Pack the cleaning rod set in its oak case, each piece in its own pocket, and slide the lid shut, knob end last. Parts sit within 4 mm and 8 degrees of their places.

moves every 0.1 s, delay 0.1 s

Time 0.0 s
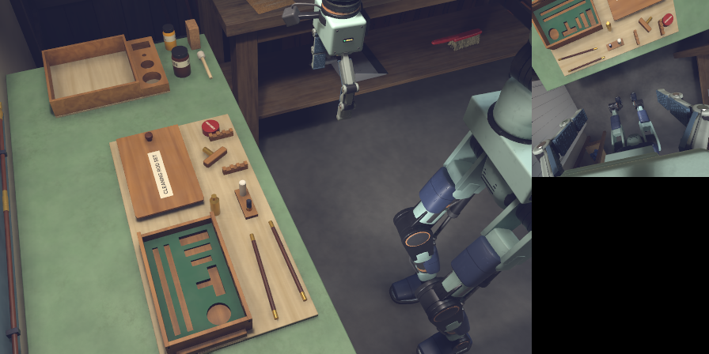C549 R528674447500600500473500596138e614591460

hold
B504500500
B513501500
B526503500
B539504500
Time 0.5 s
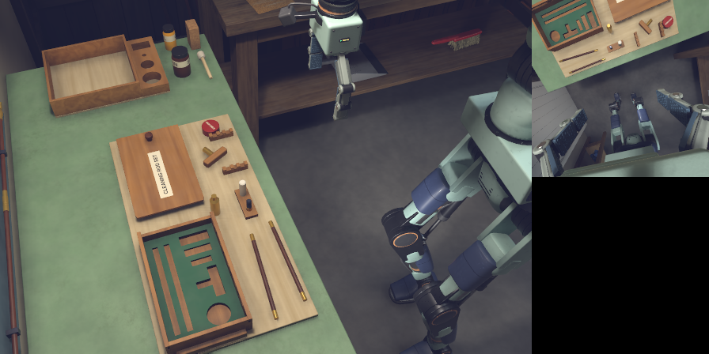C549 R526673446499600500473500596138e612591460

B550504501
B557505501
B562506500
B562506500
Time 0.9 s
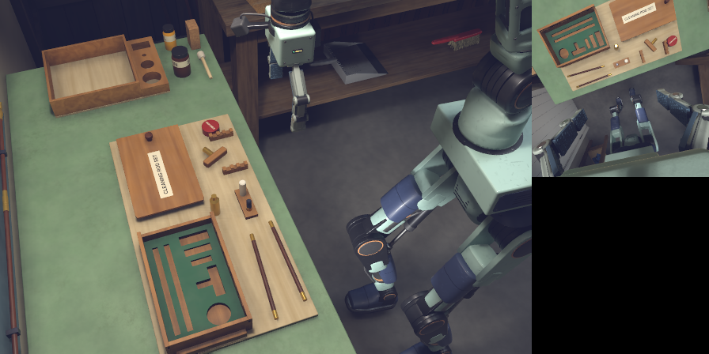C549 R503674438500600500473500596138e592591452

B560505501
B554504501
B547504500
B537504500
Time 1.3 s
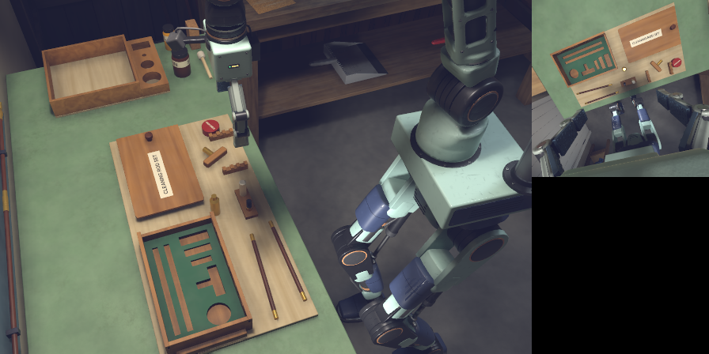C549 R479674428500600500472500596138e568591443

B525503500
B512501500
hold
hold
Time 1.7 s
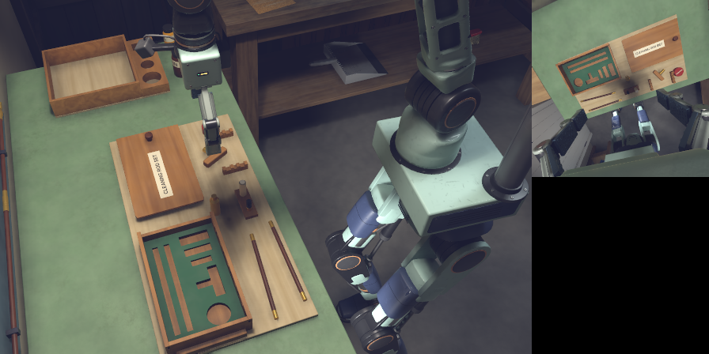C549 R470674425500600500472500596138e556592439

hold
hold
hold
hold
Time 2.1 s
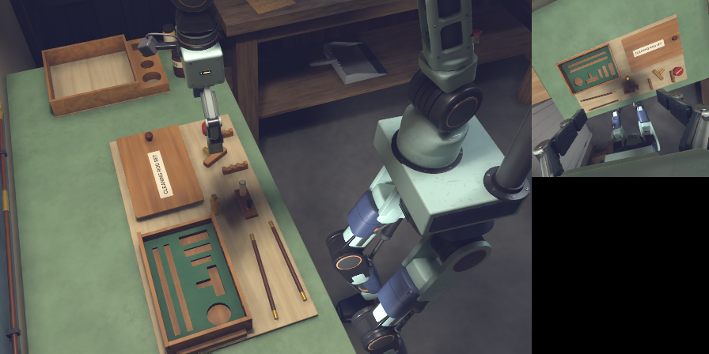C549 R471674425500600500472500596138e557591439

R503505498500499500500
R506511496500497500500
R510516494500492500500
R512520493500487500460
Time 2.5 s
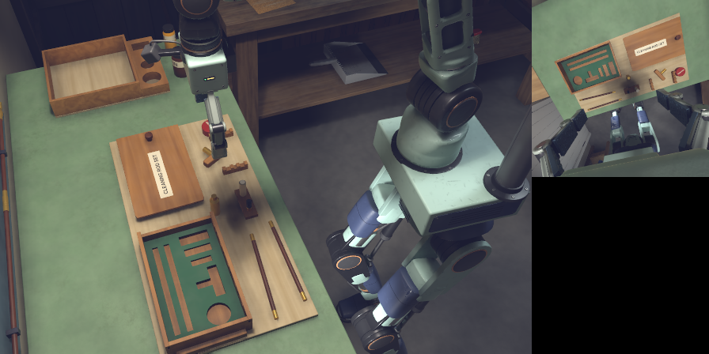C549 R472677424500600500469500595138e557591439

R514524492500484500460
R514526491500482500460
R514525491500481500460
R514524491500481500460
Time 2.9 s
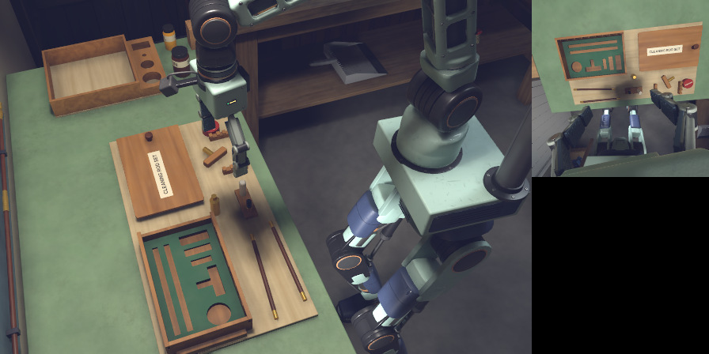C549 R478687421500600500446500584113e560591440

R515525492500481500460
R515525492500481500460
R514525491500482500460
R514526491500482500460
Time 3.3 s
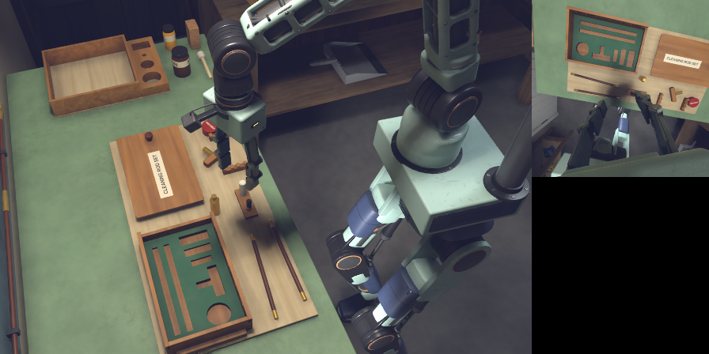C549 R485699417500600500424500565055e561590439

R514526492500481500473
R514525492499481500500
R514524492499482500500
R514525492500482500500
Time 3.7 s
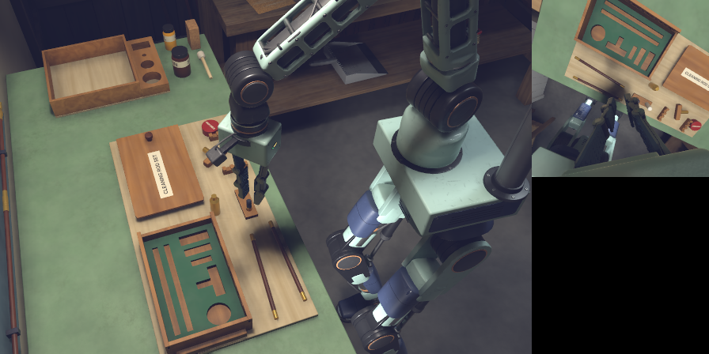C549 R490709414500600500410500544021e560591438

R515526491500481500500
R514526491500481500500
R514525492500481500500
R514525492500481500500
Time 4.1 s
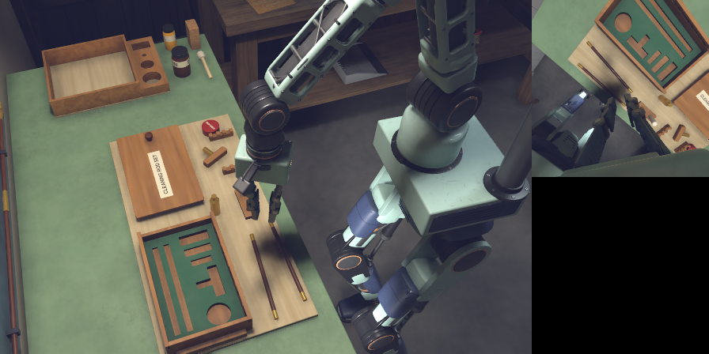C549 R497721410500600500401500513021e557592436

R514525492500482500500
R514526492500482500500
R513526492500481500500
R513525492499482500500
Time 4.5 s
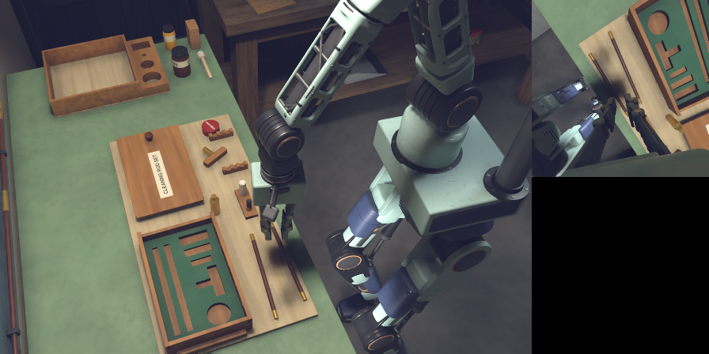C549 R504733406500600500401500485021e553594433

R512523493499485499500
R510519494500489500500
R507514496500494500500
R504510498500497500500
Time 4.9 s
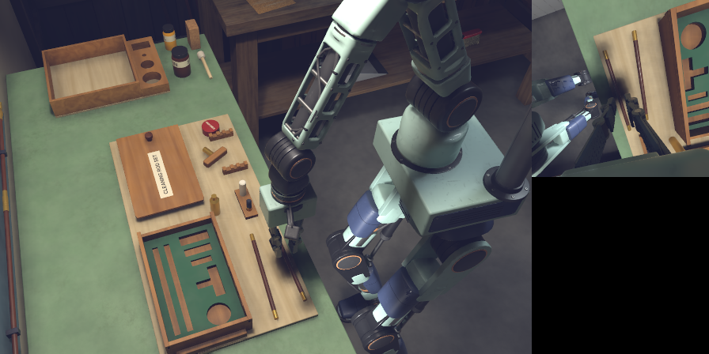C549 R508741403500600500406500466021e547597429

hold
R500501500
hold
R500500500
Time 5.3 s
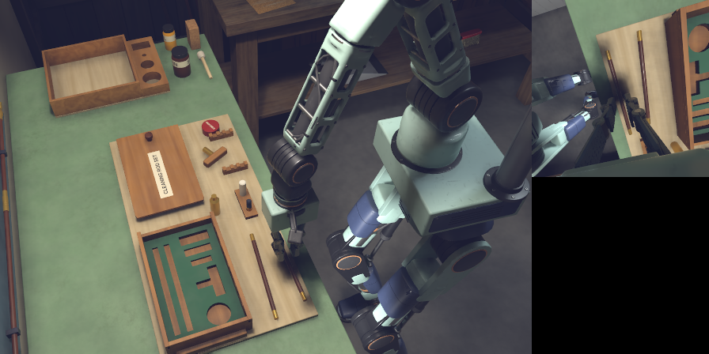C549 R509744403500600500407500463021e546598427

R500501500
R500505500
R500508500
R500510500
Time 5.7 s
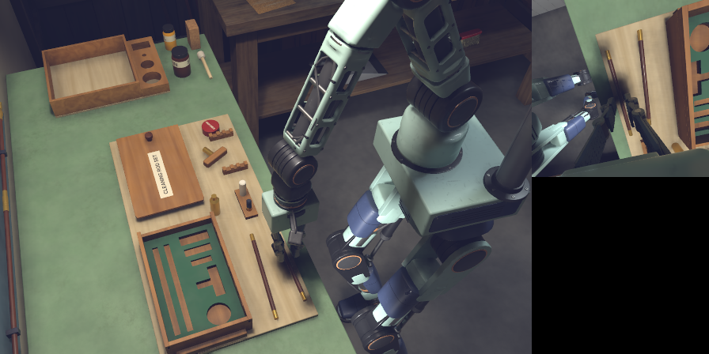C549 R509745403500600500407500464021e545598427

R500510500
R500508500
R500505500
hold
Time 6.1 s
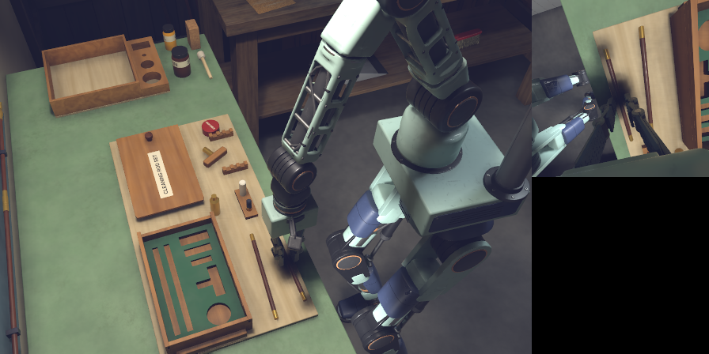C549 R509749403500600500407500464021e542601425

hold
R499500500500500500479
hold
R500500500
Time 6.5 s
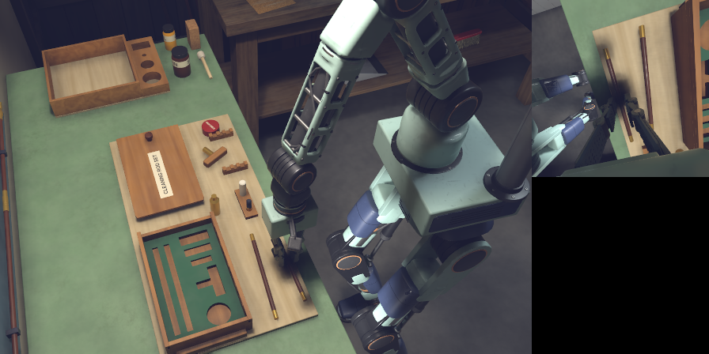C549 R509750403500600500407500464020e541601425

hold
hold
hold
R500499500
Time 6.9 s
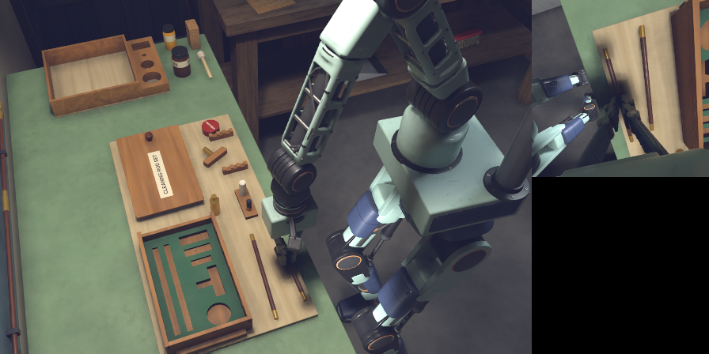C549 R509750403500600500407500464008e541601425

R500494500
R498488500
R492479498500500501500
R483474494499500502500
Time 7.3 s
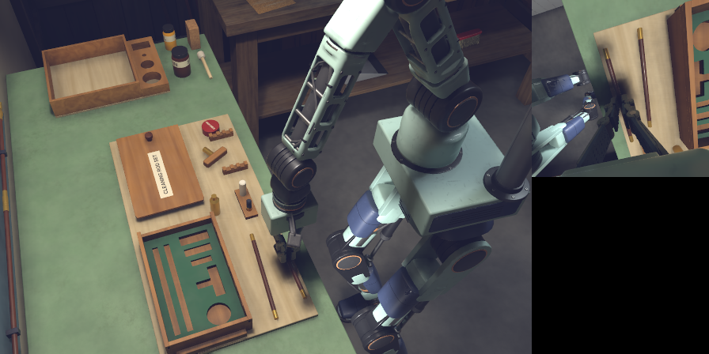C549 R508746403500600500407500464008e543600426

R470475490499500503500
R458479486499500503500e498502497
R451486484499500504500
R448492483499500504500
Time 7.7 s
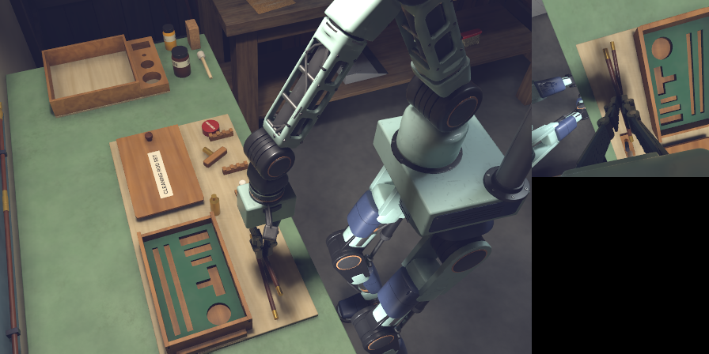C549 R494735398496600498407495464008e546598428

R447497484499500505500
R447501483499500505500
R450504483499500505500
R452506485499500505500
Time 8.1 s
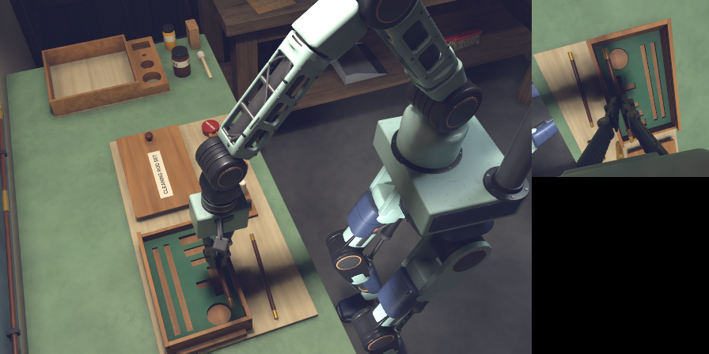C549 R471735390490599497407490464008e536604424

R457508486498500505500
R464510488498500504500
R473511491499500503500
R480511494
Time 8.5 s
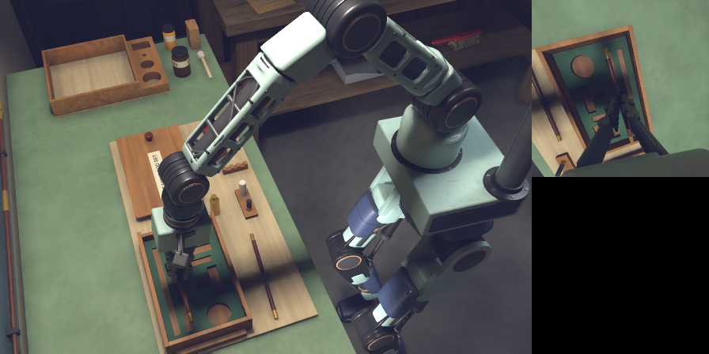C549 R453738384485599495408484464008e526614420

R487510496500500502500
R494508498
R498504499
hold
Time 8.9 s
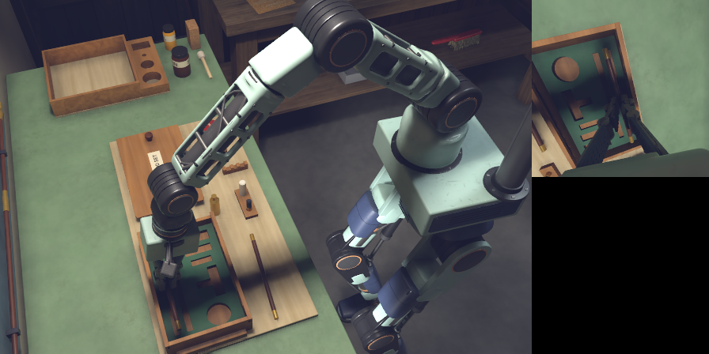C549 R449742382483598495408483464008e522619418

R500500500
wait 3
R499502500499500500500
R498504501
R498505501
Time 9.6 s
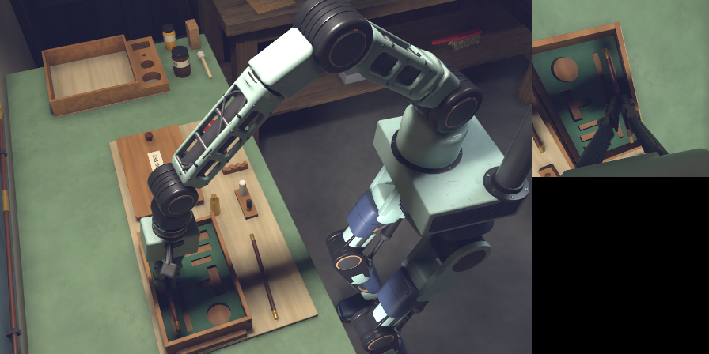C549 R448742382483598495408483464008e521619418

R499504500
R500503500
hold
R500501500
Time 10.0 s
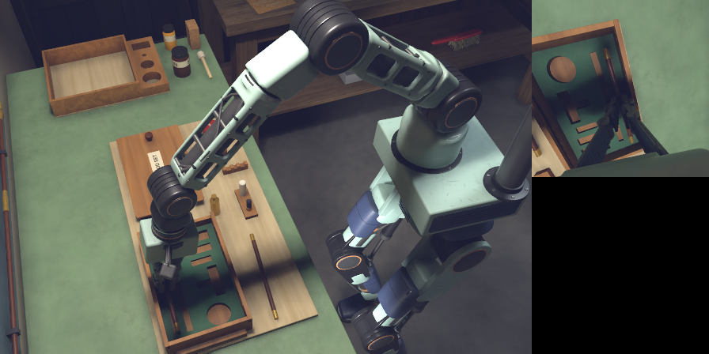C549 R448745382483598494408482464008e520620418

R500501499500500500510
R501501499500500500506
hold
hold
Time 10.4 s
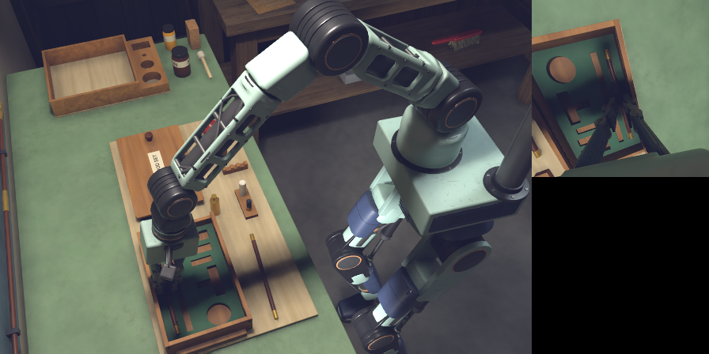C549 R448745382483598494408482464017e520621418

hold
hold
R500494500
R502488500
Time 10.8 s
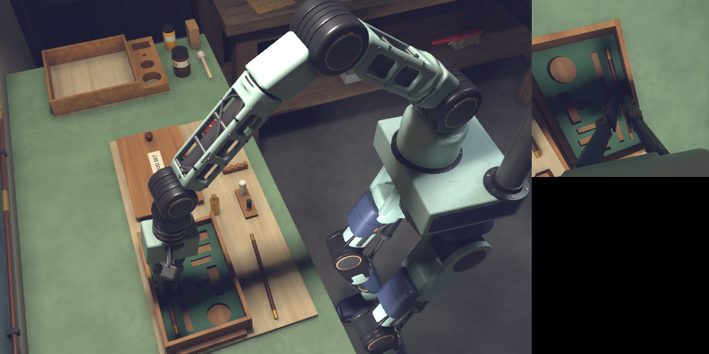C549 R448745382483598494408482464014e520620418

R511484502500501499500
R524482505500501498507
R537483508501502496500
R546484510501502495500e528475504
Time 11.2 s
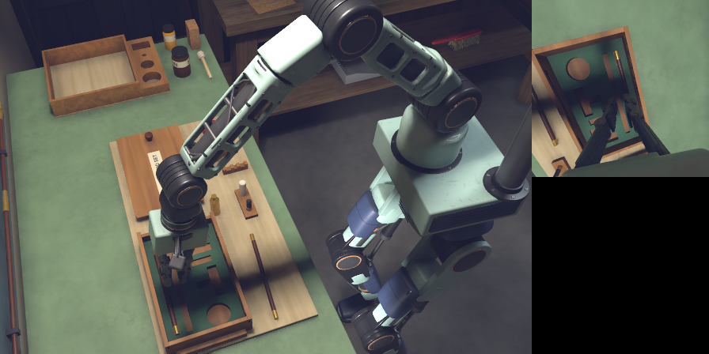C549 R455738384485599495408484465021e525615420

R552488510502502495500e529476504
R554492510502503494500e527478507
R552497511501503494500e523483507
R548503510501502494500
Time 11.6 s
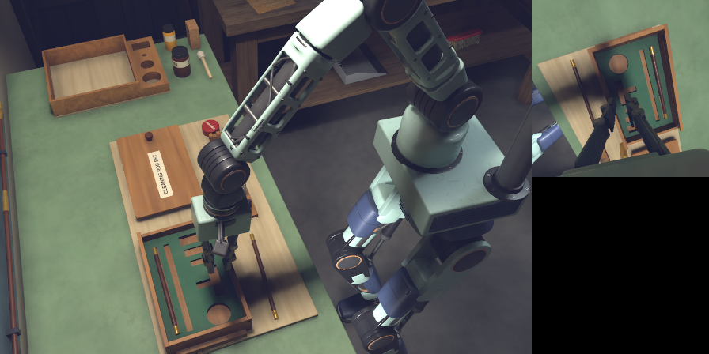C549 R477733389492600497405491469021e537604423

R543510508502502495500
R534516507502502495500
R522520505501501496500
R512520503500501497500
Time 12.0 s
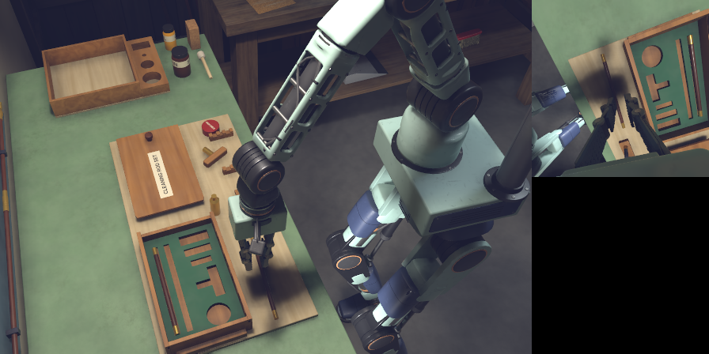C549 R494738393498600499404498471021e543600424

R506515501
R502510500
R500505500
R500502500
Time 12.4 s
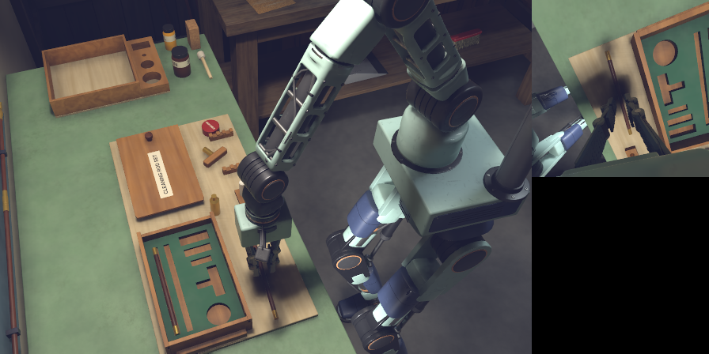C549 R497744393500600499404500472021e540603422

hold
hold
R500504500
R500509501
R500511501
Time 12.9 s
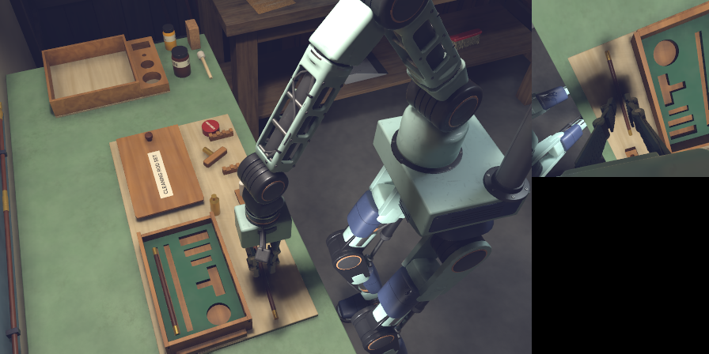C549 R497745393500600499404500472021e539603422

R500510500
R500507500
R500505500
hold
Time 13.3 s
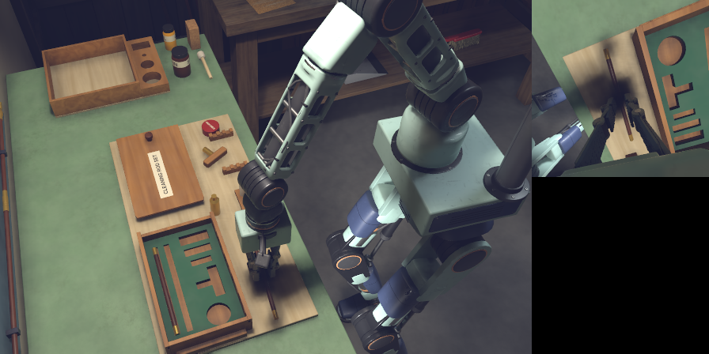C549 R497749393500600499404500472021e537605420

hold
R500500500500500500490
R500500500500500500479
hold
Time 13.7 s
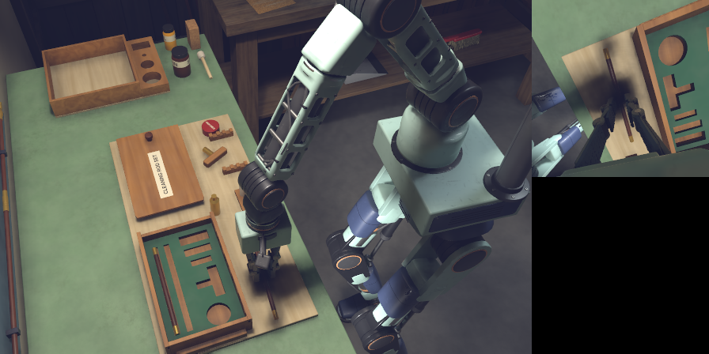C549 R497750393500600499404500472021e536606420

hold
hold
hold
R500499500
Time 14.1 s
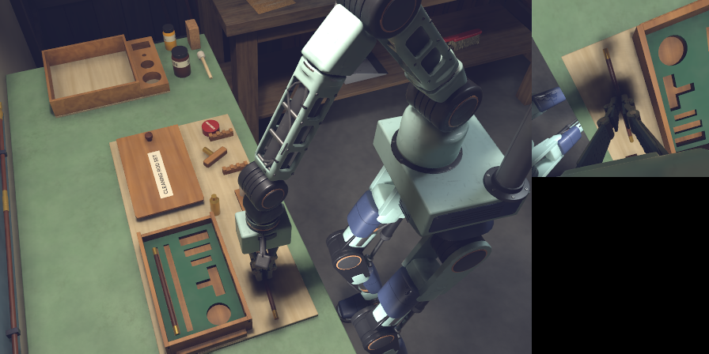C549 R497750393500600499404500472008e536606420

R500494500
R499488500
R496479499501499500500
R491472498
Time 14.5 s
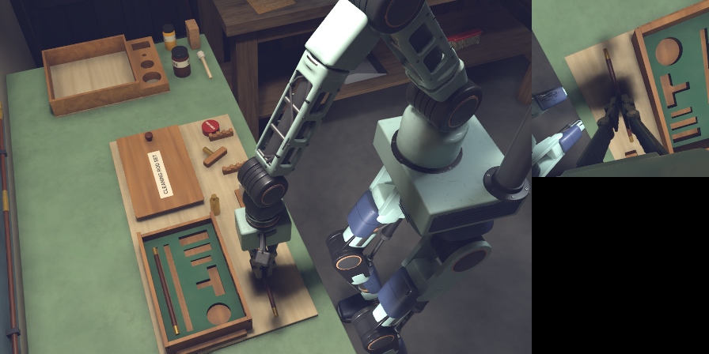C549 R496747393500600499404500472008e538604421

R479470496500499500500
R466473493500498500500
R455484491501497500500
R449496490501497500500
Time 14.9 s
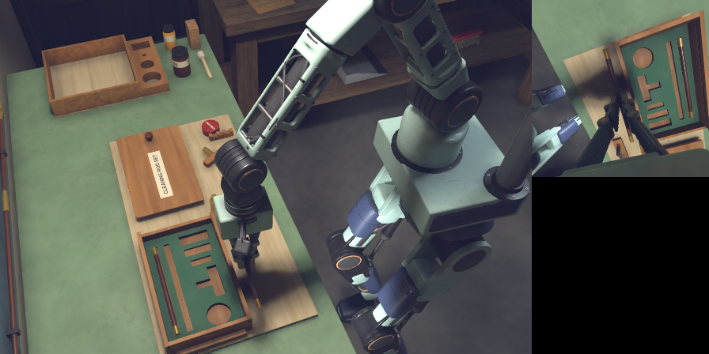C549 R488735391500600500405500470008e540602424

R450506491500498500500
R453511491500498501500e472527488
R461513492
R467514492500498501500
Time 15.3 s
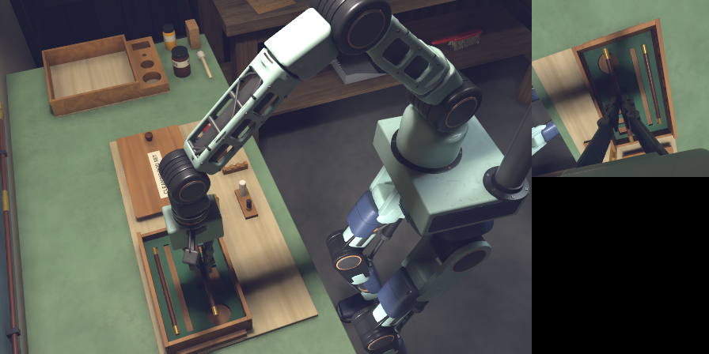C549 R464736386501600501406501466008e527612420

R474513495
R480512497500499501500
R488509498
R493507499
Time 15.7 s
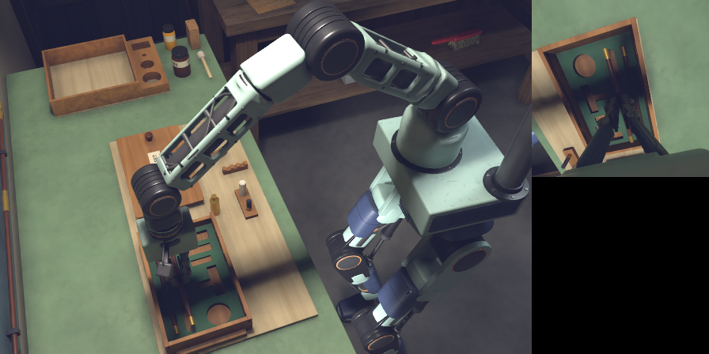C549 R454742384500600502407501464008e519622417

hold
R499501500
hold
hold
R500502500
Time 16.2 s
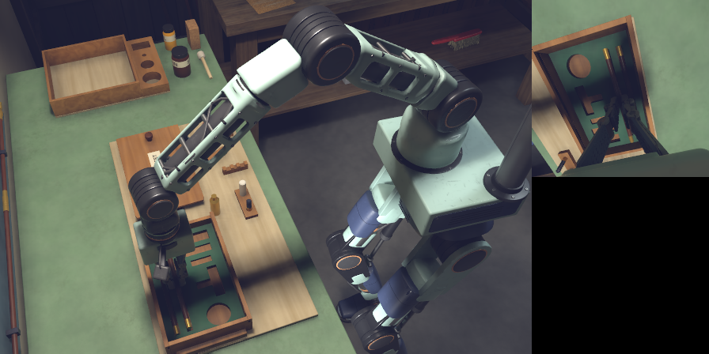C549 R453743384500600501407500464008e518624416

R500503501
R500504501
R500504501
hold
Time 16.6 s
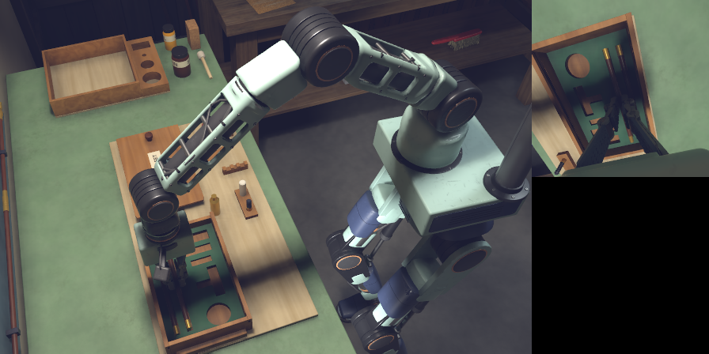C549 R453745384500600501407500464008e517625416

R500502500
R501502499
R501501498500500500510
R501500499500500500506
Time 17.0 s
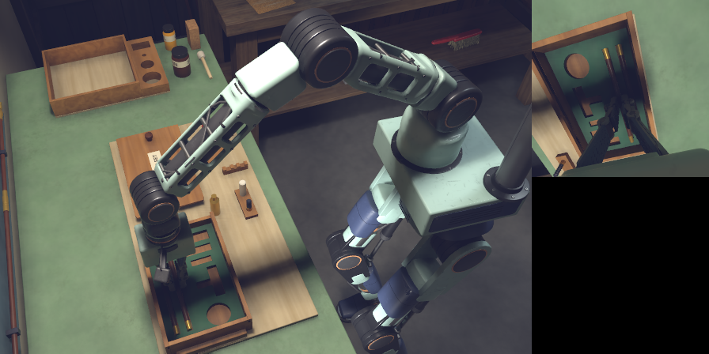C549 R453745384500600501407500464008e517625416

R500500500
hold
hold
hold
R500495500
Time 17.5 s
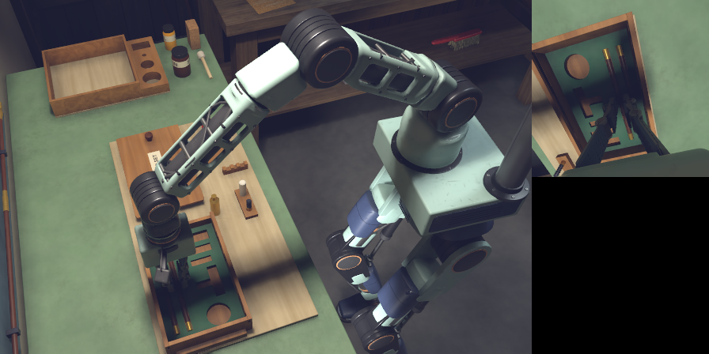C549 R453746384500600501407500464014e517625416

R500488501499500500500
R502483509496501499500
R504480519493502498522
R506481528488503497500
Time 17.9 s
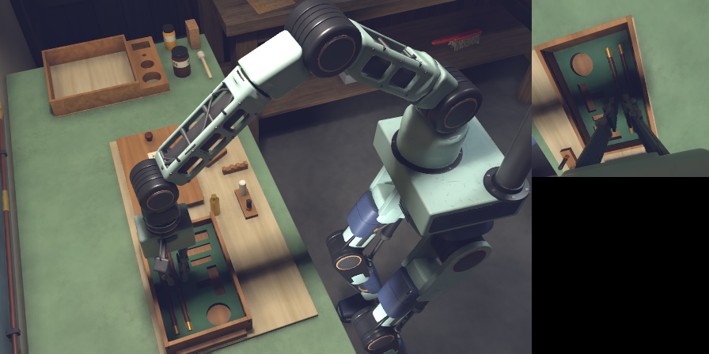C549 R453740387501600498406500465014e518622419

R507485533484503497500
R508489537482504496500
R508490537482504495500
R508492537482504495500
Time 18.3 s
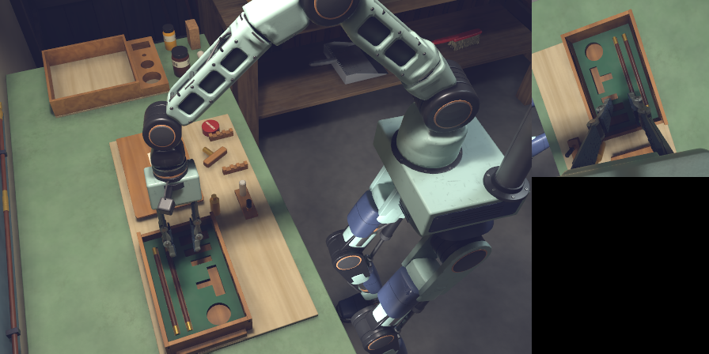C549 R456734401505597475404497471036e519614439

R508493538482504496500
R509494539482504496500e501504548
R509495538482503496500e500509545
R509497538482503496500
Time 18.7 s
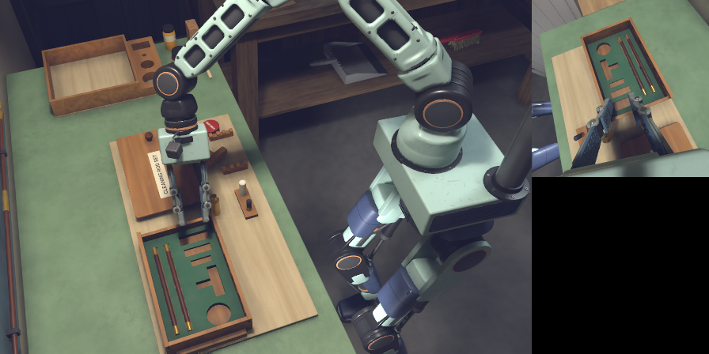C549 R459731416508588452403496477036e520613461

R509499539482504495500
R508501538482504495500
R509504538482504496500
R509508534484503496500
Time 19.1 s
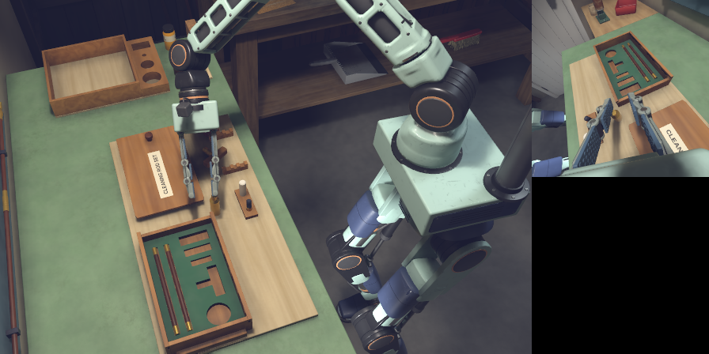C549 R463730433510571430401497483036e520621481

R510512528485503496500
R507517517489503497500
R505519508492502498500
R503514500496501499500
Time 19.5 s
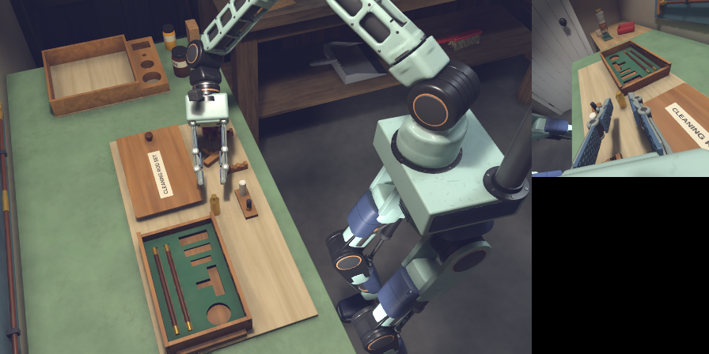C549 R466736446509552415401500489036e519633497

R501509497
R501505498500500500500
R500502499
hold
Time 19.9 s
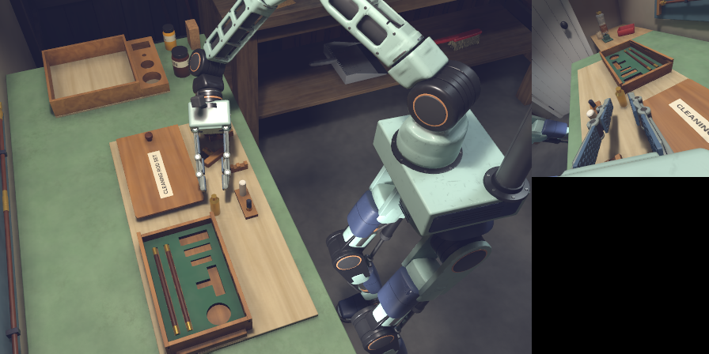C549 R467740445509550414401500489036e518638499

hold
R500503497
R500507493
R501510491
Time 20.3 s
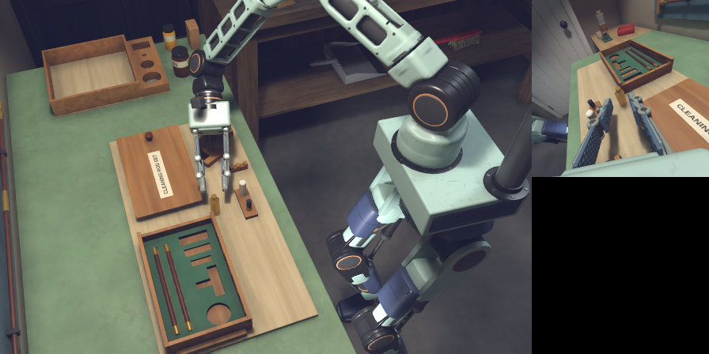C549 R467741444509550414401500489036e517639499

R501511490
R501509491
R501507493
R500505495
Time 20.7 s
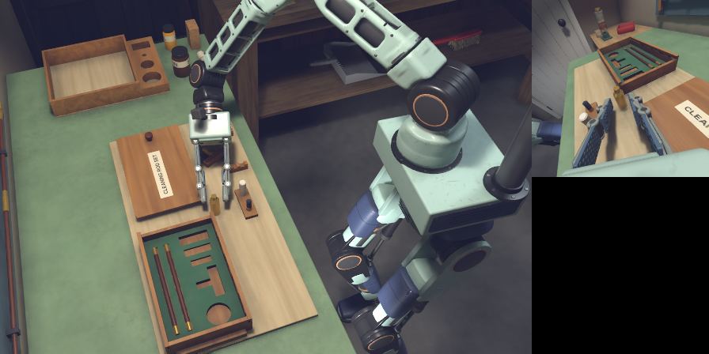C549 R467745440509550414401500489036e516641499

R500504497
hold
hold
R500500500500500501478
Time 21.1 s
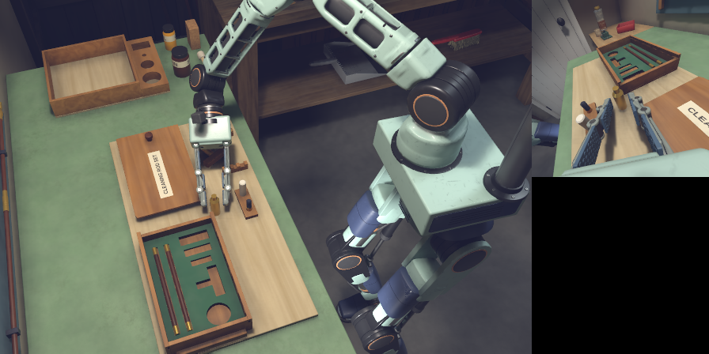C549 R467746439509550414401500489036e515642498

hold
R500500500500500500500
hold
hold
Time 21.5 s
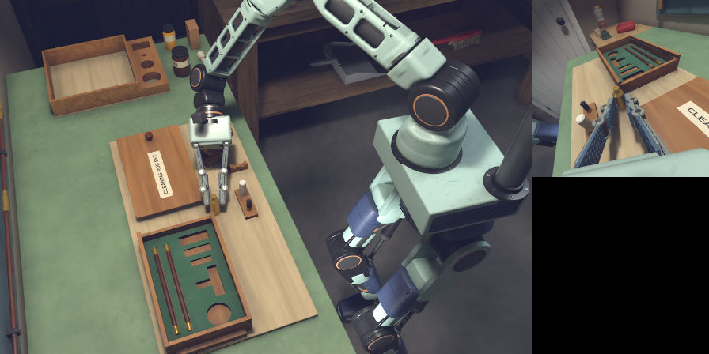C549 R467746439509550414401499489021e515642498

hold
R501499500
R500494500500501500490
R500489500502501499500
R500486499506504497500
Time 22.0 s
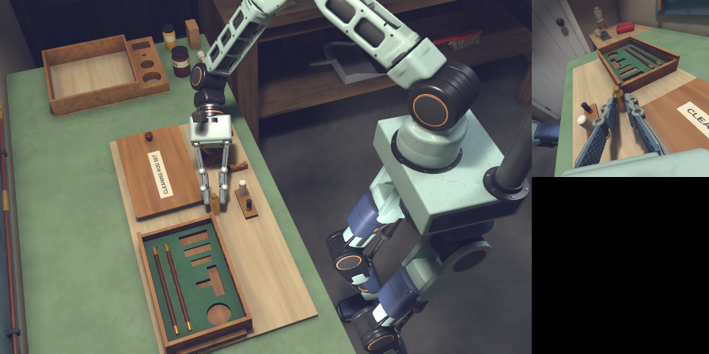C549 R467745439508550414400500490021e516641498

R499485498509507494500
R498485497512509493500
R497486496513509492500
R498487495513509492500
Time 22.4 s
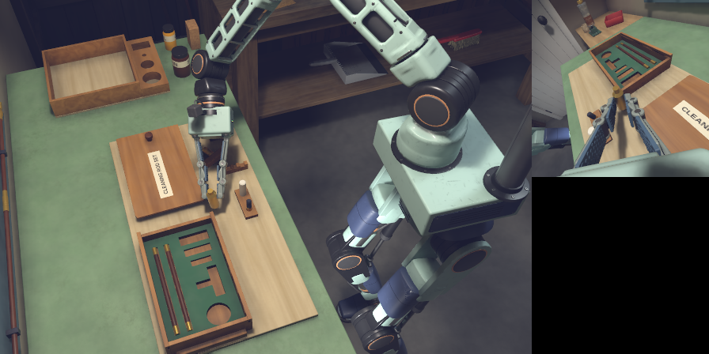C549 R467739438504560420400507500020e519628492

R497487494514510492500
R497488492514510492500
R496488490514510492500
R496490490514510492500
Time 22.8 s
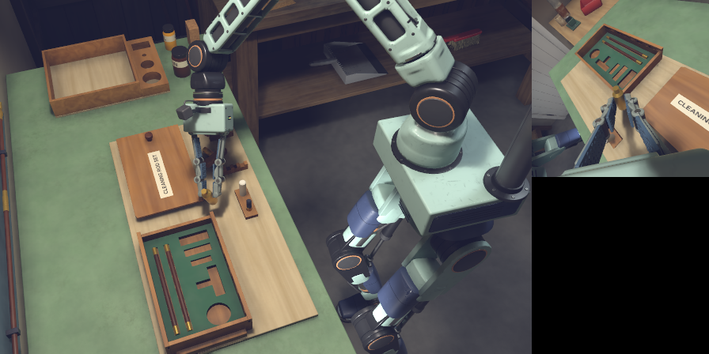C549 R466733435501577436404518520020e523615478

R496491490514510492500
R496492489514510492500
R495493488514510492500
R495495487513510492500
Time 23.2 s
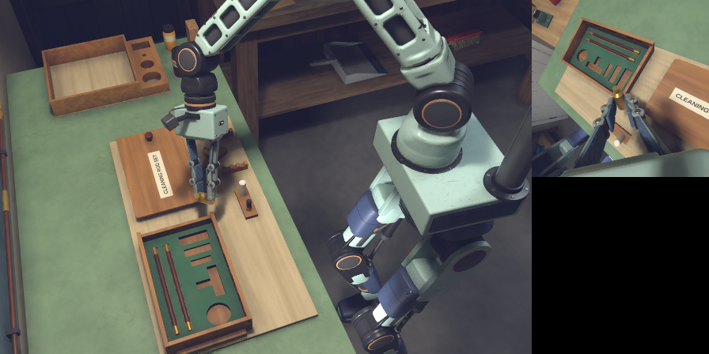C549 R464729431502587451410523537020e527608463

R495496486514511492500
R495498486514511492500
R495499486514510492500
R495500487514510492500
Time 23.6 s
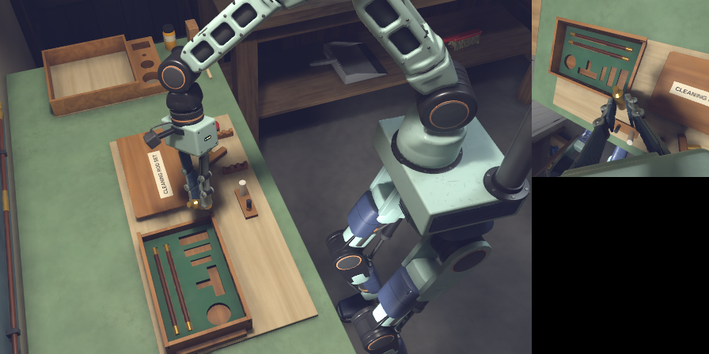C549 R462728424508596472421523557020e526607449

R495502487514510492500
R496504487514510493500
R496505487513511493500
R496506487513511492500
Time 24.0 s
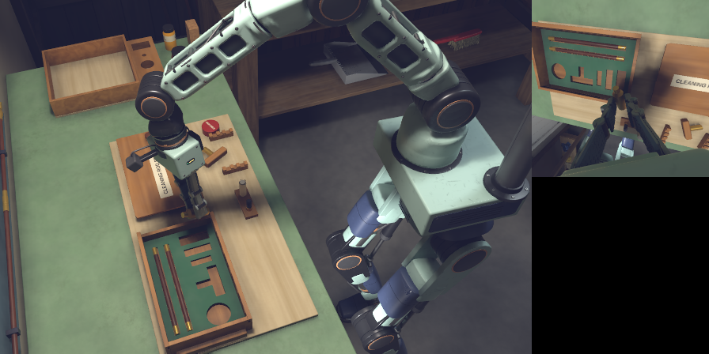C549 R460729418516598491433517573020e522611436

R496508488514510492500
R497511490514510492500
R497512492514510492500
R498513494513510493500
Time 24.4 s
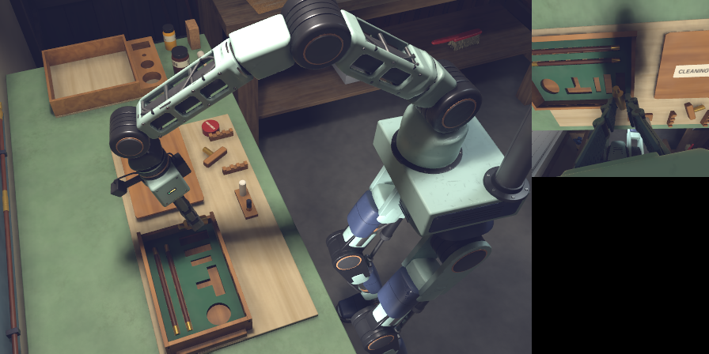C549 R459733413528596509448508585020e516622424

R498514494513510493500
R499513496512509493500
R500513498511508494500
R500511499507505496500
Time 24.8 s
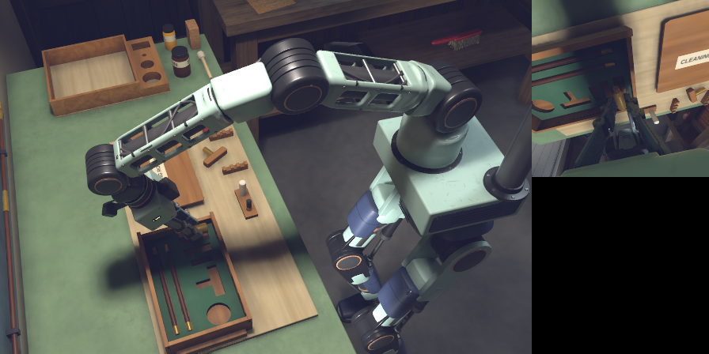C549 R458738411541589522461495592020e508639416

R500509499503502498500
R500505500
hold
hold
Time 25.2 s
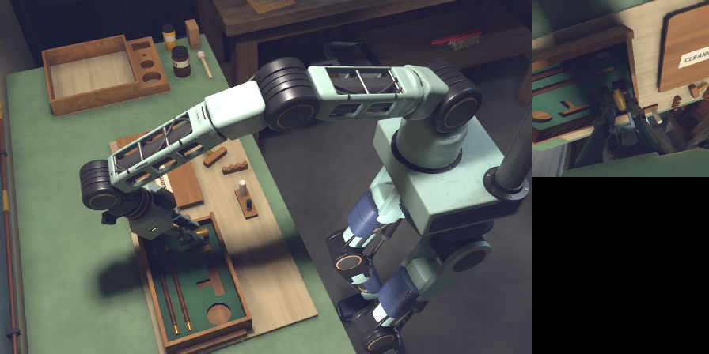C549 R458742411544586525464492593020e505646414

R499501502
R497503503
R497505503
R499505502500501500500
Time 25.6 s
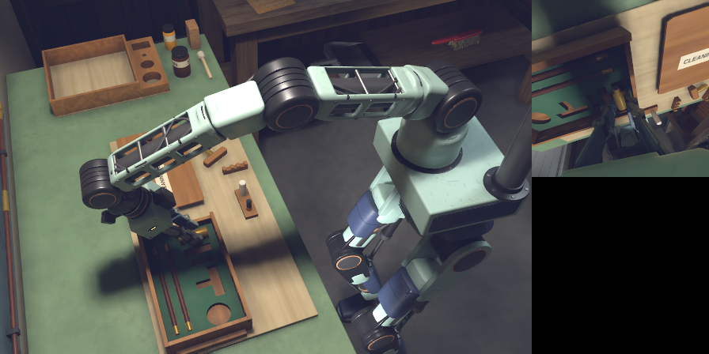C549 R457742412544587525464492593020e505647415

R500504501
R500503501
R501502500
R502501501500500499510
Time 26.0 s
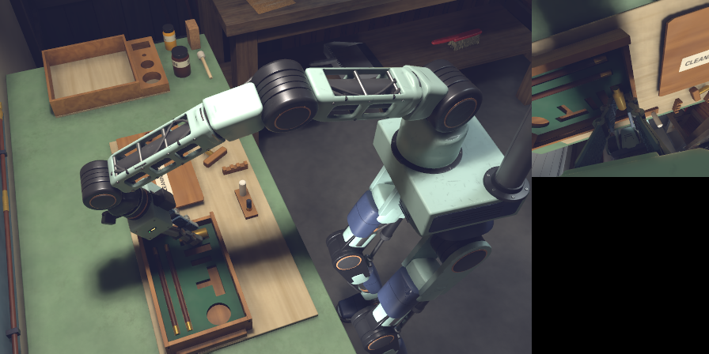C549 R457744412544587524464492593020e504648415

R501500500500500500505
R500500500
hold
hold
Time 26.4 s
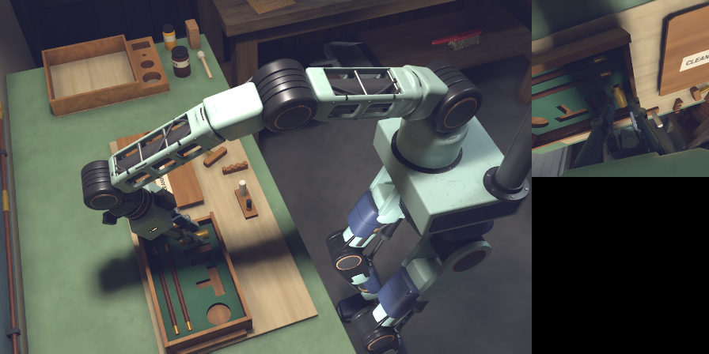C549 R458744412544587524464492593026e505648415

hold
hold
hold
hold
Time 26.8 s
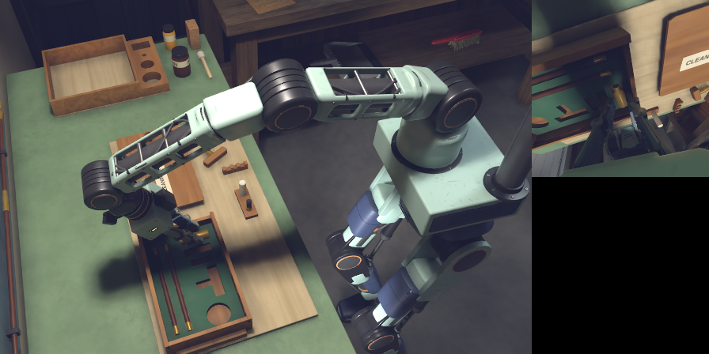C549 R458744412544587524464492593026e505648415

R500494500
R501488502
R502484510500504502500e507482502
R503482519500509505540
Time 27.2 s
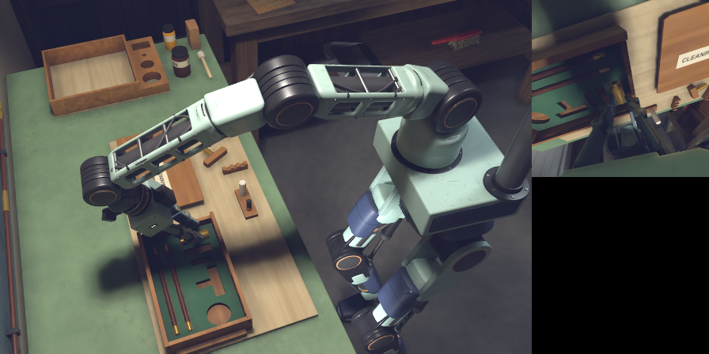C549 R458741413544587524465492593026e505646415

R504485526500513507540
R504490531500515508540
R504494534500516508540
R504496534501517509531
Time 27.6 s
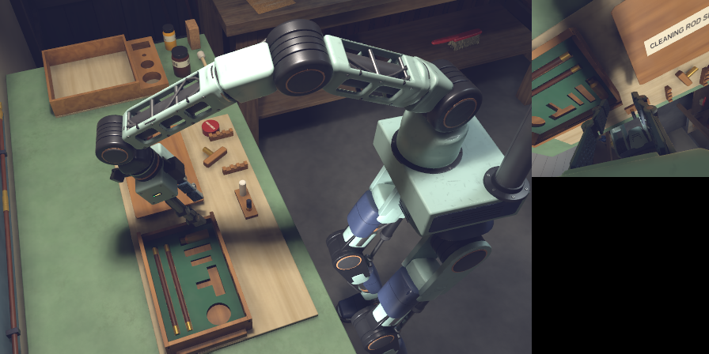C549 R459736423539591517482489598051e510633420

R505497534501517509500
R505498534500516509500
R504500534500516509500
R504500534501516508500
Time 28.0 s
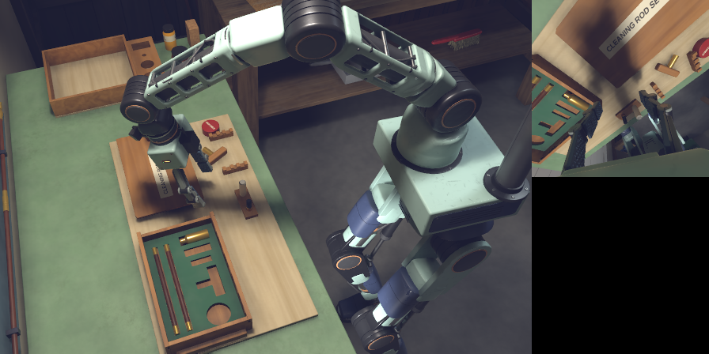C549 R461735441528596507513489599082e515622427

R505501534501516508500
R505502535501516509500
R505503535500517509500
R504504534500517509500
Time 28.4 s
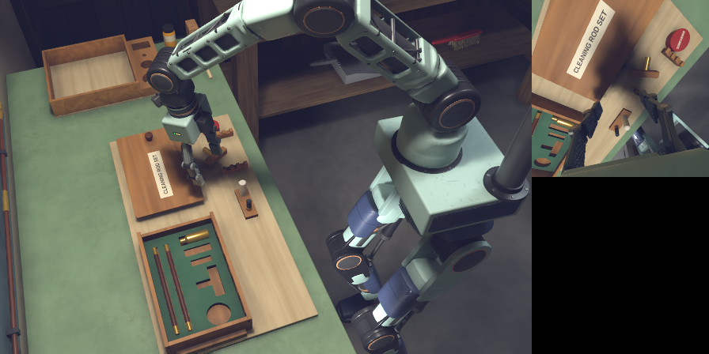C549 R463735456516599502538492592082e519615434

R504506533501516509500
R504506531501515508500
R504508527501513507500
R503510522500510505500
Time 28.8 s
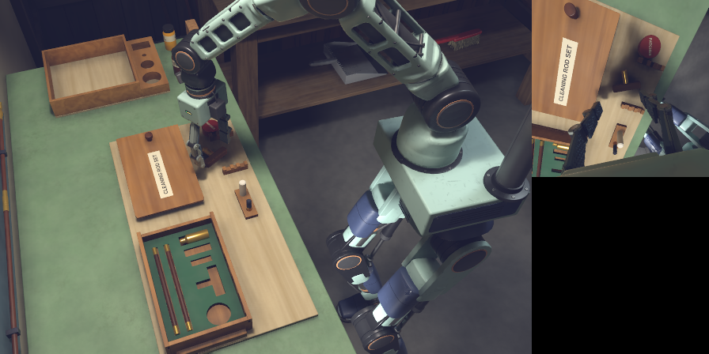C549 R464738470504600500560498580082e522611440

R501509513500505503500
R500507506
R500504501
hold
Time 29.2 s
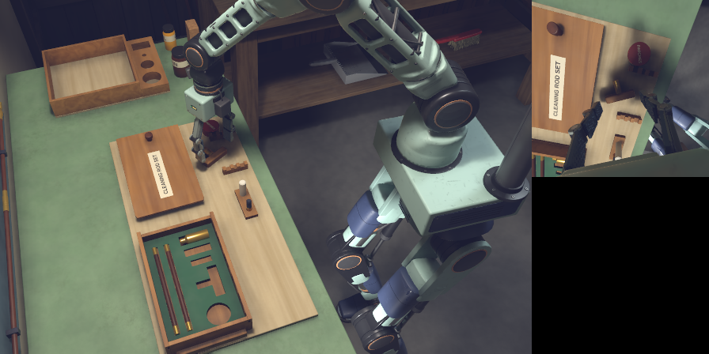C549 R465741475500600500565501576082e521611444

R500500501500501500500
hold
R500501500
R500505499500499500500
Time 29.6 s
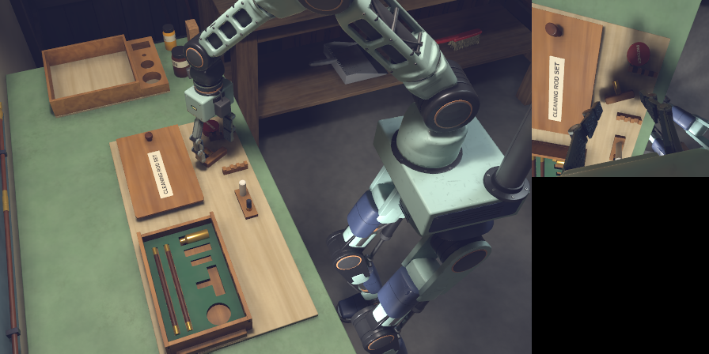C549 R465742475500600500566501575082e521612444

R500509499
R500511500
R500510500
R500508500
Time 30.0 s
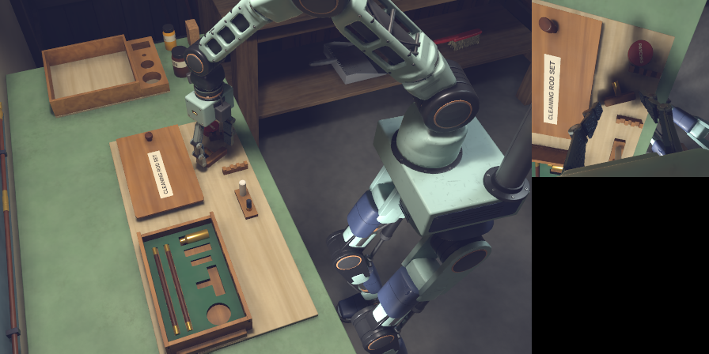C549 R465745475500600500565500576082e519613444

R500505500
hold
R500501499
R500500499500500501481
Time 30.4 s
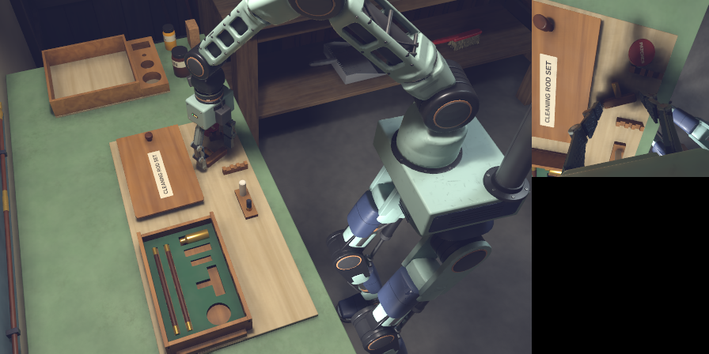C549 R465747475500600500565500576082e518614445

R500500500
hold
hold
hold
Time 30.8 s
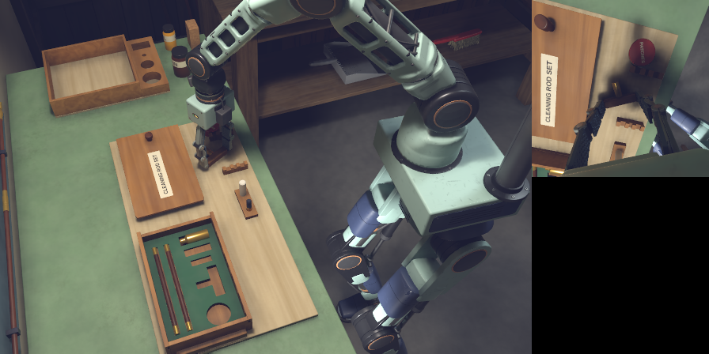C549 R465747475499600499565501576069e518614445

hold
R500499500500500500492
R500495499
R500489496500499500500e505496492
R501484485500496499500e510492487
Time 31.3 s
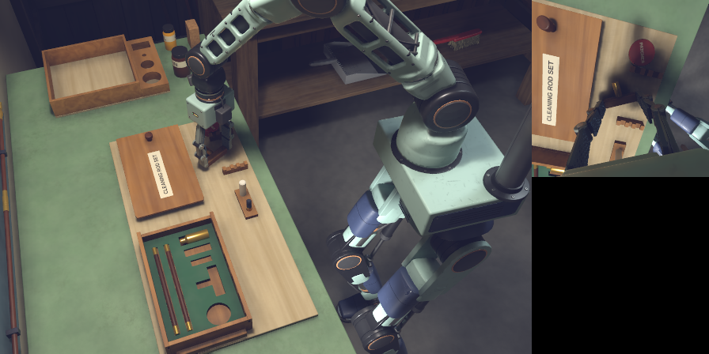C549 R465746475499600499565501576069e519614445

R502481473500492499500
R503482462501487500500
R503483454500483500500
R503485448500481500500
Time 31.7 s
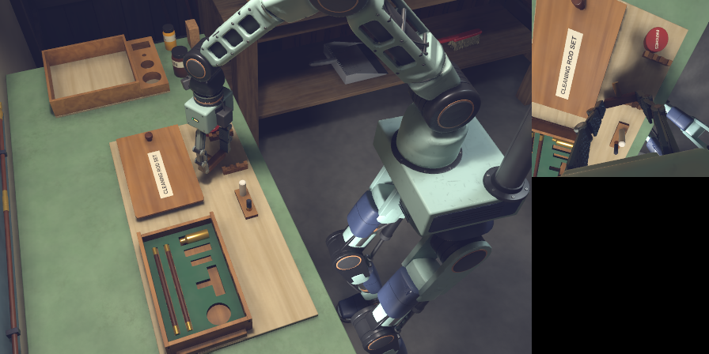C549 R466738461499600500553501585069e525609439

R503487448500481500500
R504490448500481499500
R504491446499481499500
R503493446499481500500
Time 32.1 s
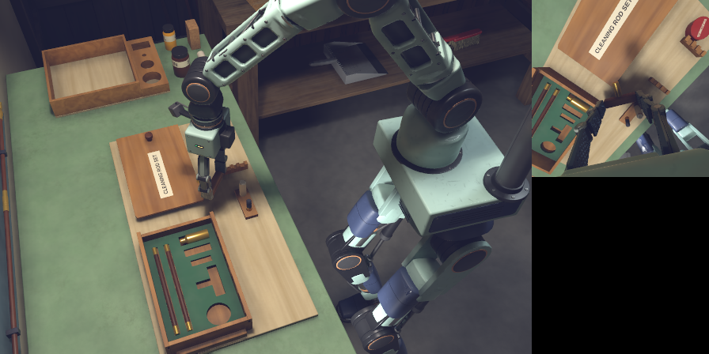C549 R468733441499600500529500596069e533604431

R504495446499481500500
R504497446500482500500
R503499447500482500500
R503502447499482500500
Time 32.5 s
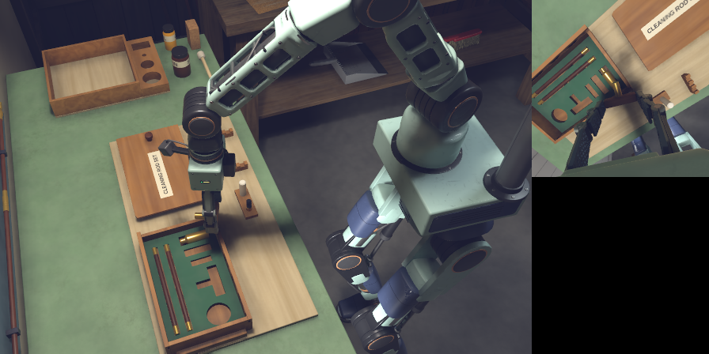C549 R470731415499600500498500600069e537604425

R503505450499482500500
R503509457500484500500
R503513465500487500500
R502516475499490500500
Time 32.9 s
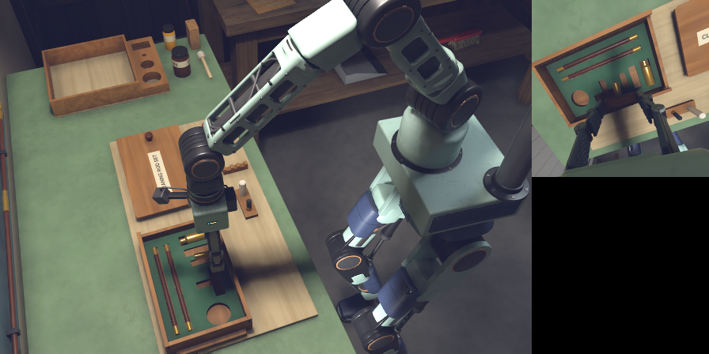C549 R472734394500600500472500596069e536607417

R500516484499494500500e494509489
R500514492499497500500
R500510497
R501505499
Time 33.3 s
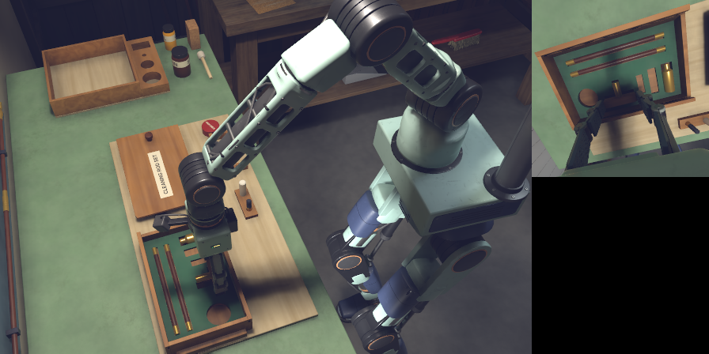C549 R472740388500600500464500593069e533611412

hold
R500500500
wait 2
R500503500500500501500
R500506500
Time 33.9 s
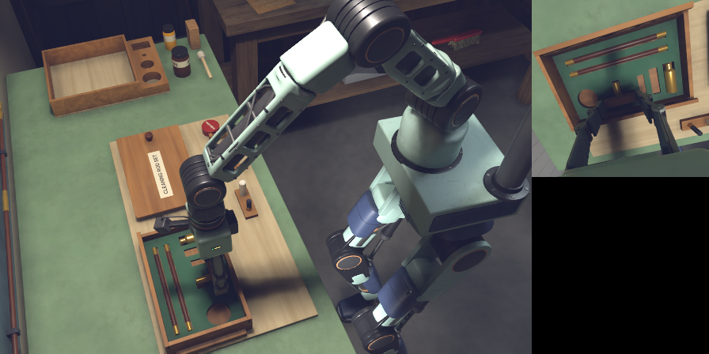C549 R472741388500600499464501593069e533612412

R501507500500499501500
R500506500499499501500
R500505500
R500504501
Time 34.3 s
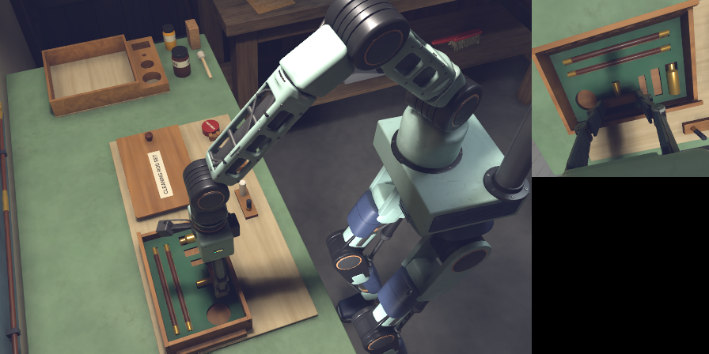C549 R472744388498600499463501593069e532613412

R500503500
R500502500500500500510
R500501500500500501506
hold
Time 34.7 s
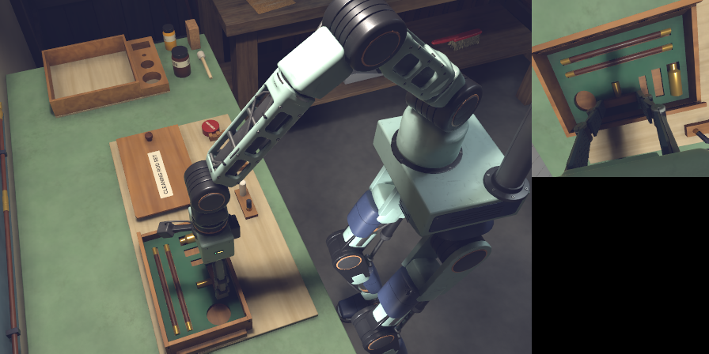C549 R473745388498600498464501593071e531613412

hold
hold
hold
R500494500
R500488501
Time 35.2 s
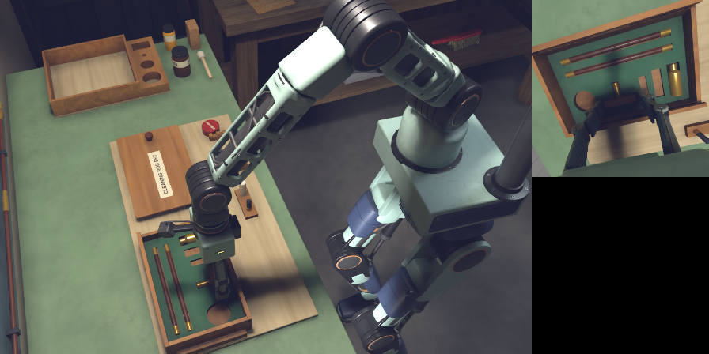C549 R472745388497600498464501593075e532613412

R501480505498498503500
R503475511495495505460
R505475521492492508460
R506480528490491510460
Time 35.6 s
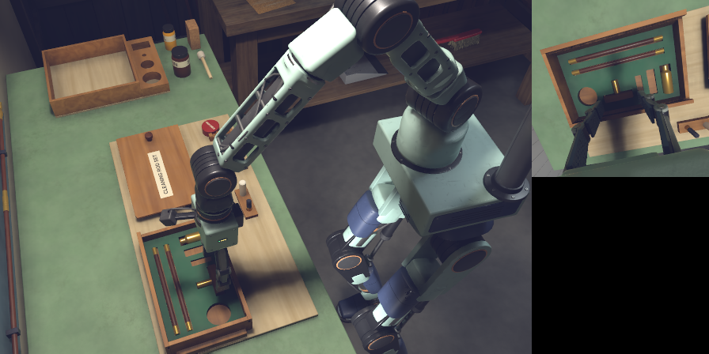C549 R473738390494600495460502592074e536607417

R508486532490490511464
R508490533490490510500
R507493530491491509500e510489543
R506496525493492508500e508494537
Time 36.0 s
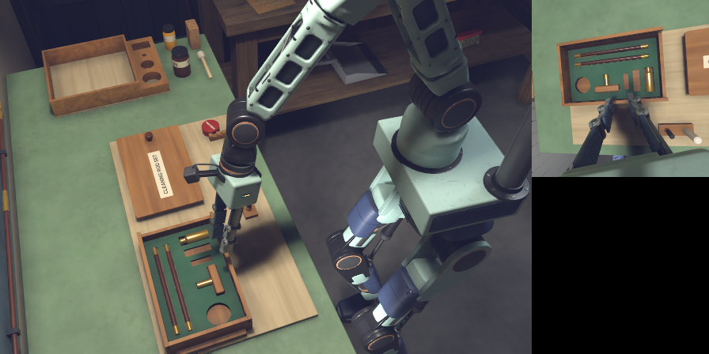C549 R476731403480595478447508584029e543597438

R506498521494493507500e504497537
R505498522494494506500e503499540
R505499522494494506500e502502541
R505500521494493506500e503505543
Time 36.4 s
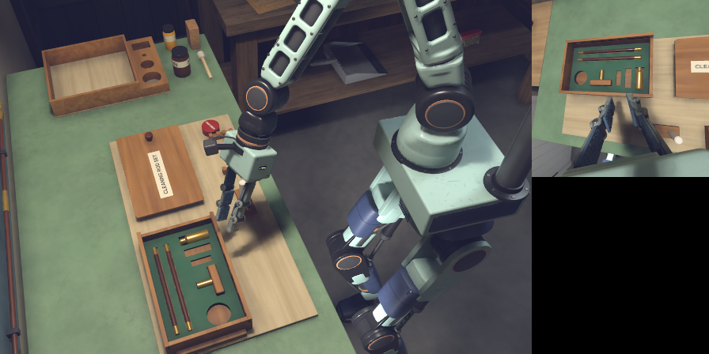C549 R478729412473590467438510578029e546595454

R505500521494493507500e505507545
R506500524493493507500e507510551
R506500527492492508500e509513554
R506501530491491509500
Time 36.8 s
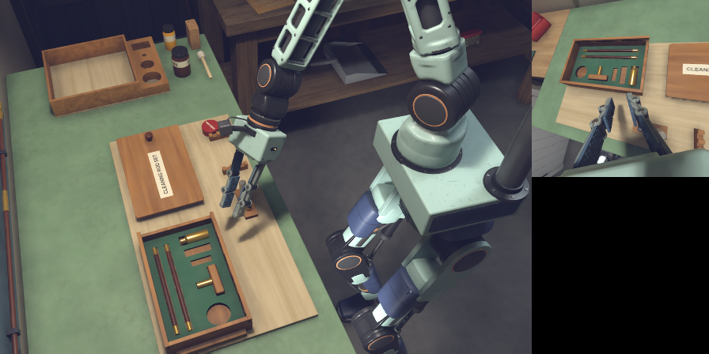C549 R480729422468584456430510571029e548598474

R507502533491491511500
R508503535490490512500
R509504536489489512500
R509506535490490511500
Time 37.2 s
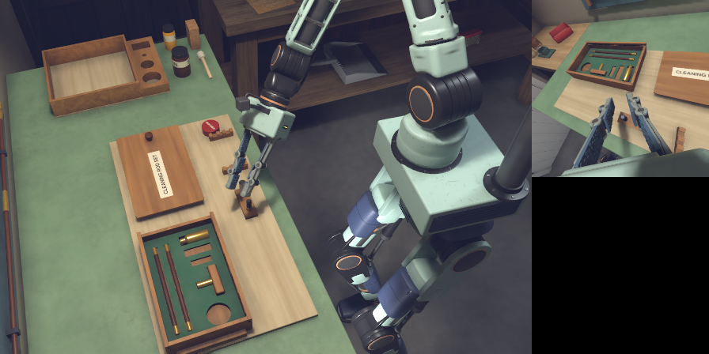C549 R483729435464572441420508559029e554607498

R509508533490490510500
R507509529492491509500
R505510524494494507500
R504510515496496504500
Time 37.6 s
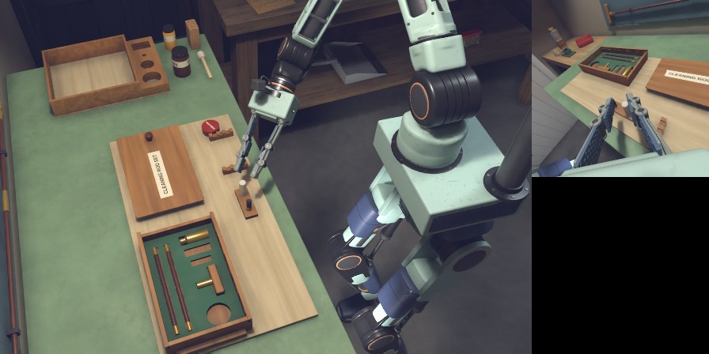C549 R487732450464555425411503545029e557620515

R502509508
R500506502
R499503500
hold
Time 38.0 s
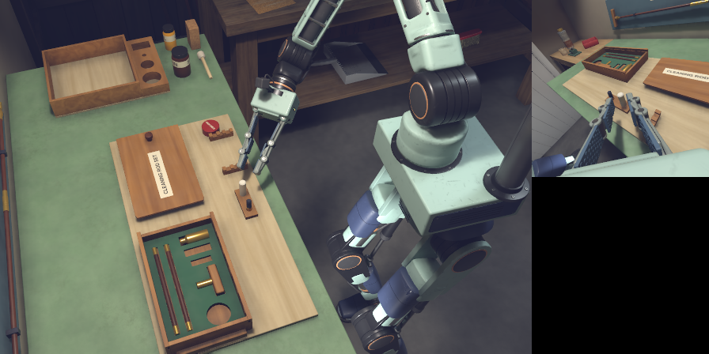C549 R488736456465549420409500540029e557626520

hold
R500500500
R500502499
R498506496
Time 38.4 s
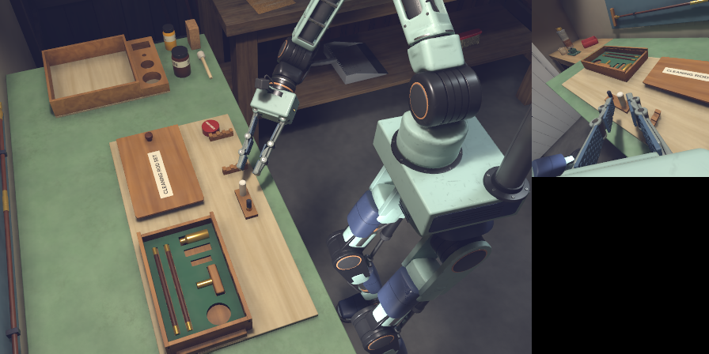C549 R488736456465550421409500541029e557626520

R496509493
R495511491
R496510491
R497508492
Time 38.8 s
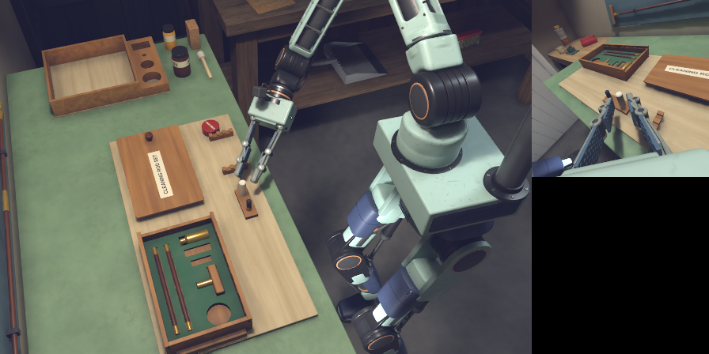C549 R486741453465549421409500541029e555630521

R498507494
R498504496
R499502498
hold
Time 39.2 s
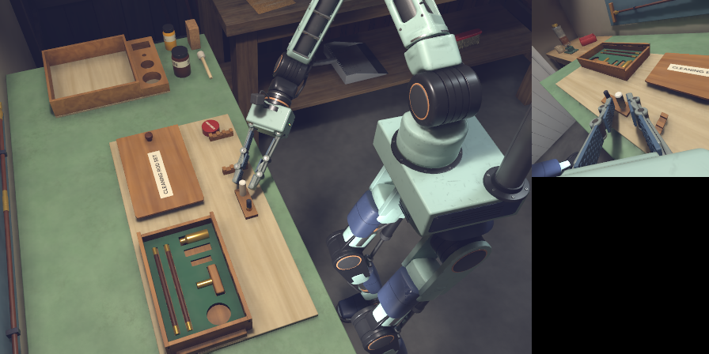C549 R485743451465550421409500541029e553633523

R500500500
R500500500501500500481
hold
R500500500
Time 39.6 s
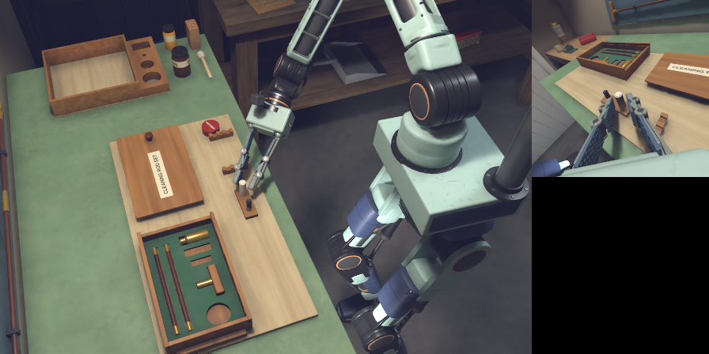C549 R485743450465550421409500541024e553633523

hold
hold
hold
R500499500500500500494
R500494500500500500504
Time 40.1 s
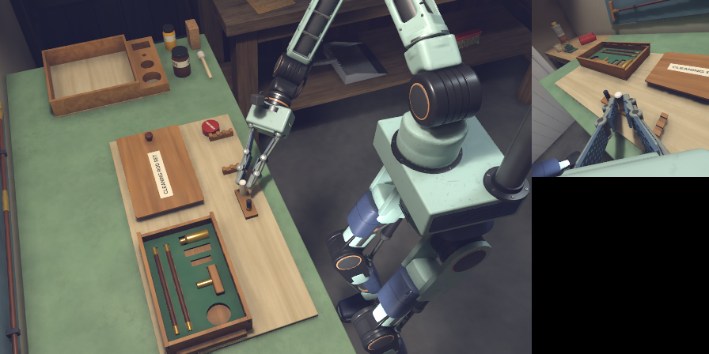C549 R485743451465550421409500541015e553633523

R499489499
R496485494502502497500
R492484488505503494500
R490486484509504491500
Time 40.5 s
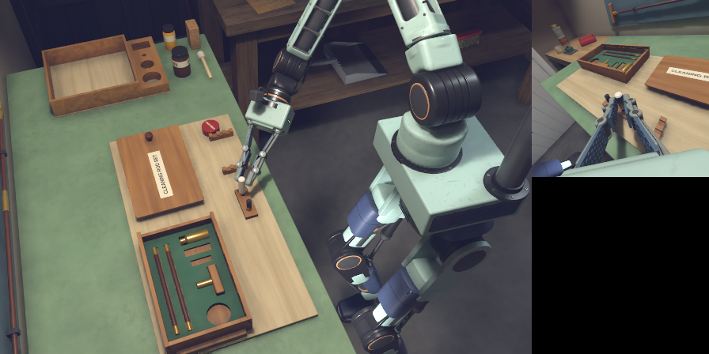C549 R484739450465552422409501542015e553628520

R489489483510506488500
R489491483511507487500
R489492483512507488500
R488493483512506488500
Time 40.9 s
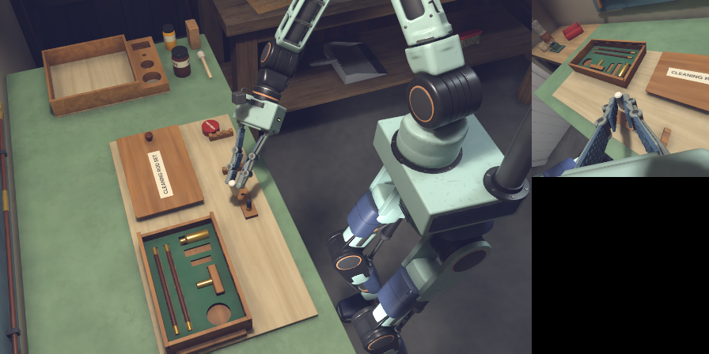C549 R480734443468566432413508549015e548612501

R488493482511506487500
R487494482511507487500
R488494482512507488500
R488494482512507488500
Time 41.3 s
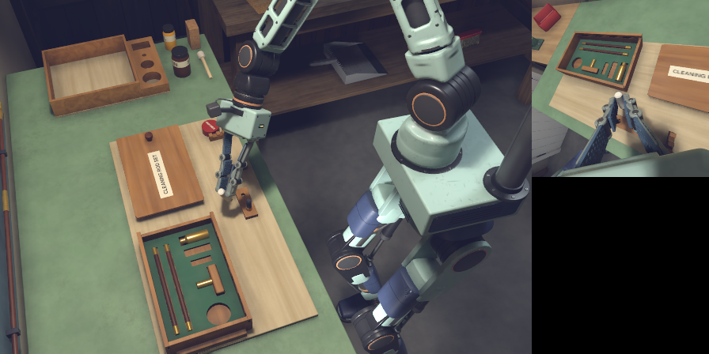C549 R475731434477584450421514560015e542601477

R488495481512507487500
R488496481512507487500
R488497480512507487500
R488498480511507487500
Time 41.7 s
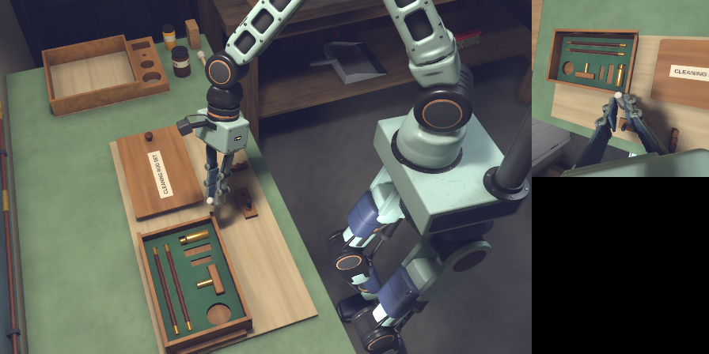C549 R470729427488593466429516569015e537599456

R488499480511507488500
R488501481512507488500
R488502481512507488500
R488504481512507487500
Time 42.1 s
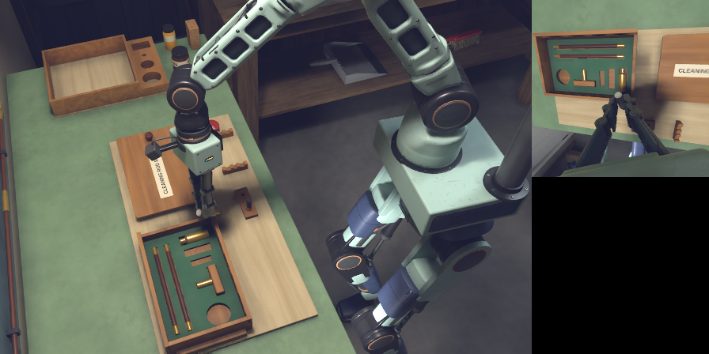C549 R465728419504598483440516578015e529605442

R488506482511507488500
R489509482511507488500
R490512483511506488500
R491515486511506488500
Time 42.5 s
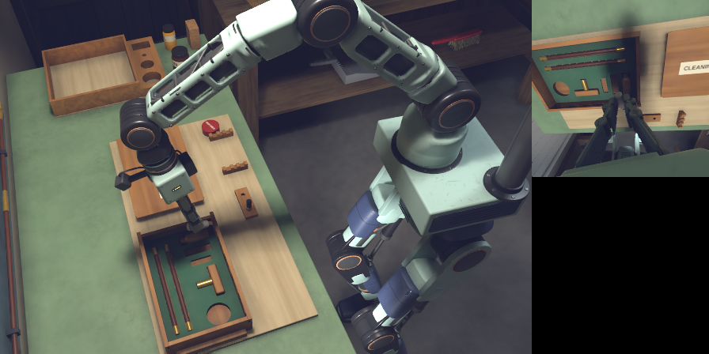C549 R460730410525597502452510587015e516620429

R493518489511506488500
R496519492510506489500
R498518495508505492500
R499514498504503496500
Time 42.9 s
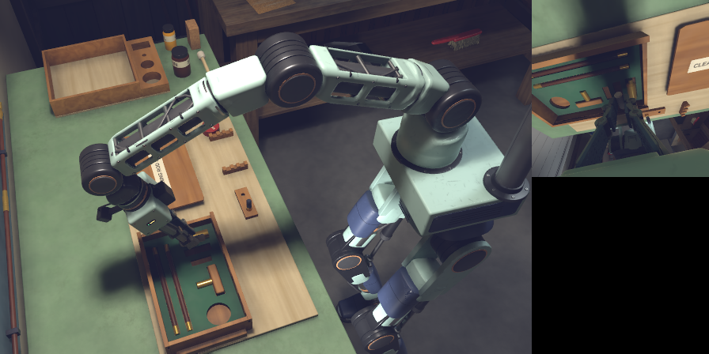C549 R457738405542589515462503592015e505642420

R500510500501501498500
R500505500
hold
hold
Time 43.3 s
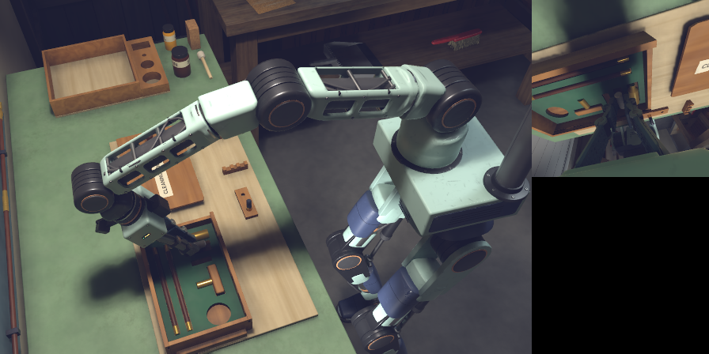C549 R457742404547587517464501593015e502651419

hold
R500503500
R501505501
R501505501
R500504500
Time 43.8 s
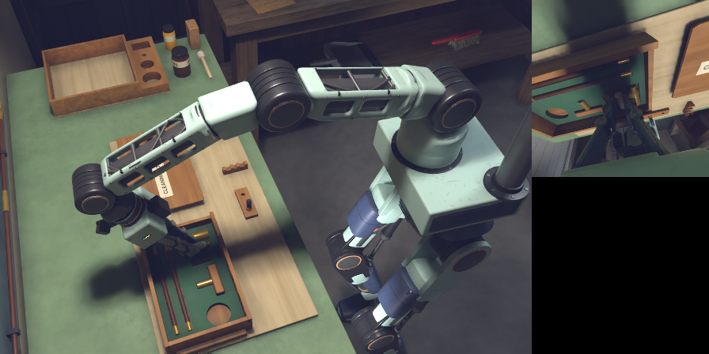C549 R457743404546587517464501593015e502651419

R499504500
R500503500500500500510
R500501500500500500505
hold
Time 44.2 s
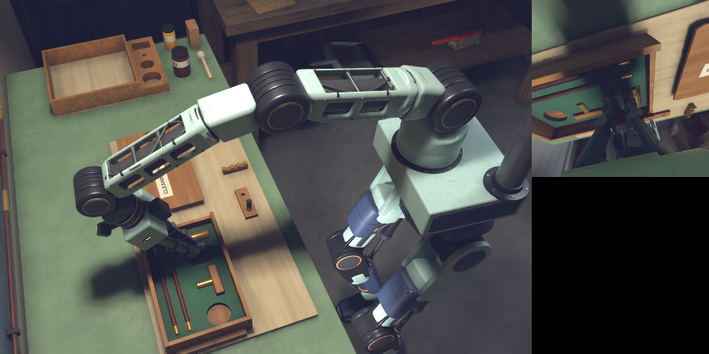C549 R457745404547587517464501593015e502652419

hold
hold
hold
R500494500
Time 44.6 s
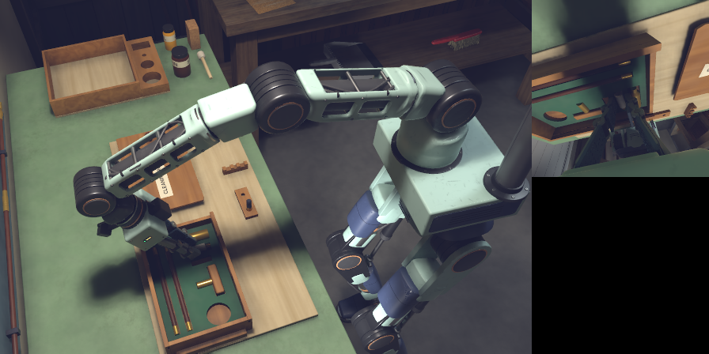C549 R457745404547587517464501593020e502652419

R500488502
R501484511500502501500
R502484523501506503538
R502486535501510506500
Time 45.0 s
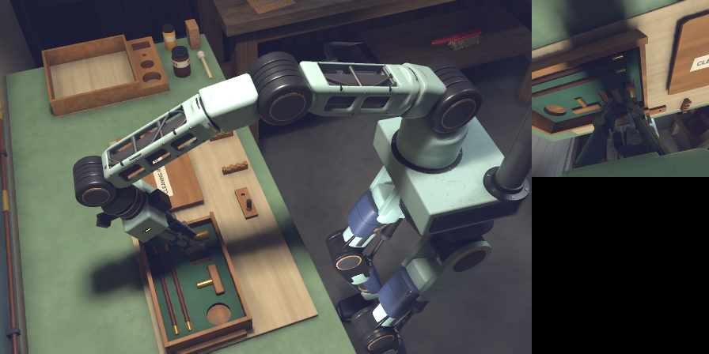C549 R457740408546587516466500594020e503648420

R502489544501514507500
R502492550501516508500
R502495550502516508500
R503496550502516508500
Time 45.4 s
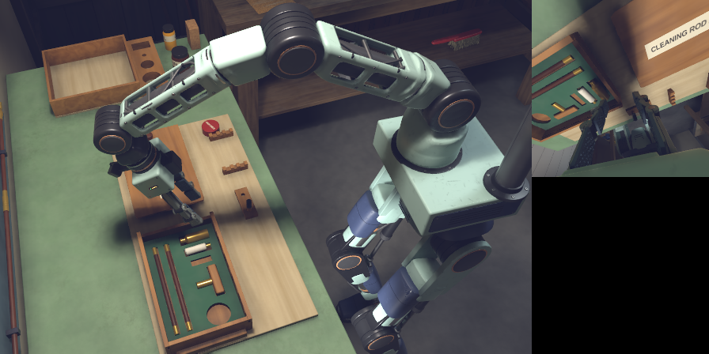C549 R457736427538592509488496599058e507632429

R503498549502516508500
R502499550502516509500
R502499550502516509500
R502499551502516508500
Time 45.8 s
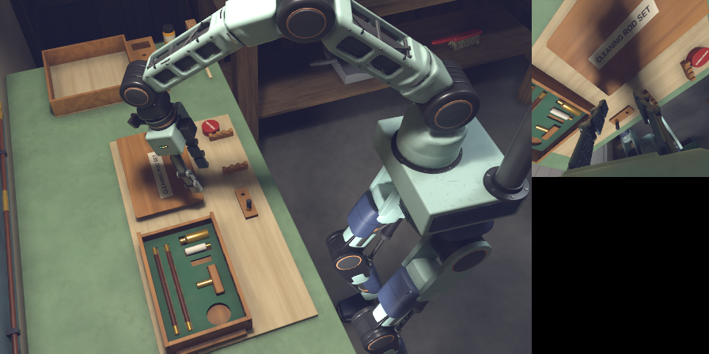C549 R458735449527596502513494599058e512622440

R502501550502516508500
R503502550502516509500
R503502550502516509500
R502503549502515508500e505495516
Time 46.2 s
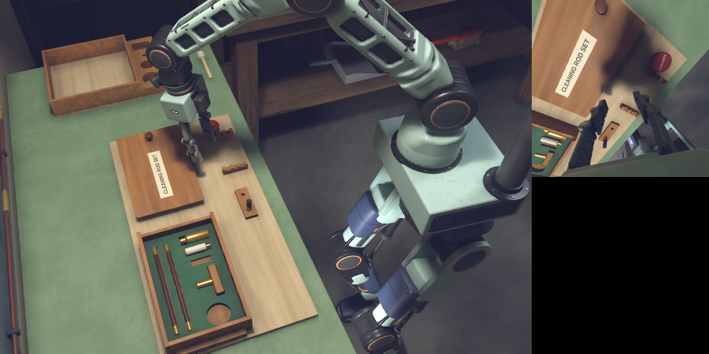C549 R459735471515599499538495593058e516616449

R501505547502515508500e503498516
R502506541501513507500e502499516
R502506536501511506500e502500515
R501507528501508504500
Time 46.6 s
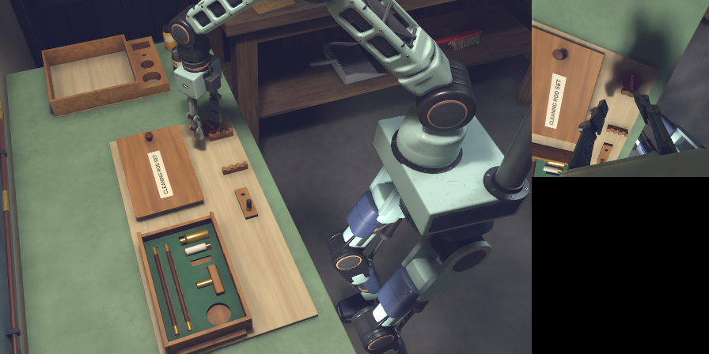C549 R459738491503600499557499582058e518615457

R501507521501506503500
R501507514501503502500
R501507508
R500505503
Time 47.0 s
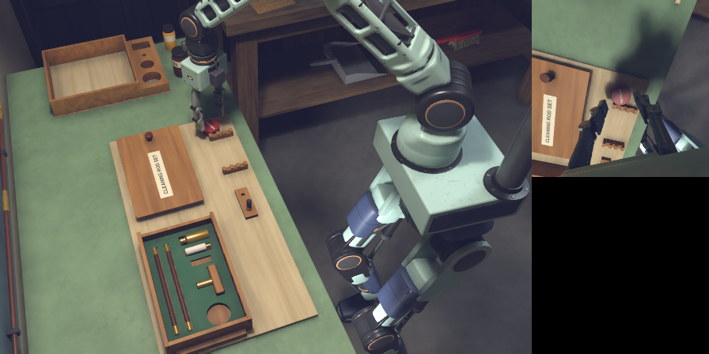C549 R460740499499600499563501578058e518616462

hold
hold
hold
R499504500
R499509500
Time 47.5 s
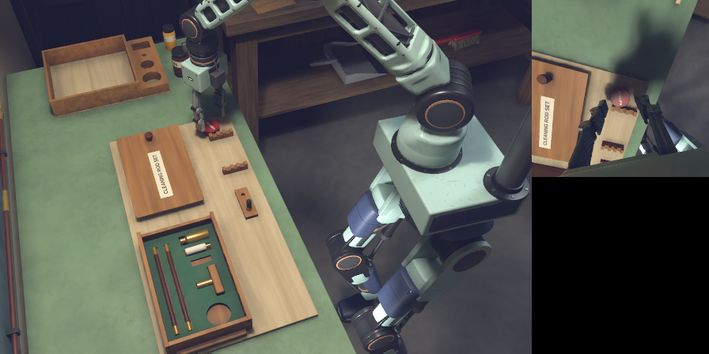C549 R460742500499600500563501578058e517616462

R500511500
R500509499
R500507499
R500505500
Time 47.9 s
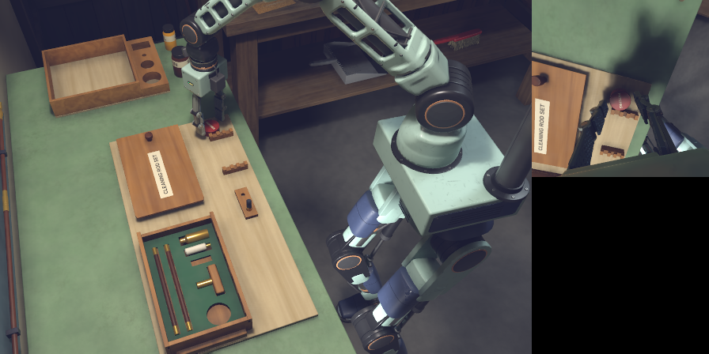C549 R459745500500600500563501578058e515618463

hold
hold
R500500500500500500482
hold
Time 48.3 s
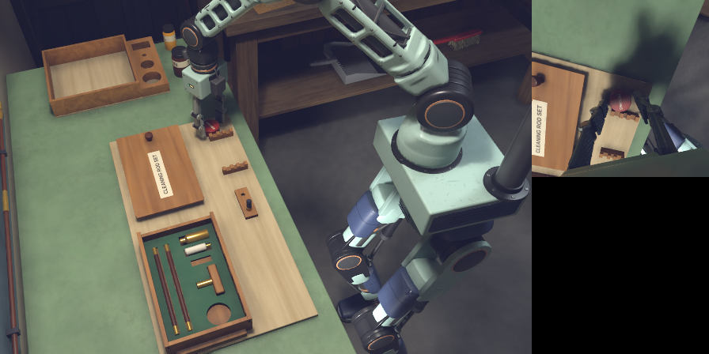C549 R460747500499600500563501578058e515619463

hold
hold
R500499500
R500494499
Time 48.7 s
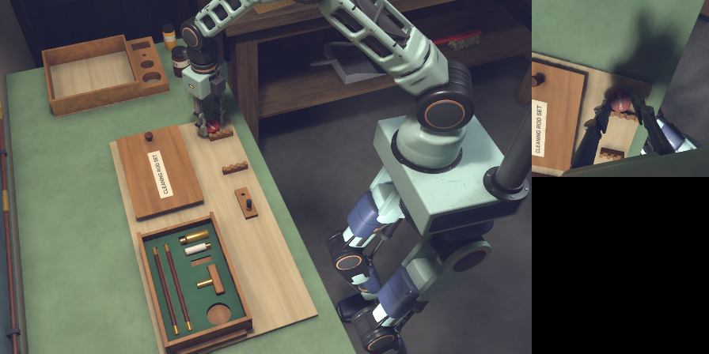C549 R460747500500600500563501578043e515619463

R500487498500501500495
R501479492
R502473483500502500500
R503473468499504500500
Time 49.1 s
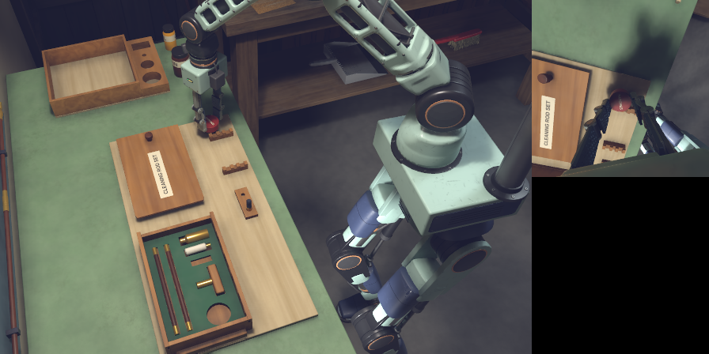C549 R460740497499600500564501577043e517616461

R504475458500505500500
R505481452500506499500
R505485449500506499500
R505489448500506499500
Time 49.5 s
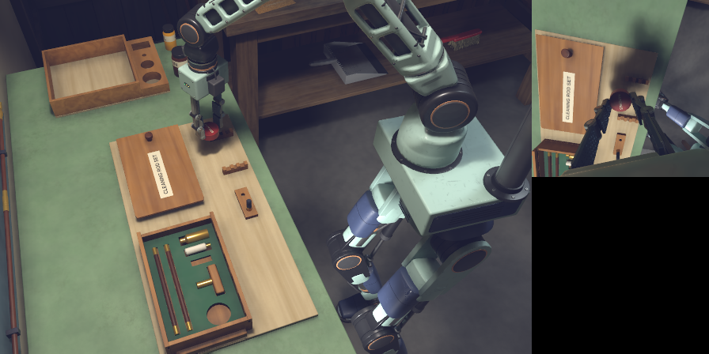C549 R462730479499600500570501572043e525608451

R505492447500506500500
R505494447499506500500
R506496447499506500500
R506497446499506500500
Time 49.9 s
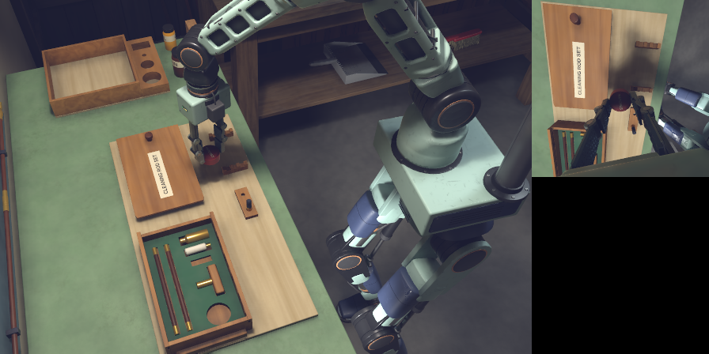C549 R464727458499600500575500566043e532603440

R505498446500506500500
R505500446500506499500
R505501447499506499500
R505502446499506500500
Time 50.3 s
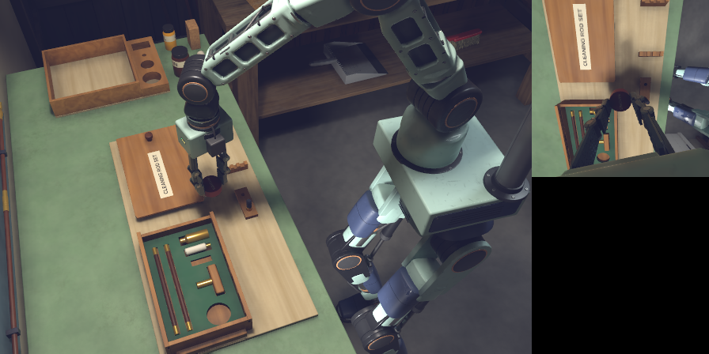C549 R468727432500600500582500558043e536602430

R506502447499506501500
R506504446500506500500
R505505447500506500500
R505507447499506500500
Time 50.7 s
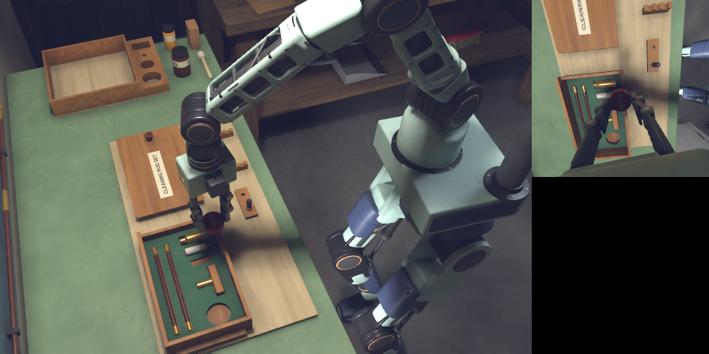C549 R470728411500600500586500551043e539604420

R505508447499506500500
R505509450500506500500
R505510452500506500500
R504511459499505501500
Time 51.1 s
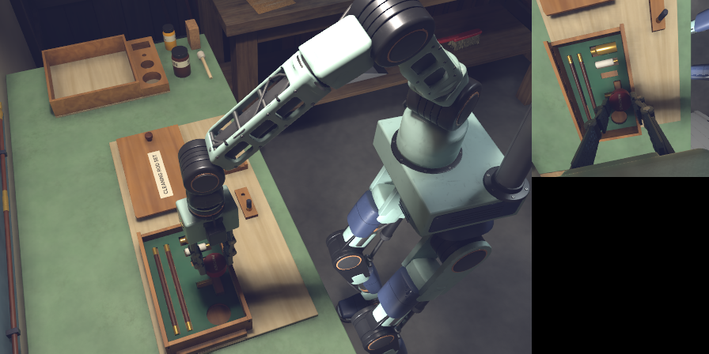C549 R473732385500600501591500541043e540609409

R503512466499504501500
R503513473
R502512480500501500500
R501511488
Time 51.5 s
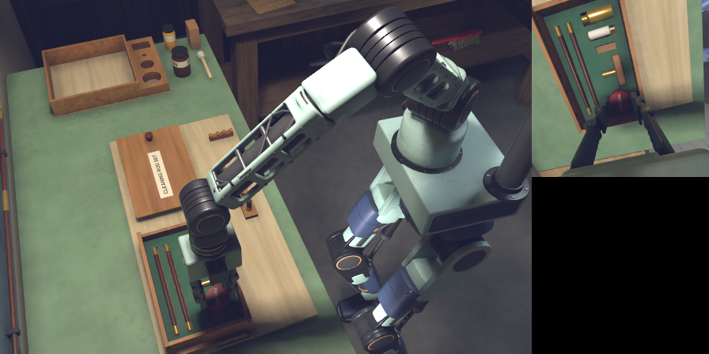C549 R475738371500600500593500537043e540615400

R501509494
R500504498499500500500
R500500500
hold
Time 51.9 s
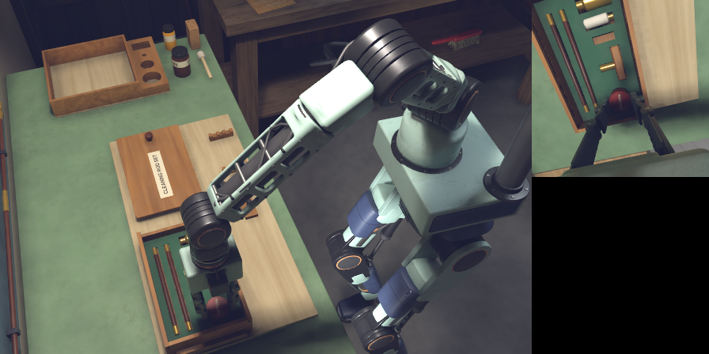C549 R475741369500600500593500536043e539618398

R500500500
hold
R500503500499500500500
R500505501497500499500
R500507501496500499500
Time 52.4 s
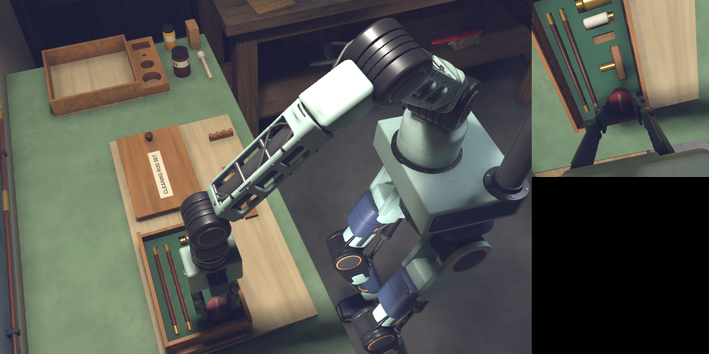C549 R475741369500600499593501536043e539618398

R500507500497500499500
R500506500
R500504500
R500503500
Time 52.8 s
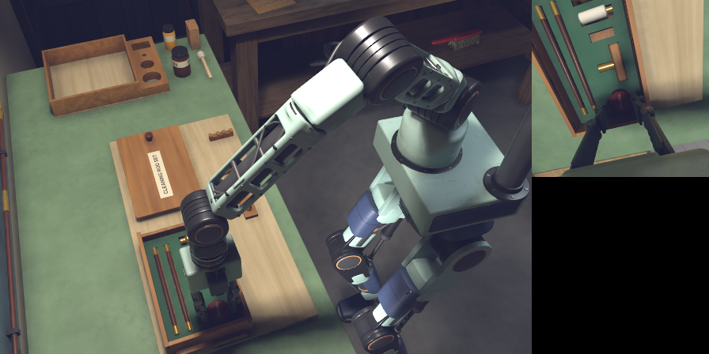C549 R475744369501600495593501536043e536618400

R500502500500500500510
R500501500500500500507
hold
hold
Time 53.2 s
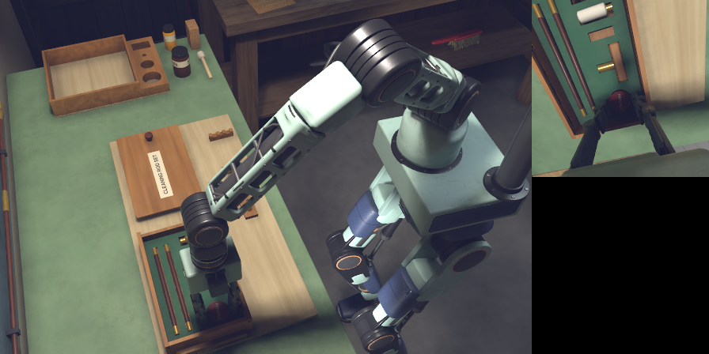C549 R475745369501600495593501536051e536619400

hold
hold
R500495500
R500488500
R502480504504499502500
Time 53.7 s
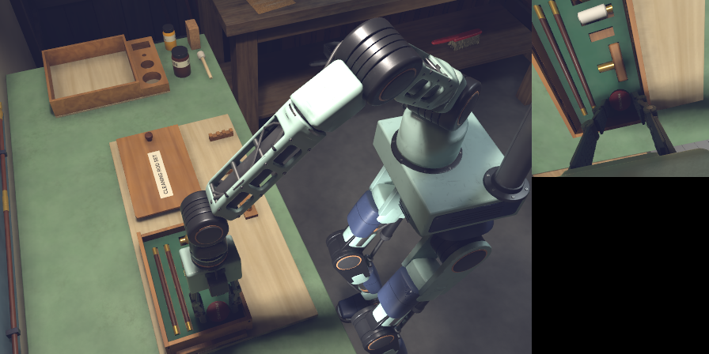C549 R475744369501600495593501536050e536618400

R503475509508498504475
R507477517512497506500
R509482525515497507500
R511488530516497508500
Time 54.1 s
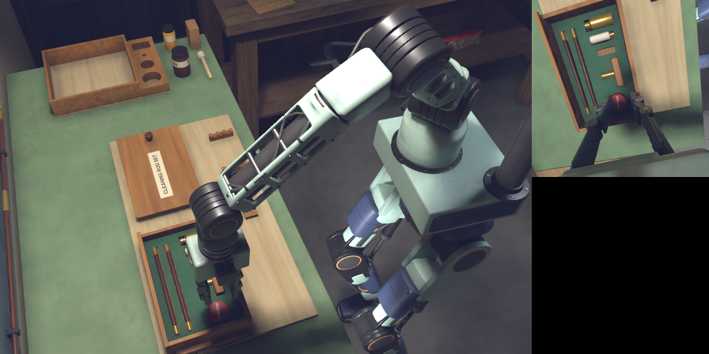C549 R477734375494599508592502539034e544613399

R512493532516496509500
R513498534517496509500
R513500533517496508500e531505480
R513502534517497508500
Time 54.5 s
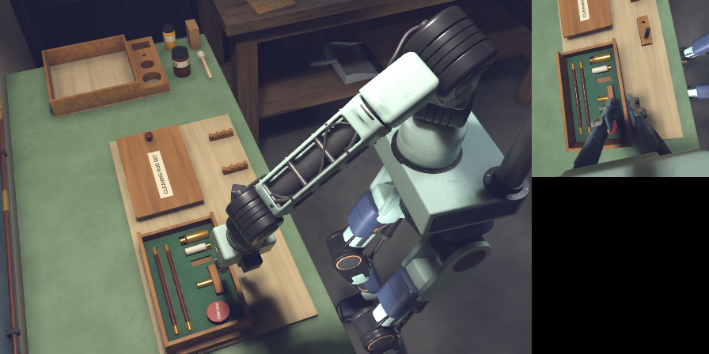C549 R482732389480593530589505545025e557610395

R512503533517497508500
R512504533517496508500
R512505533517496509500
R512506532517496509500
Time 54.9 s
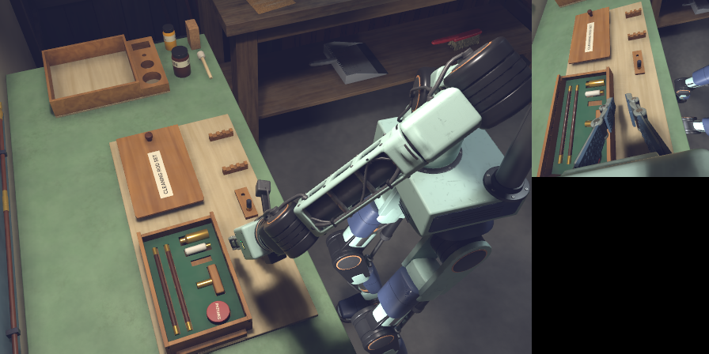C549 R487733402468582548586504551025e570615385

R512507532517496508500
R511508531516497508500
R510508530515497508500
R508508525512497506500
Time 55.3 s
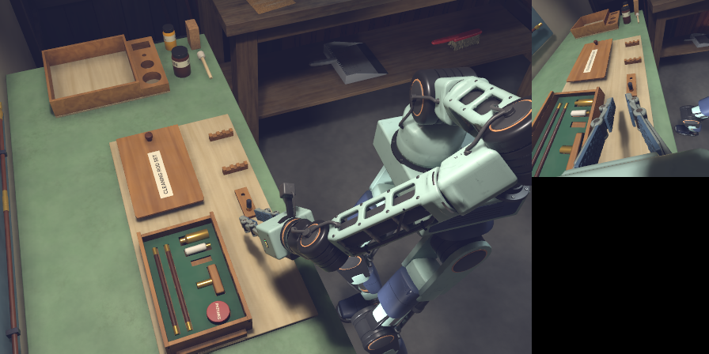C549 R492736417454561565582502557025e584629374

R507507520509498505500
R504506513505499503500
R502505508
hold
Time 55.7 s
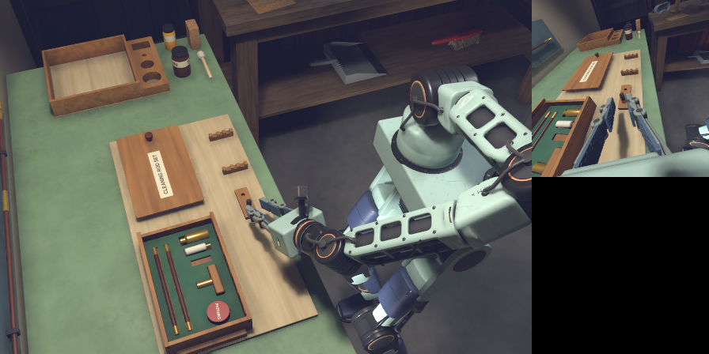C549 R494739425448550570581501559025e592643367

hold
R500500500
hold
R500501501
R498504503
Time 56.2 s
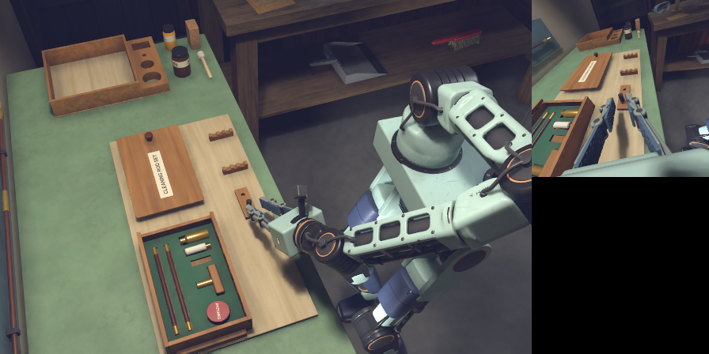C549 R494740426449550570581501559025e592643367

R497508506
R495511508
R494512509
R494511508
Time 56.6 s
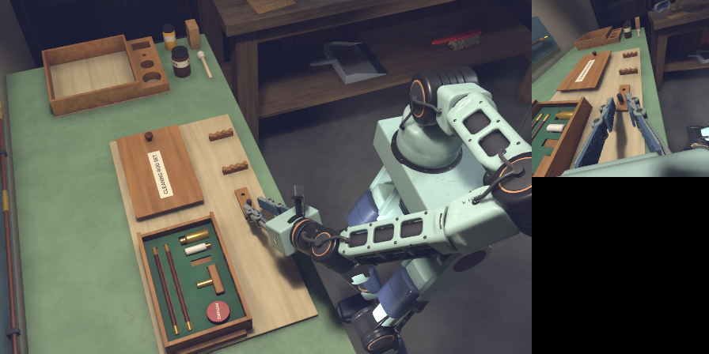C549 R493743429449550570581501559025e590647365

R495509507
R497506504
R498503503
hold
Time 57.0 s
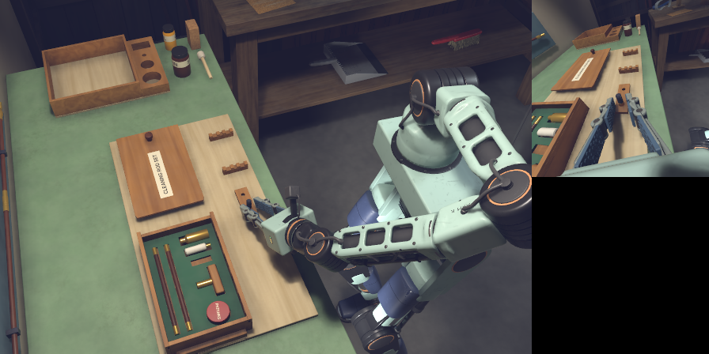C549 R491747431449550570581501559025e587651363

hold
R500500500500500499482
hold
hold
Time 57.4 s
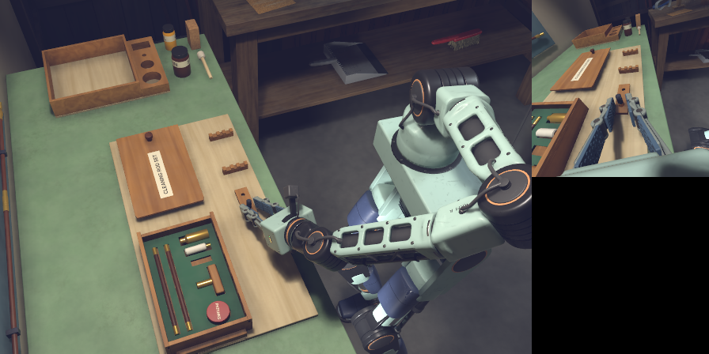C549 R490747432449551570581500559025e586651363

hold
hold
hold
R500499500500500501496
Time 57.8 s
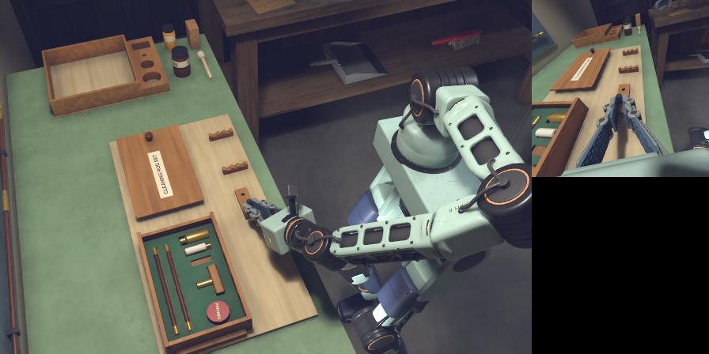C549 R490747431449551570581500559011e586651363

R500495500
R500490499500499499500
R496485496499497496500
R493483493498495492500
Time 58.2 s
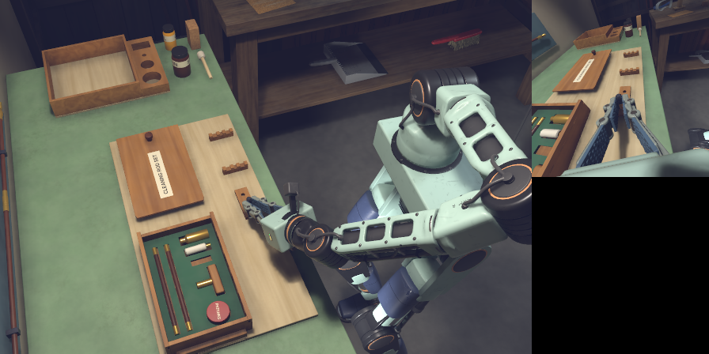C549 R490744431449551569580499560011e587649364

R491485491497493489500
R490488490496491487500
R489490489496490486500
R489492489495490485500
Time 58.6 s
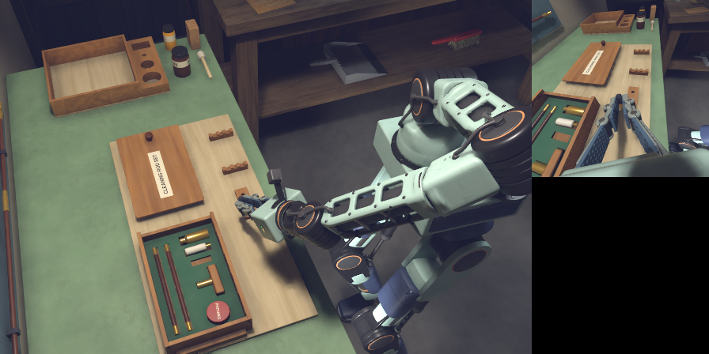C549 R486738427451563560571489569011e581632372

R489493488495490485500
R489492489495490486500
R489492488495490485500
R489493488495490485500
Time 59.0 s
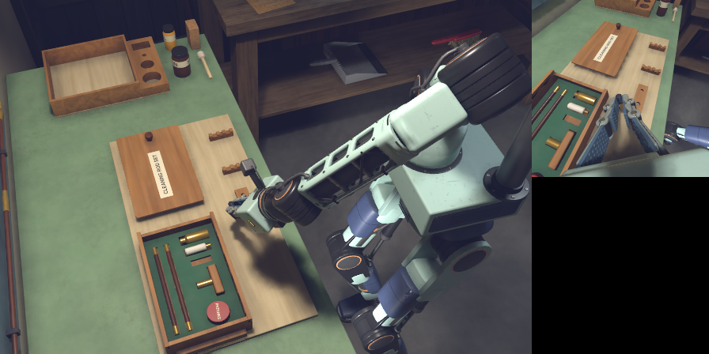C549 R482734422459577548556480580011e568614387

R489494488495490486500
R489494488495490486500
R489494488495490485500
R488494488495489485500
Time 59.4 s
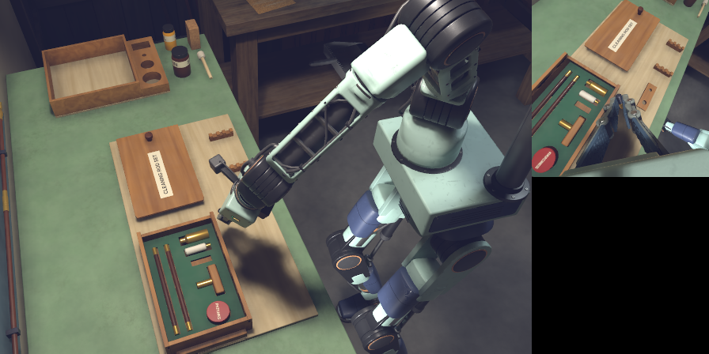C549 R477731416470588537538475589011e556605403

R488495487495489485500
R489497487495490486500
R489498487495490486500
R488499487495489485500
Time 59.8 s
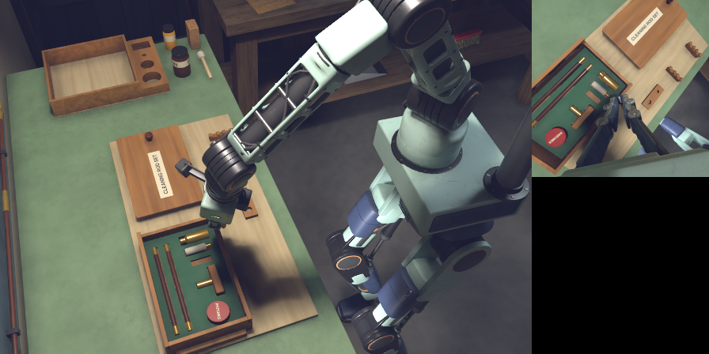C549 R472729410486595528518475595011e545604413

R487500487495489485500
R488502487495490486500
R489504487495490486500
R489506488495490485500
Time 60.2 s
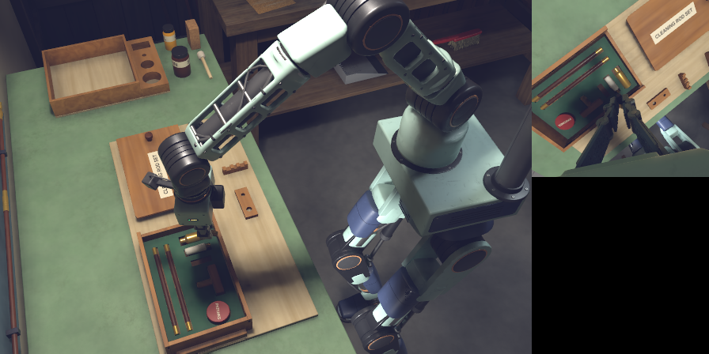C549 R467729405502598521500479598011e533610416

R490510490495490486500
R491512491495490486500
R493514493495490486500
R495516494495490486500
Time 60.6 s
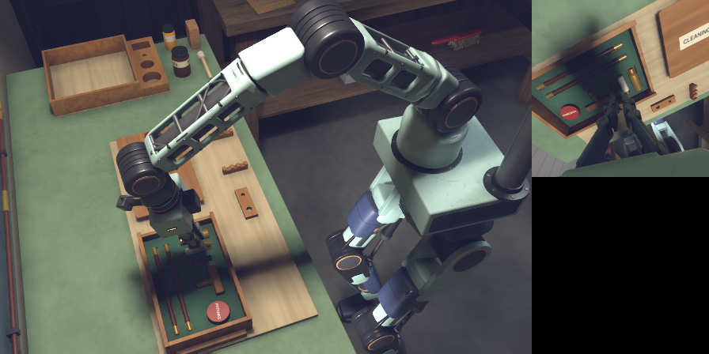C549 R463733400521596516481488597011e519622418

R497516496496491488500
R498515498497492490500
R500512499498495494500
R500510500499498497500
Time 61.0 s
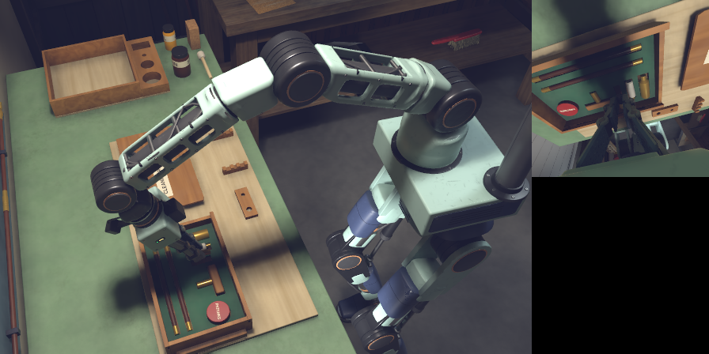C549 R461740398538591515465499594011e508637418

hold
hold
hold
hold
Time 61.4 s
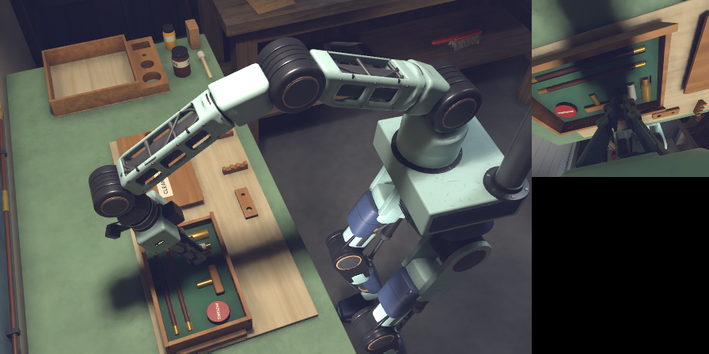C549 R461742398539591515464501593011e507640418

R499503499
R499505498
R499505499
R499504500
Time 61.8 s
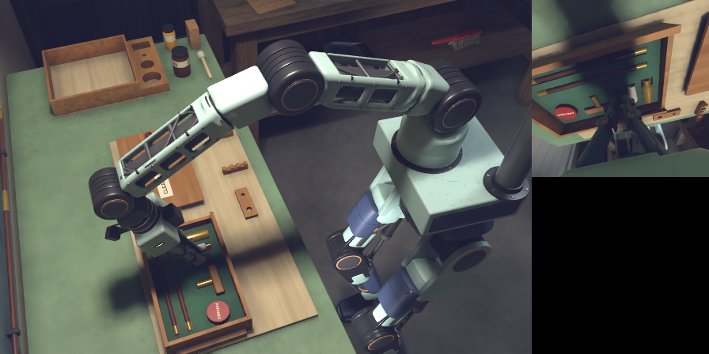C549 R461743398539591515464500593011e506641418

R500503500
R500503500
R501502500
R502501501500500500510
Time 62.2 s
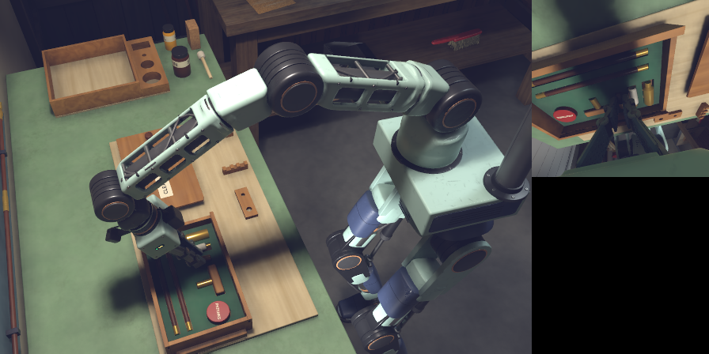C549 R461745398539591515464500593011e506642418

R501500500500500500505
R500500500
hold
hold
hold
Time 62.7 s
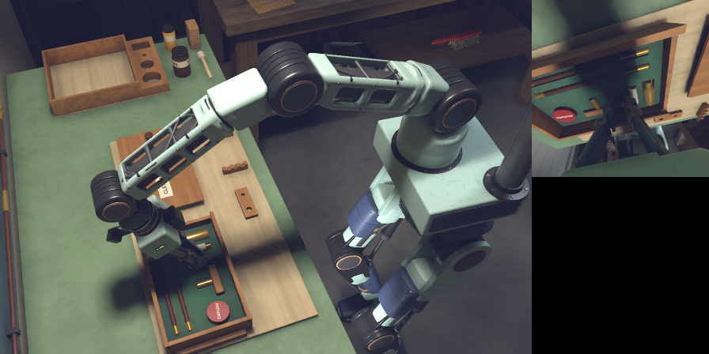C549 R461745398539591515464500593016e506641418

R500495500
R500489502
R496484510500500501500
R492484520499500502516
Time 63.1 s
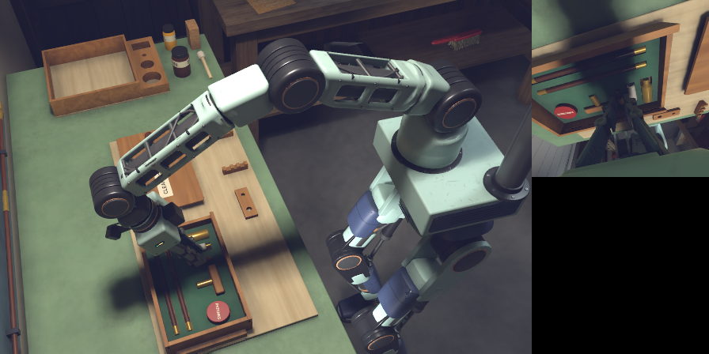C549 R461742399539591515464500593016e507640418

R486486532498500503500
R483490542497500505500
R481493546496500506500
R481495548497501506500
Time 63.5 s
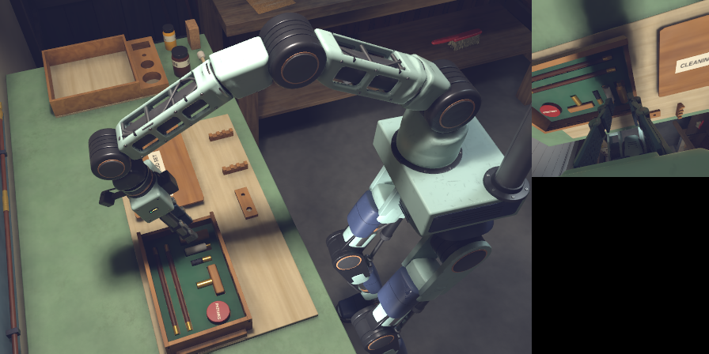C549 R454736414533594511464502593032e507634426

R480497548497501506500
R479497548497500506500
R480498548497500506500
R480499547497500507500
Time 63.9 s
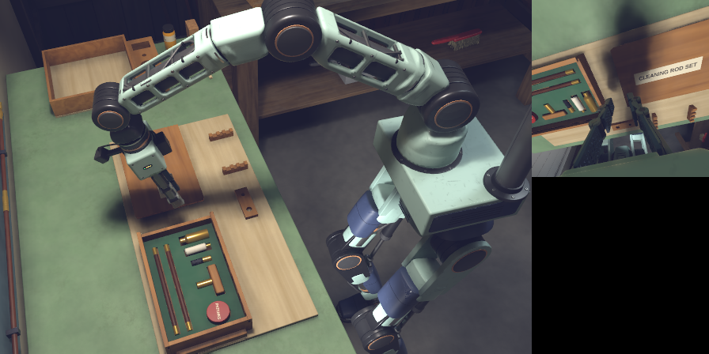C549 R446735432526596506465503593032e507630438

R480500548497500507500
R480500548496500507500
R480501548496500507500
R480501548497500506500
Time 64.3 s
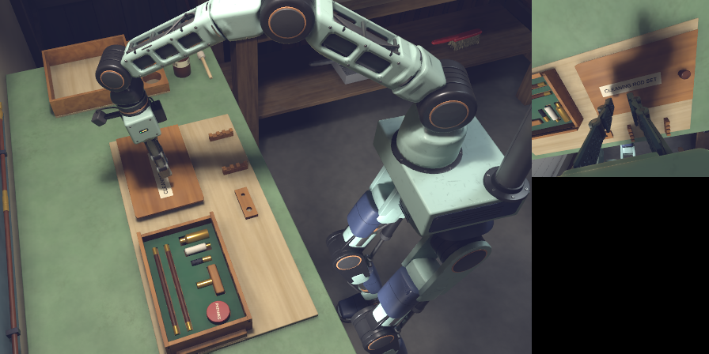C549 R436735456515599500464506593032e506630450

R481502545497501506500
R482503542497501506500
R484503537498500505500
R486503531499500505500
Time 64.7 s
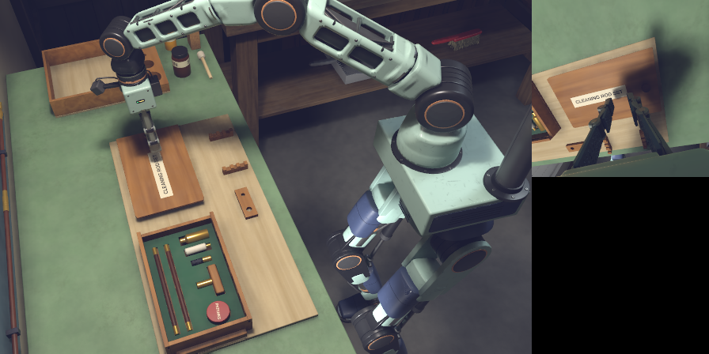C549 R427736475507600495465507593032e504635463

R489503525499500504500
R492503520
R494504514500500501500
R496504508
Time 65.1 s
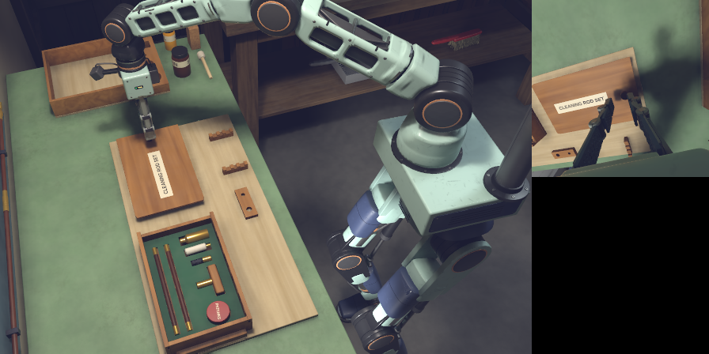C549 R423737485503600493464507593032e503640470

R498502504
hold
hold
hold
R500503500
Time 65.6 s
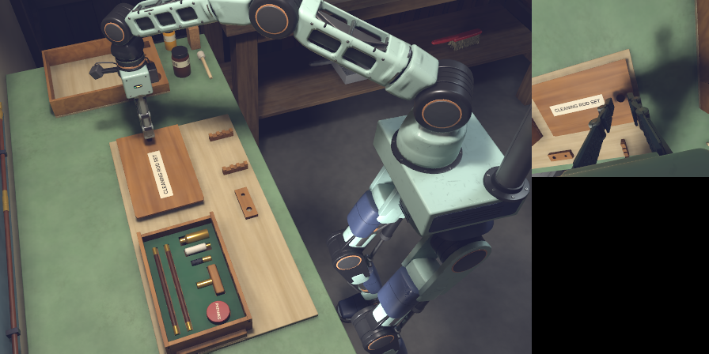C549 R422738487502600493464507593032e502643471

R500508500
R500511500
R500512500499500500500
R500510500
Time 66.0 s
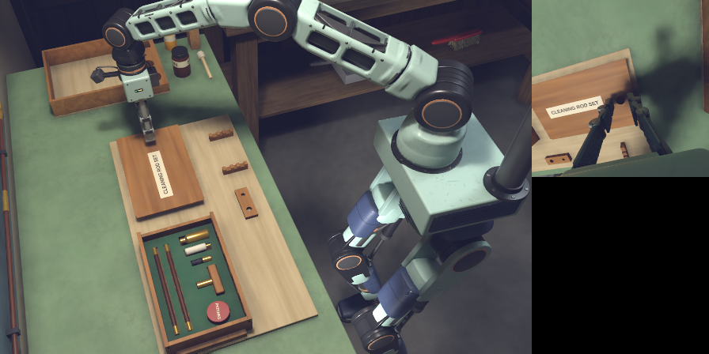C549 R422741487503600493464507593032e501644471

R500508501
R500506500
R500504500
hold
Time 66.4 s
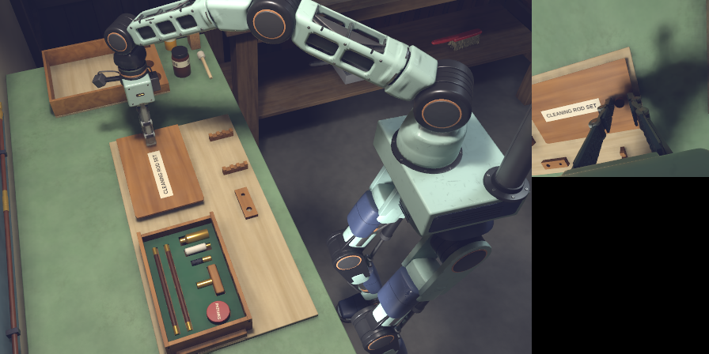C549 R422744487502600492464508593032e501646472

R500501500500500500477
hold
hold
R500501499
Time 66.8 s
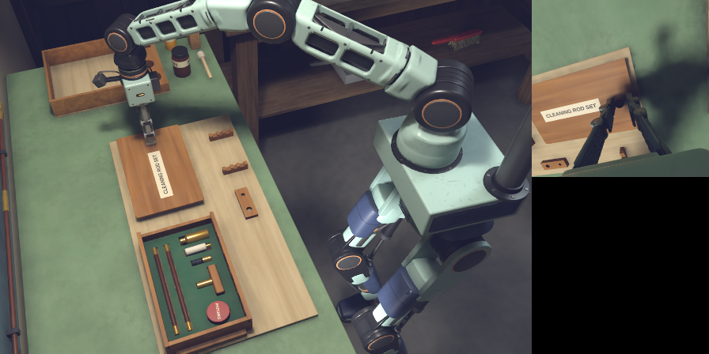C549 R422745487502600493464508593021e501646472

hold
hold
R500500500
R500497500
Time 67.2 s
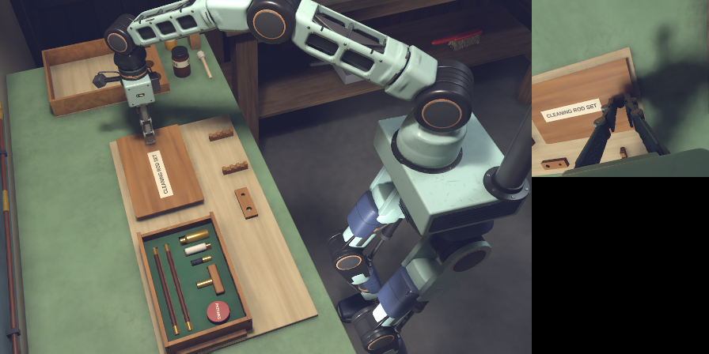C549 R422745487502600493464508593018e501646472

R500493499
R500487495501499501500
R501484490502498501500
R502480484503497500500
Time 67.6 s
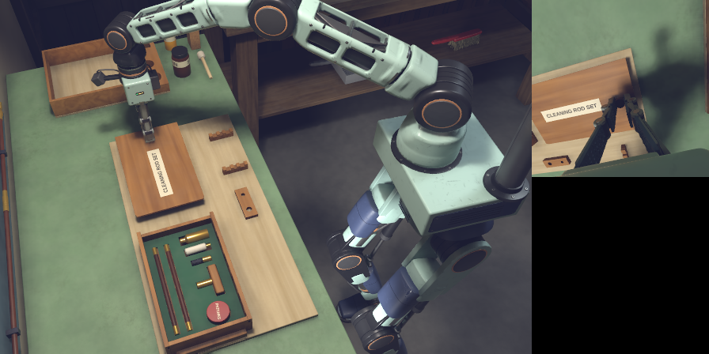C549 R422741485501600494463506593018e501643470

R504481479502497500500
R504485479502497500500
R505490481502498500500
R504495486
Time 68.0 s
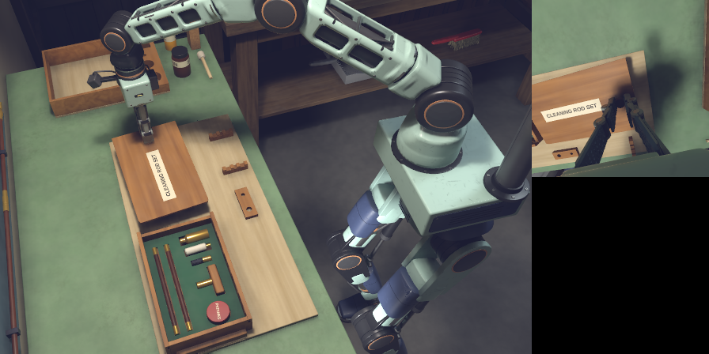C549 R424734477501600499459501591018e504635464

R503498491
hold
R500500499
R500499499499499500500
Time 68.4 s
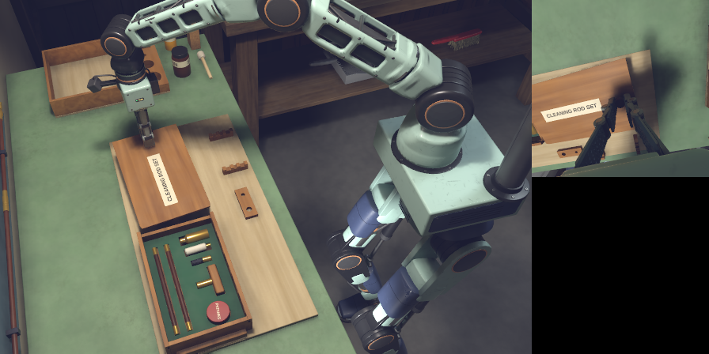C549 R425733474501600499459501591018e505632461

hold
hold
R502500495
R504501490500500500500
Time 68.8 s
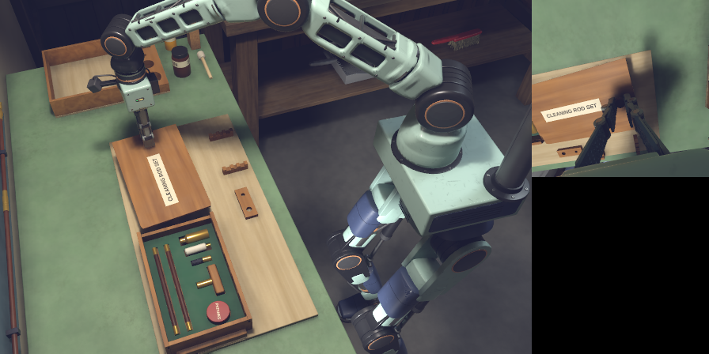C549 R425733474501600499458501591018e505632462

R503504492
R500506497
R497506500499502499500
R495502499500503500500
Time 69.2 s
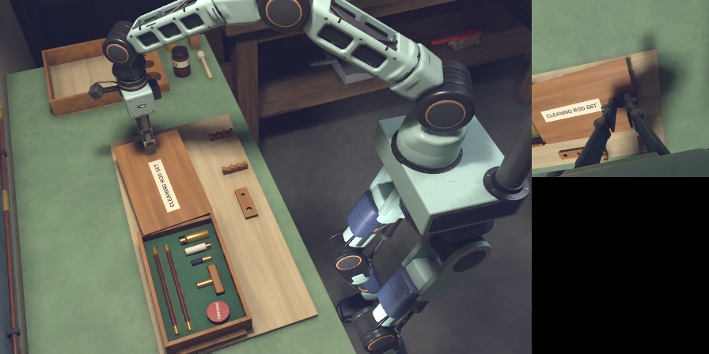C549 R426735471501600499458501591018e506631460

R499500499501503501500
R505499499500503501500
R508500500499503500500
R508501499499502500500
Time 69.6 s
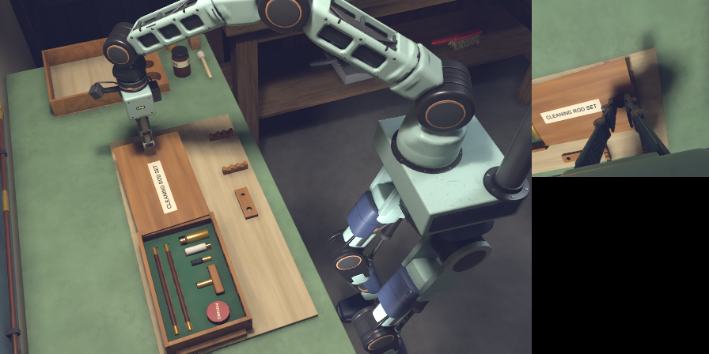C549 R426736471500600499462501593018e506631460

R507506497496501498500
R505509497494501498500
R502507499496500498500
R501502499498499499500
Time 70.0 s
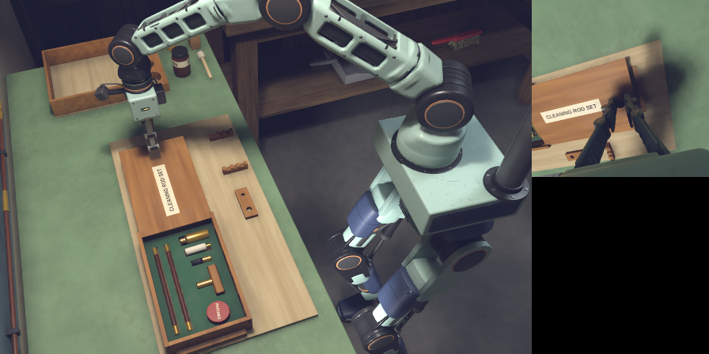C549 R429739470502600494465506593018e506631461

hold
hold
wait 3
R501499501
hold
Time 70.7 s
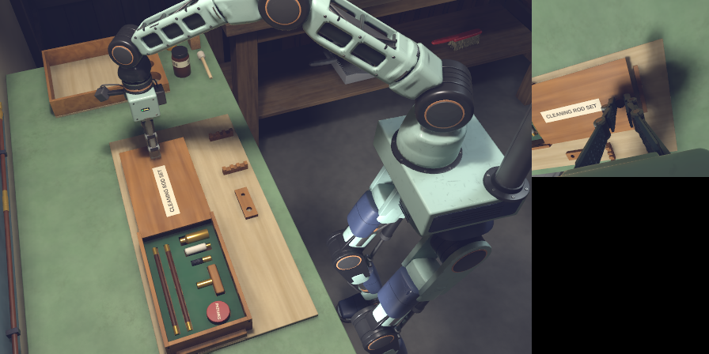C549 R429739470502600493464507593018e506632462

hold
hold
R502499496
R504500490
R506500482
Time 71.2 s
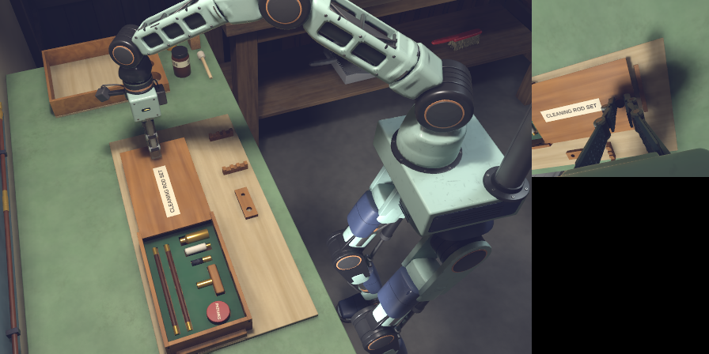C549 R429739469502600493464507593018e506631462

R509500476
R511499469
R513499464
R514500460499500499500
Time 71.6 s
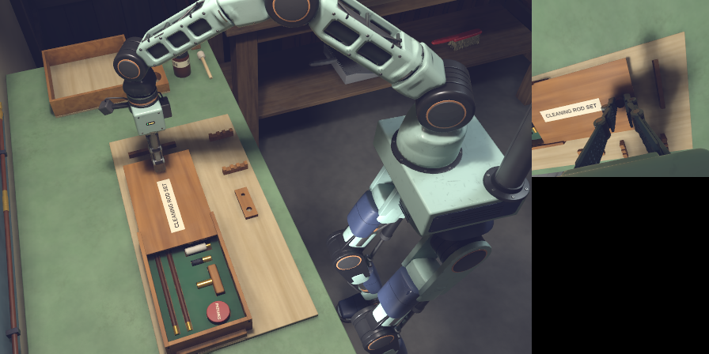C549 R434739457502600494464507593018e508627457

R515500460
R515499461
R514499461
R513499463
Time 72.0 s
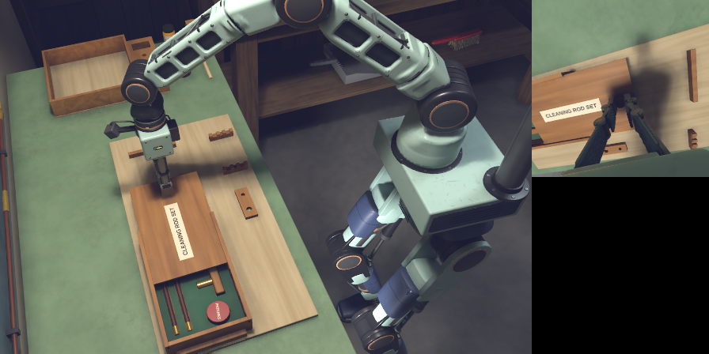C549 R440739442503600494464507593018e512621449

R512500466499500499500
R511499470
R510499472
R509500475
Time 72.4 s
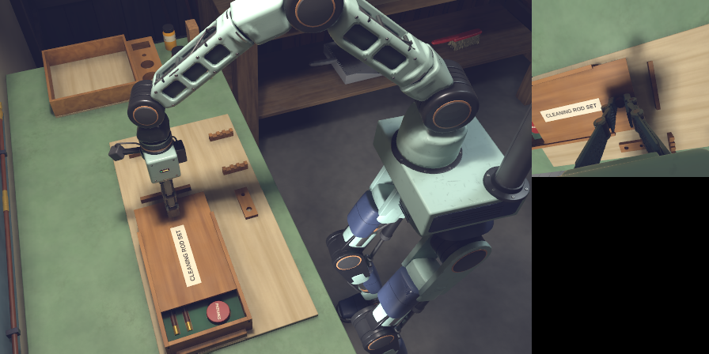C549 R446739426503600493464507593018e514619442

R508500478
R507499481
R506499484
R505499487
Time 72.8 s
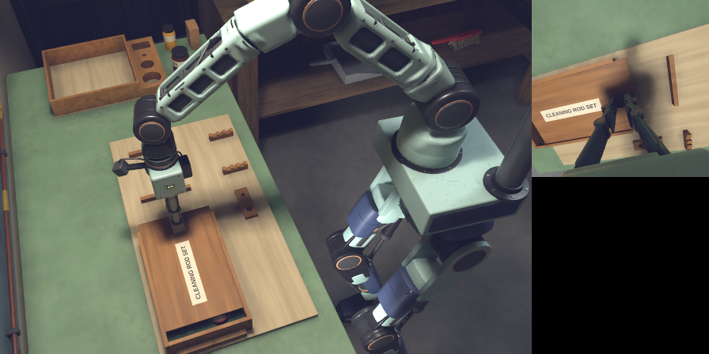C549 R449739416503600493464507593018e516617437

R504500490
R503500493
R502499495
hold
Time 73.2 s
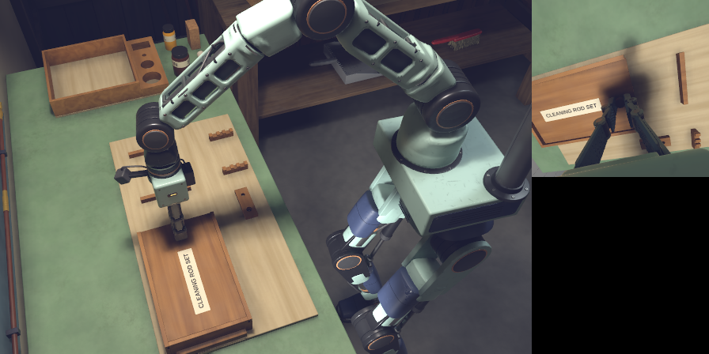C549 R451739412503600493464508593018e517617435

hold
R500500500
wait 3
R500500500500500500514
R500499500500500500540
R500493500500500500540
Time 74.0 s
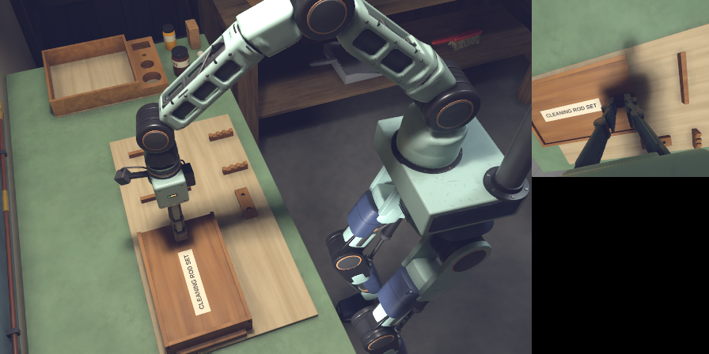C549 R451739412503600493464507593019e517617435

R500485500500500500534
R503474501
R506464502
R511458503
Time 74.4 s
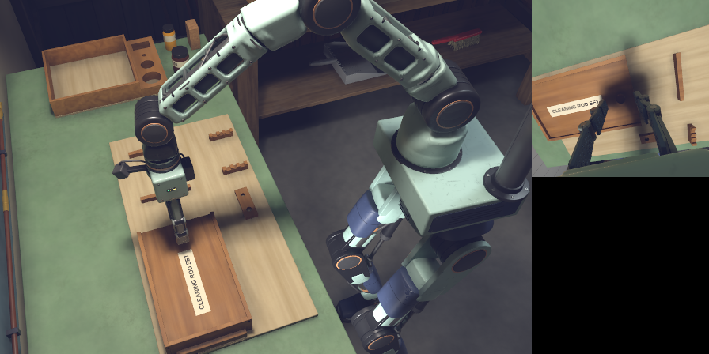C549 R452732412503600493464507593060e520614435

R516456504
R520460505
R520465506
R516475504
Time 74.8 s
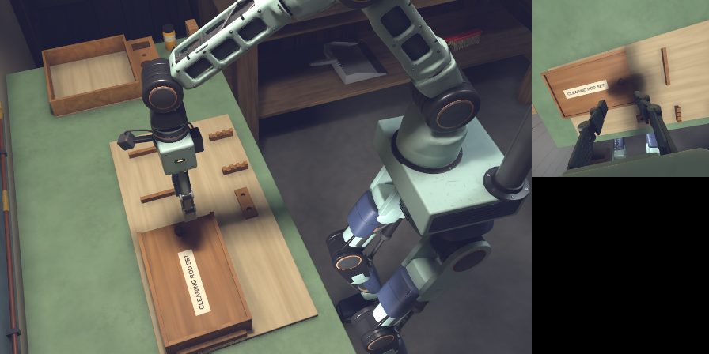C549 R458714414503600493464507593060e532604438

R510486503
R505494501
hold
hold
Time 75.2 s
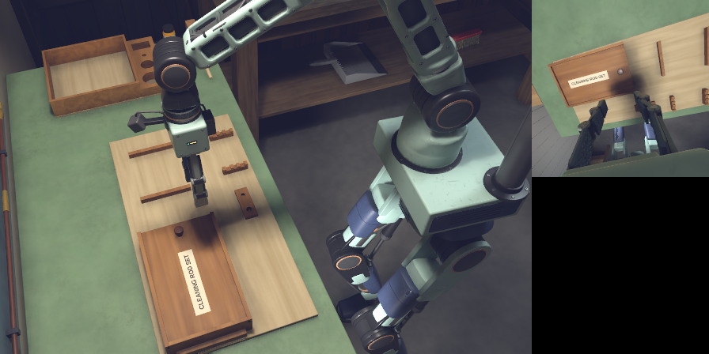C549 R463706415503600493464507593060e538599440

hold
hold
hold
hold
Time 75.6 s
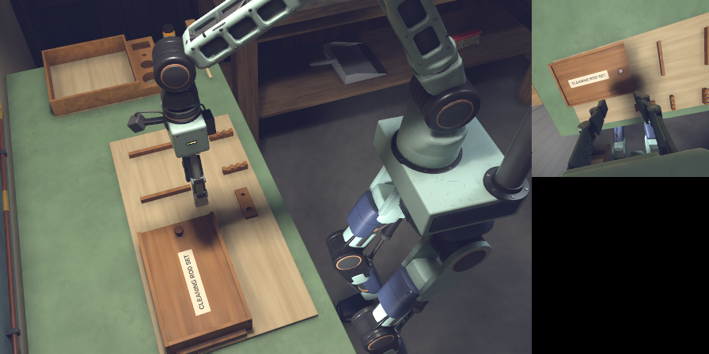C549 R463706415503600493464507593060e538599440

hold
hold
hold
hold
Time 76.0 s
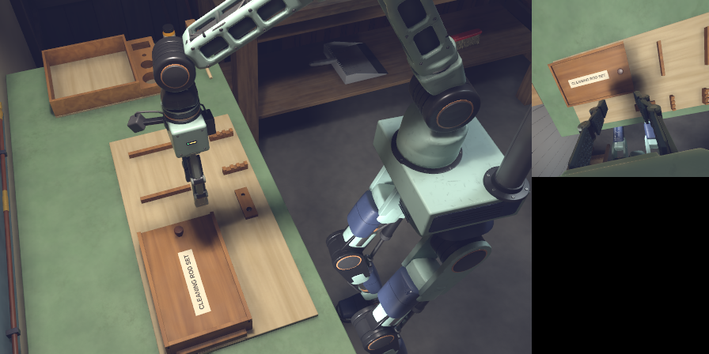C549 R463706415503600493464507593060e538599440

hold
hold
hold
hold
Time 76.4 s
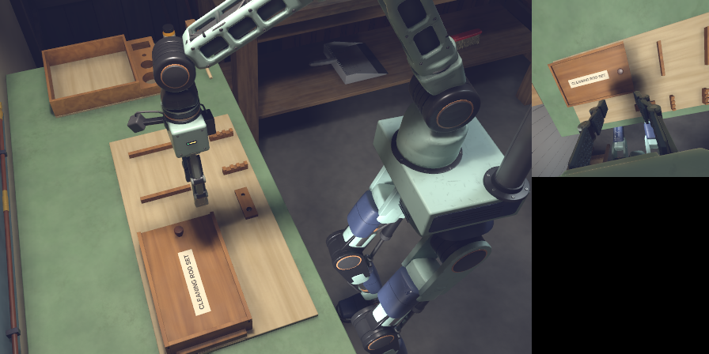C549 R463706415503600493464507593060e538599440

done
